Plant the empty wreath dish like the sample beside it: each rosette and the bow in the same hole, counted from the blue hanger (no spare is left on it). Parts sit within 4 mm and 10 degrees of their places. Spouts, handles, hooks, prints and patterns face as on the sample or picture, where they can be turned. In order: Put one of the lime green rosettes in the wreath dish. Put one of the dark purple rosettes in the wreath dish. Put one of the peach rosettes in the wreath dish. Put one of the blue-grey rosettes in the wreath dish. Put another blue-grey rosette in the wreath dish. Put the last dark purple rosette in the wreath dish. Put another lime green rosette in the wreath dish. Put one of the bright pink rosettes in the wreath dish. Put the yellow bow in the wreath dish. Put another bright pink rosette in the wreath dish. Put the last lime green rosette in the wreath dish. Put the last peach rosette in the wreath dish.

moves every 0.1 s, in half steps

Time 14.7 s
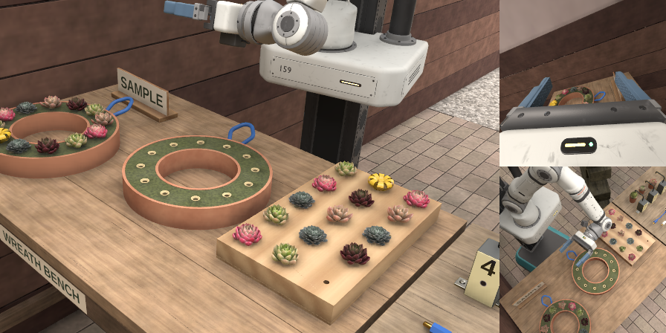C529 R477557504421506561561525575110e533473515

R500500500500500500460
R506500499501496497460
R515502494501490493460
R528502489502482487463
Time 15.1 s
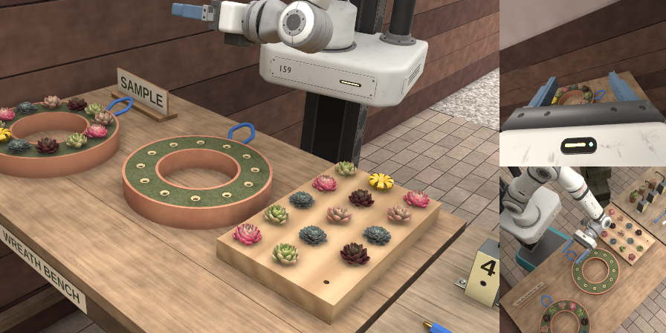C529 R479557504419509558558523578084e534473515

R540504485505474484500
R547506481505468481500
R549506482504466479500
R550506479504466479500
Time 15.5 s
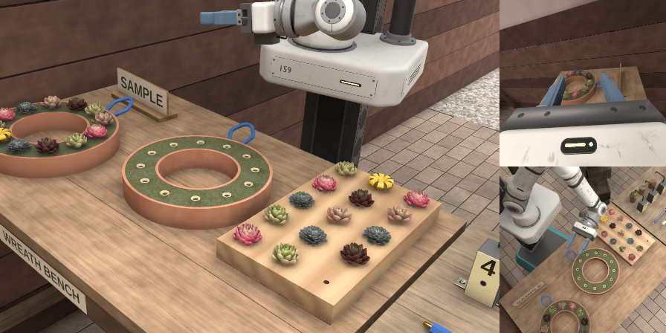C529 R488558500410518540542514590060e542467521

R550506479504468479500
R552506478505468481500
R553506480505466481500
R554506481505466481500
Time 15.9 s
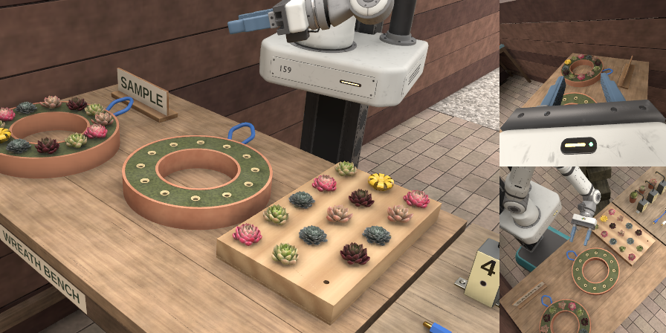C529 R498560496406529519521506598060e550462529

R554506479505466481500
R554506479505466481500
R555506480505464481500
R557506479505464481500
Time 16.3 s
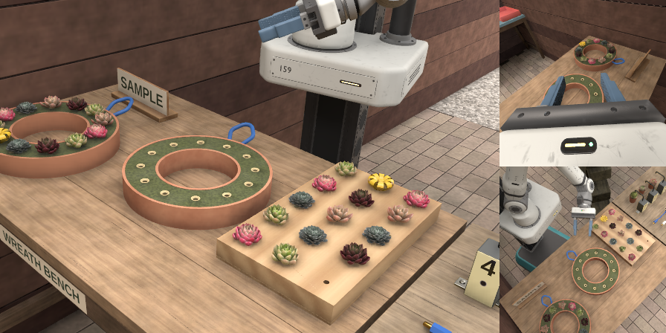C529 R509561492409541498498500600060e554458538

R557506479506466483500
R559506478505466484500
R559506478505464484500
R562506479505464484500
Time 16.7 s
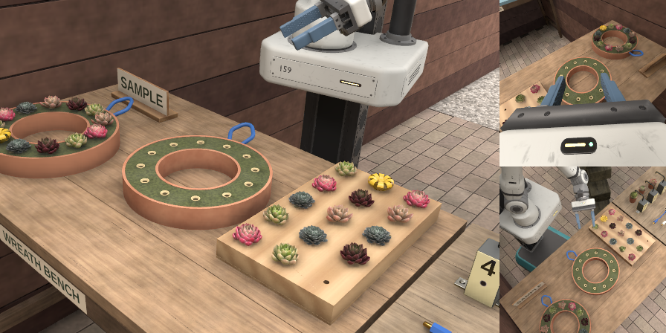C529 R521563487417552478473498596060e556454547

R562506479507464484500
R563506478507464484500
R564506480507464484500
R567504481506464485500
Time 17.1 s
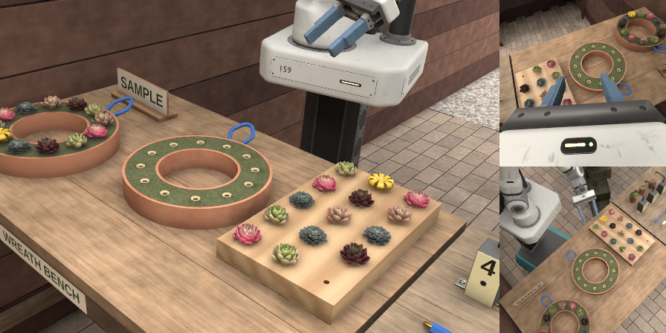C529 R534564483431561462450498587060e556452555

R567504481507464487500
R569504480507462487500
R567506481507464487500
R559504483506468490500
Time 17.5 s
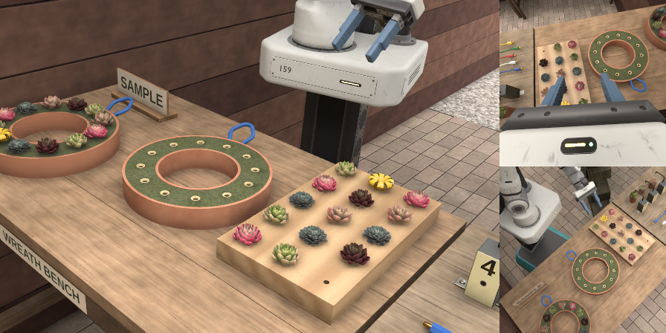C529 R547565479447568450430499572060e556451560

R548504487505474493500
R530502492502484495500
R514502497501492497500
hold
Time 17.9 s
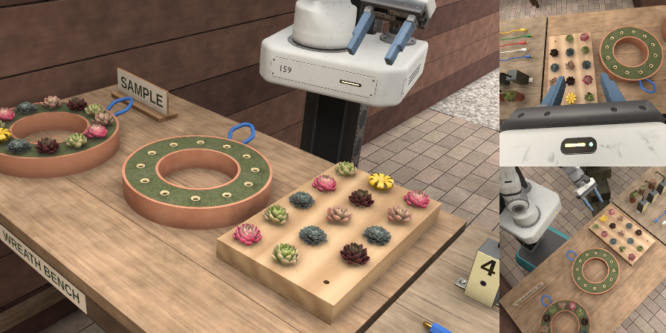C529 R553566478455571446423500564060e556450561

hold
hold
R498502501
R500512500e500512500
R500526500e500526500
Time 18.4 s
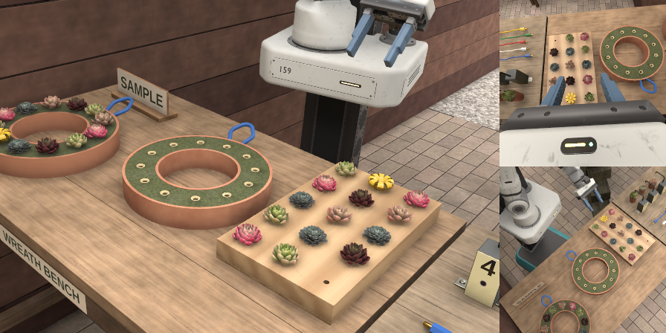C529 R553567478455571446423500564060e556451561

R500538500e500540500
R500548500e502544495
R500556500e506548490
R500552500e503546494
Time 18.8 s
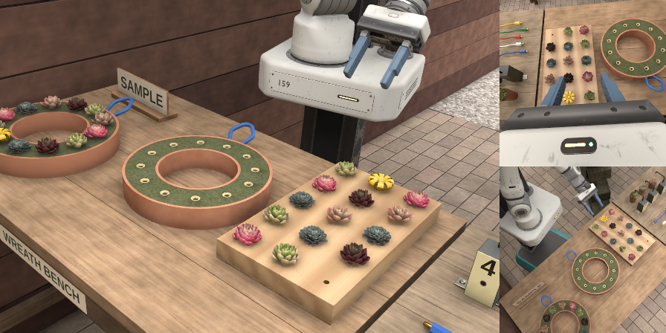C529 R553577478455571446423500564060e556460560

R500544500e500544500
R498540501e499544503
R500544500e500544500
R500542500e499544503
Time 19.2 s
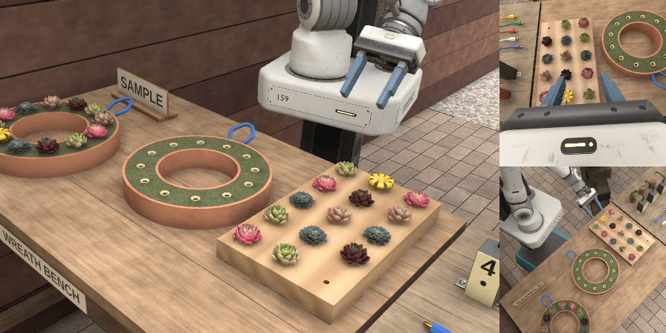C529 R553586478455571446423500564060e556469560

R500542500e499544503
R500542500e499544503
R500546500e501546497
R500544500e500544500
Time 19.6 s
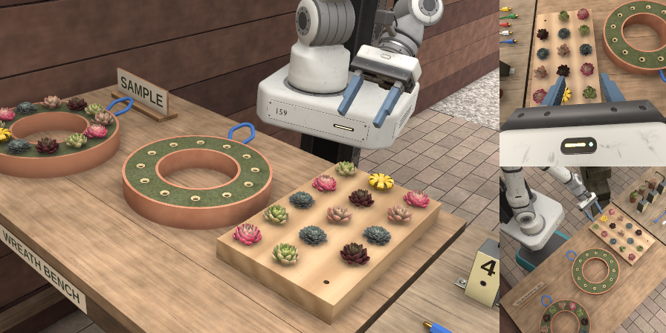C529 R553595478455571446423500564060e556478560

R500542500e500544500
R500542500e498544501
R500544500e500544500
R500540500e497544504
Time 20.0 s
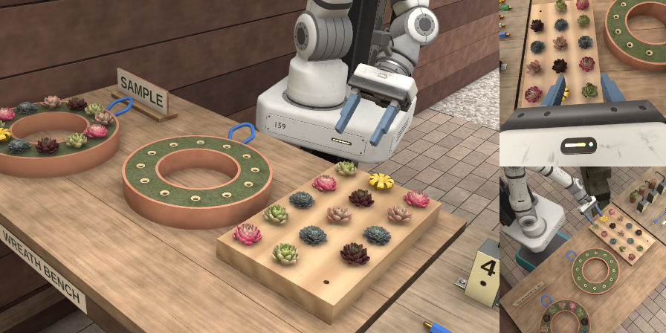C529 R553604478455571446423500564060e556486560

R500530500e493540513
R500516500e495526512
hold
hold
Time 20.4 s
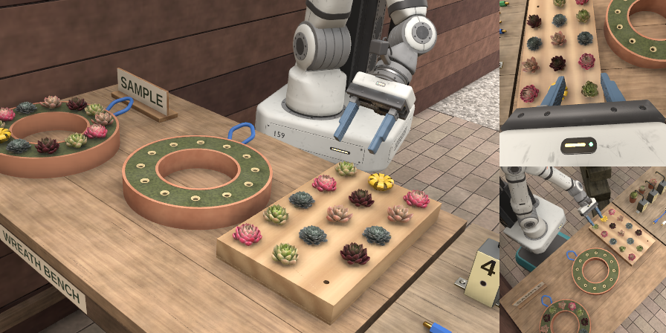C529 R553607478455571446423500564060e556492562

R500500500
hold
hold
R485502486502502499495
R468502468503502498500
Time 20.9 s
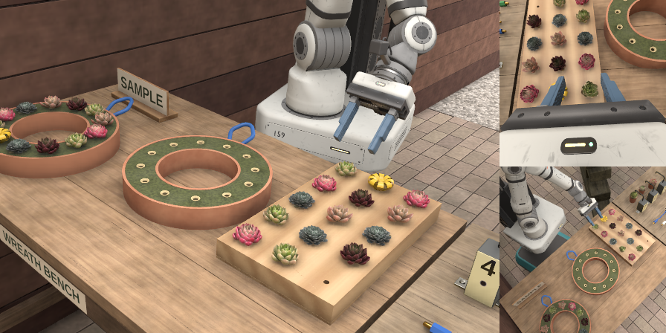C529 R552607477455571446423500564060e556492561

R446504445504500495500
R434504432504498495500
R425504423504498495500
R423506420507496496500
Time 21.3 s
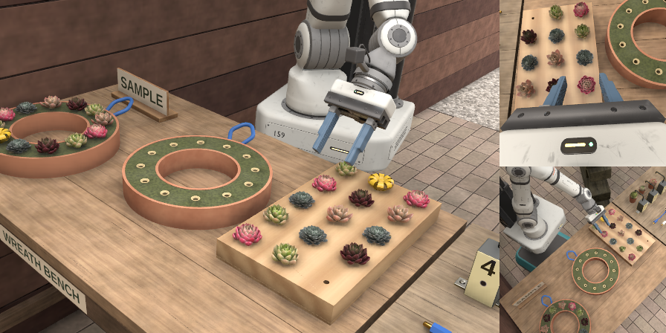C529 R540608464457574448423500564055e553493554

R423506420507494496500
R424506419504494495500
R425504420504492495500
R427504424504492495500
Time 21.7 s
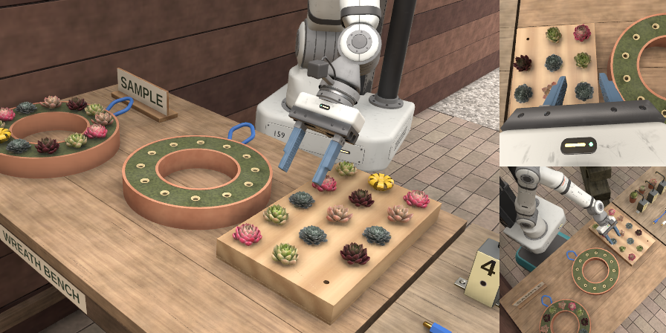C529 R525609448462578450421500561055e547497542

R439504436505492497500
R456504454
R477500476
R492498491500498500500
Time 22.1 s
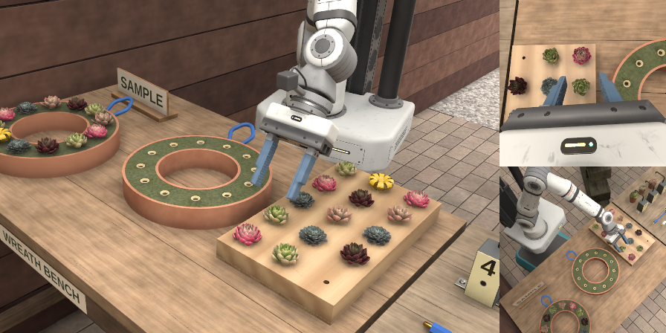C529 R515610438465580451418500558055e543500535

hold
hold
hold
R505510497
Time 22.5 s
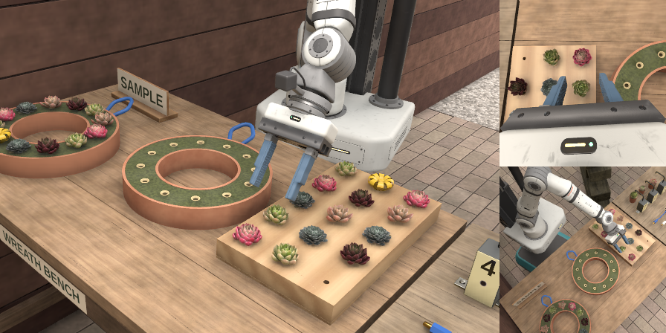C529 R515610438466580451418500557055e543500535

R510522494
R509534495
R504536500
R501534502
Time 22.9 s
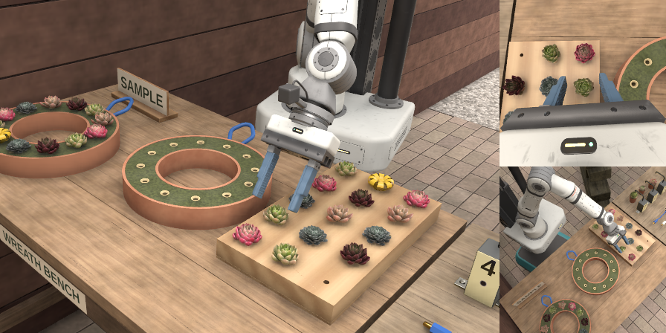C529 R517615437465580451418500557055e543502531

R500530500
R500518500
hold
hold
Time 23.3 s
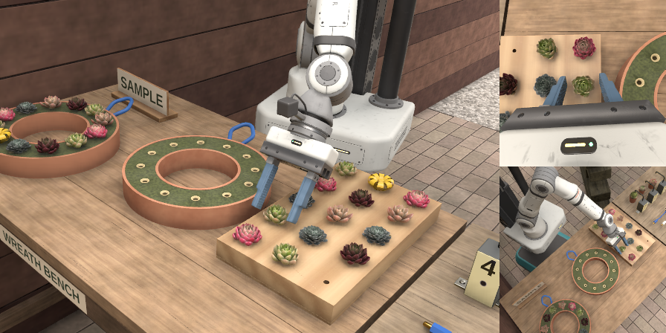C529 R517620438465580451418500557055e543504528

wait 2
R500502500
R500506500
R500510500
R500510500
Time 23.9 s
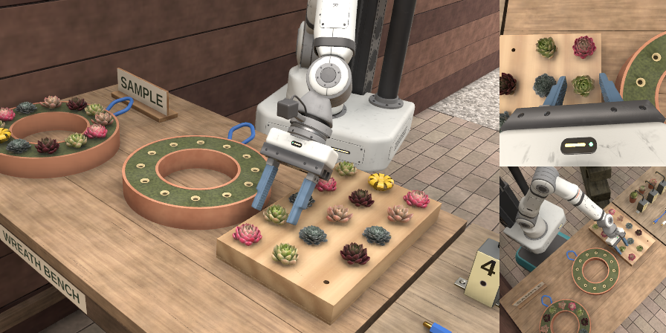C529 R517621437465580451418500557055e543504528

R500510500
R500510500
R500512500
R500500500
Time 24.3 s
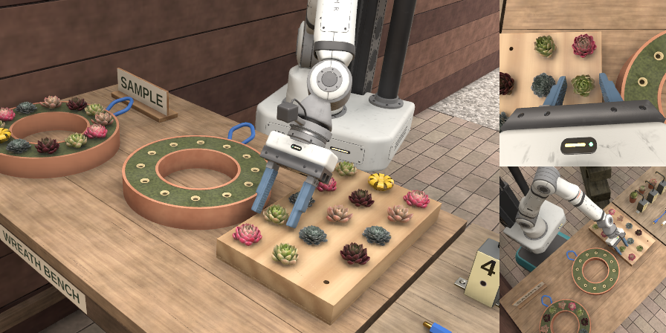C529 R517622437465580450418500557055e543505527

hold
hold
hold
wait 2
R500498500
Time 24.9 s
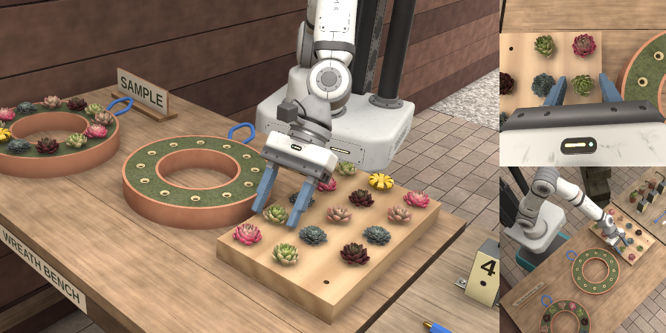C529 R517622437465580451418500557055e543505527

R498496501499502498497
hold
R501498502500500500500
R501500502500500500497
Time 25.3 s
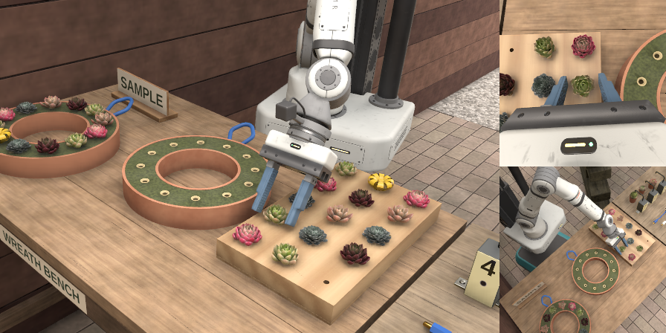C529 R516621438466580451418500558052e542505527

R500500500500500500500
R500500500500500500497
hold
R500500500500500500497
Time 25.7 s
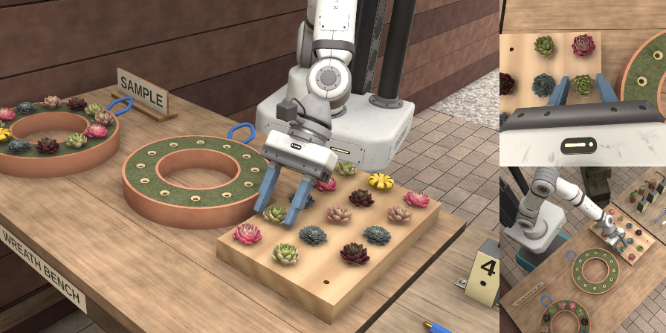C529 R517621438465580451418500558046e543505527

hold
R500500500500500500497
hold
R500498500500500500497
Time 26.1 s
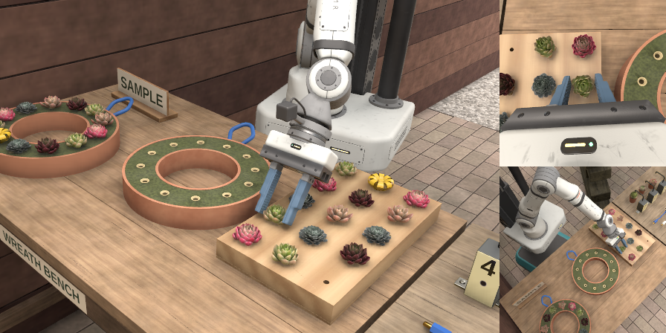C529 R517621437465580451418500558041e543505527

hold
hold
hold
hold
R500482500
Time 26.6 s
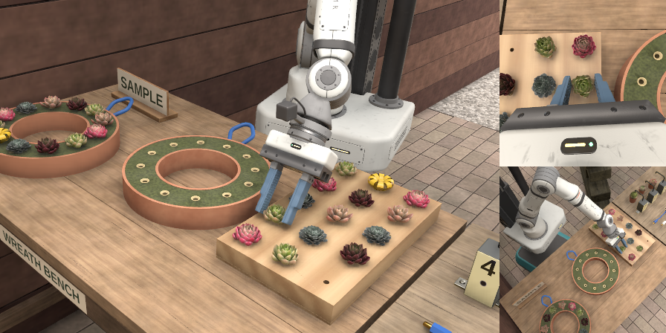C529 R517621437465580451418500558040e542505527

R500460500
R499438503
R496430509500502500500
R485430534500512500500
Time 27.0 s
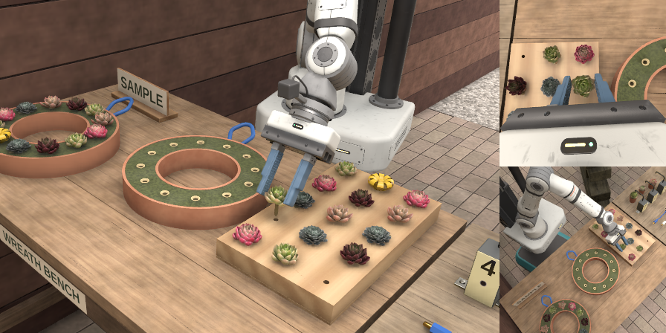C529 R516611438465580451419500558040e543501534

R473438566500524500500
R462460592500534500500
R459484603500538500500
R459500606502540499500
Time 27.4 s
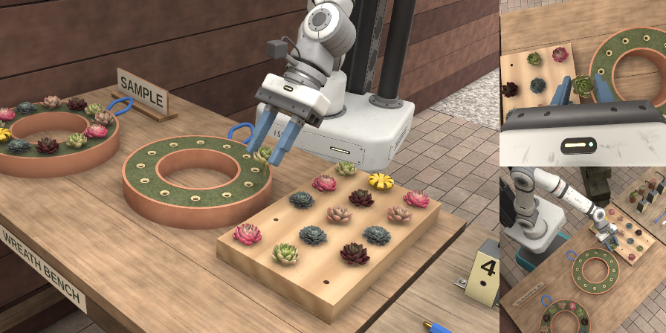C529 R510602454456580459432501573040e544495548

R459502606502540499500
R459500603500540500500
R460500600501540502500
R463500597501540502500
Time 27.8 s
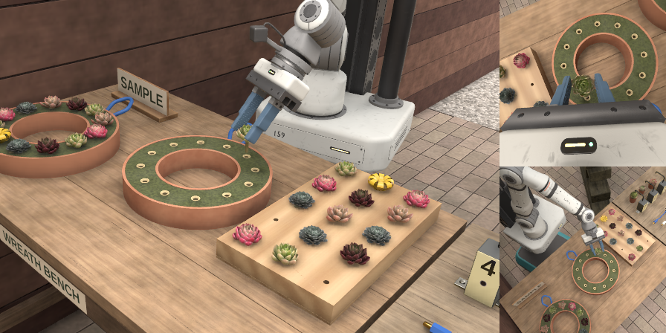C529 R502602475447580472454501589040e544492558

R463502594502542499500
R466504590502542499500
R468506587502538499500
R475518567501530502500
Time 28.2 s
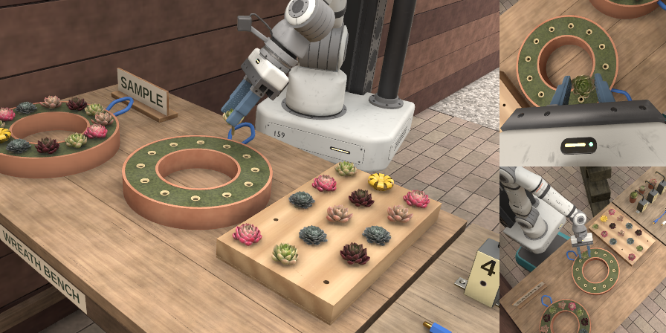C529 R495603493442580488480500598040e544491565

R484526546501520502500
R493522520501510502500
R498508508500504500500
hold
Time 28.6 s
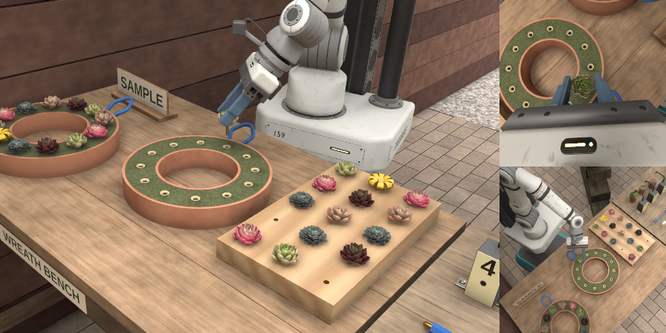C529 R493607499440580493490500599040e544491564

hold
hold
R500510500
R500522500
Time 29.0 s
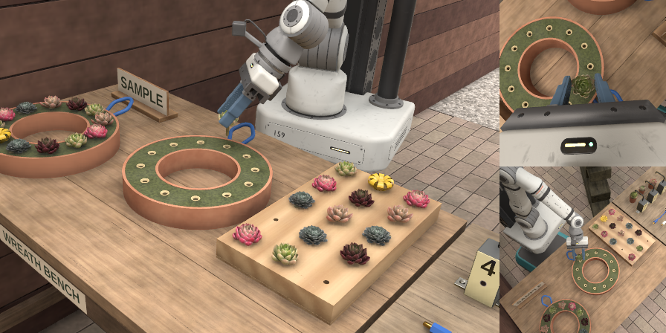C529 R493608499440580494490500599040e543491563

R500530500
R500526500
R500522500
R500520500
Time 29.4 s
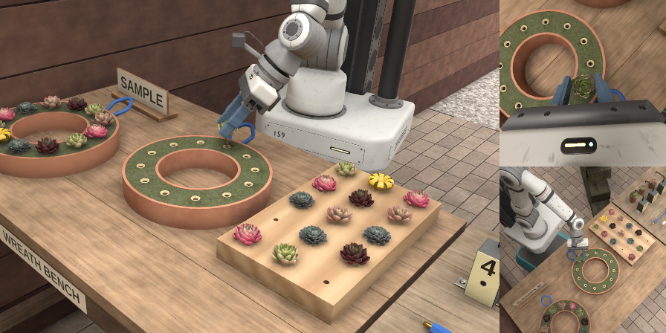C529 R493613499440580494490500599040e542492558

R500528500
R500534500
R501536502502500499500
R501530502
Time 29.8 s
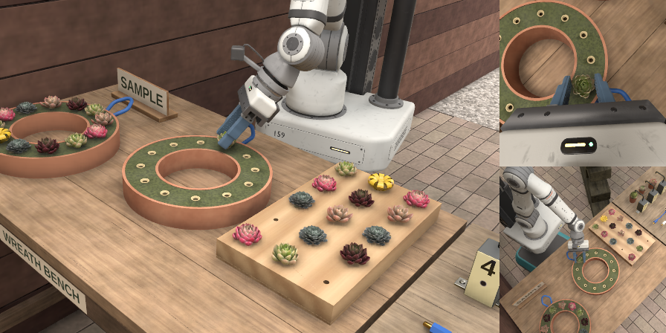C529 R493619499440580494490500599040e541494552

R501520502
hold
hold
R501510502
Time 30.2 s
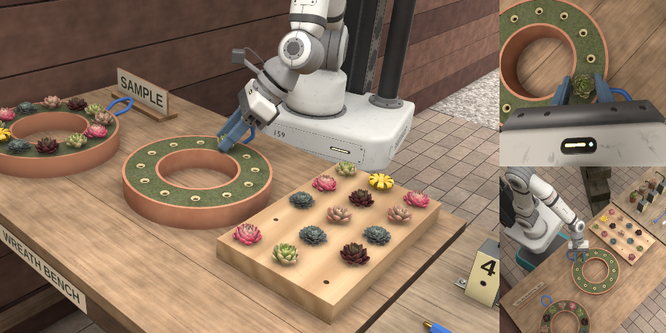C529 R493620499440580494490500599040e540494550

R501512502
hold
hold
R500506500
R500502500501500497507
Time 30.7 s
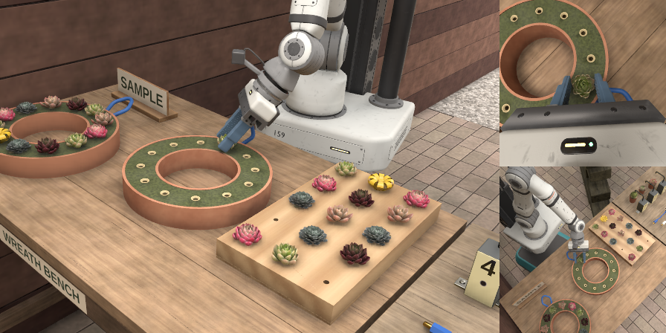C529 R493620499440579494490500599040e540495550

R501500502
hold
R500500500
hold
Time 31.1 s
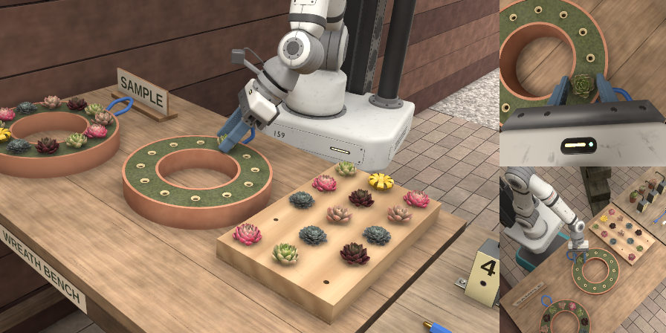C529 R493620499440580494490500599047e540494551

hold
R500478500
R503456496500498500500
R521444484498488501500
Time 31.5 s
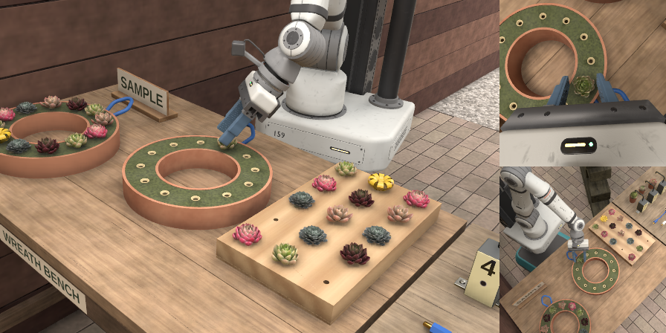C529 R493615499440580493489500599047e541493555

R541450468500476500500
R557468454500466500500
R564486450500462500509
R566498447500460500500
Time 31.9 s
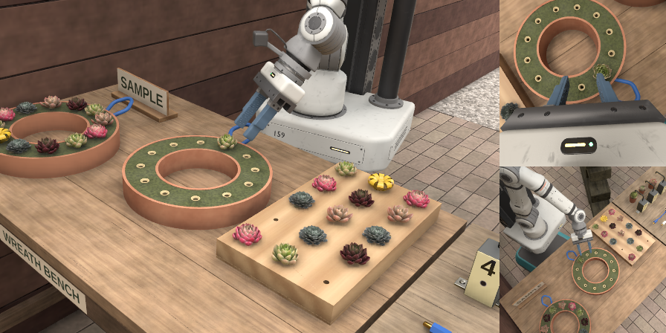C529 R505609490443580480466500594047e545492561

R569498447500460500500
R569498447499460498500
R571500446499460498500
R573500445500460500500
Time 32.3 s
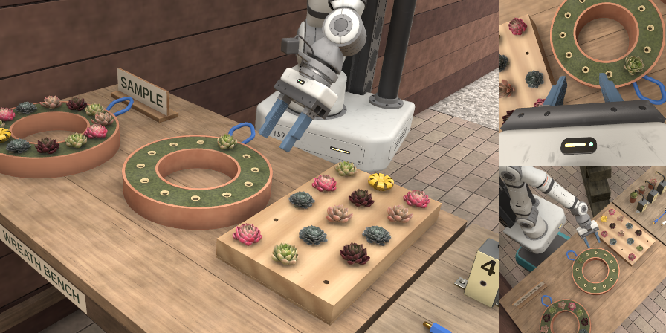C529 R519609479451580465442500581056e547492561

R573500445500460500500
R574500444500460500500
R576500444499460498500
R578500443499460498500
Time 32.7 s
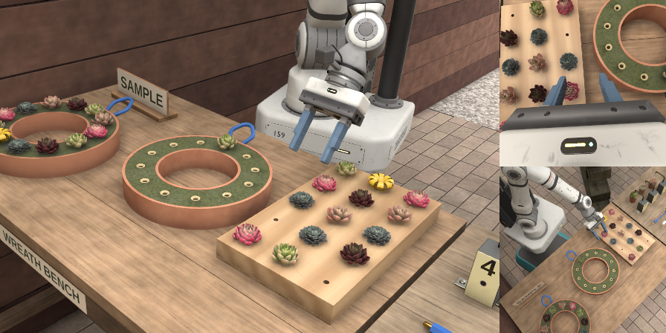C529 R534609468463580453422500562056e549492557

R579500444499462498500
R581502443500462500500
R581504443498462501500
R566512454499470498500
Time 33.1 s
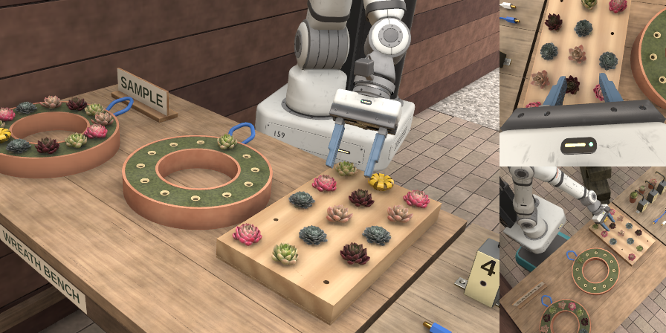C529 R550610456476580445408500540056e552494551

R546516467499478498500
R523514485
hold
hold
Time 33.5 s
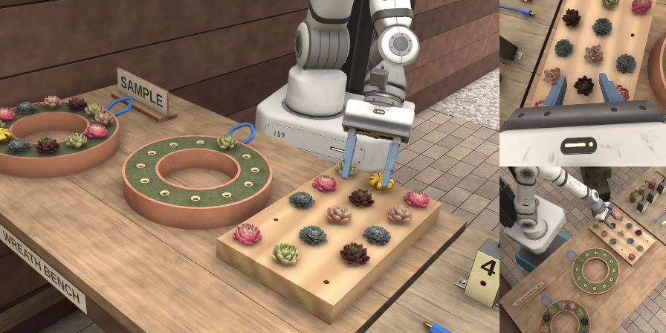C529 R554612454480580443406500534056e554495547

hold
R500500500
R500506500
R500516500500498500500
R500530500
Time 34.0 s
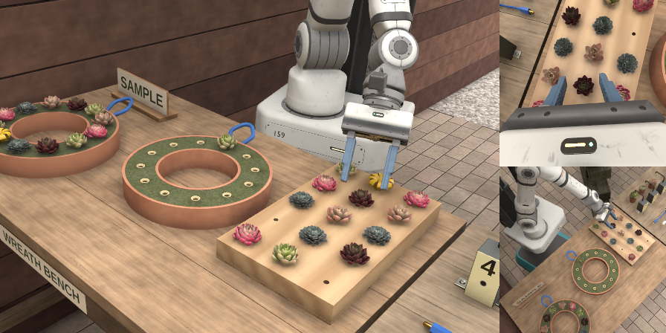C529 R554614454480580443406500533056e554496546

R500540500500500500500
R500538500
R500528500
R498516501
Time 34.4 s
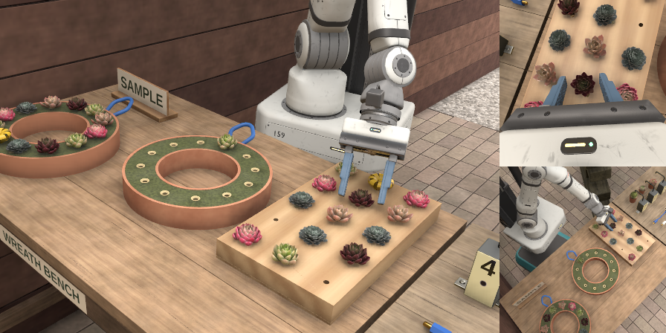C529 R554621453480580443406500533056e555498540

hold
hold
hold
R500500500500500500497
R500500500500500500496
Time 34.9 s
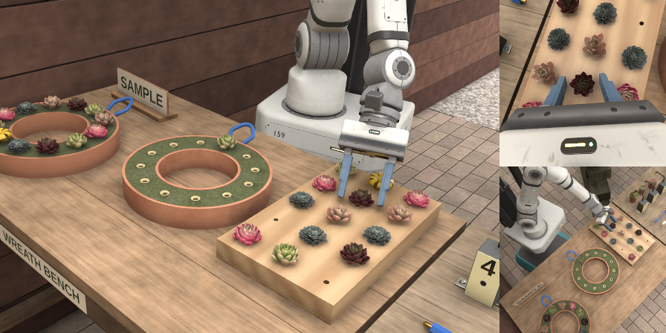C529 R554621453480580443406500533055e555498539

hold
R500498500500500500497
hold
R500500500500500500497
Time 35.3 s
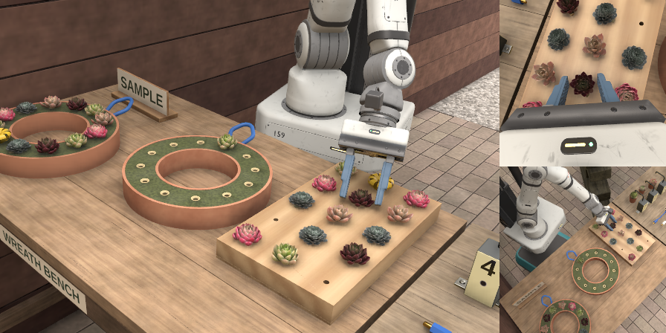C529 R554621453480580443406501533046e555498539

hold
R500500500500500500497
hold
R501498502500500500497
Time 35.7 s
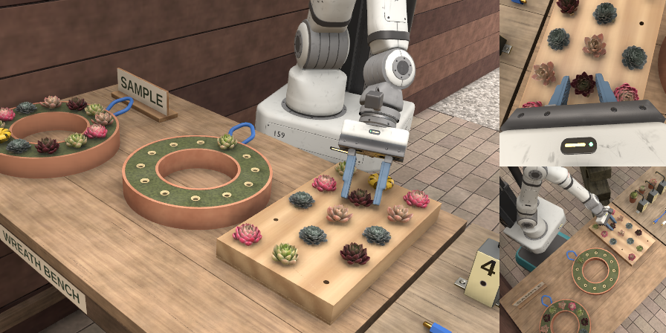C529 R554621453480580443406501533043e555498539

hold
R500500500
hold
hold
hold
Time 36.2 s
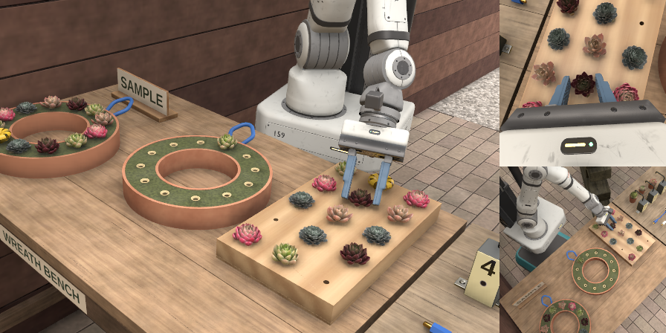C529 R554621453480580443406500533042e555498539

R500480500
R500462500
R500440500
R495434503500502500500
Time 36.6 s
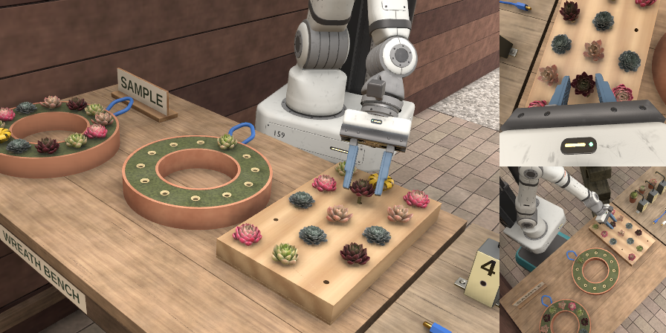C529 R554615453480580443406500533042e554496545

R470430517500510500500
R443436534500520500500
R418458551500528500500
R407482559500534500500
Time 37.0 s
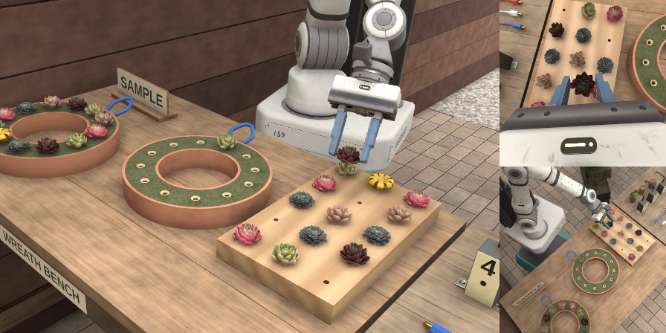C529 R544603459474580446410501544042e550492558

R400500563500538500500
R400502563501538502500
R402502562501538502500
R405500563500540500500
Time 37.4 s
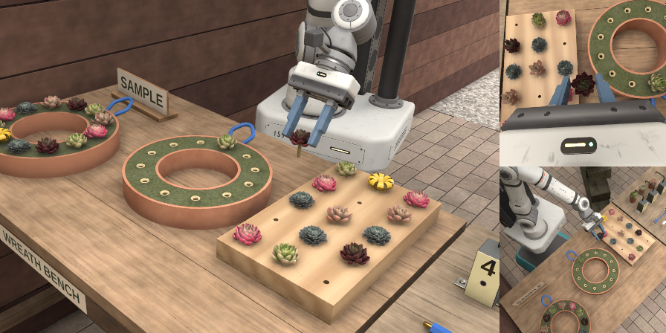C529 R525603472461580454424501565042e548491565

R406500562500540500500
R409500558501540502500
R411502557501540502500
R412502559501540502500
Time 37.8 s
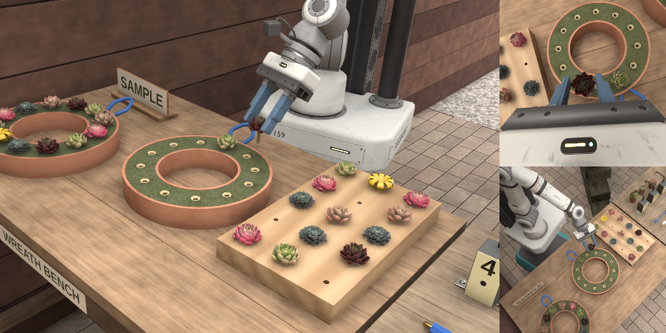C529 R507603484450580466445501583042e546490569

R412500559500540500500
R413500558500540500500
R415502557500540500500
R420506554501538502500
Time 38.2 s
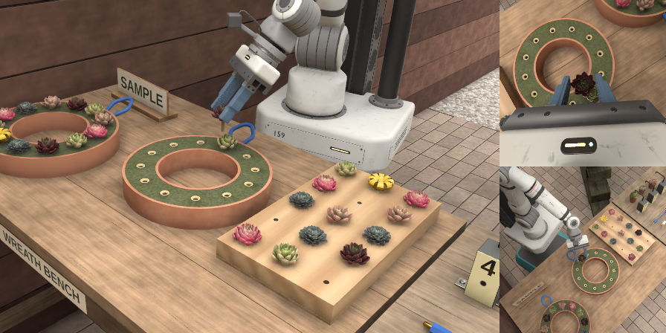C529 R490603496444580481469501595042e544490569

R438516541501528502500
R460526527501518502500
R480522513500510500500
hold
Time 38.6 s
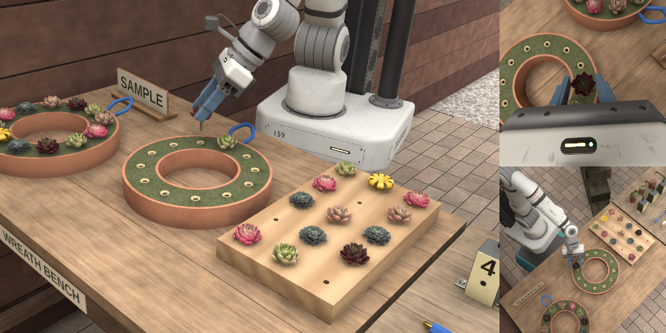C529 R480607502441580490484501599042e541491565

hold
hold
hold
R502510499
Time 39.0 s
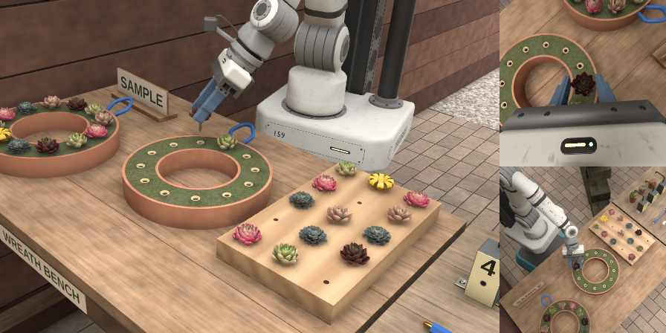C529 R480607502441580490484501599042e541491565

R502522499
R502528499
R502526499
R502522499
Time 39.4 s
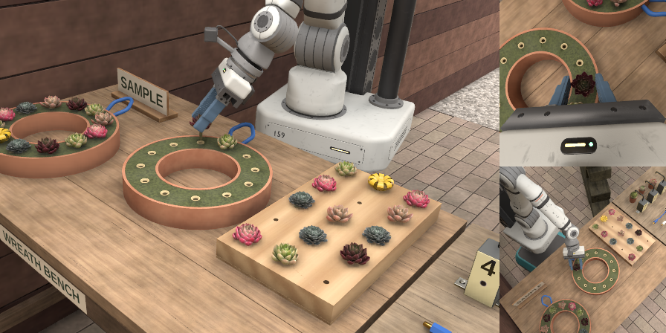C529 R481612502441580490484501599042e539492560

R500522500
R500528500
R500534500
R500538500502500499500
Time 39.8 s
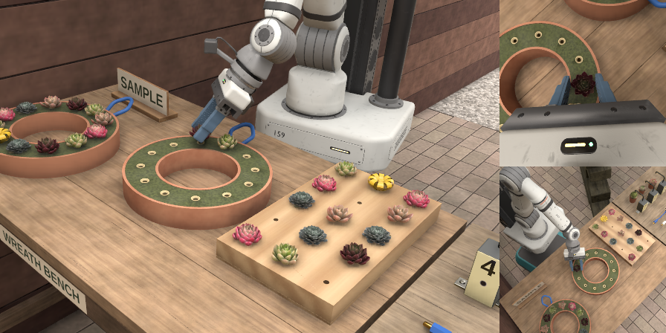C529 R480618502441580490484501599042e537493555

R501534502
R501522502
hold
hold
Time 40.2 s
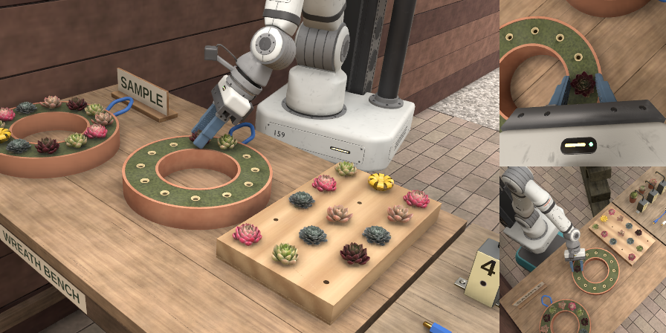C529 R480620502440580490484500599042e535494552

hold
R501504502
R501500502501500497507
hold
hold
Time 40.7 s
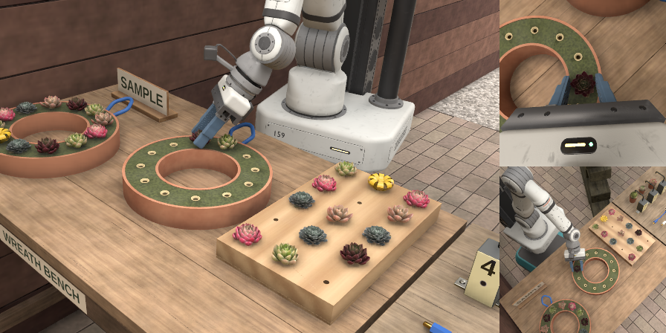C529 R480620502441580490484500599042e535494552

R500500500
hold
hold
R500476500
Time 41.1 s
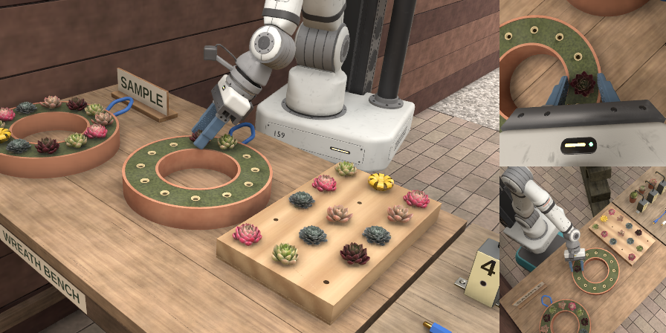C529 R481620502441580490484500599049e535494552

R504454495500498500500
R525440475498486501500
R549450448501474502500
R566470431501464502500
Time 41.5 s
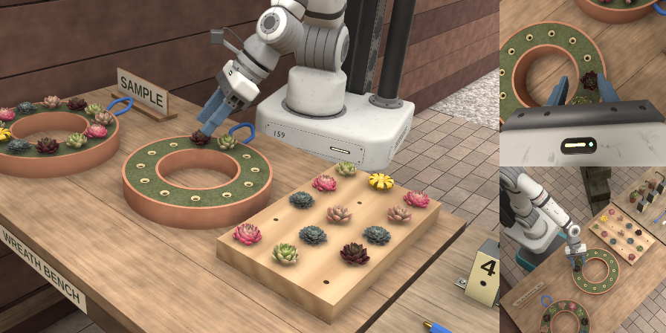C529 R485611497442580485475500597049e540492561

R575488421500460500506
R578498419499458498500
R582500417499458498500
R585500415500458500500
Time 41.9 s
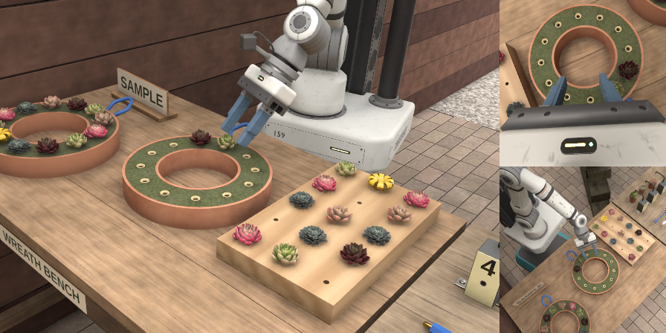C529 R500609481448580470450500586055e543492559

R588500412500458500500
R588500412500460500500
R588502412499460498500
R588500412497462499500
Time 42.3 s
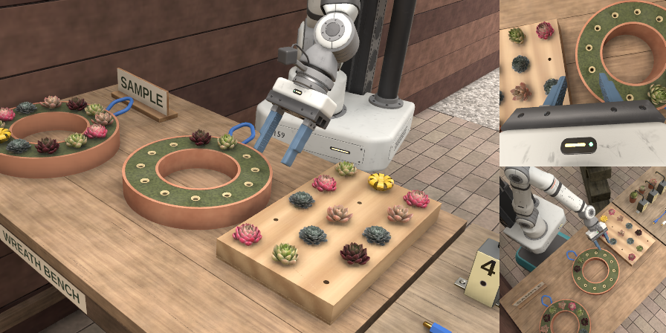C529 R518609463458580457428499569055e546494552

R591500412497462499500
R589500413499464498500
R586504417499466498500
R567512432500474500500
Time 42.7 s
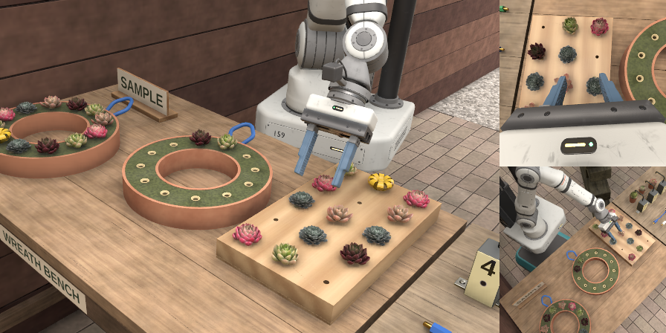C529 R536609446470580448413500549055e549497543

R550520454500482500500
R524514477499490498500
R509506491
hold
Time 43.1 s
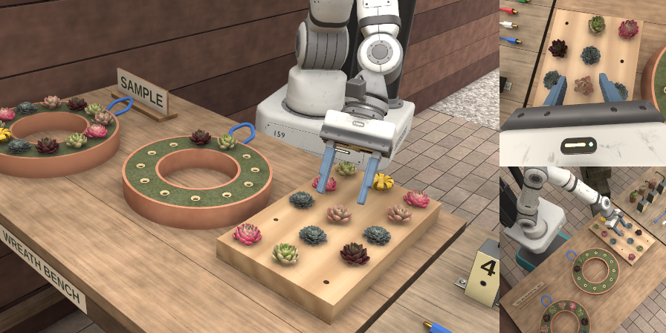C529 R542612440475580445409500542055e551499537

hold
hold
R500510504
R504522507
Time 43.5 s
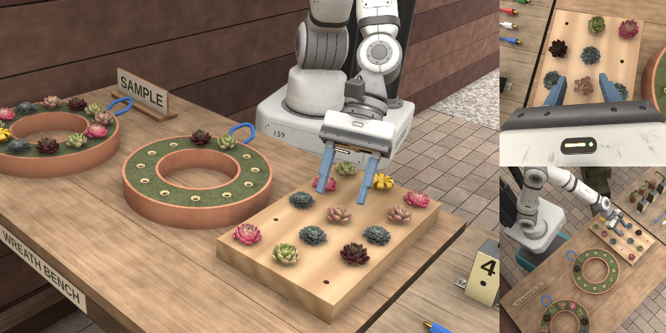C529 R542613440475580445409501542055e551499537

R503536505
R501540502
R500536500
R500522500
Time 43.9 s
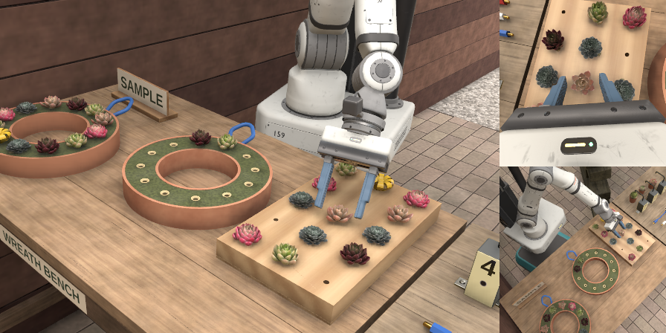C529 R542620441475580445409501542055e552502532

R501510502
hold
hold
R500498500500500500497
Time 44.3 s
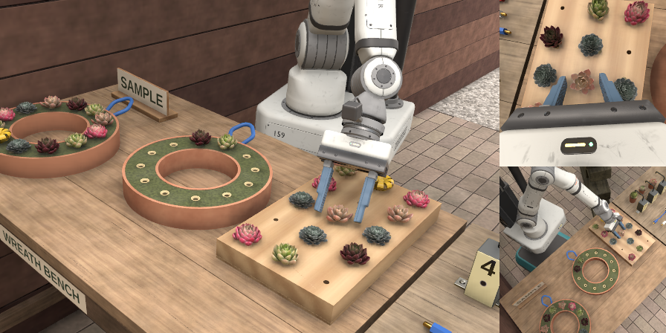C529 R543621441475580445409501542055e552502531

R500498500500500500496
hold
R500500500500500500497
hold
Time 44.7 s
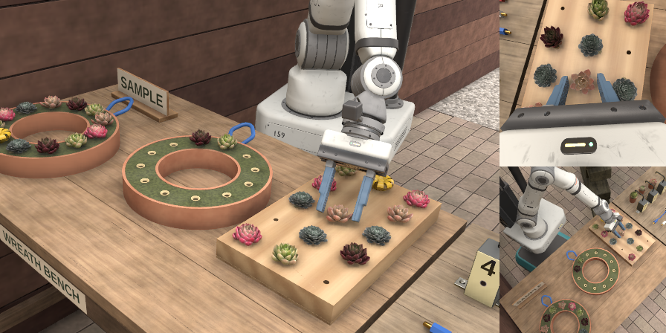C529 R543621441475580445409501542048e552502531

R500500500500500500497
hold
R500500500500500500497
hold
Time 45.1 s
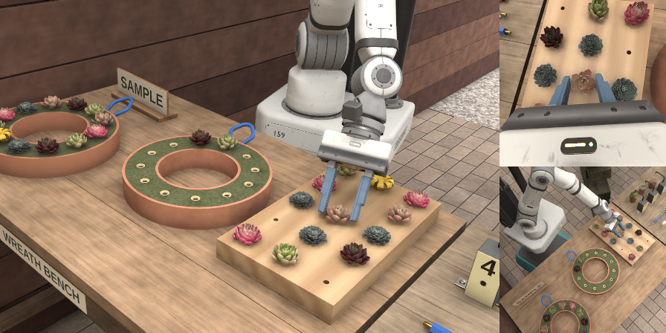C529 R543621441475580445409501542042e552502531

R500500500500500500497
hold
R500498500500500500497
hold
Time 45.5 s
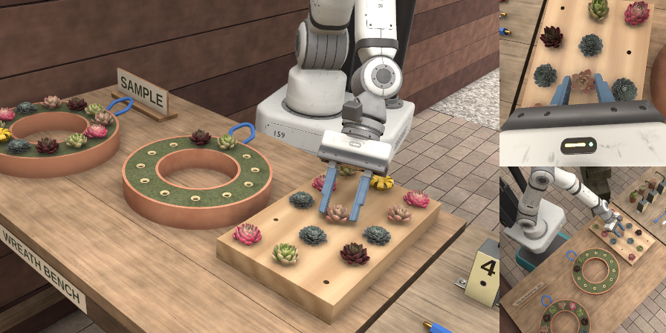C529 R543621441475580445409501542040e552502531

hold
R500500500
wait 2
R500482500
R500462500
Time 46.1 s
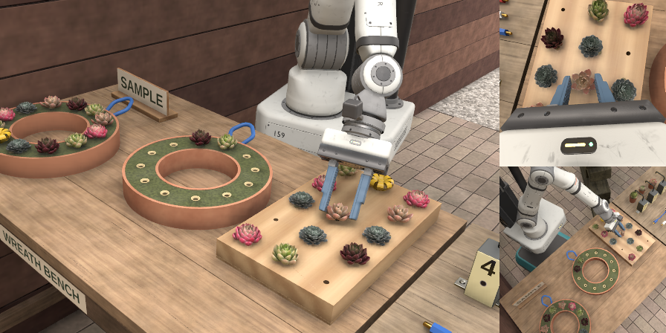C529 R543619441475580445409501542040e552502532

R498440501
R494434506
R474430519500506500500
R450434537500512500500
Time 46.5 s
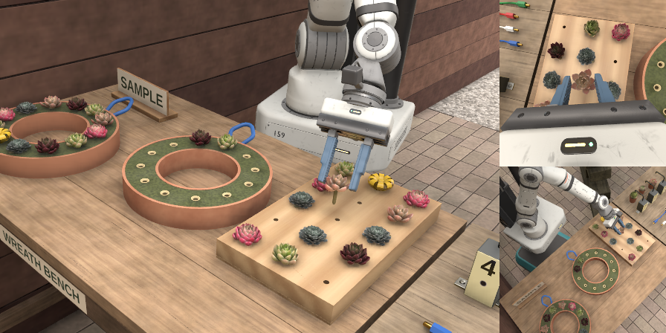C529 R539606443474580446410501544040e550497542

R426458556500518500500
R414482567501520502500
R408498570501522502500
R407500571500524500500
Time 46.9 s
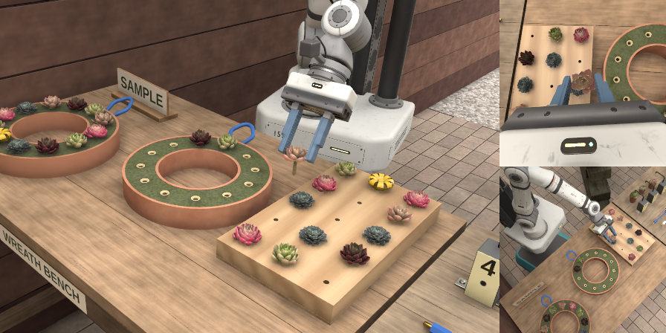C529 R522602456467580450417501556040e546493553

R407502571500526500500
R407500571501526502500
R408500570501526502500
R408500573500528500500
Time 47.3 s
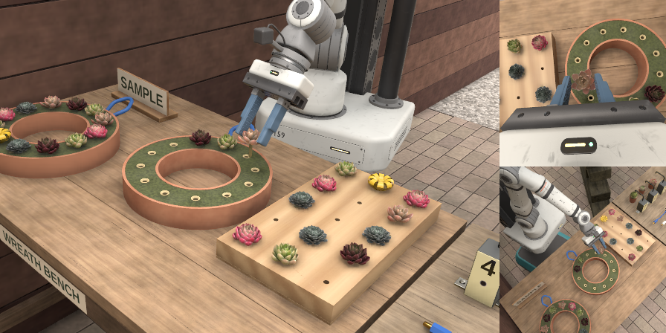C529 R504603470458580457428501570040e544492561

R408500573500530500500
R408500573501530502500
R408500573501530502500
R407500571500530500500
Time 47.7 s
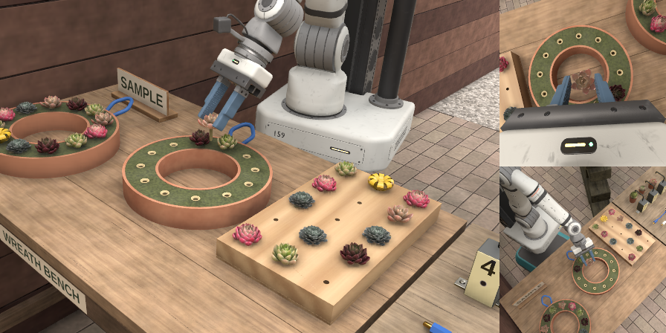C529 R486603485451580466444501583040e542491565

R408500573500530500500
R414506567503528501500
R435516552503522501500
R459526532501514502500
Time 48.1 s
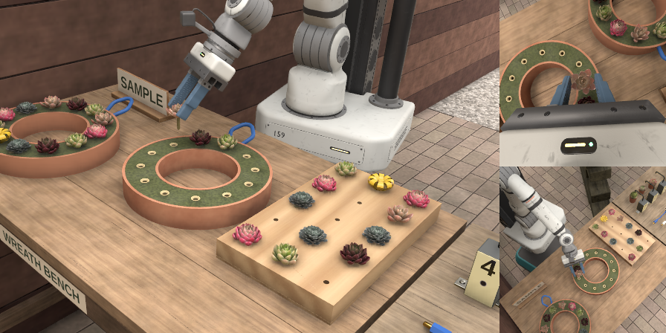C529 R470605497446580475459500591040e539491566

R481522515
R493510504500502500500
hold
R500498500
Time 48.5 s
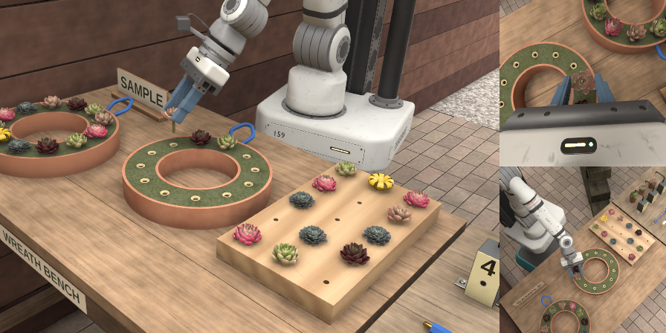C529 R469607498445580476460500592040e537492564

hold
R500506500
R501516497
R501526497
R502526499
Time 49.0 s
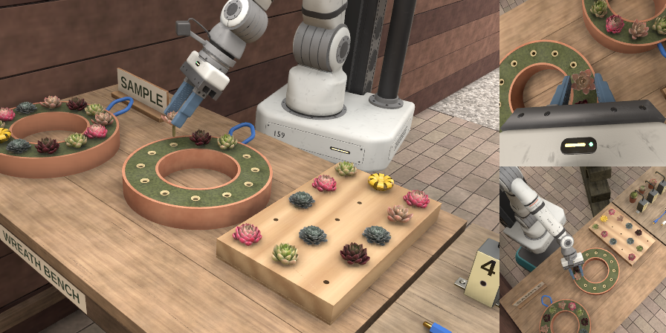C529 R469610498445580476460500592040e536492562

R500524500
R500520500
R500524500
R501532502
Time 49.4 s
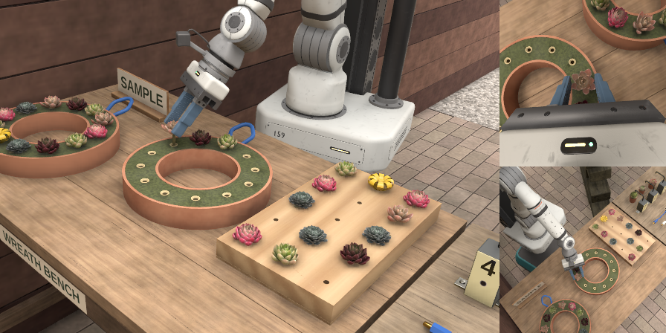C529 R469614498445580476460500592040e533493558

R501536502
R501538502
R500528500
hold
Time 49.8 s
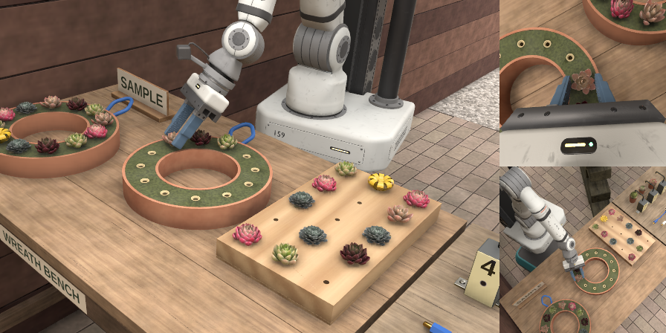C529 R469620498445580475460501592040e530495553

hold
hold
R501504502
R501500502502500499507
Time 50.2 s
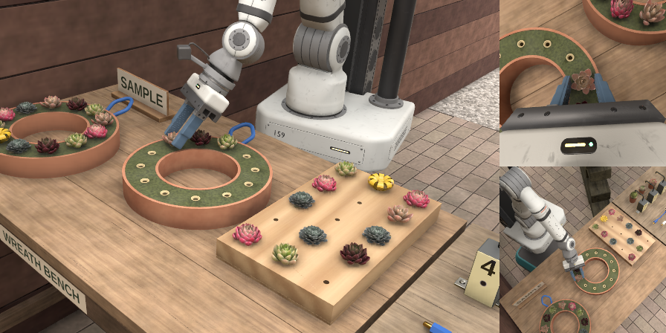C529 R469620498445580476460501592040e530495553

hold
hold
hold
R500498500
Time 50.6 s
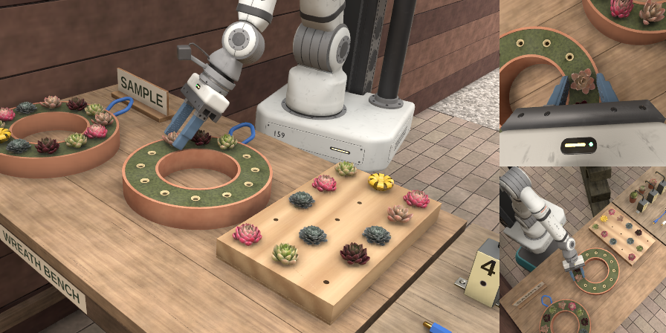C529 R469620498445580476460500592047e530495553

hold
hold
hold
R500476500
R504454495
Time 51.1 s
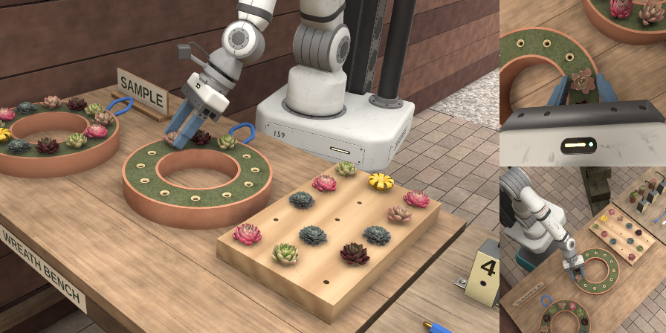C529 R469619498445580476460500592047e531494555

R528442477500492500500
R557450454500480500500
R580468434500472500500
R592486427499470498509
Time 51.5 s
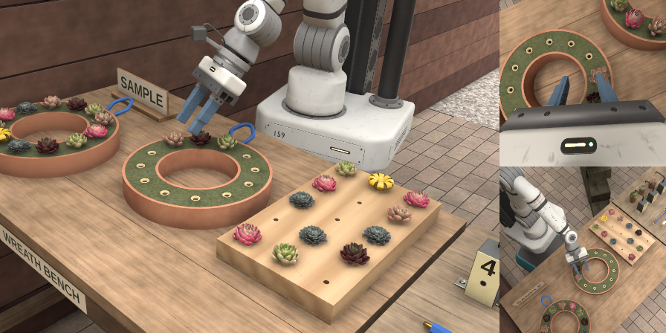C529 R479609490448580470451500587047e538492561

R597500423499470498500
R598502425500468500500
R598502425500468500500
R598500425500470500500
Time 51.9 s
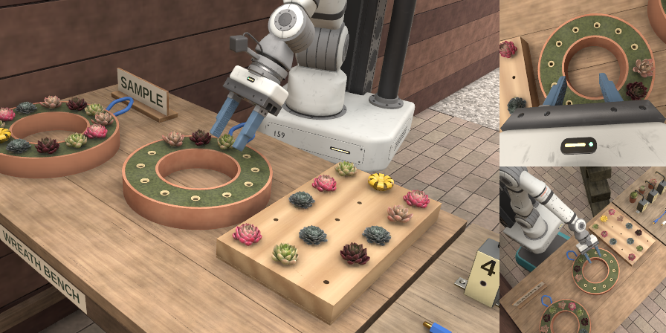C529 R498609475455580460433500575056e541492558

R598500425499470498500
R598502425499470498500
R596504426499472498500
R593508429500474500500
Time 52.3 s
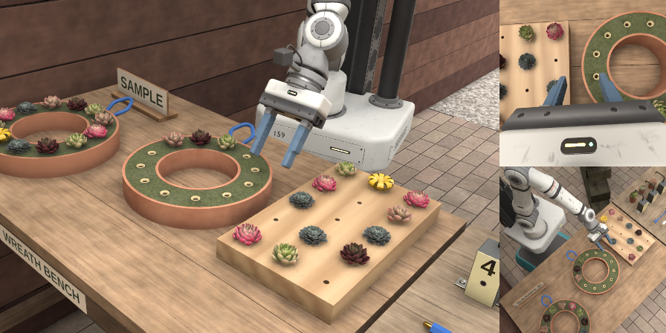C529 R517609460464580452420500560056e545494551

R574518444500480500500
R548526464499488498500
R522520483499494498500
hold
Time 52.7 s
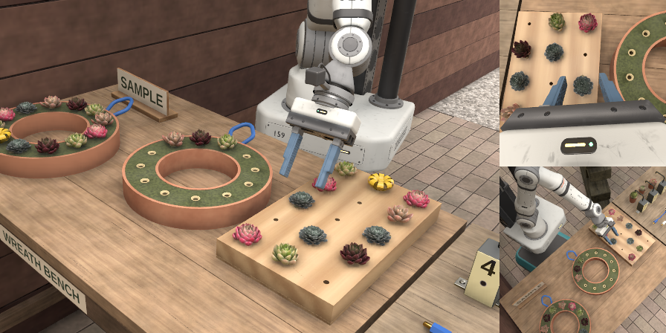C529 R528613452469580449415500552056e547496544

hold
hold
hold
R497510499
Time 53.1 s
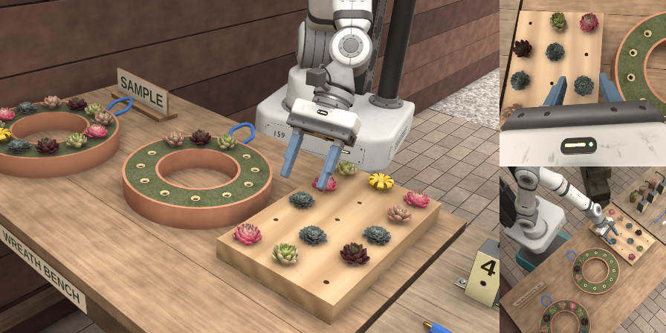C529 R528613452469580448414500552056e547496544

R497524499
R497538499
R500540500
R501534502
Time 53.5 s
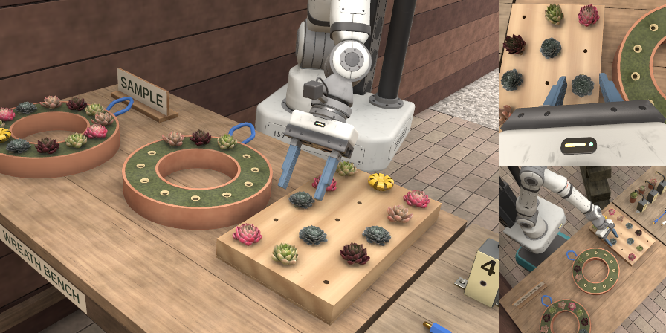C529 R528619452469580448414500552056e547498539

R501522502
R501510502
R500504500
hold
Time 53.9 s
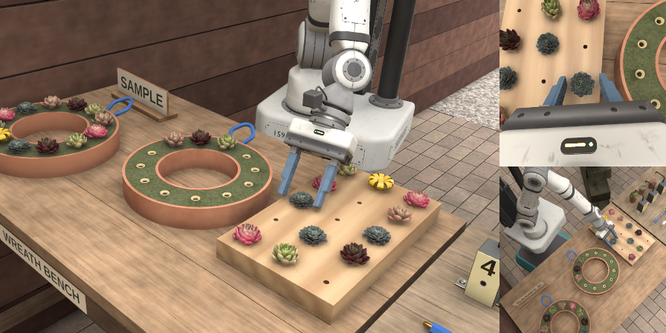C529 R528622452469580448414500552056e547499536

hold
R500502500500500500497
R500502500500500500496
hold
hold
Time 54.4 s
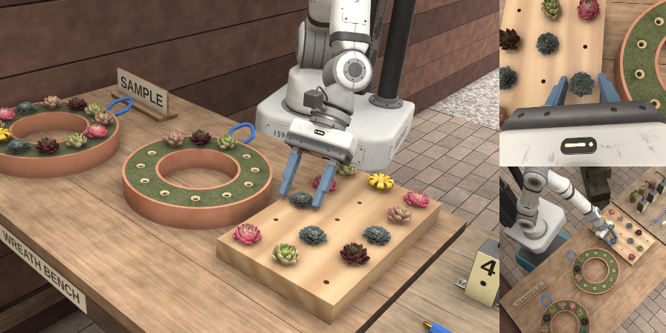C529 R528622452469580448414500552052e547499536

R499502498501500497497
hold
R499502498500500500497
R501502497500500500500
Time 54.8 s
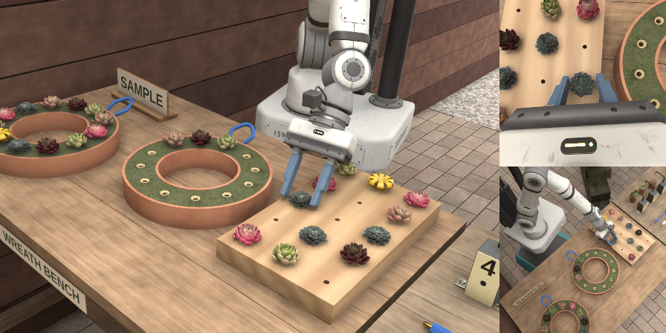C529 R528622452469580448414500552046e547499536

R502502499500500500497
hold
R500502500499500498497
hold
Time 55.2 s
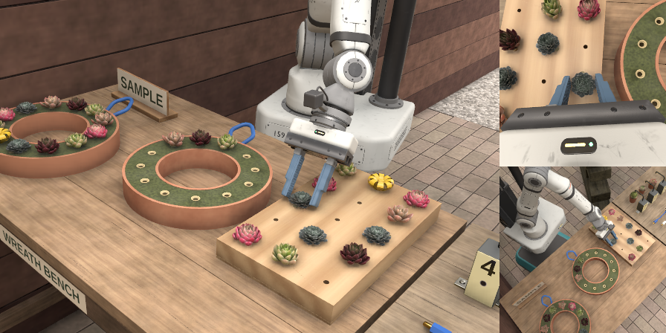C529 R528622452469580448414500552041e547500536

R500502500502500499497
hold
hold
hold
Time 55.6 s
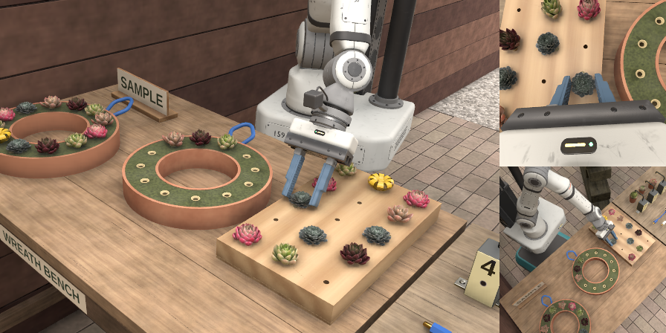C529 R528622452469580449414500552040e547500536

R499482498
R497460499
R496434500497500499500
R490424506497502499500
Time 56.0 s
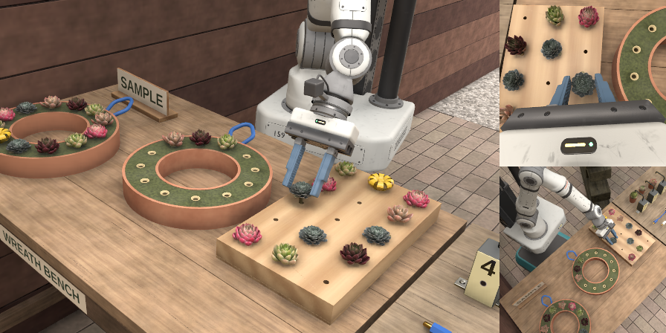C529 R528615452469580449414500552040e547497542

R461426520500508500500
R428440536500516500500
R401466549500524500500
R392486556500528500500
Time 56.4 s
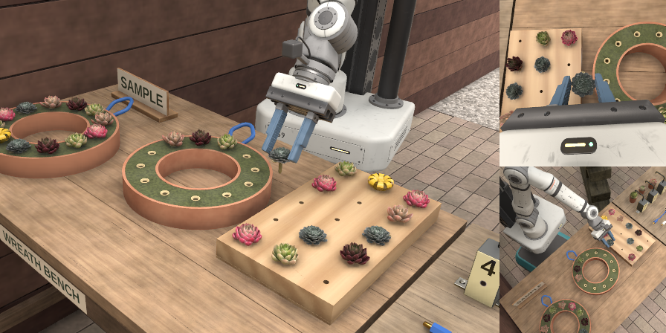C529 R516603458465580451420501560040e544493554

R388498558501530502500
R388500558501530502500
R388502558501530502500
R387500556500530500500
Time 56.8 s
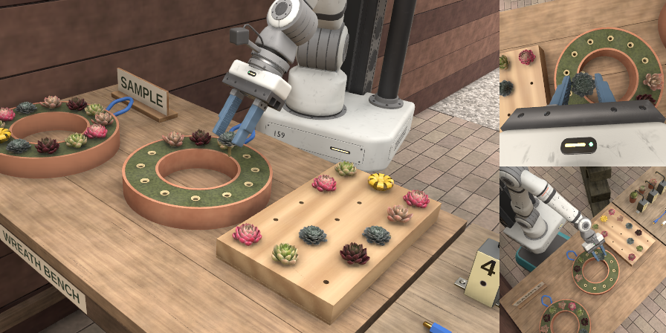C529 R493603470455580460434501575040e540493558

R386500559500530500500
R388500558501530502500
R388502558501530502500
R393506555501528502500
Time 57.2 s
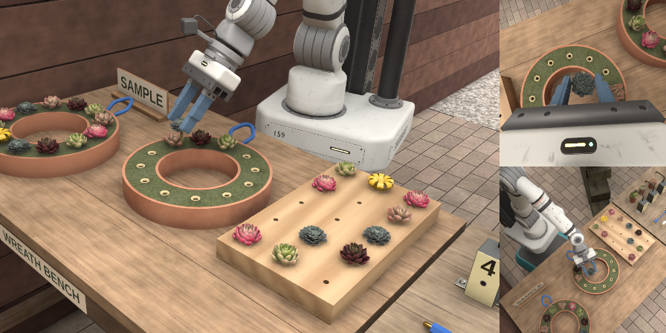C529 R471603481448580470450501587040e535493558

R417518544500522500500
R447526528500514500500
R475522512
R491508505501502502500
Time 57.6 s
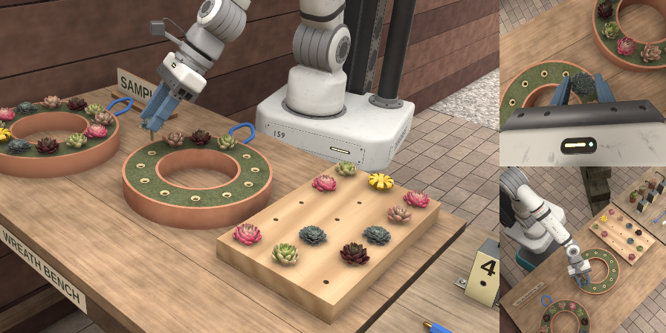C529 R459607488446580475460501592040e530495555

hold
hold
hold
R499512498
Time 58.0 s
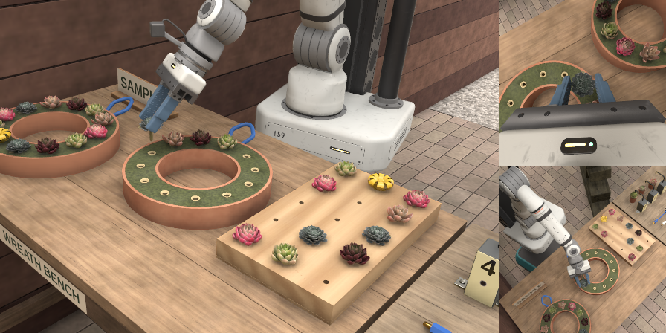C529 R459607488445580476460500592040e530495555

R500524496
R501530497
R502524499
R500522500
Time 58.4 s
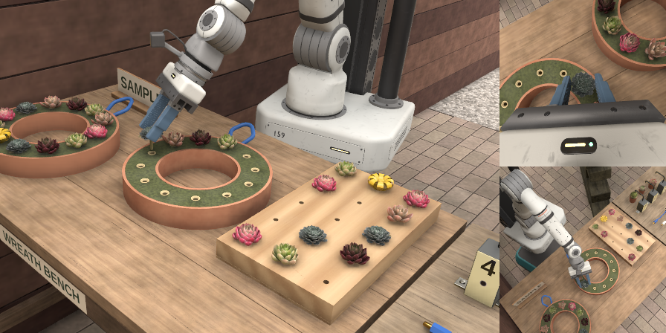C529 R459612487445580476460500592040e527496552

R500522500
R500528500
R501534502
R500538500
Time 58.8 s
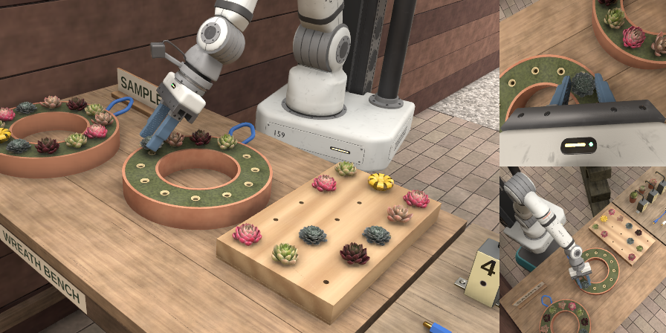C529 R459617487445580476460500592040e525498548

R500534500
R500520500
hold
hold
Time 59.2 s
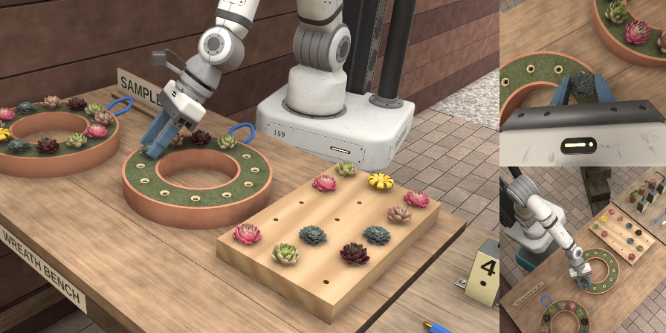C529 R459620487444579475460500592040e523499546

R500506500
R500502500501500497506
R500500500
hold
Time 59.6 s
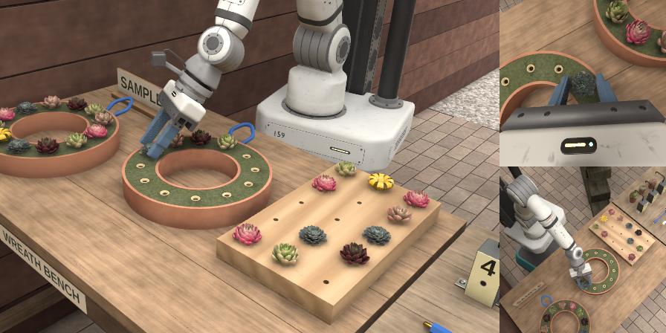C529 R459620487444580476460500592046e524499546

hold
hold
hold
R500478500
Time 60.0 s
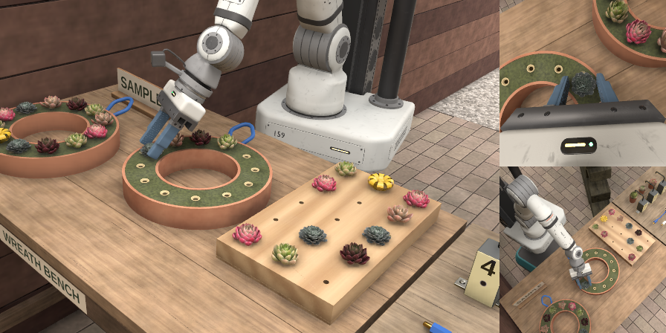C529 R459620487445580476460500592046e524499546

R504456495
R524442477500494500500
R549450456500486500500
R570466438500478500500
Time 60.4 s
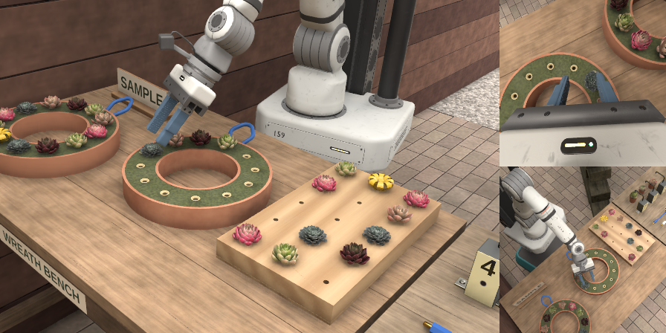C529 R465610482446580473455500589046e529496551

R583484428500474500509
R589498425500474500500
R590502424498474501500
R589500425497474499500
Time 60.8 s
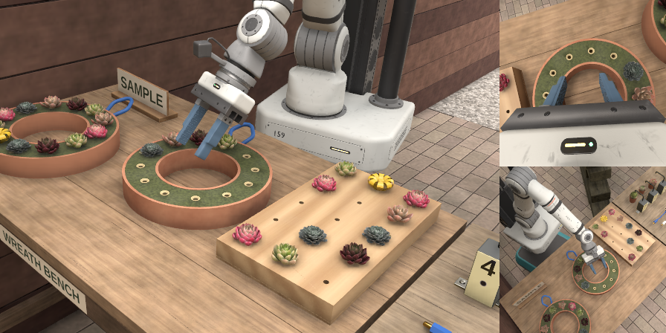C529 R483609467451579463439500580055e535496549

R588500423499474498500
R588498423499476498500
R590500424500476500500
R589500425498476501500
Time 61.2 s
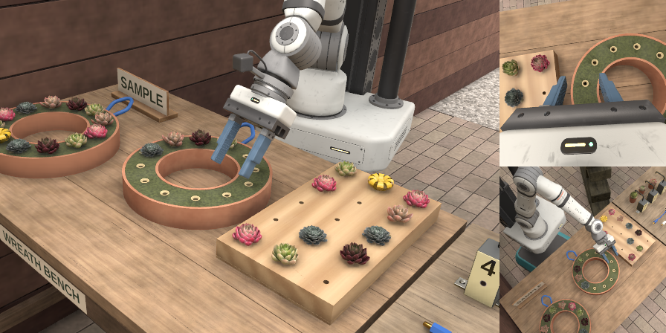C529 R500609452458580456427500568055e539497543

R589500425498476501500
R590498427497478499500
R590498427499478498500
R588502428500480500500
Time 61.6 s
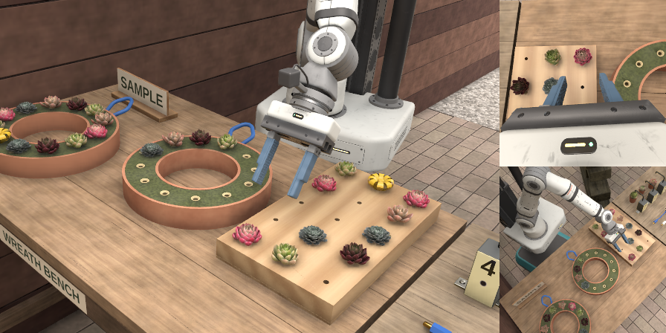C529 R518609437466579450417500556055e543500536

R582506429500480500500
R565516445498486501500
R542522465497490499500
R522516483
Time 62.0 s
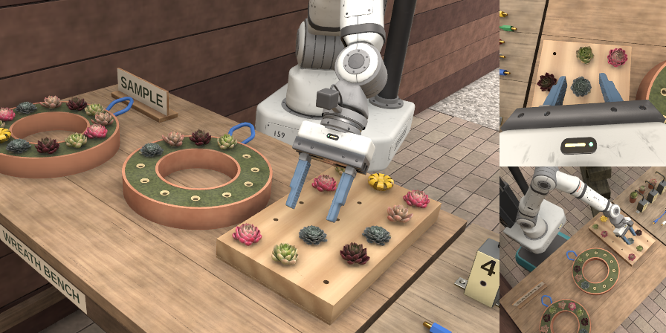C529 R530612427470579446413500549055e547504528

hold
hold
hold
hold
R500512500
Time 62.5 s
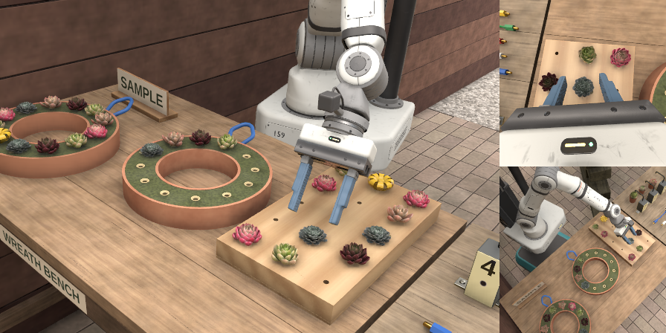C529 R530613427470579446413501549055e547504527

R502524499
R502538499
R501540502
R501534502
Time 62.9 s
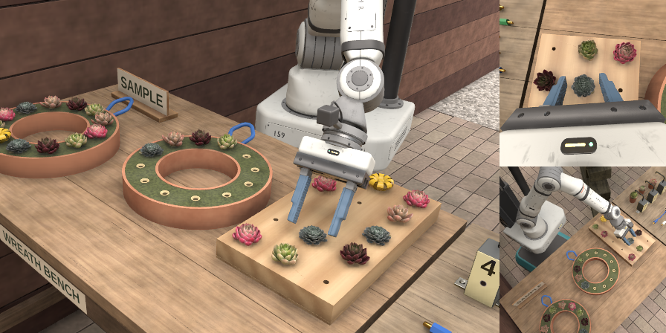C529 R531619426470579446413501549055e548507524

R500522500
R500510500
hold
hold
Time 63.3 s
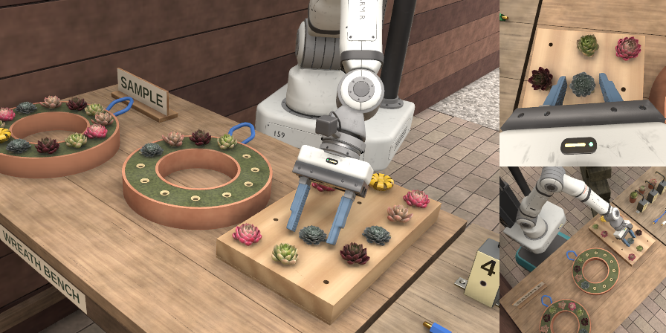C529 R531622426470578446413501549055e548508522

R500502500502500499497
hold
hold
R502500499500500500497
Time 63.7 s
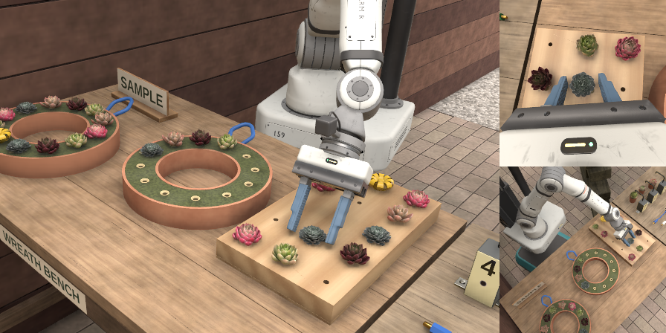C529 R530622427470579446413500549052e548508522

hold
R500500500500500500497
hold
R498500501500500500497
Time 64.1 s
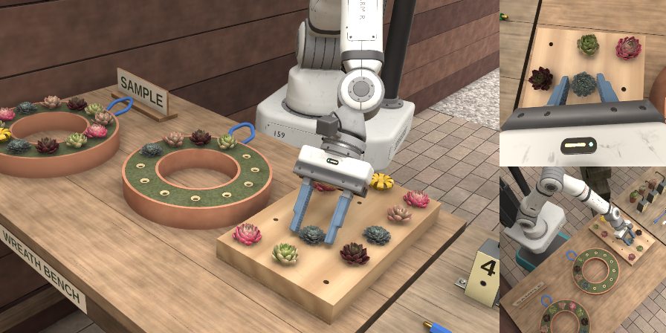C529 R531622426470579446413500549047e548508522

hold
hold
hold
hold
R500482500
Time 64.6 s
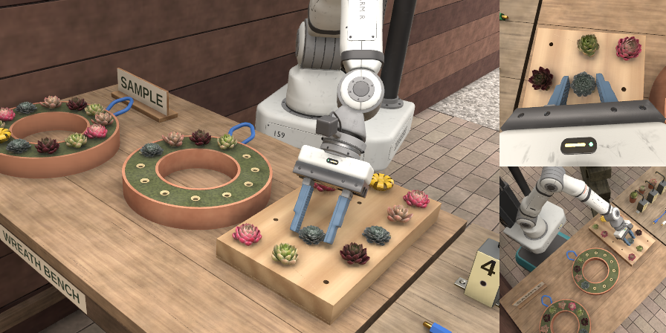C529 R531622426470579446413500548045e548508522

R500460500
R498432501
R490422503500502500500
R460428518500508500500
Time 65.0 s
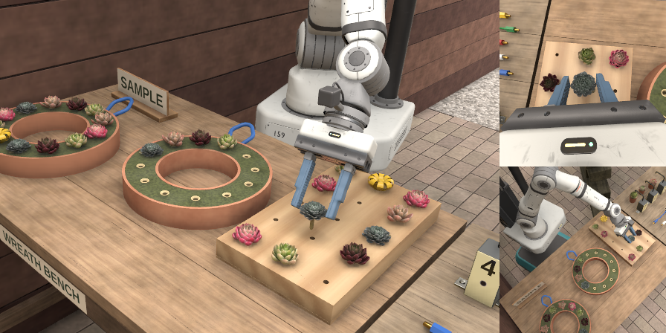C529 R529609427470579446413500549045e547504528

R426442532500514500500
R399466545500520500500
R390486550500522500500
R386500555500524500500
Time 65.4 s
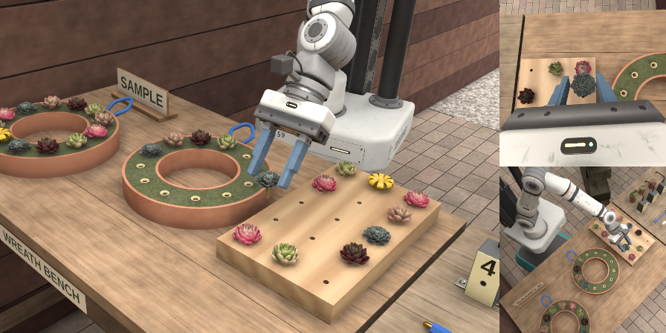C529 R510603436463579451420501560045e542500536

R384500556500524500500
R386502555501524502500
R390506550501524502500
R417518540500520500500
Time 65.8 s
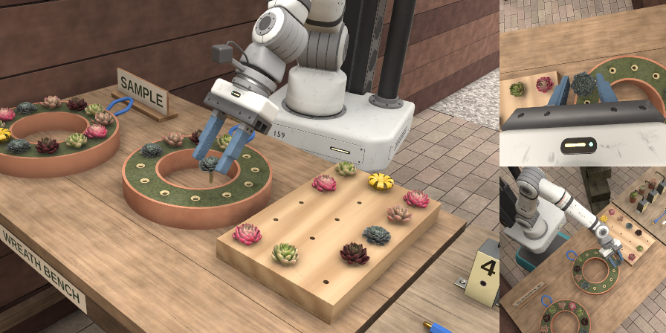C529 R488604446456579458431500573045e536499540

R446526526500512500500
R475522512501506502500
hold
hold
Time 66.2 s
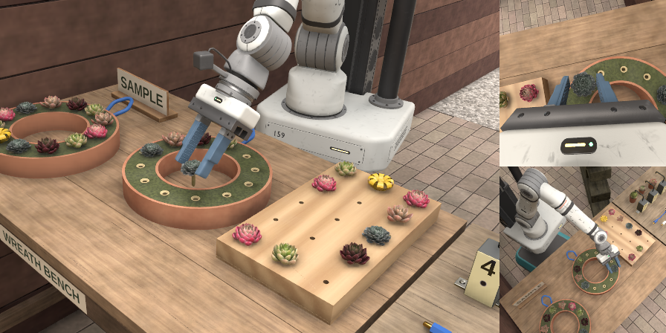C529 R483607449454579460434500575045e533500538

R503498501500500500500
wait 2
R502510499
R504522500
R504530500
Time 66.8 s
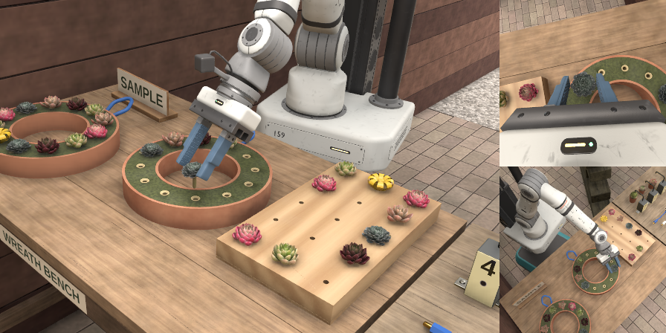C529 R483609449454579460434500575045e533500537

R503526501
R500522500
R500520500
R500528500
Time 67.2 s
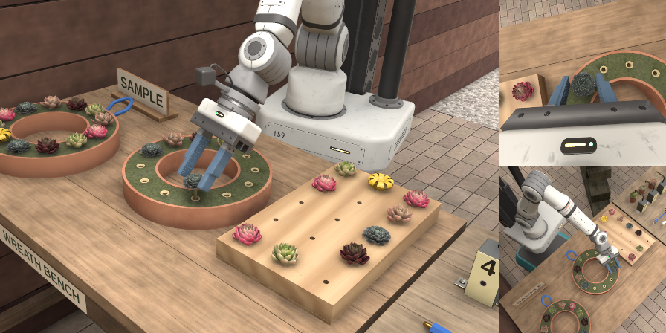C529 R483614449454579460434500575045e532502534

R500534500
R500538500
R501534502
R501522502
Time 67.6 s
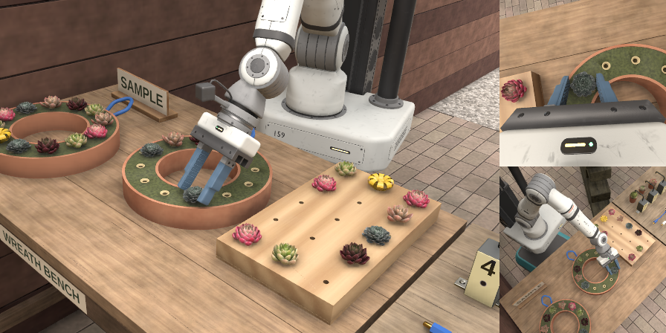C529 R483620449453579459434500575045e531504530

hold
hold
R501506502
R500502500501500497507
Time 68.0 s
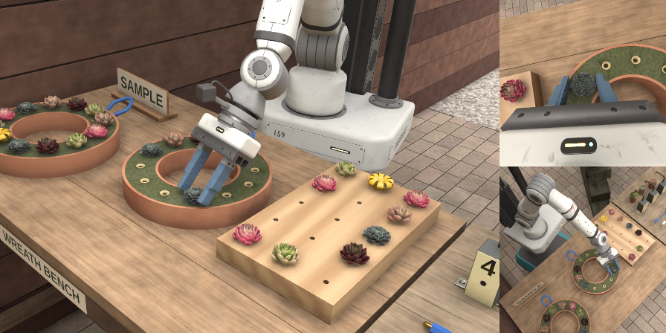C529 R483620449453578459434500575045e531504530

R500500500
hold
hold
hold
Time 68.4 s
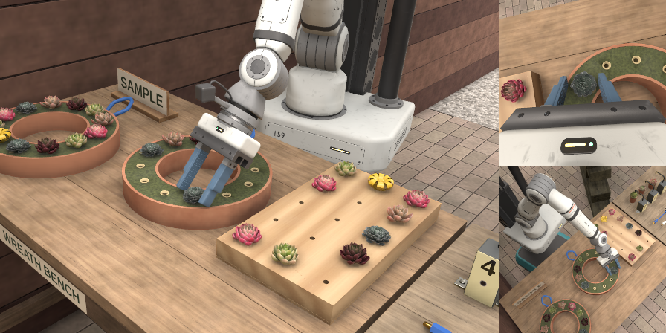C529 R484620448454579459434500575052e531504530

hold
R498480501
R503458498
R526442485500494500500
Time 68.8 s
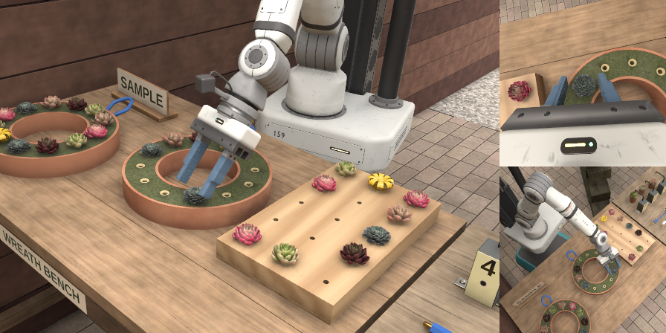C529 R484615448454579459434501575052e531503533

R556448469500488500500
R580466455500482500500
R594484447500478500503
R599496444500478500500
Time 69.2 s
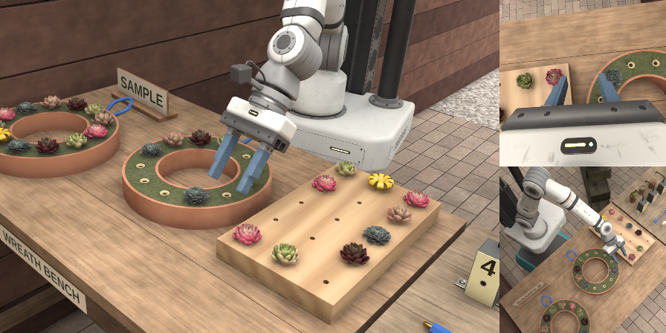C529 R500609439460579454425500566052e537501535

R599500444500478500500
R600500446500478500500
R600500446500478500500
R600500446500480500500
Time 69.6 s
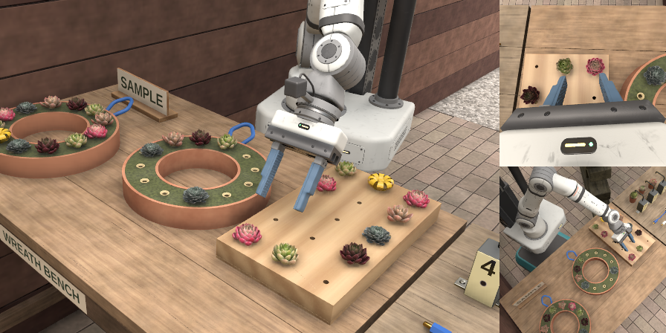C529 R520609428466579449416500554055e543503530

R600500446499480498500
R599502444499480498500
R594502447499480498500
R576510460500484500500
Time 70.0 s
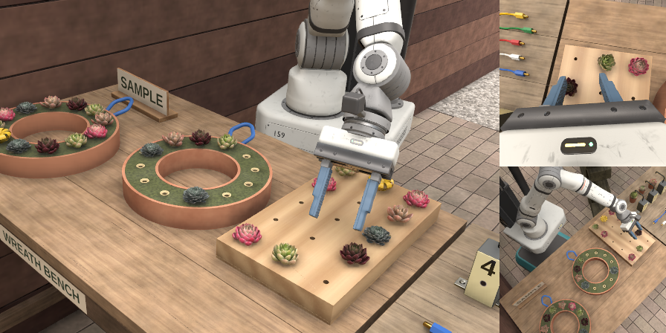C529 R540610418474579445410500543055e550506524

R552516473500490500500
R525514488
hold
R500498500
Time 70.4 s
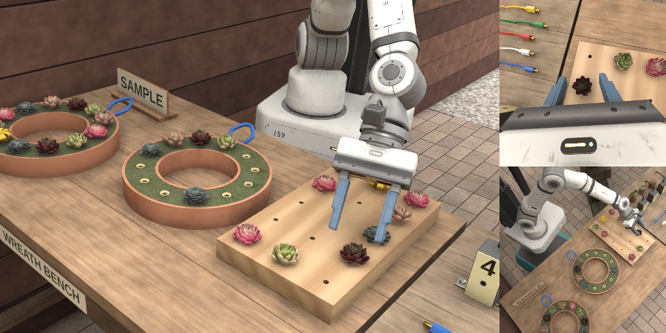C529 R544612415475579444408500540055e552509521

hold
hold
R502512499
R505524497
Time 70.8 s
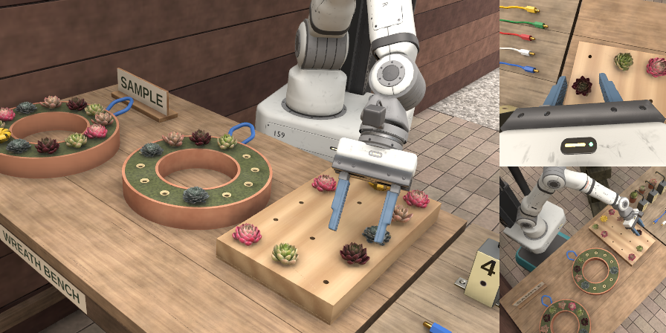C529 R545613415475579444408500540055e552509521

R505538497
R502540499
R500534500
R500522500
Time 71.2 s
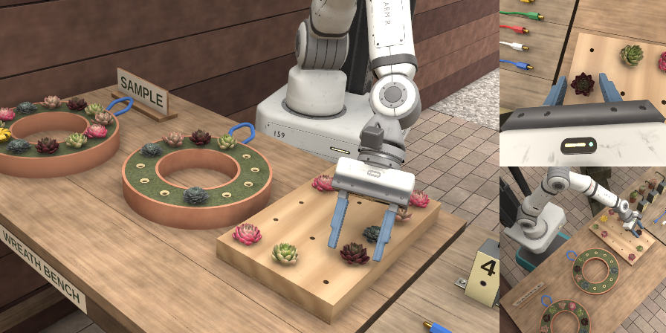C529 R545620414475579444408500540055e553512517

hold
R500504500
hold
R500500500500500500497
R500498500500500500496
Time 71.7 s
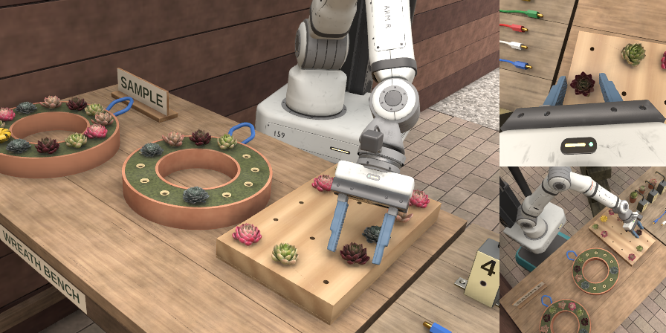C529 R545621414475579444408500540055e553512516

hold
hold
R500500500500500500497
hold
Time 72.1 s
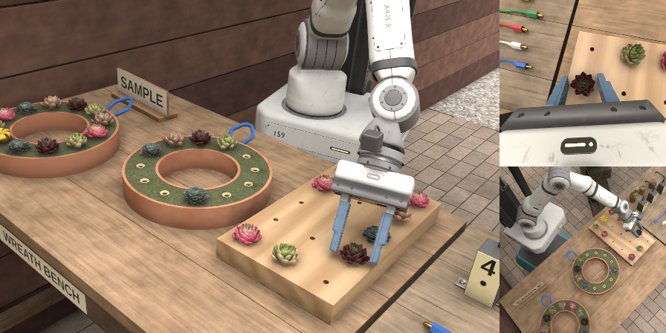C529 R545621414475579444408500540048e553512516

R500500500500500500497
hold
R500500500500500500497
hold
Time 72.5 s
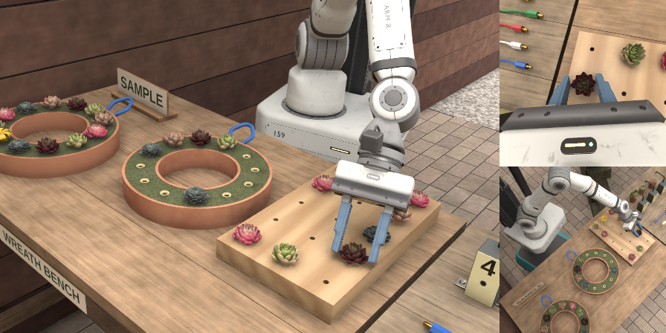C529 R545621414475579444408500540043e553512516

R500500500500500500497
hold
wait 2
R500480500
R498460501
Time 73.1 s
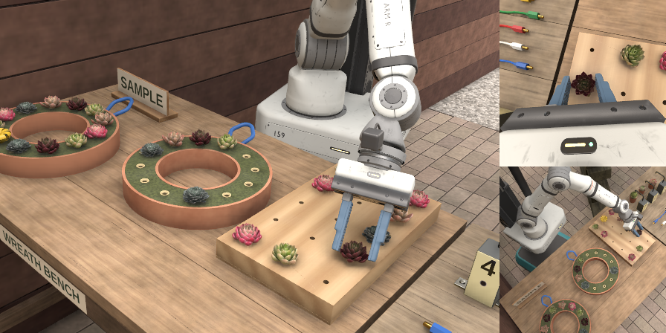C529 R545619414475579444408500540042e553512516

R498436501
R492428507
R470428524500504500500
R442438544500510500500
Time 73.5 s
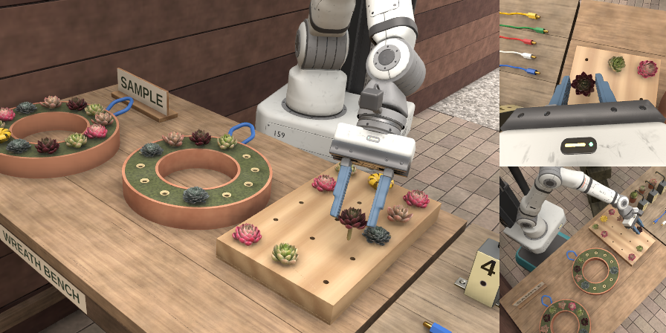C529 R541605417475579444409500542042e552506524

R420462561500516500500
R410486569500518500500
R406500573500520500500
R404502574500520500500
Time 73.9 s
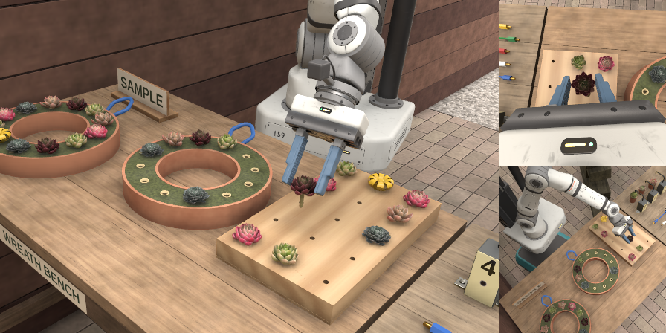C529 R523602431468579448415501553042e546500535

R404500574500520500500
R405500572500522500500
R405502572501524502500
R411504571501522502500
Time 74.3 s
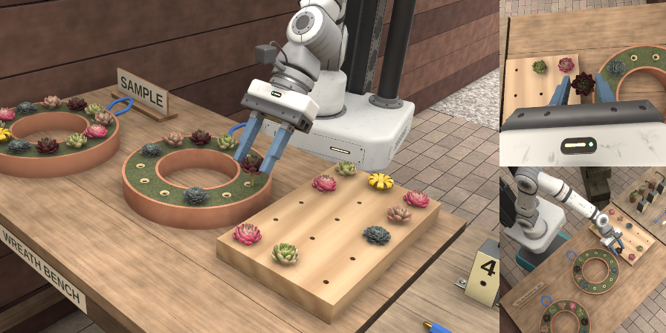C529 R504603446460579453424501565042e541497543

R430516555501518502500
R456526536500512500500
R481524515
hold
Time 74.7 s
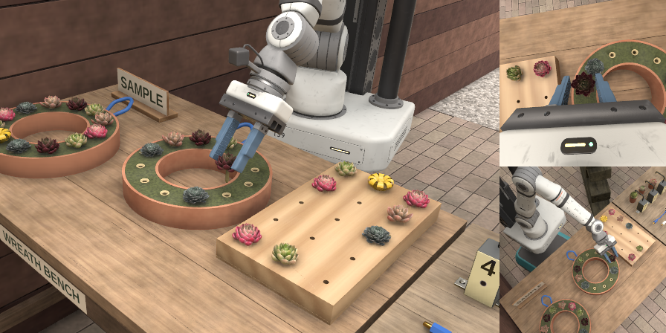C529 R496606452457579456429501570042e538497544

R500500500
hold
hold
R501510502
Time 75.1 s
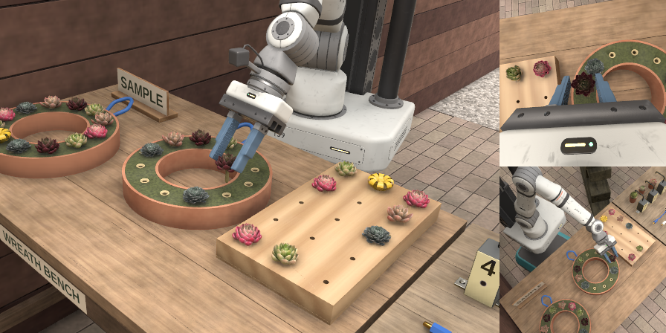C529 R496607452457579456429501570042e538497544

R501522502
R500528500
R500526500
R500522500
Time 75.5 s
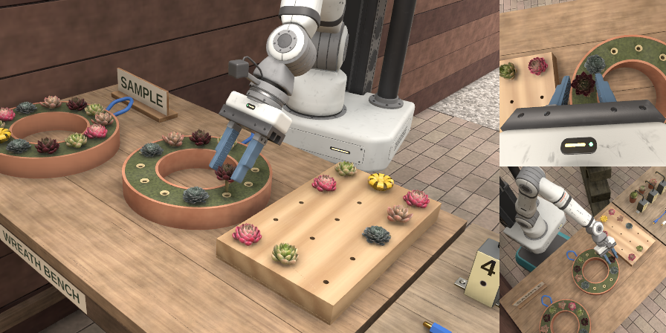C529 R496612452457579456429500570042e538498541

R500522500
R500526500
R501534502
R501538502502500499500
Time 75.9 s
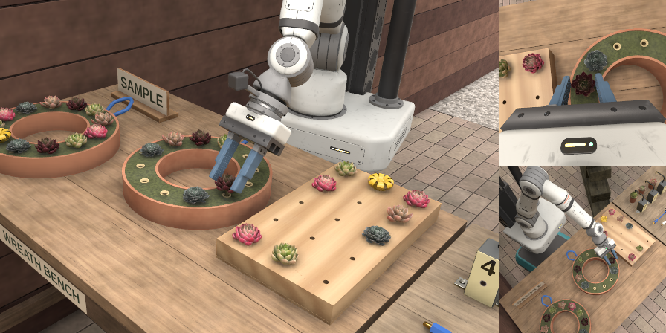C529 R496617452457579455429501570042e537500537

R501536502
R501524502
hold
hold
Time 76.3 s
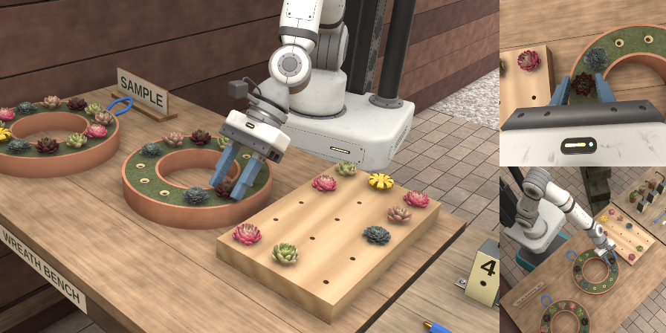C529 R496619452457578455429501570042e536501534

R501504502
R501500502502500499507
hold
hold
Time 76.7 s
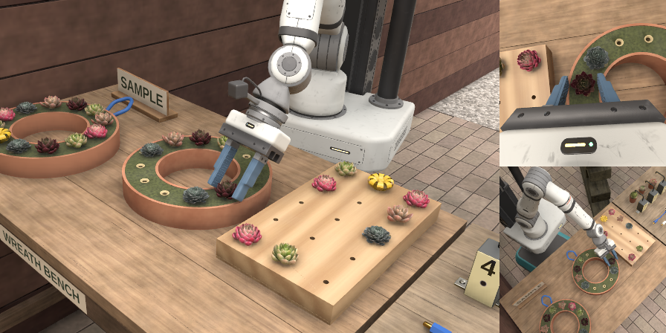C529 R497620452457579456429500570049e536501535

R500498500
hold
hold
hold
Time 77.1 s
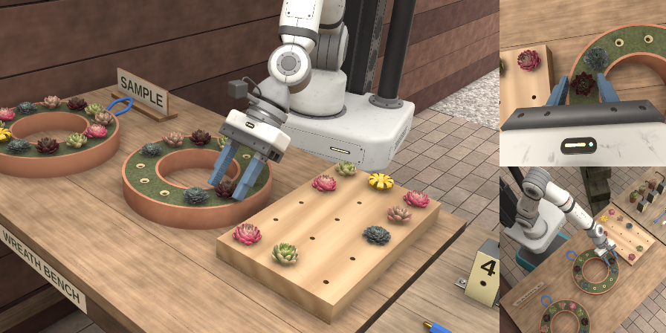C529 R496619452457579456429500570049e536501535

R500480500
R503458496
R515444473500496500500
R530448447500490500500
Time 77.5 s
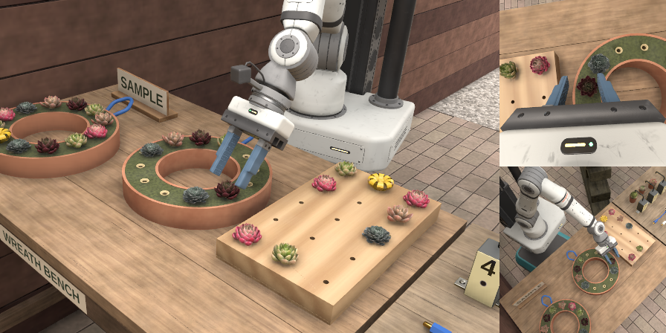C529 R498611449458579455428500569049e537499538

R543466421500486500500
R551484412502484499506
R556498404502484499500
R557500401500484500500
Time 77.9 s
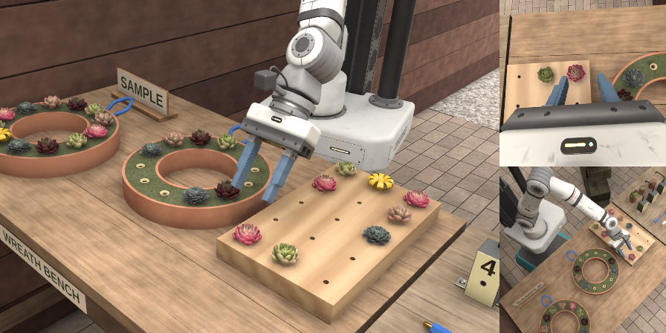C529 R508609431463580452421500561054e540502532

R555502405500484500500
R552506409500486500500
R540514429499490498500
R528520452499494498500
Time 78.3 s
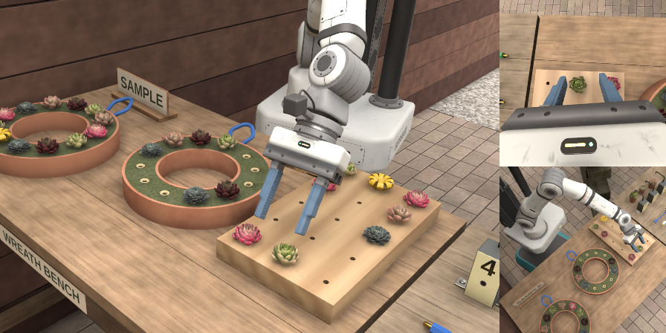C529 R518611415468580450416500554055e543509521

R513514479
R505506493
hold
hold
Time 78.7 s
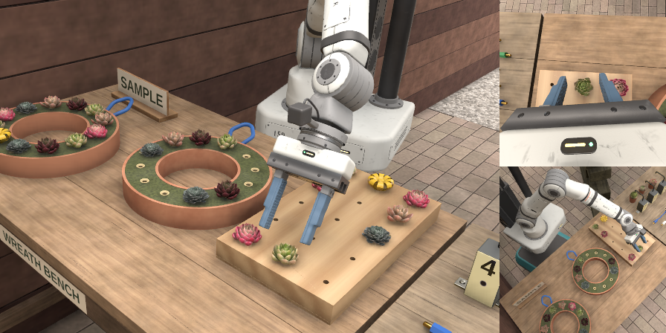C529 R519612413468580449415500553055e543511518

R499510503
R500522504
R500536504
R501540502
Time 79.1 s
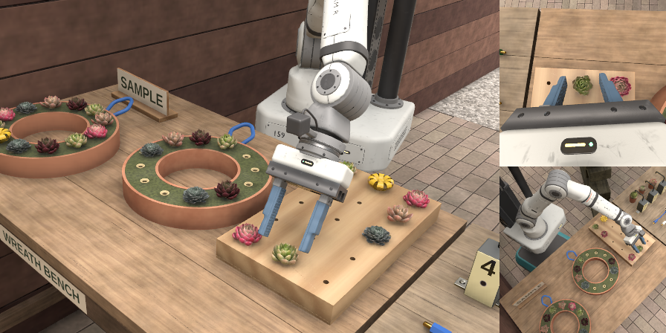C529 R519617414468580449416501553055e543512517

R500534500
R500522500
R500510500
hold
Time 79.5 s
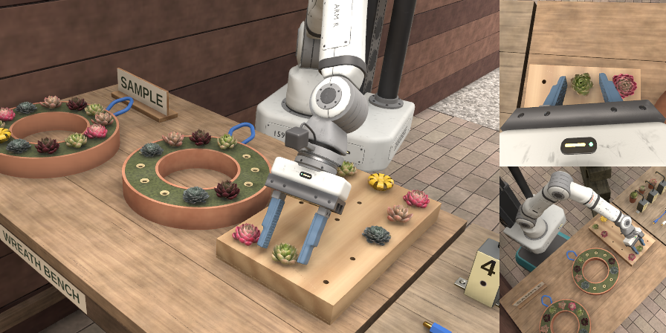C529 R519621413468580449416501554055e543514514

hold
R500498500500500500497
hold
hold
R501500502500500500497
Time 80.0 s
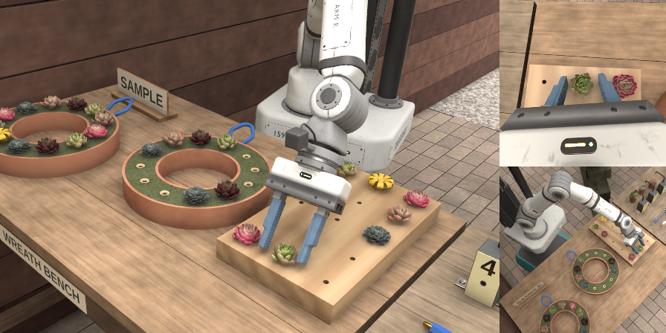C529 R519621413468580449416501554052e543514514

hold
R500500500500500500497
hold
R500500500500500500497
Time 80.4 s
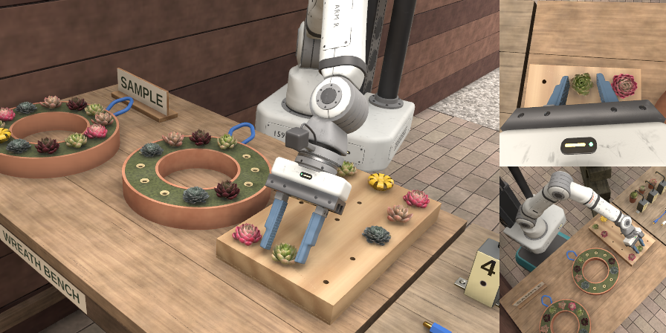C529 R519621413468580449416501554046e543514514

hold
R500500500500500500497
hold
R498500501500500500497
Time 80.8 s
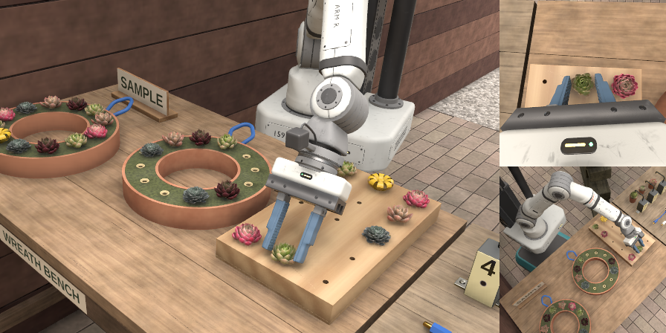C529 R519621413468580449416501553041e543514514

hold
hold
hold
hold
R500480500
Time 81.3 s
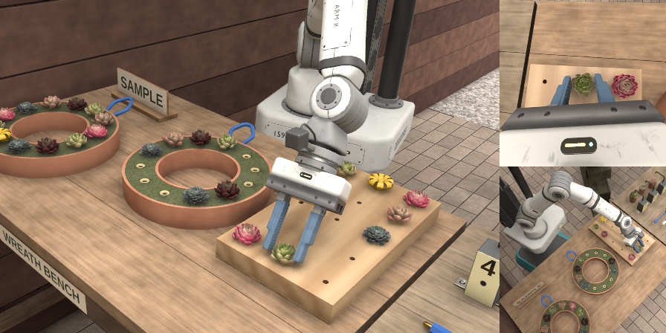C529 R519621413468580449415501553039e543514514

R500458500
R499434503
R497424511
R489428541500502500500
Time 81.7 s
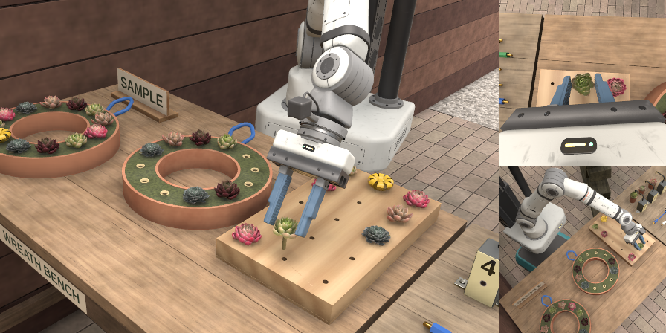C529 R519608415468580449415501553039e543510520

R480440575500506500500
R473464600500508500500
R470486611501510502500
R467500617503512501500
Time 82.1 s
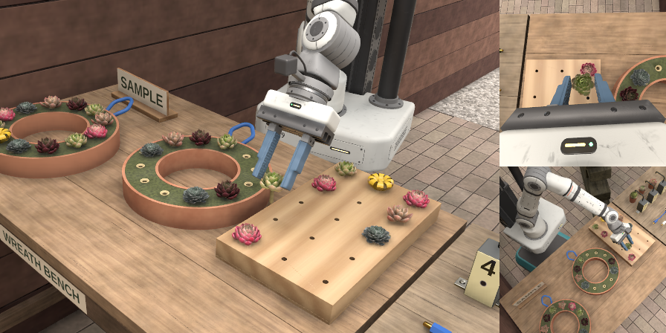C529 R513602435465580451419500558039e543500535

R466502620502514499500
R468502619500514500500
R470506613500514500500
R478518588500510500500
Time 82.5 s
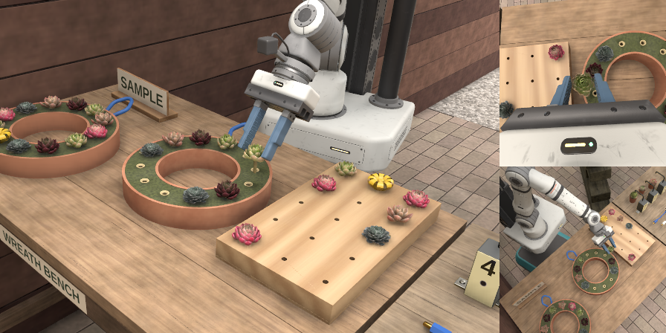C529 R507603458461580454424501566039e543494551

R486528556502508499500
R494524526
hold
hold
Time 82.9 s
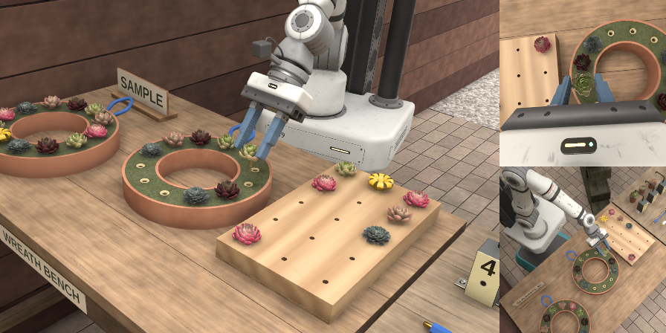C529 R506606463460580455426501567039e542493553

R499500498
hold
R500506500
R500518500
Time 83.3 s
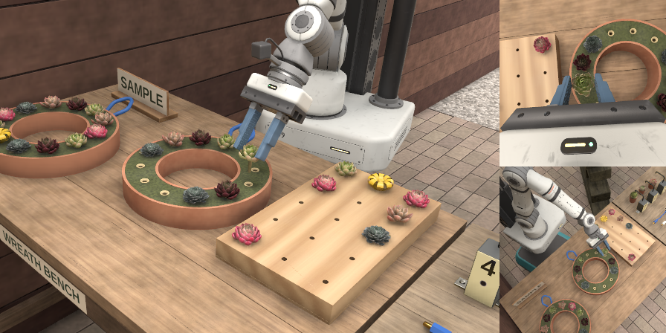C529 R506607463460580455426500567039e542494553

R500526500
R498528501
R501524502
R501522502
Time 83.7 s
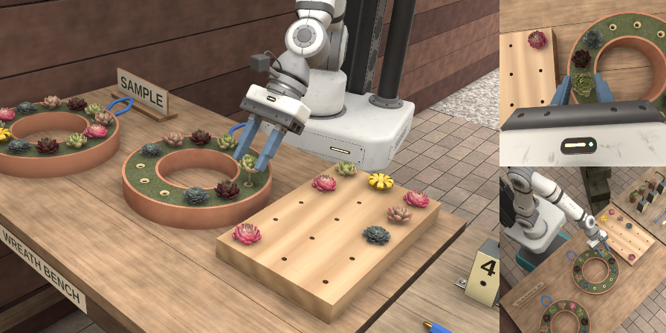C529 R506612463460580455426500567039e541495549

R500524500
R500532500
R500538500
R500536500
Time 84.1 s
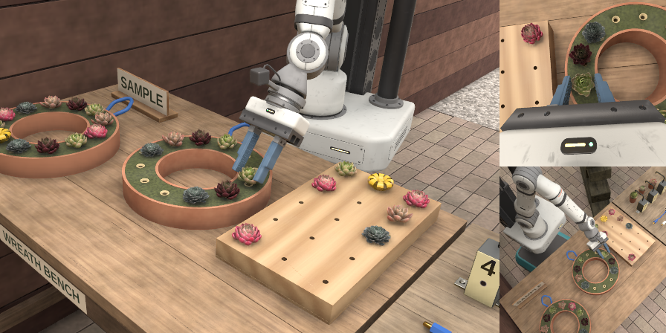C529 R506618463460580455426500567039e540497544

R501526502
R501514502
hold
hold
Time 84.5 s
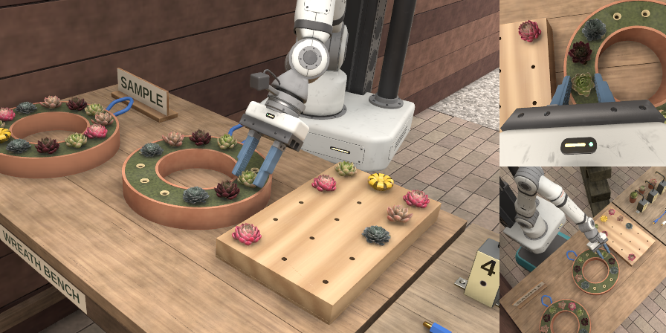C529 R506620463460579454426501567039e540497542

R500506500
R500500500502500499506
hold
hold
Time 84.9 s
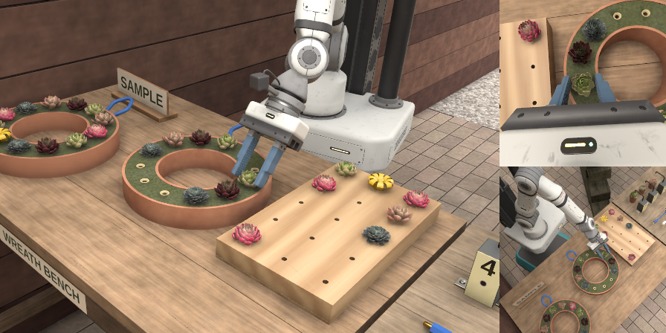C529 R506620463460580455426501567045e540497542

hold
hold
hold
R500478500
R504458500
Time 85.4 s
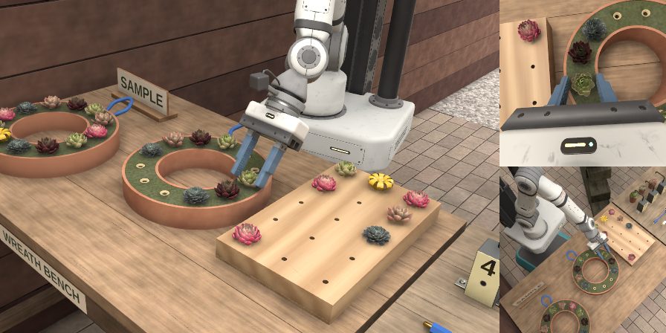C529 R506619463460580455426500567045e540497543

R531442503500494500500
R562448504500486500500
R591464506500478500500
R605486507500476500510
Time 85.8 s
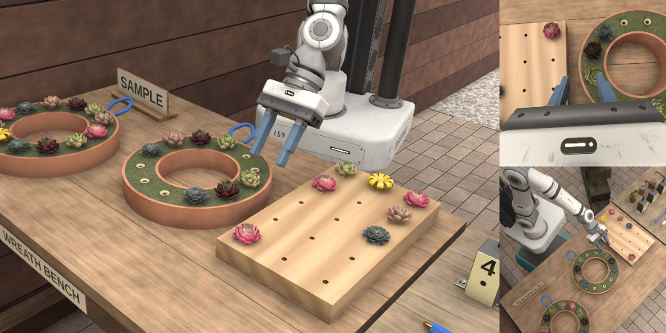C529 R516609464464580452421500561045e545493554

R612502508500474500500
R608508508500474500500
R585516508502478499500
R558520504501486497500
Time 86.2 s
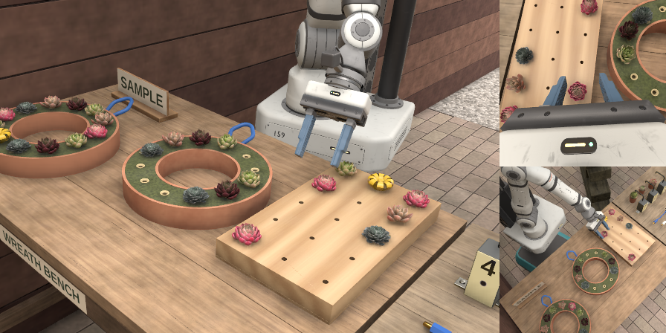C529 R537610465472580447412500547055e549492557

R529518502501492497500
R512508500
hold
hold
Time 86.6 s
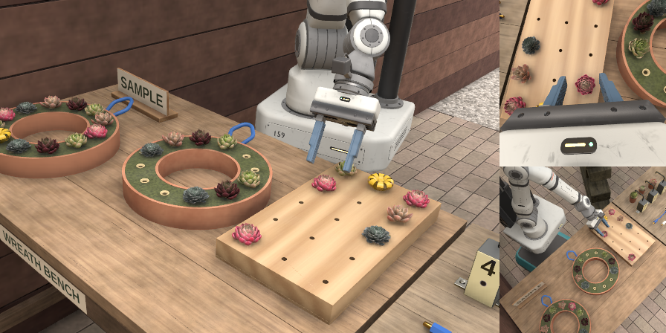C529 R540612466474580446410501544055e550493555

hold
R496510500
R494522501
R494536501
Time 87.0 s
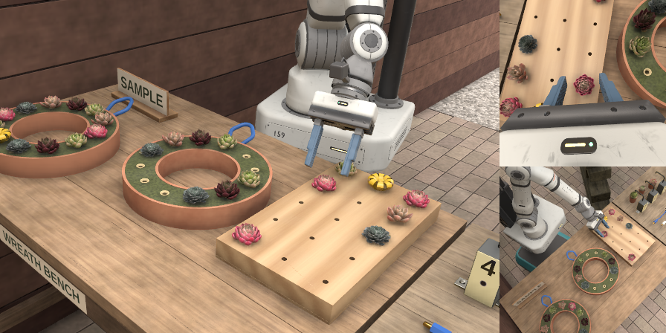C529 R540615465474580446410501544055e550493554

R498542501
R500536500
R500524500
hold
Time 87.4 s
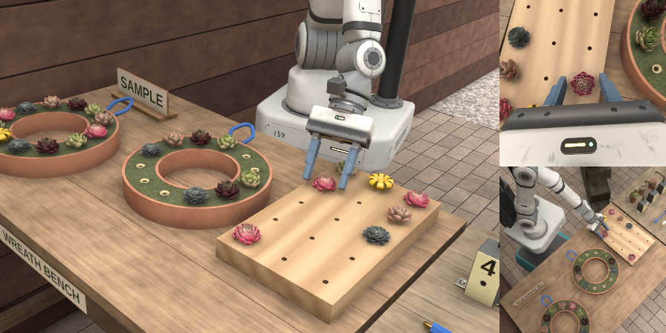C529 R540621466474580446410501544055e550495547

hold
hold
R500500500500500500497
R500500500500500500496
hold
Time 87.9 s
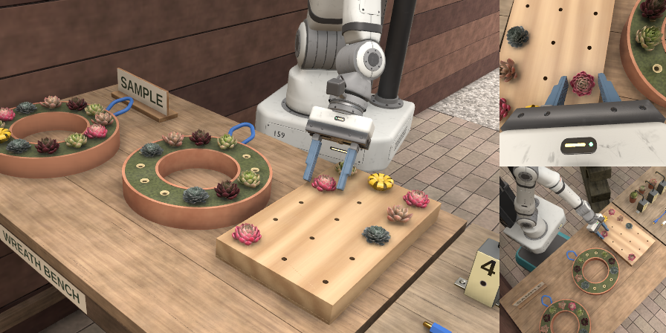C529 R539621465474580446410501544051e550495546

R500500500500500500497
hold
R500500500500500500497
hold
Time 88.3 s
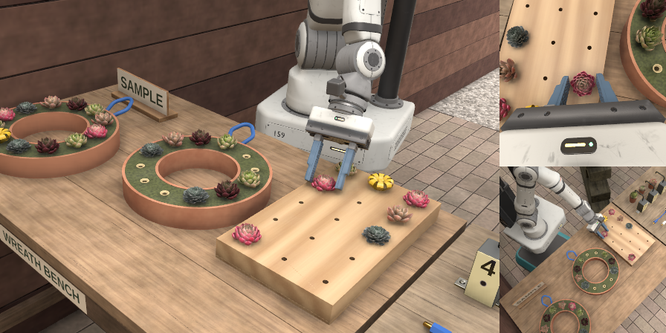C529 R539621465474580446410501544045e550495546

R500498500500500500497
hold
R500500500500500500497
hold
hold
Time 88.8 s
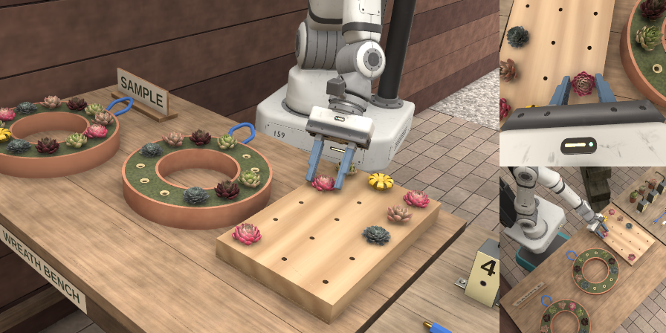C529 R539621466474580446410501544042e550495546

hold
hold
R500482500
R500462500
R500444500
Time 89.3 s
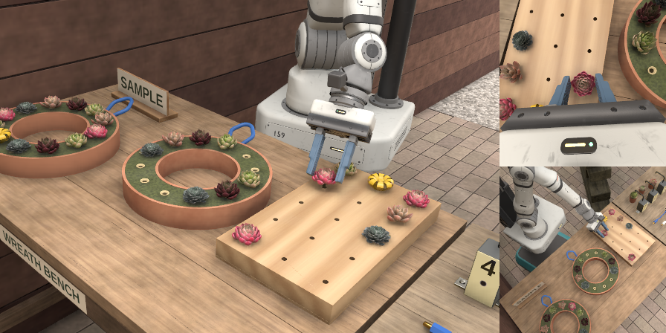C529 R539616466474580446410501544042e550494550

R494436501498502501500
R473430508498508501500
R445432517500514500500
R418454525500522500500
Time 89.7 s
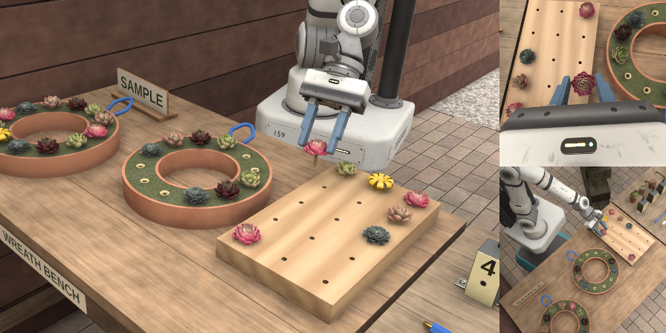C529 R532603468471580447413501549042e548491563

R400480531500526500500
R396500535501530502500
R400506534501528502500
R425518526501522502500
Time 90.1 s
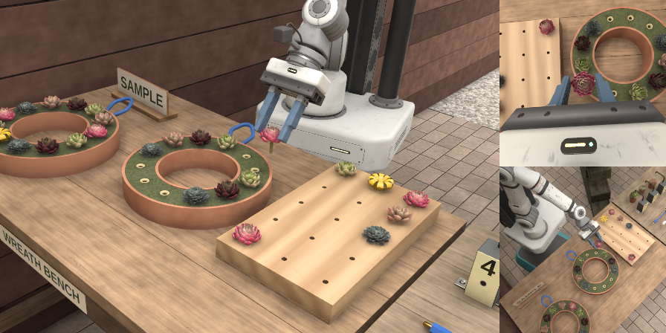C529 R512603474461580454424500565042e546491566

R452526516500514500500
R479522507
hold
hold
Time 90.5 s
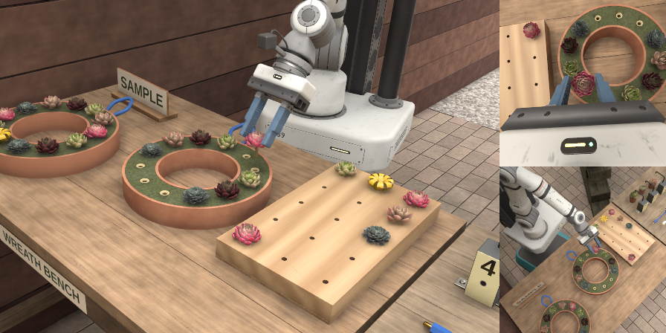C529 R508607476459580456427501568042e544491563

hold
hold
R498512501
R498522501
R498530501
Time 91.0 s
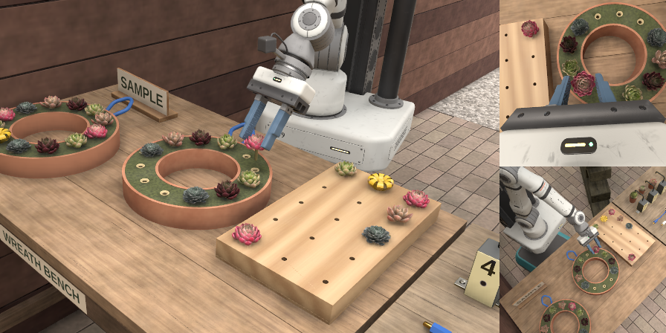C529 R508609476459580456427501568042e544492561

R500526500
R500522500
R500520500
R500526500
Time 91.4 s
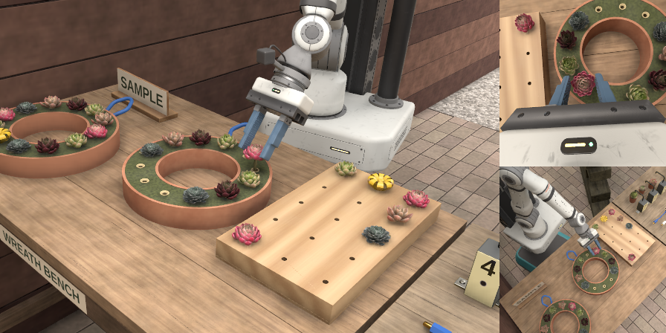C529 R508613476459580456427501568042e543493557

R501536502
R501538502502502499500
R500534500
R500520500
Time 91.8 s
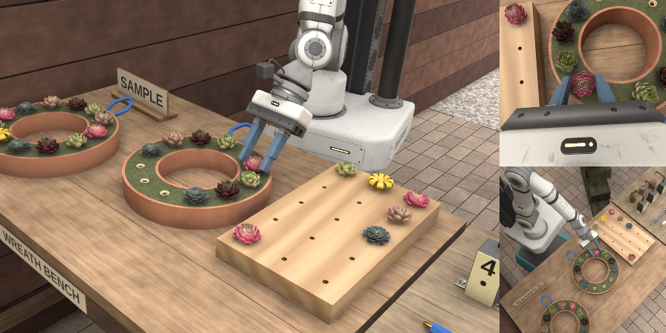C529 R508620476459580456427501569042e542494550

hold
hold
R501504502
R501500502502500499506
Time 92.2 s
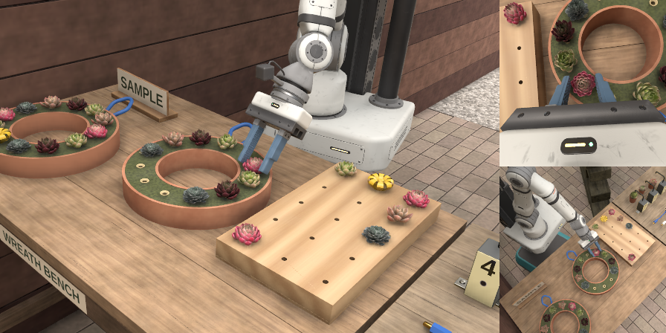C529 R508620476459580456427501569042e542494550

hold
hold
hold
hold
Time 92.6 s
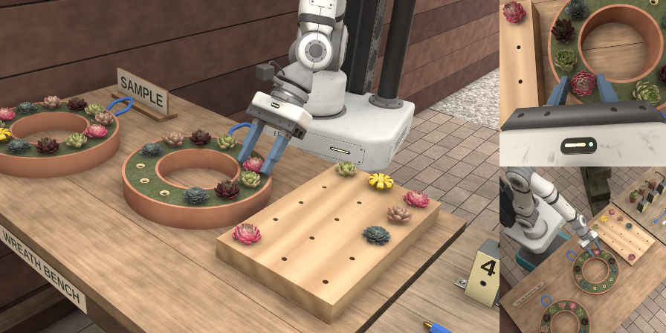C529 R508620476459580456427501569048e542494550

hold
R499478498
R503458498500498500500
R529444495500490500500
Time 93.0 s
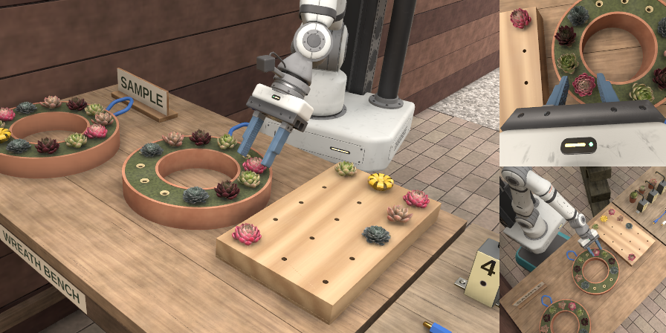C529 R509615476460580456427500568048e543493554

R561448491500480500500
R591464486500470500500
R606484484500464500507
R614498482500462500500
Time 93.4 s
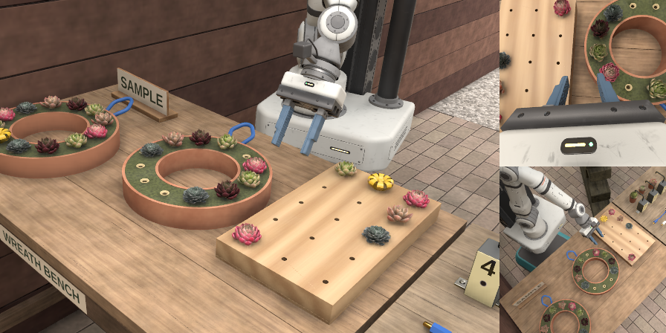C529 R527609473469580449414500551052e547491563

R616500483500462500500
R615500484500462500500
R615500484499462498500
R615502484499462498500
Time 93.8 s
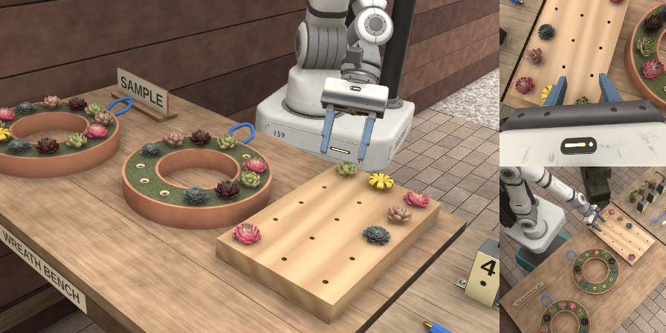C529 R550609470483580442404500528055e550491563

R609506485499464498500
R587514488500472500500
R560518492502480499500
R532514496
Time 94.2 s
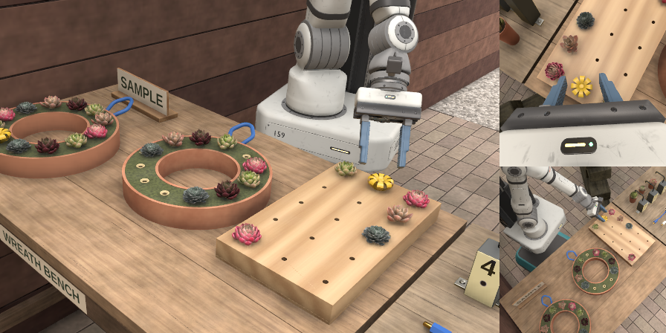C529 R565611467494580440401500511055e553492559

hold
hold
hold
hold
hold
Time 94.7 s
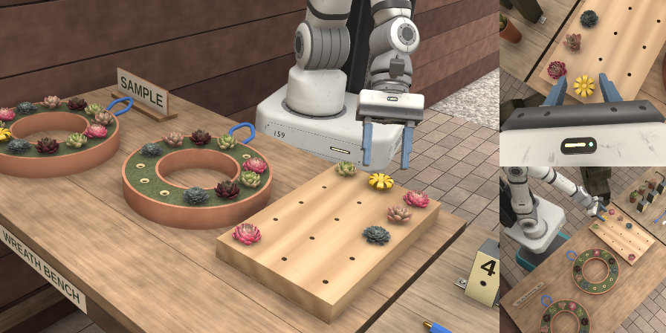C529 R566612467494580440401500510055e553492558

R498510501
R497522502
R497536502
R498542501
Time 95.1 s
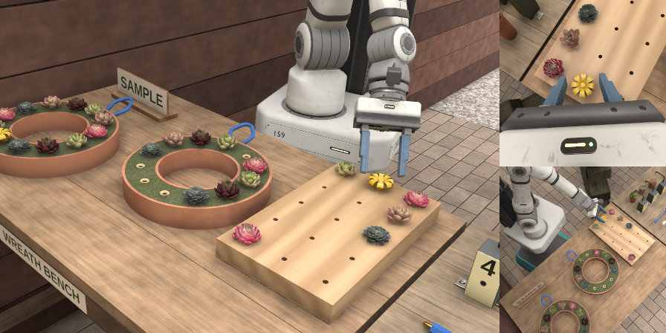C529 R565617468494580440401500510055e554493555

R501536502
R501524502
hold
hold
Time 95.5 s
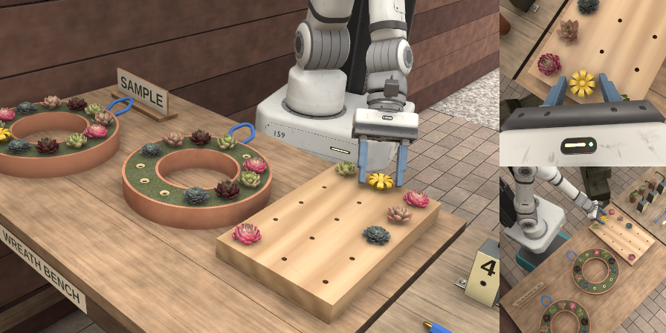C529 R565621468494580440401500510055e556495550

R500500500
R500500500500500500497
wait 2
R500500500500500500497
hold
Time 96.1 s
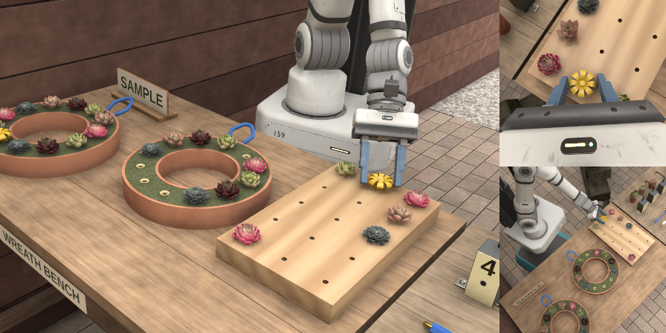C529 R565621468494580440401500510049e556495550

R500500500500500500497
hold
R500498500500500500497
hold
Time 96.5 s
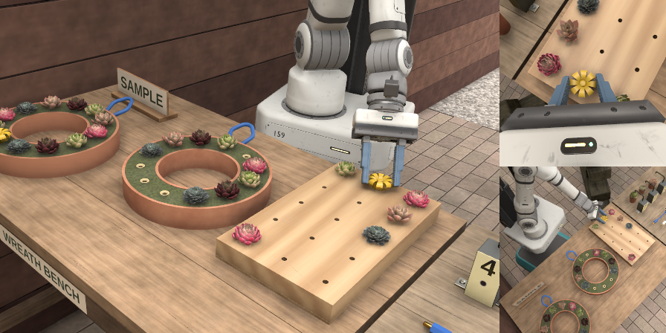C529 R565621468494580440401500510044e556495550

hold
hold
hold
R500482500
R500460500
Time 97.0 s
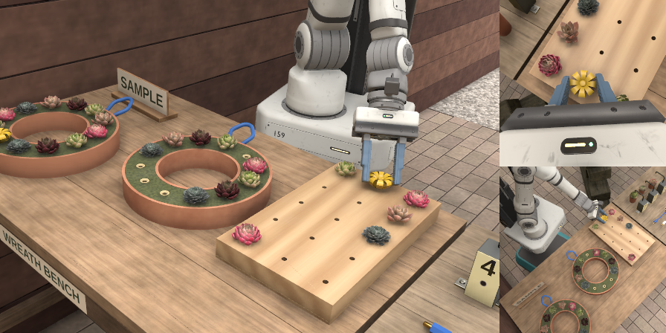C529 R565619468494580440401500510044e555494551

R499440498
R495432498498502501500
R467430494498512501500
R432434490500524500500
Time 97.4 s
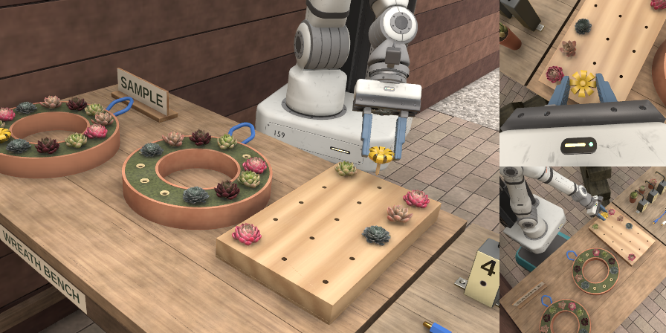C529 R561605467491580440401500515044e552491563

R403458483502532499500
R389484482500538500500
R382500482500540500500
R379502481500540500500
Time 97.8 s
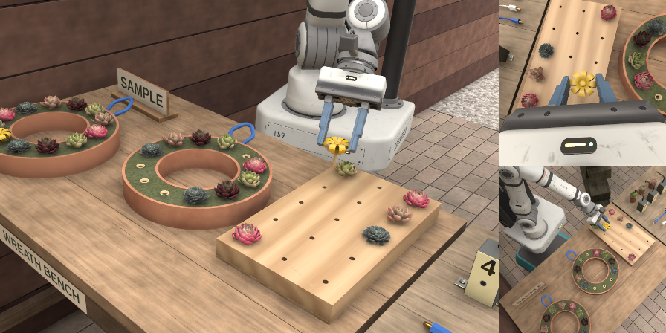C529 R539602463477580445408501540044e549491564

R377500482500540500500
R378500483501540502500
R378502483501538502500
R380502482501538502500
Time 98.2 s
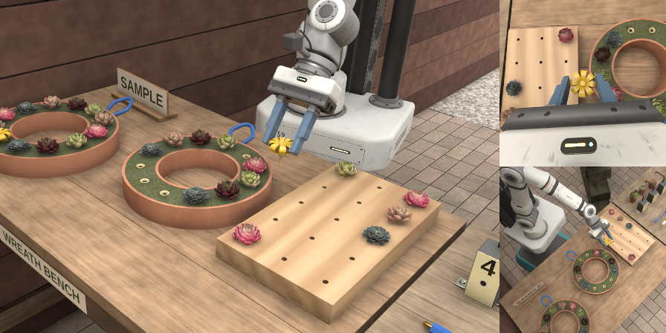C529 R515602460463580453422501562044e545492557

R380502482501536502500
R380500482499536503500
R380500483498534501500
R380500482500534500500
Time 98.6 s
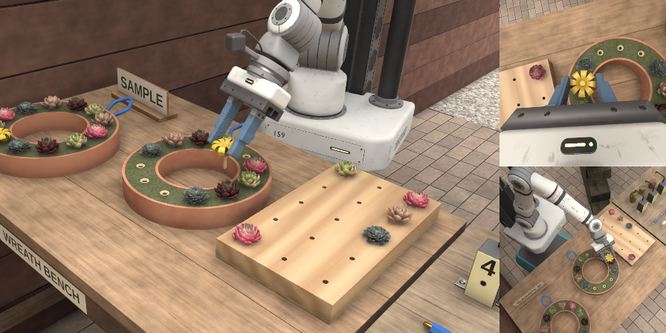C529 R492602456453580463439501579044e539495548

R383502483501532502500
R387506483501530502500
R413516487499522503500
R441526492498514501500
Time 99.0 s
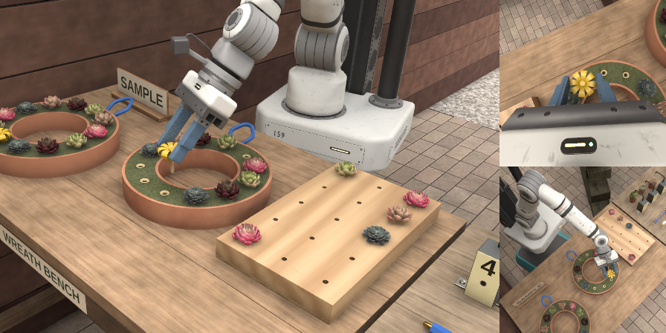C529 R472604453447580473454500589044e531500539

R472522495498508501500
hold
hold
hold
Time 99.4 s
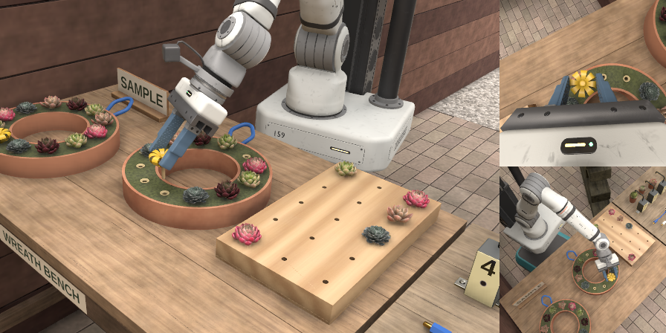C529 R470606453446580473457501590044e529502536

hold
R503512498
R505522497
R505530497
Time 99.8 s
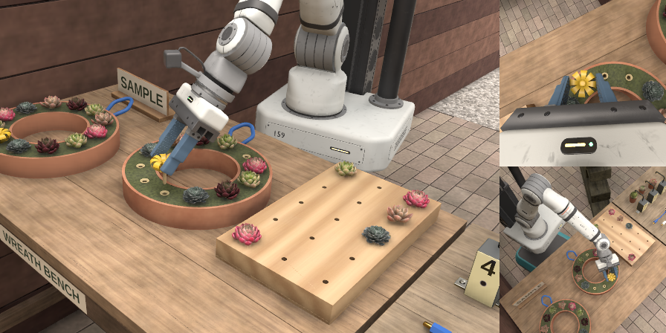C529 R470609452446580473456501590044e529502534

R502526499
R500522500
R500520500
R500526500
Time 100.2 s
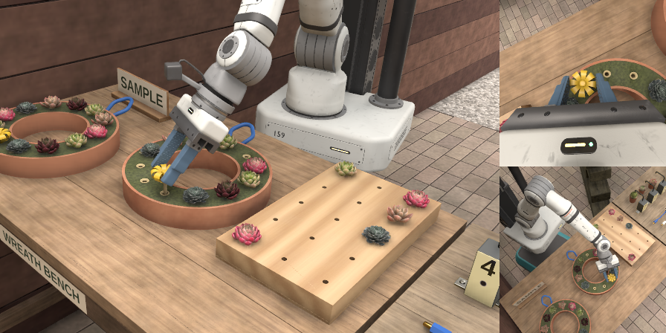C529 R470614452446580473456501590044e528504532

R501534502
R501538502502500499500
R501534502
R498522501
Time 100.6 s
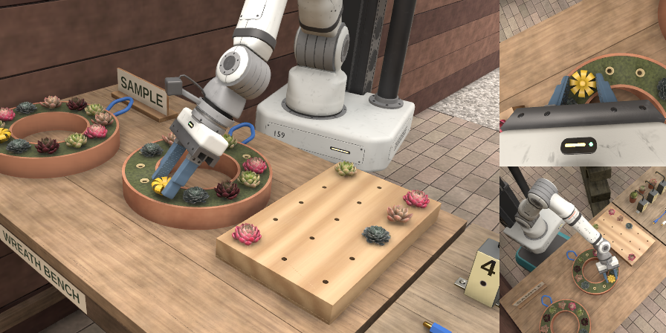C529 R470620452446580473456501590044e527506528

hold
R501508502
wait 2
R501504502
R499500503502500499506
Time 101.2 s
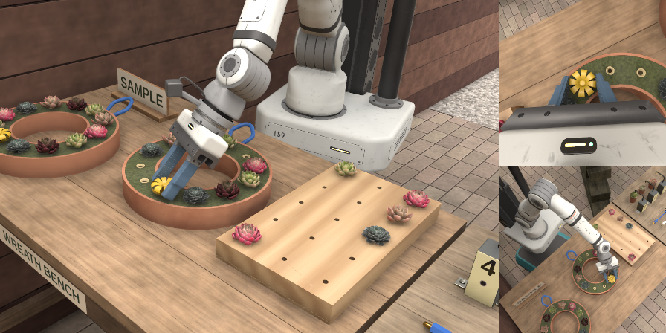C529 R470620452446580473456500590044e526507528

hold
hold
R500498500500500500500
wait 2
R500500500
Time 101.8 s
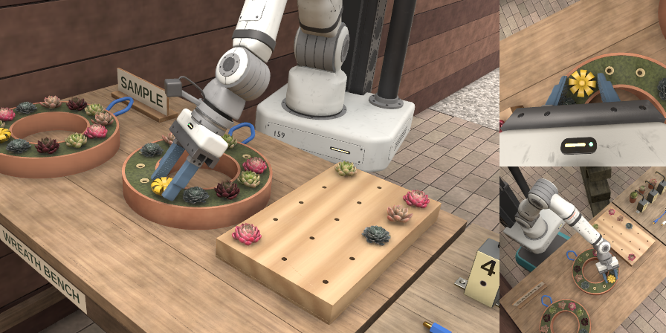C529 R470620453446580474456500590050e526507528

R500496500
R500480500
R502458499498498501500
R510448490495488503500
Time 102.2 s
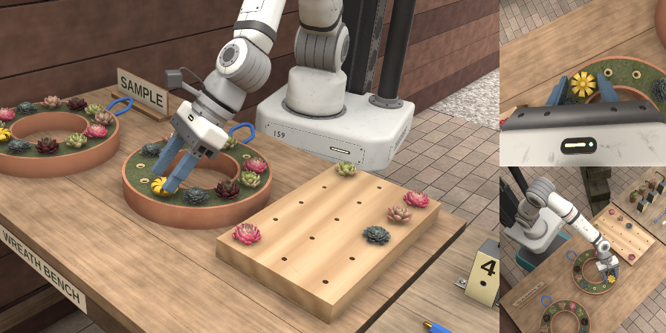C529 R471615452446580473455501589050e527505530

R522452478493476504500
R530468472494468506500
R533482470494464506505
R537492468496462505500
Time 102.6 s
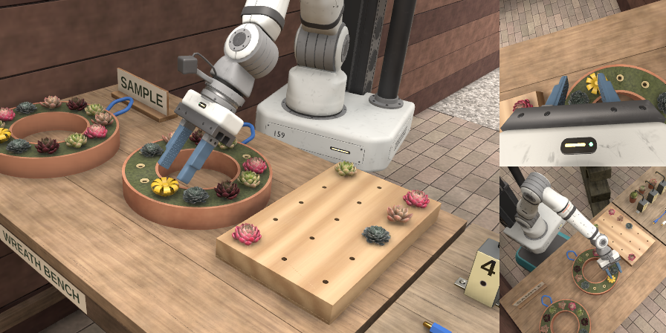C529 R476609447451576458436502577051e530502535

R539496467497460502500
R540498469498460501500
R538500470498462501500
R540500469498462501500
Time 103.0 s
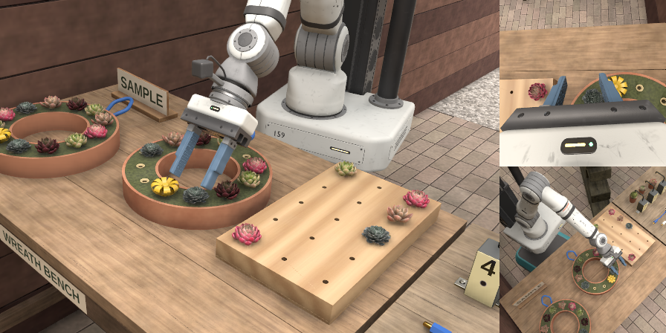C529 R484609440464575445418502557055e530501536

R540500469498462501500
R538498470498460501500
R539498471500460500500
R539500471500462500500
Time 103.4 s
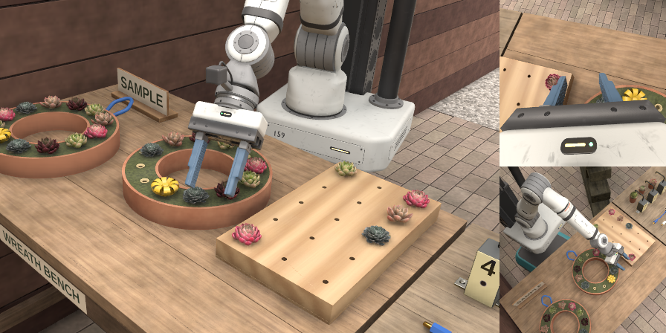C529 R492609434480575437406502533055e530502535

R541500470503462501500
R541500470503462501500
R540502473504462500500
R538504474505462502500
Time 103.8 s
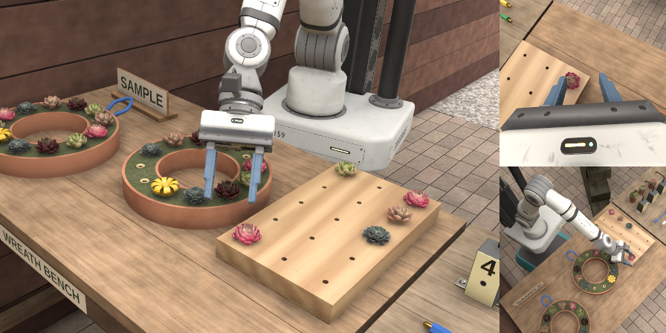C529 R500609428496576436400501507055e529504532

R537508477505464502500
R530512481505470502500
R523516487504478500500
R512510493
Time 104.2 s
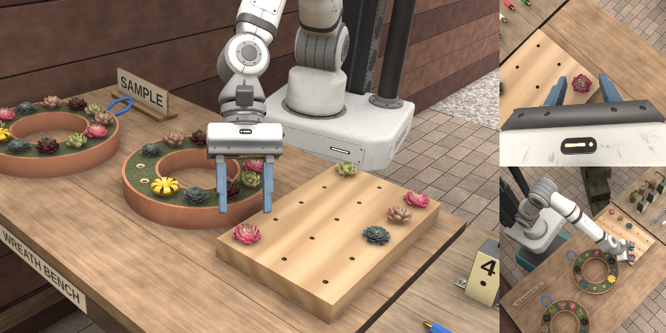C529 R506612425508579439401500488055e527506528

hold
R500500500500500500500
hold
hold
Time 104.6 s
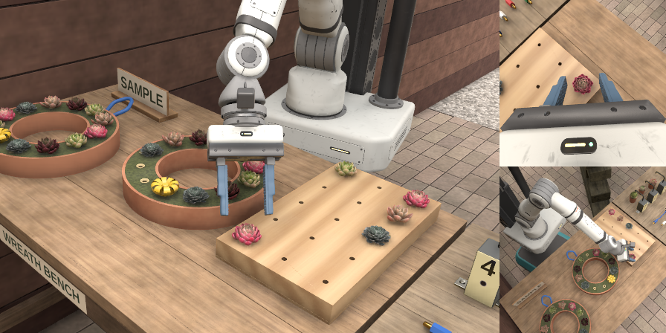C529 R506612424508579439401500488055e527507527

R501508497
R503522494
R503536494
R503540496
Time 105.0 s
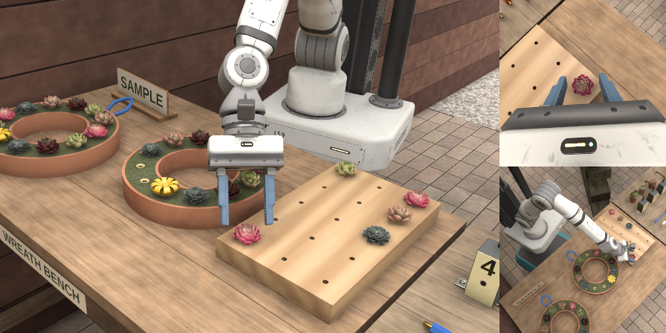C529 R506617424508579439401500488055e527509525

R501534502
R500522500
R500510500
hold
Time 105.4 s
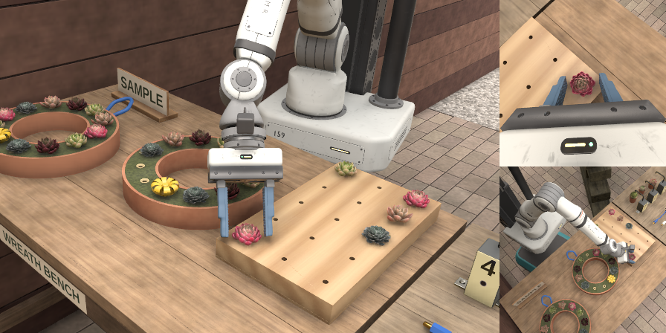C529 R507621424508579439401501488055e526511522

hold
R500498500500500500497
hold
hold
R500500500500500500497
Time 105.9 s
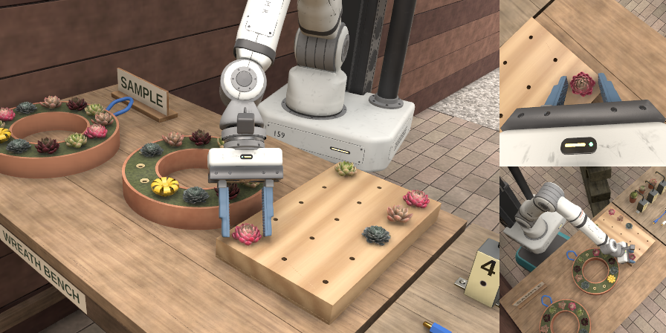C529 R507621423508579439401501488052e526511522

hold
R501500502500500500497
hold
R498498501500500500497
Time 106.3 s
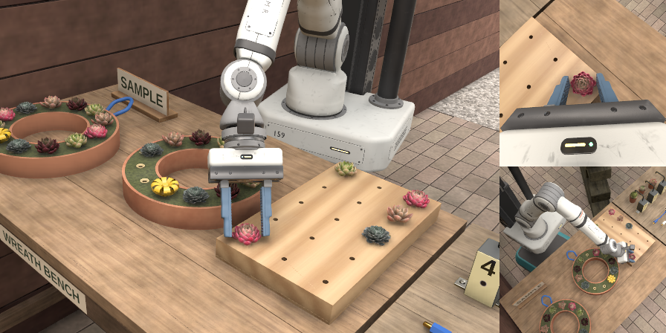C529 R507621424508579439401501488046e526511522

hold
R500500500500500500497
hold
hold
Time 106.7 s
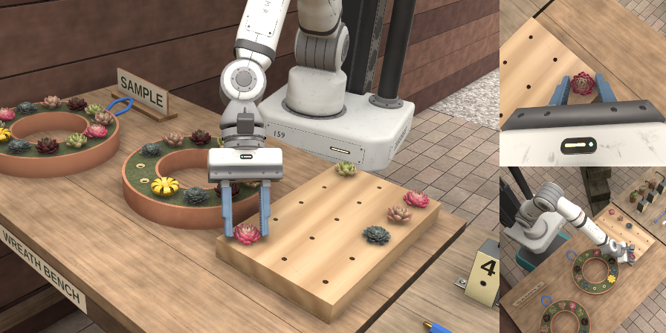C529 R507621424508579439401501488043e526511522

hold
hold
R500480500
R498462501
R498440501
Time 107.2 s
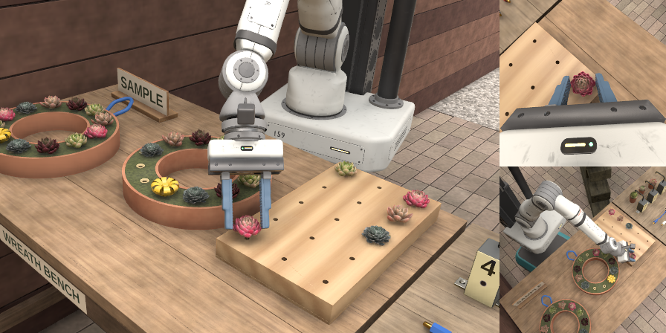C529 R506616424508579439401500488043e526509524

R494434506
R477430524500504500500
R453438547500510500500
R434460567500516500500
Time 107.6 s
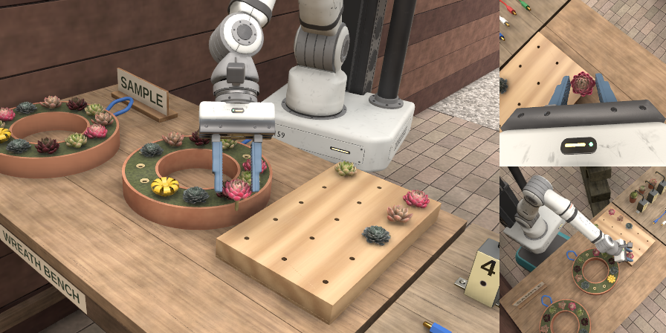C529 R500603430505579438400501492043e528503533

R424484577500518500500
R420498582500520500500
R418500583500520500500
R420500582500520500500
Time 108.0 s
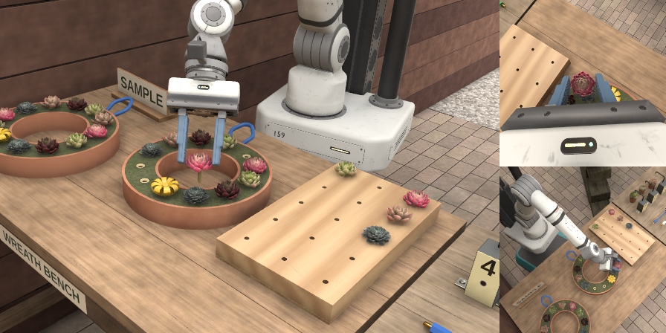C529 R484603446497578438400501506043e525499543

R420502582501522502500
R418502583503522501500
R420502582502522499500
R420502582500522500500
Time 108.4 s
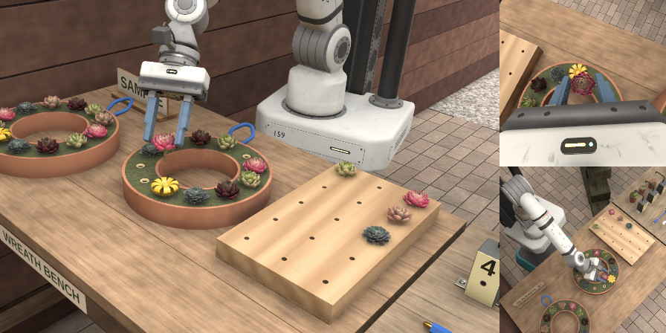C529 R468603462488579440402501521043e523497550

R424506577501522502500
R441516558501518502500
R462526538500512500500
R482524517
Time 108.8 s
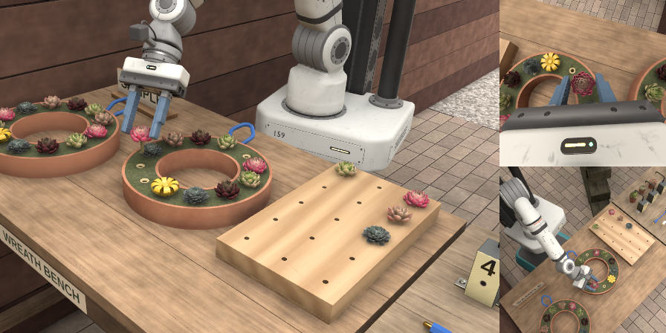C529 R457606473481579441405501531043e520497554

hold
hold
hold
hold
R499510498
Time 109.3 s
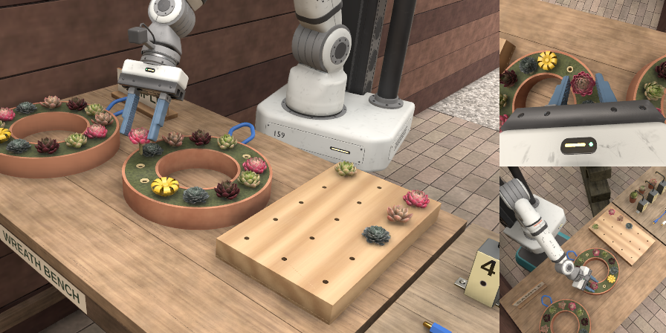C529 R457607473481579441405501531043e519498553

R498522497
R498528497
R499524498
R500520500
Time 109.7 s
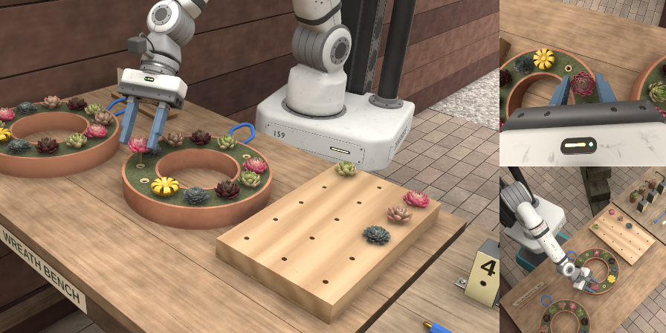C529 R457612473481579441405501531043e516499551

R500520500
R500526500
R500534500
R500538500
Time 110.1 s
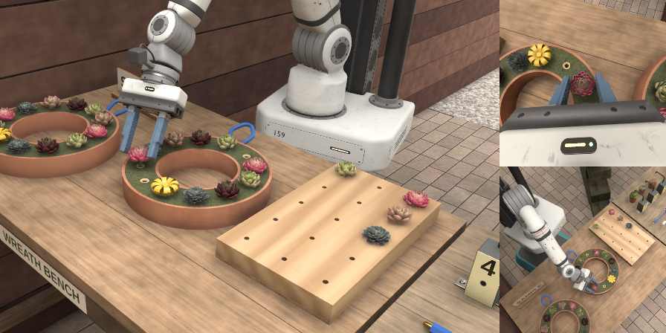C529 R457617473481579441405501531043e513501548

R500534500
R502522499
hold
hold
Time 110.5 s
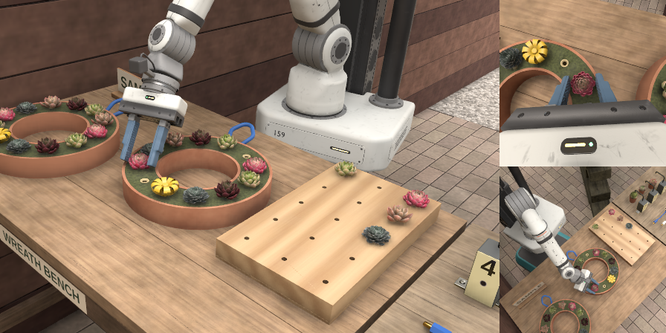C529 R457620473481578441405500531043e512502547

R500506500
R500502500502500499506
R500500500
hold
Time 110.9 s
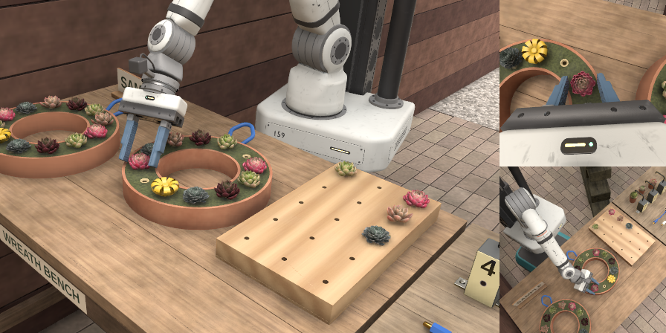C529 R457620473481579441405501531049e512502547

hold
hold
hold
R500476500
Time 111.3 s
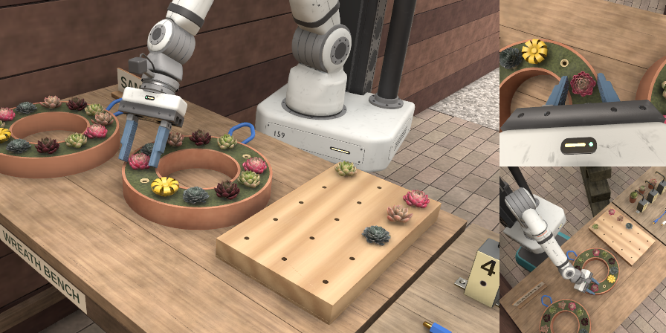C529 R457620473481579442405501531049e512502547

R507452501
R540442503500490500500
R580452503500478500500
R609470506500468500500
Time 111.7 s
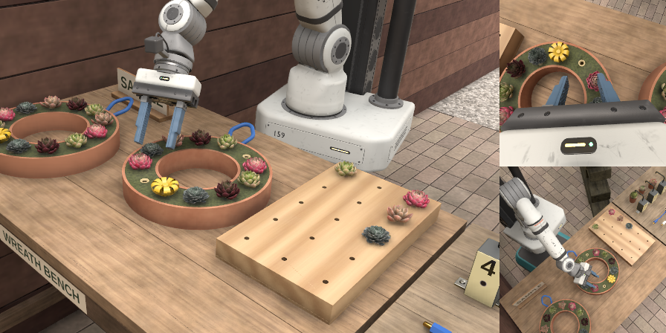C529 R467610473486579440403500523049e520498553

R622486505500464500506
R626498505502462499500
R629502505502462499500
R627500506502460499500
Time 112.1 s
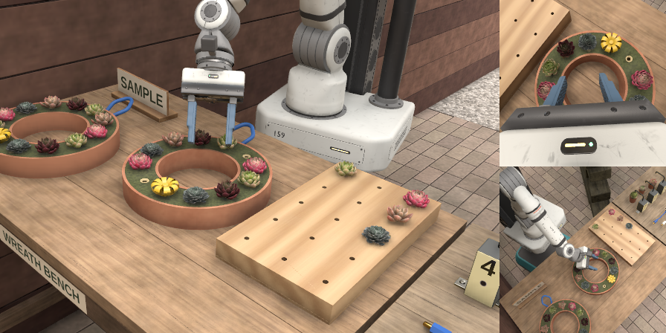C529 R492609475502579439400500497055e530494558

R626500507500458500500
R623500507500458500500
R621500508500458500500
R617500508502456499500
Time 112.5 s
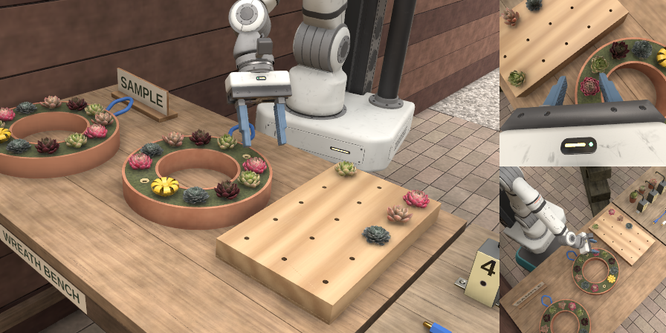C529 R516609476518580442405499469055e536492562

R612500508501456497500
R611500509501458497500
R611500509500458500500
R608502508500458500500
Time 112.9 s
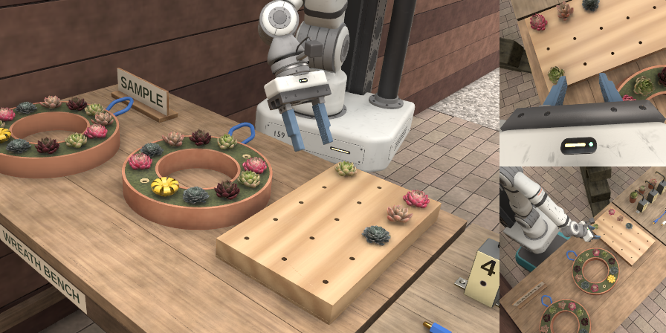C529 R539609478534580451418500443055e541491563

R601506508500460500500
R582512507499466498500
R559516506499474498500
R529514502
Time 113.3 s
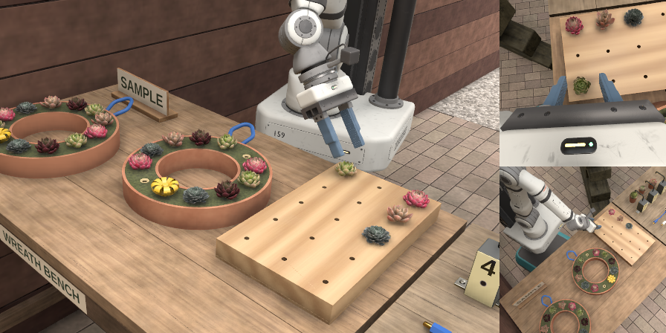C529 R553611479544580459432500427055e542492560

R512506500
hold
hold
hold
R497512502
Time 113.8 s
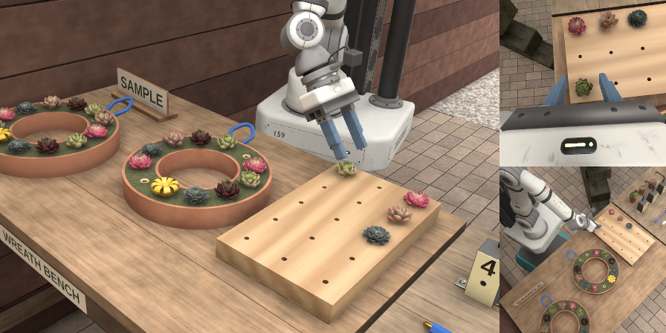C529 R554612479545579459432500426055e542492559

R495524503
R495538503
R497540499
R500534500
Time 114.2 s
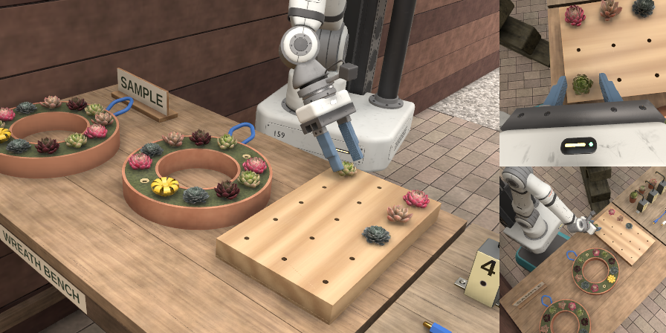C529 R553619480545580459432500426055e540494553

R500522500
hold
R500504500
hold
R500500500500500500497
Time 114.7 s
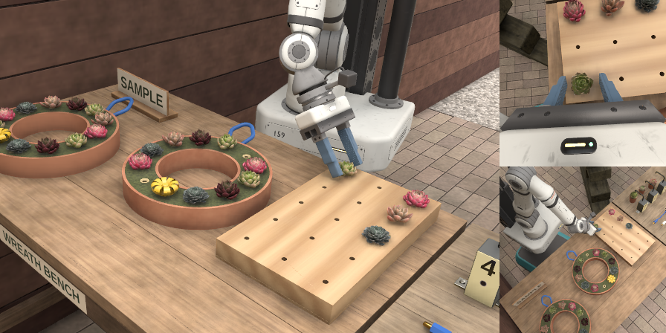C529 R553621480545580459432500426055e539495550

R500498500500500500496
hold
R500500500500500500497
hold
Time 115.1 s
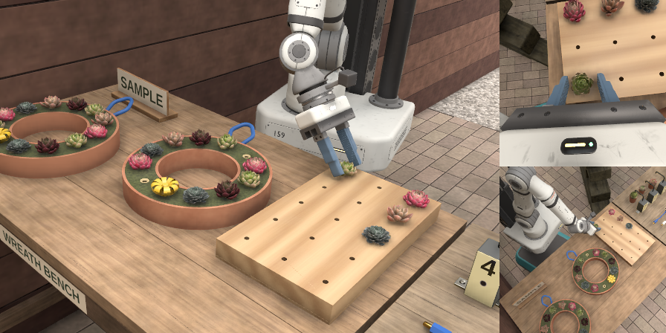C529 R553621480545580459432500426049e539495550

R500500500500500500497
hold
R500500500500500500497
R500500500
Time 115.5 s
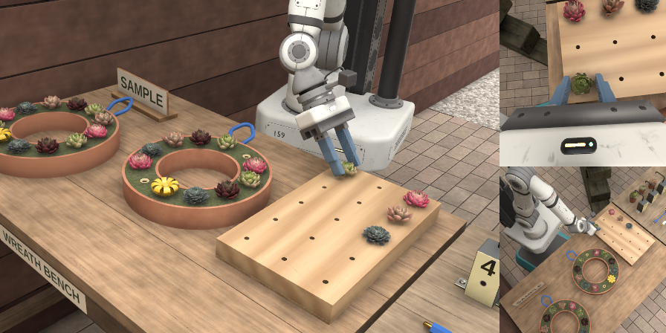C529 R553621480545580459432500426043e539495550

R500500500500500500497
hold
R500500500500500500497
hold
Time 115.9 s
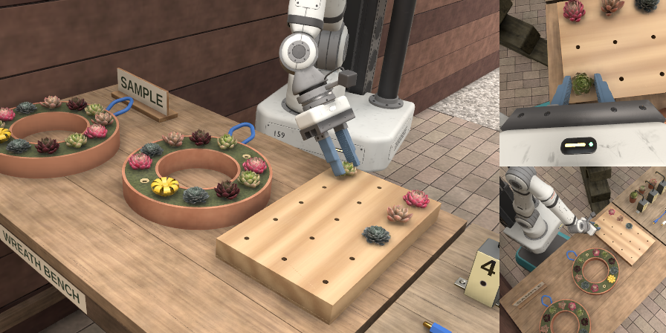C529 R553621480545580459432500426038e539495550

hold
hold
R500500500500500500497
R500500500500500500496
R500500500500500500508
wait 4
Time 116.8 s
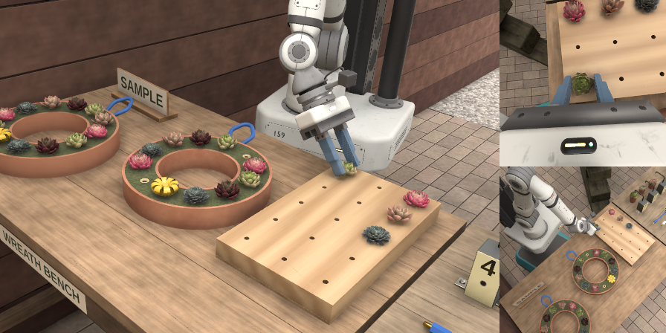C529 R553621480545580459432500426037e539495550

R500482500
R500462500
R498440501
R493432499
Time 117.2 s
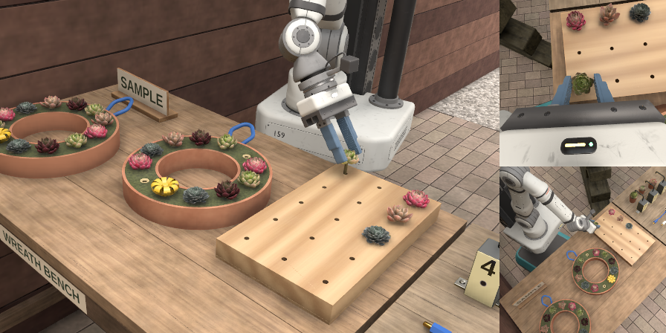C529 R553613480545580459432500426037e541493556

R467430494500508500500
R436438488500518500500
R406460479500526500500
R392484476500530500500
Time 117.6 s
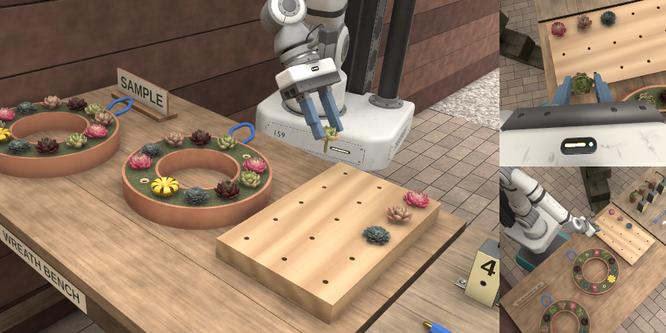C529 R539602477539579453424500436037e542491566

R387500474503530501500
R385502475501530502500
R385502475501528502500
R385502475500528500500
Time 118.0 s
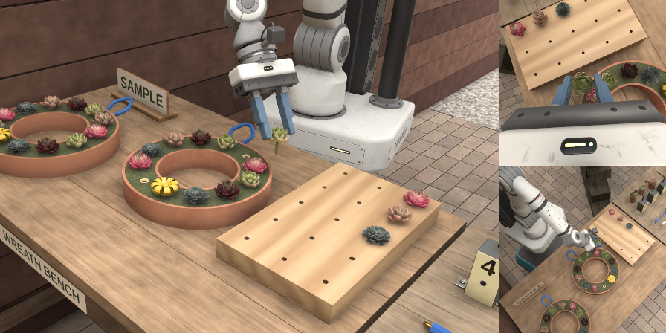C529 R516602472529580447412501452037e537492561

R385502475500526500500
R386500477498526501500
R386500477499524503500
R386500477501522502500
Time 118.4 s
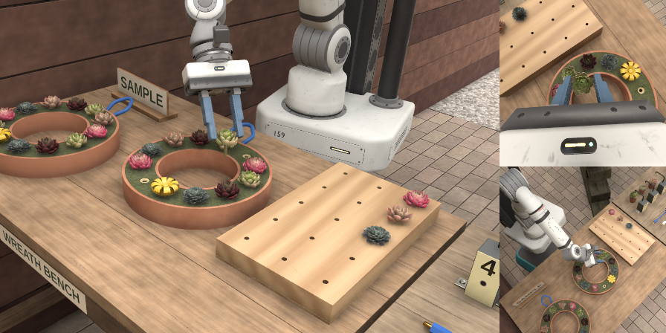C529 R494603467520580443405500468037e528495555

R386502477501520502500
R386502477500520500500
R387502479500518500500
R394506479500516500500
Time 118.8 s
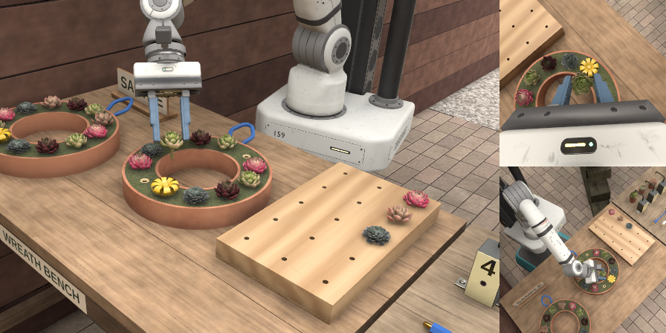C529 R471603462513580441402501480037e517499549

R420516485498512501500
R449526492498508501500
R477520497
R492508498501502502500
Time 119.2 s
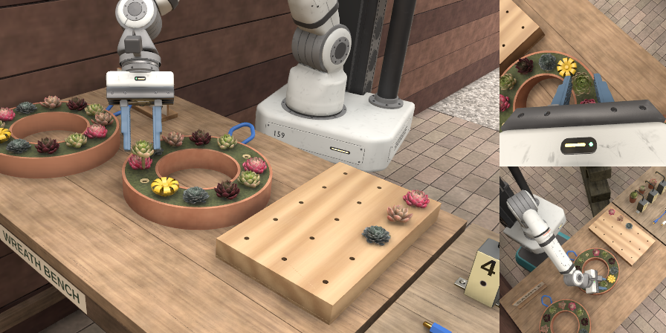C529 R461607461510580440401501485037e510504545

hold
hold
hold
R502512499
R502522499
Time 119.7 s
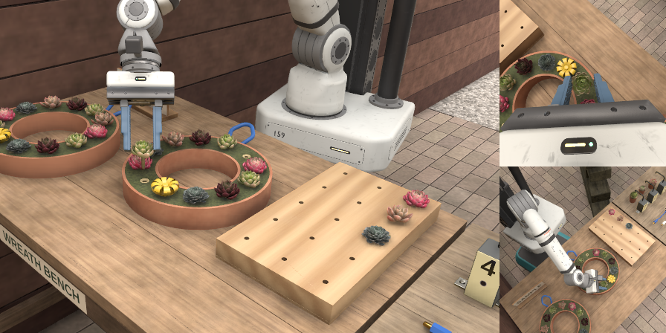C529 R461607460509580441401500485037e510504545

R502530499
R502524499
R502522499
R500520500
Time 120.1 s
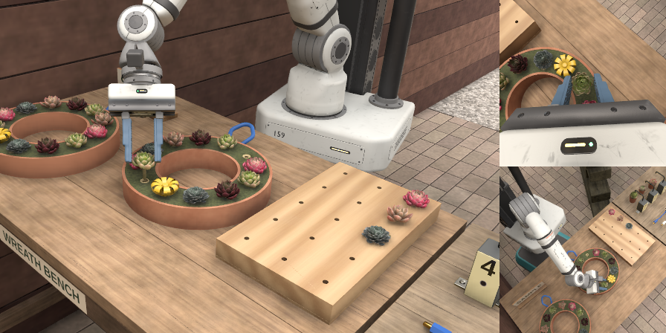C529 R462613460509580441401500485037e508505543

R500526500
R500534500
R500538500
R500534500
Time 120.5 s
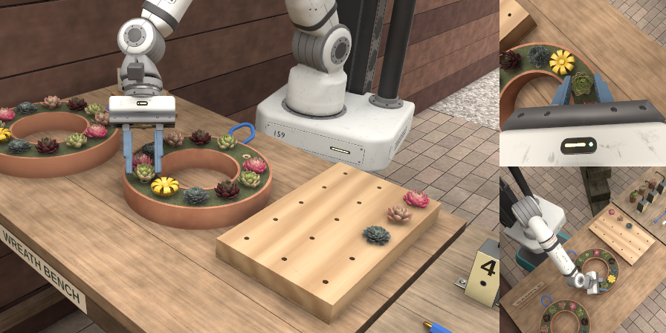C529 R462619460509580440401500485037e506508541

R499520503
hold
hold
R498508501
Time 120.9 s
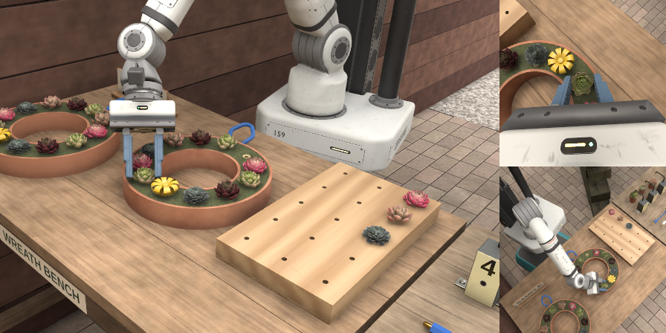C529 R462620460509579440401500485037e505508540

R500502500502500499510
R500500500502500499506
hold
hold
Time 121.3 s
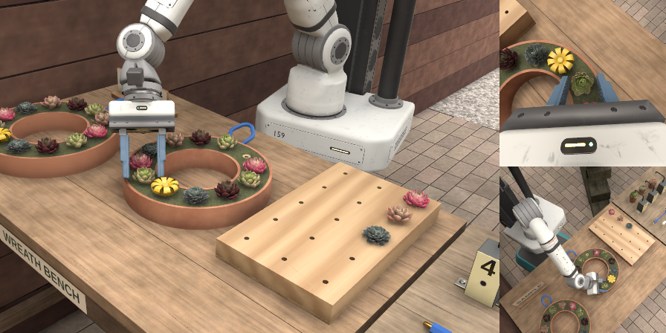C529 R462620460510580440401501485046e505508540

hold
hold
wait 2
R501478502
R505456502
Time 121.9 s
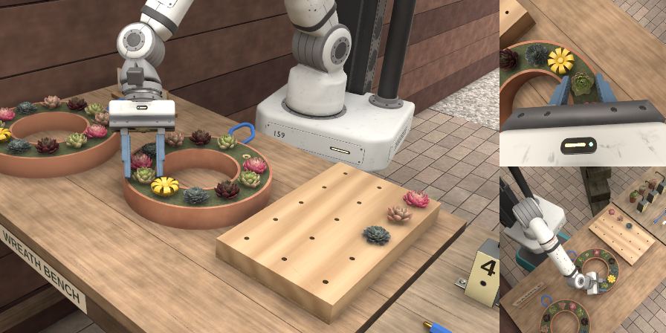C529 R462619460510580440401501485043e506508541

R534442495500498500500
R569450489500494500500
R599468481500492500500
R611486481500490500512
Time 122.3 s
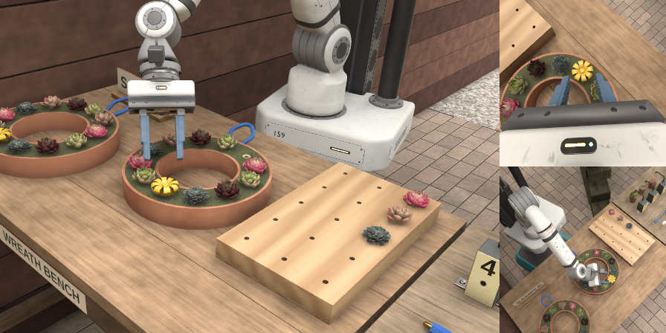C529 R473609458511580441402500482043e515502544

R617498480500490500500
R617500480500488500500
R617498480500488500500
R617498480500486500500
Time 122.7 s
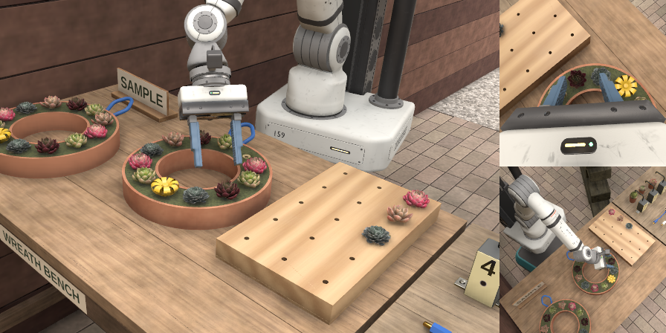C529 R497609454515580442403500475055e525499545

R617498480500486500500
R617498480499486498500
R617500480499486498500
R618500482499486498500
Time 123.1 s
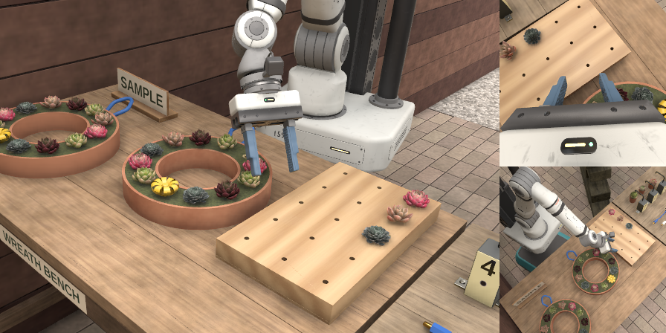C529 R520609450521580443406500466055e533497545

R618498482500486500500
R615498481500486500500
R615498481500486500500
R615500481499486498500
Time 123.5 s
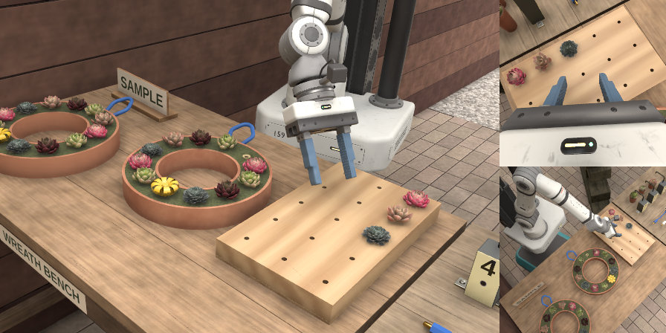C529 R544609446526580446410500457055e541497544

R616502483499486498500
R611504481499488498500
R588512485500490500500
R561518491
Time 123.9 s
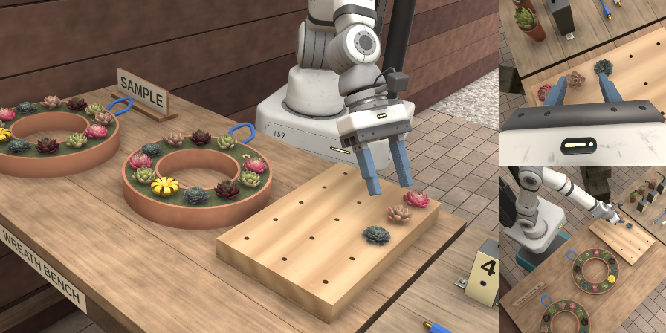C529 R565610443530580448414500450055e547498540

R530516497
R511504499499498498500
R500500500
hold
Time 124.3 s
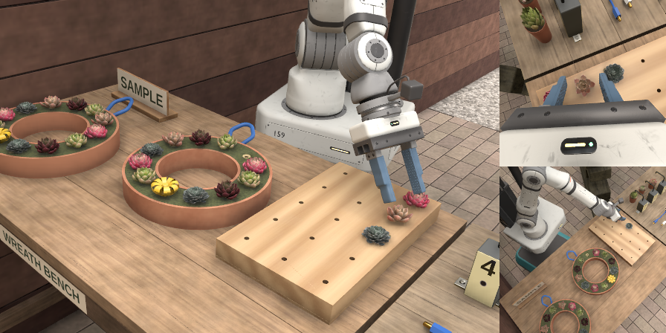C529 R569612443531580448414500448055e549499538

hold
R498510497
R499522494
R499536494
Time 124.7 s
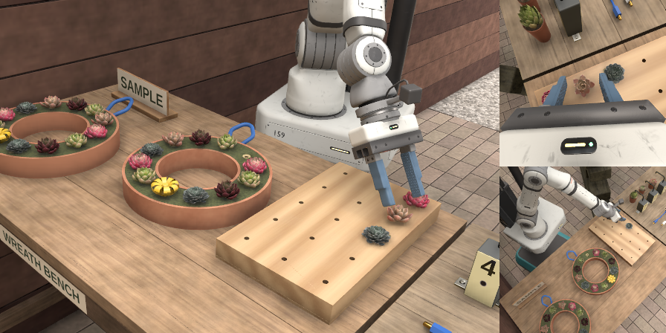C529 R569614442531580448414500448055e549500536

R500540496
R500534500
R500522500
R501510502
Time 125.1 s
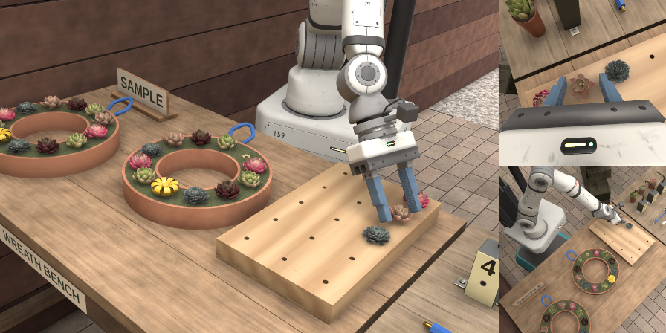C529 R569620442531580448414500448055e549502531

R500504500
hold
R500498500500500500497
hold
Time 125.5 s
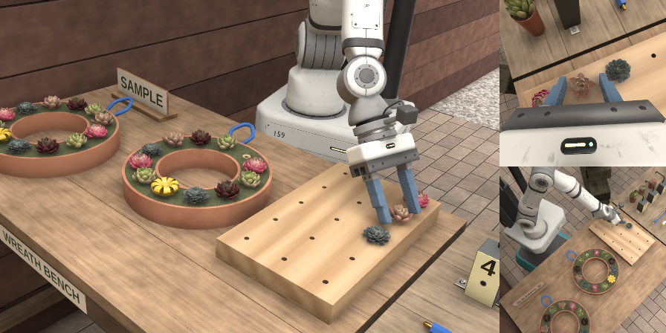C529 R569621442531580448414500448054e549502531

hold
R500500500500500500497
hold
R500500500500500500497
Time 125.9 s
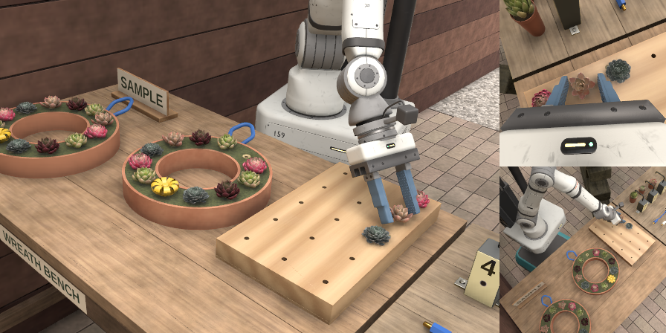C529 R569621441531580448414500448049e549502531

hold
R500500500500500500497
hold
R500500500500500500497
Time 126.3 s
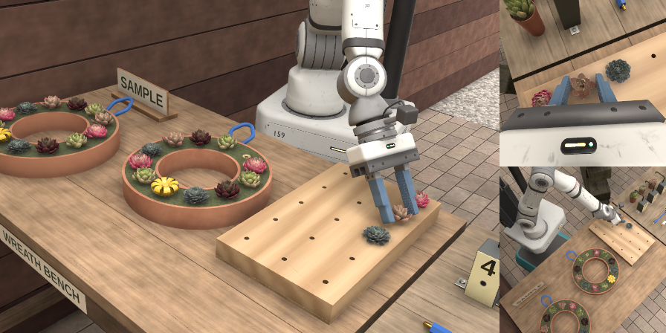C529 R569621441531580448414500448043e549502531

hold
hold
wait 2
R500480500
R499458503
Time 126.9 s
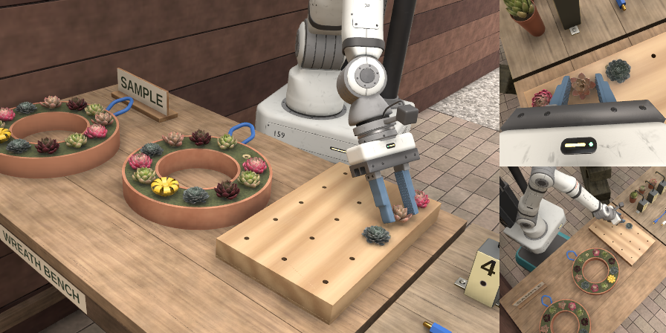C529 R569620441531580448414500448042e549502531

R497432504
R491424508
R464428525500502500500
R434444546
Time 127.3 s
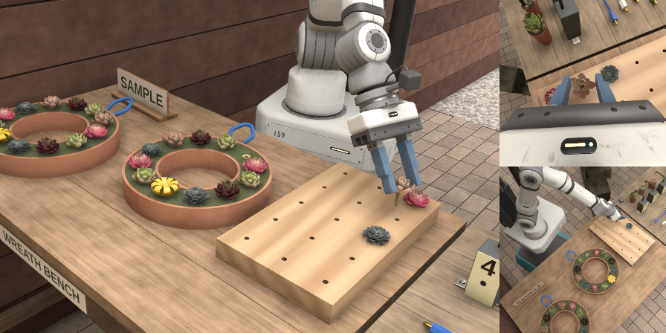C529 R566606443531579448414500449042e548497542

R412468563502504499500
R403488568501506502500
R400500572501508502500
R400502572500508500500
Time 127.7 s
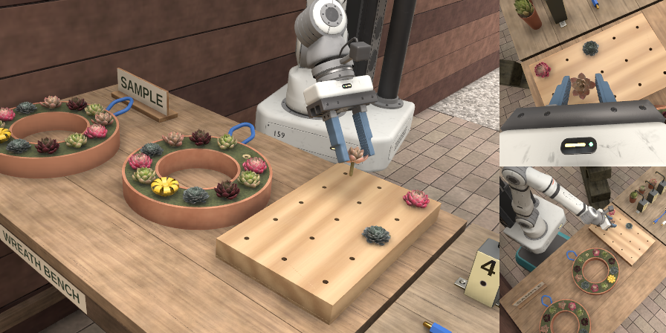C529 R548602457529580447412500452042e543493555

R400502570500510500500
R400502570500512500500
R399502573501512502500
R398504571501514502500
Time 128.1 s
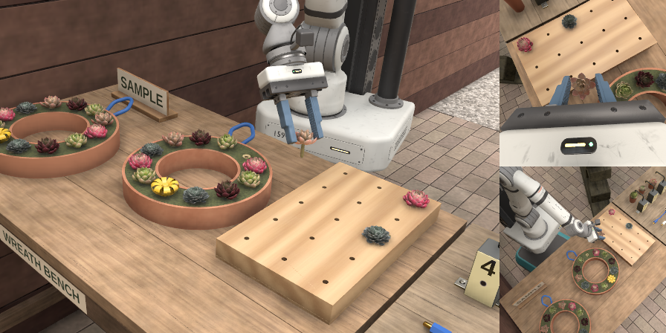C529 R528602471525579445409500459042e541491564

R398504571503516501500
R402508567502516499500
R424518552500514500500
R448530534501510502500
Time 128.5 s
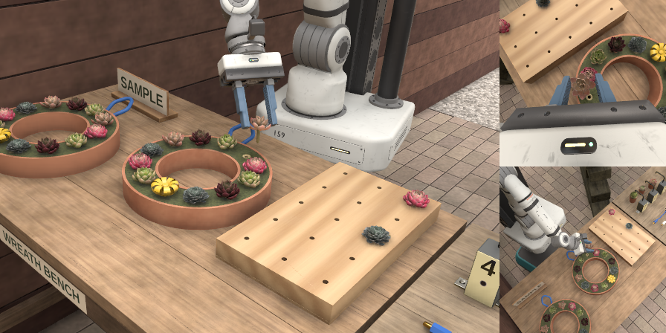C529 R509604484520579443405501468042e539491568

R475524516
hold
hold
hold
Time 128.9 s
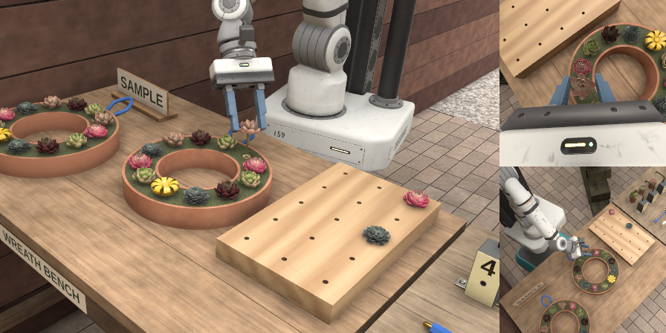C529 R506607486518580443405500470042e537491567

hold
R500512504
R499524507
R498530505
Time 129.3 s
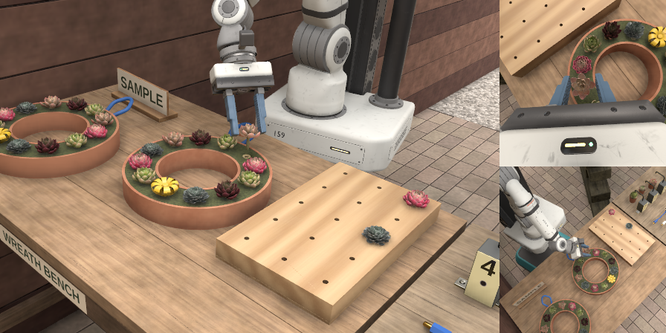C529 R506610487518580443405500470042e536492566

R498526501
R500520500
R500520500
R502526499
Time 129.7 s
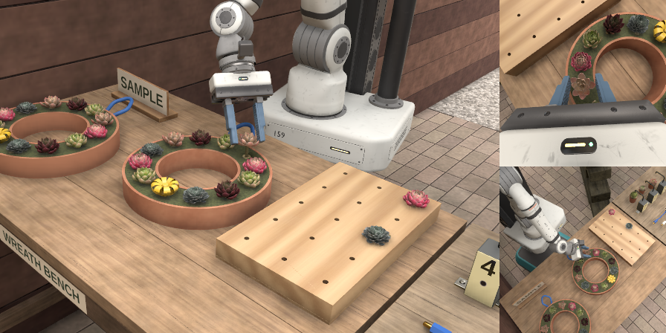C529 R506614487518580443405500470042e533492562

R500536500
R500538500
R500532500
R500520500
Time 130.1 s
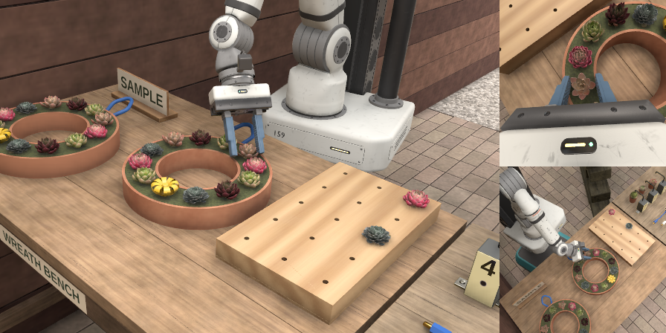C529 R506620487518580443405500470042e528494557

hold
hold
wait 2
R502504499
R502500499500500500507
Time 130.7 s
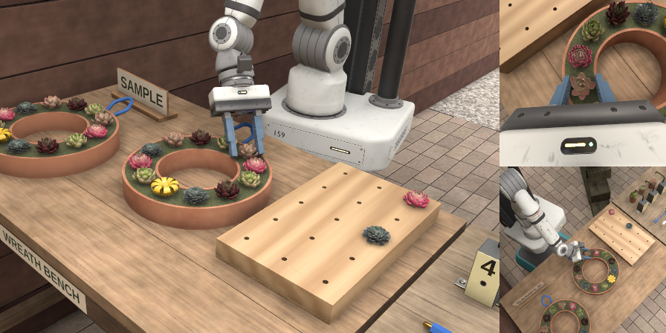C529 R506620487518580443405500470042e528494557

hold
hold
R500498500
hold
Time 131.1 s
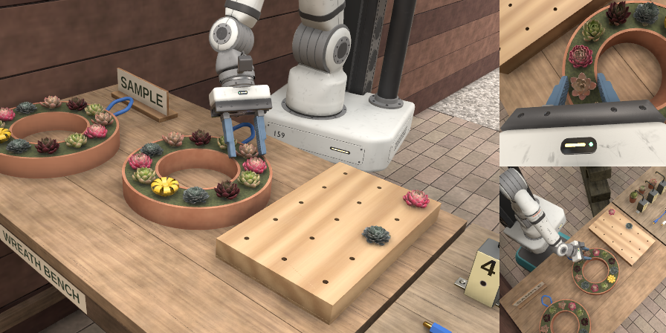C529 R506620487518580442405500470049e528494557

hold
hold
R500480500
R498456501
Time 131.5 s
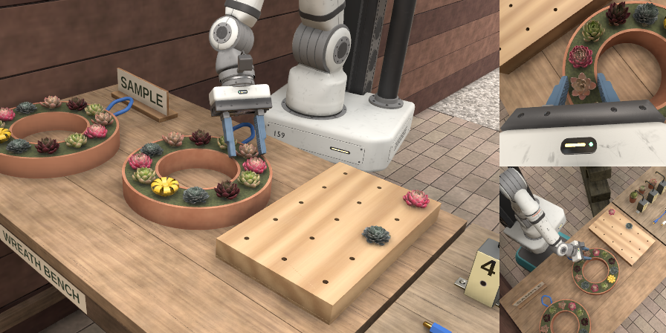C529 R506619487519580443405501470049e529494558

R496426505500502500500
R491408512500506500500
R480402525500514500500
R467408539497522499522
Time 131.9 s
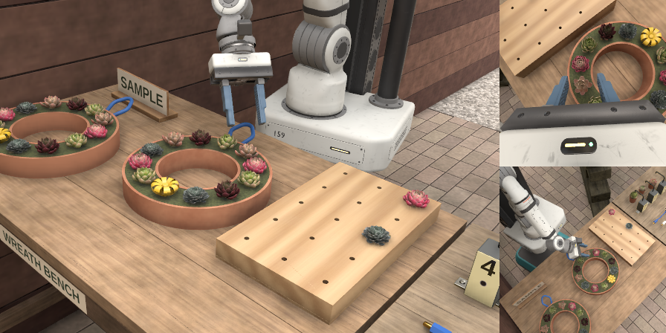C529 R504602489516580441403500474049e540490572

R454428553497528499500
R448448563497534499500
R447468564496536500500
R449482561496536500500
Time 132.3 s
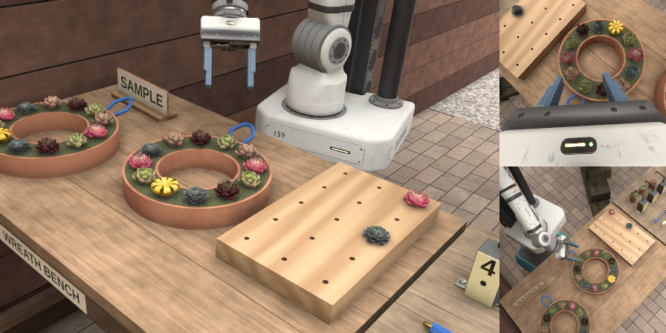C529 R495591501503578437400500496071e553490583

R457492550497530499500
R468498536497522499500
R481500520
R493502508500504500500
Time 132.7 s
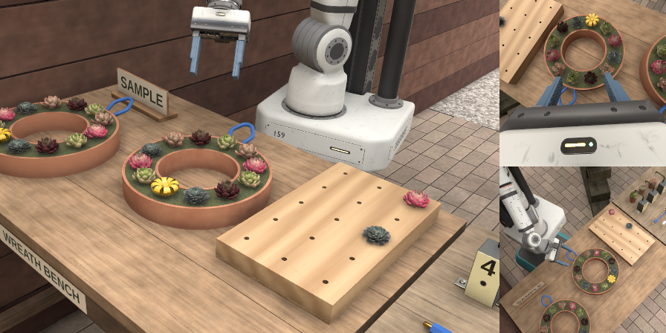C529 R488589509493576436401501512071e557491585

hold
hold
hold
hold
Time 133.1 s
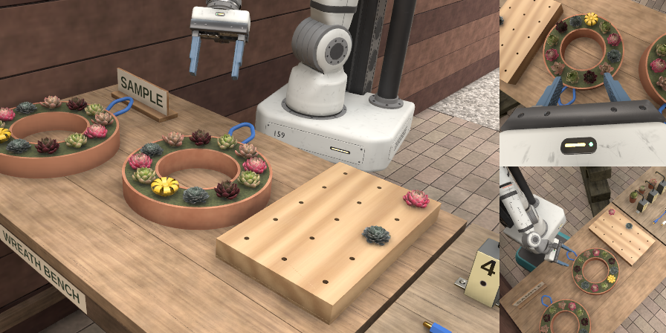C529 R488590509493576436401501512071e557491585

hold
hold
hold
hold
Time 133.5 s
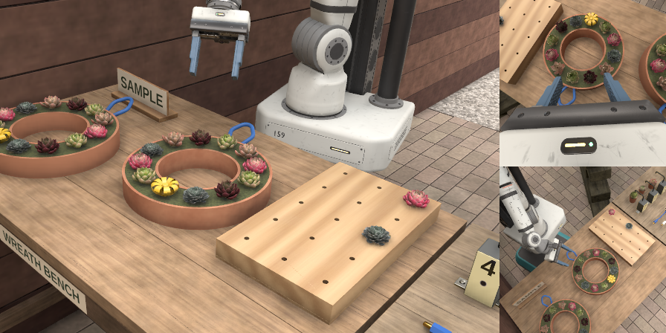C529 R488590509493576436401501512071e557491585

hold
hold
hold
hold
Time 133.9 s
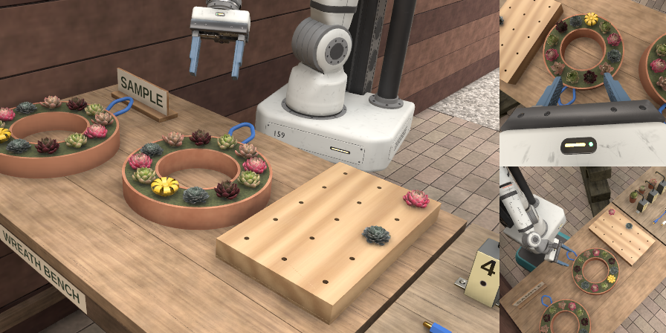C529 R488590509493577436401501512071e557491585

done
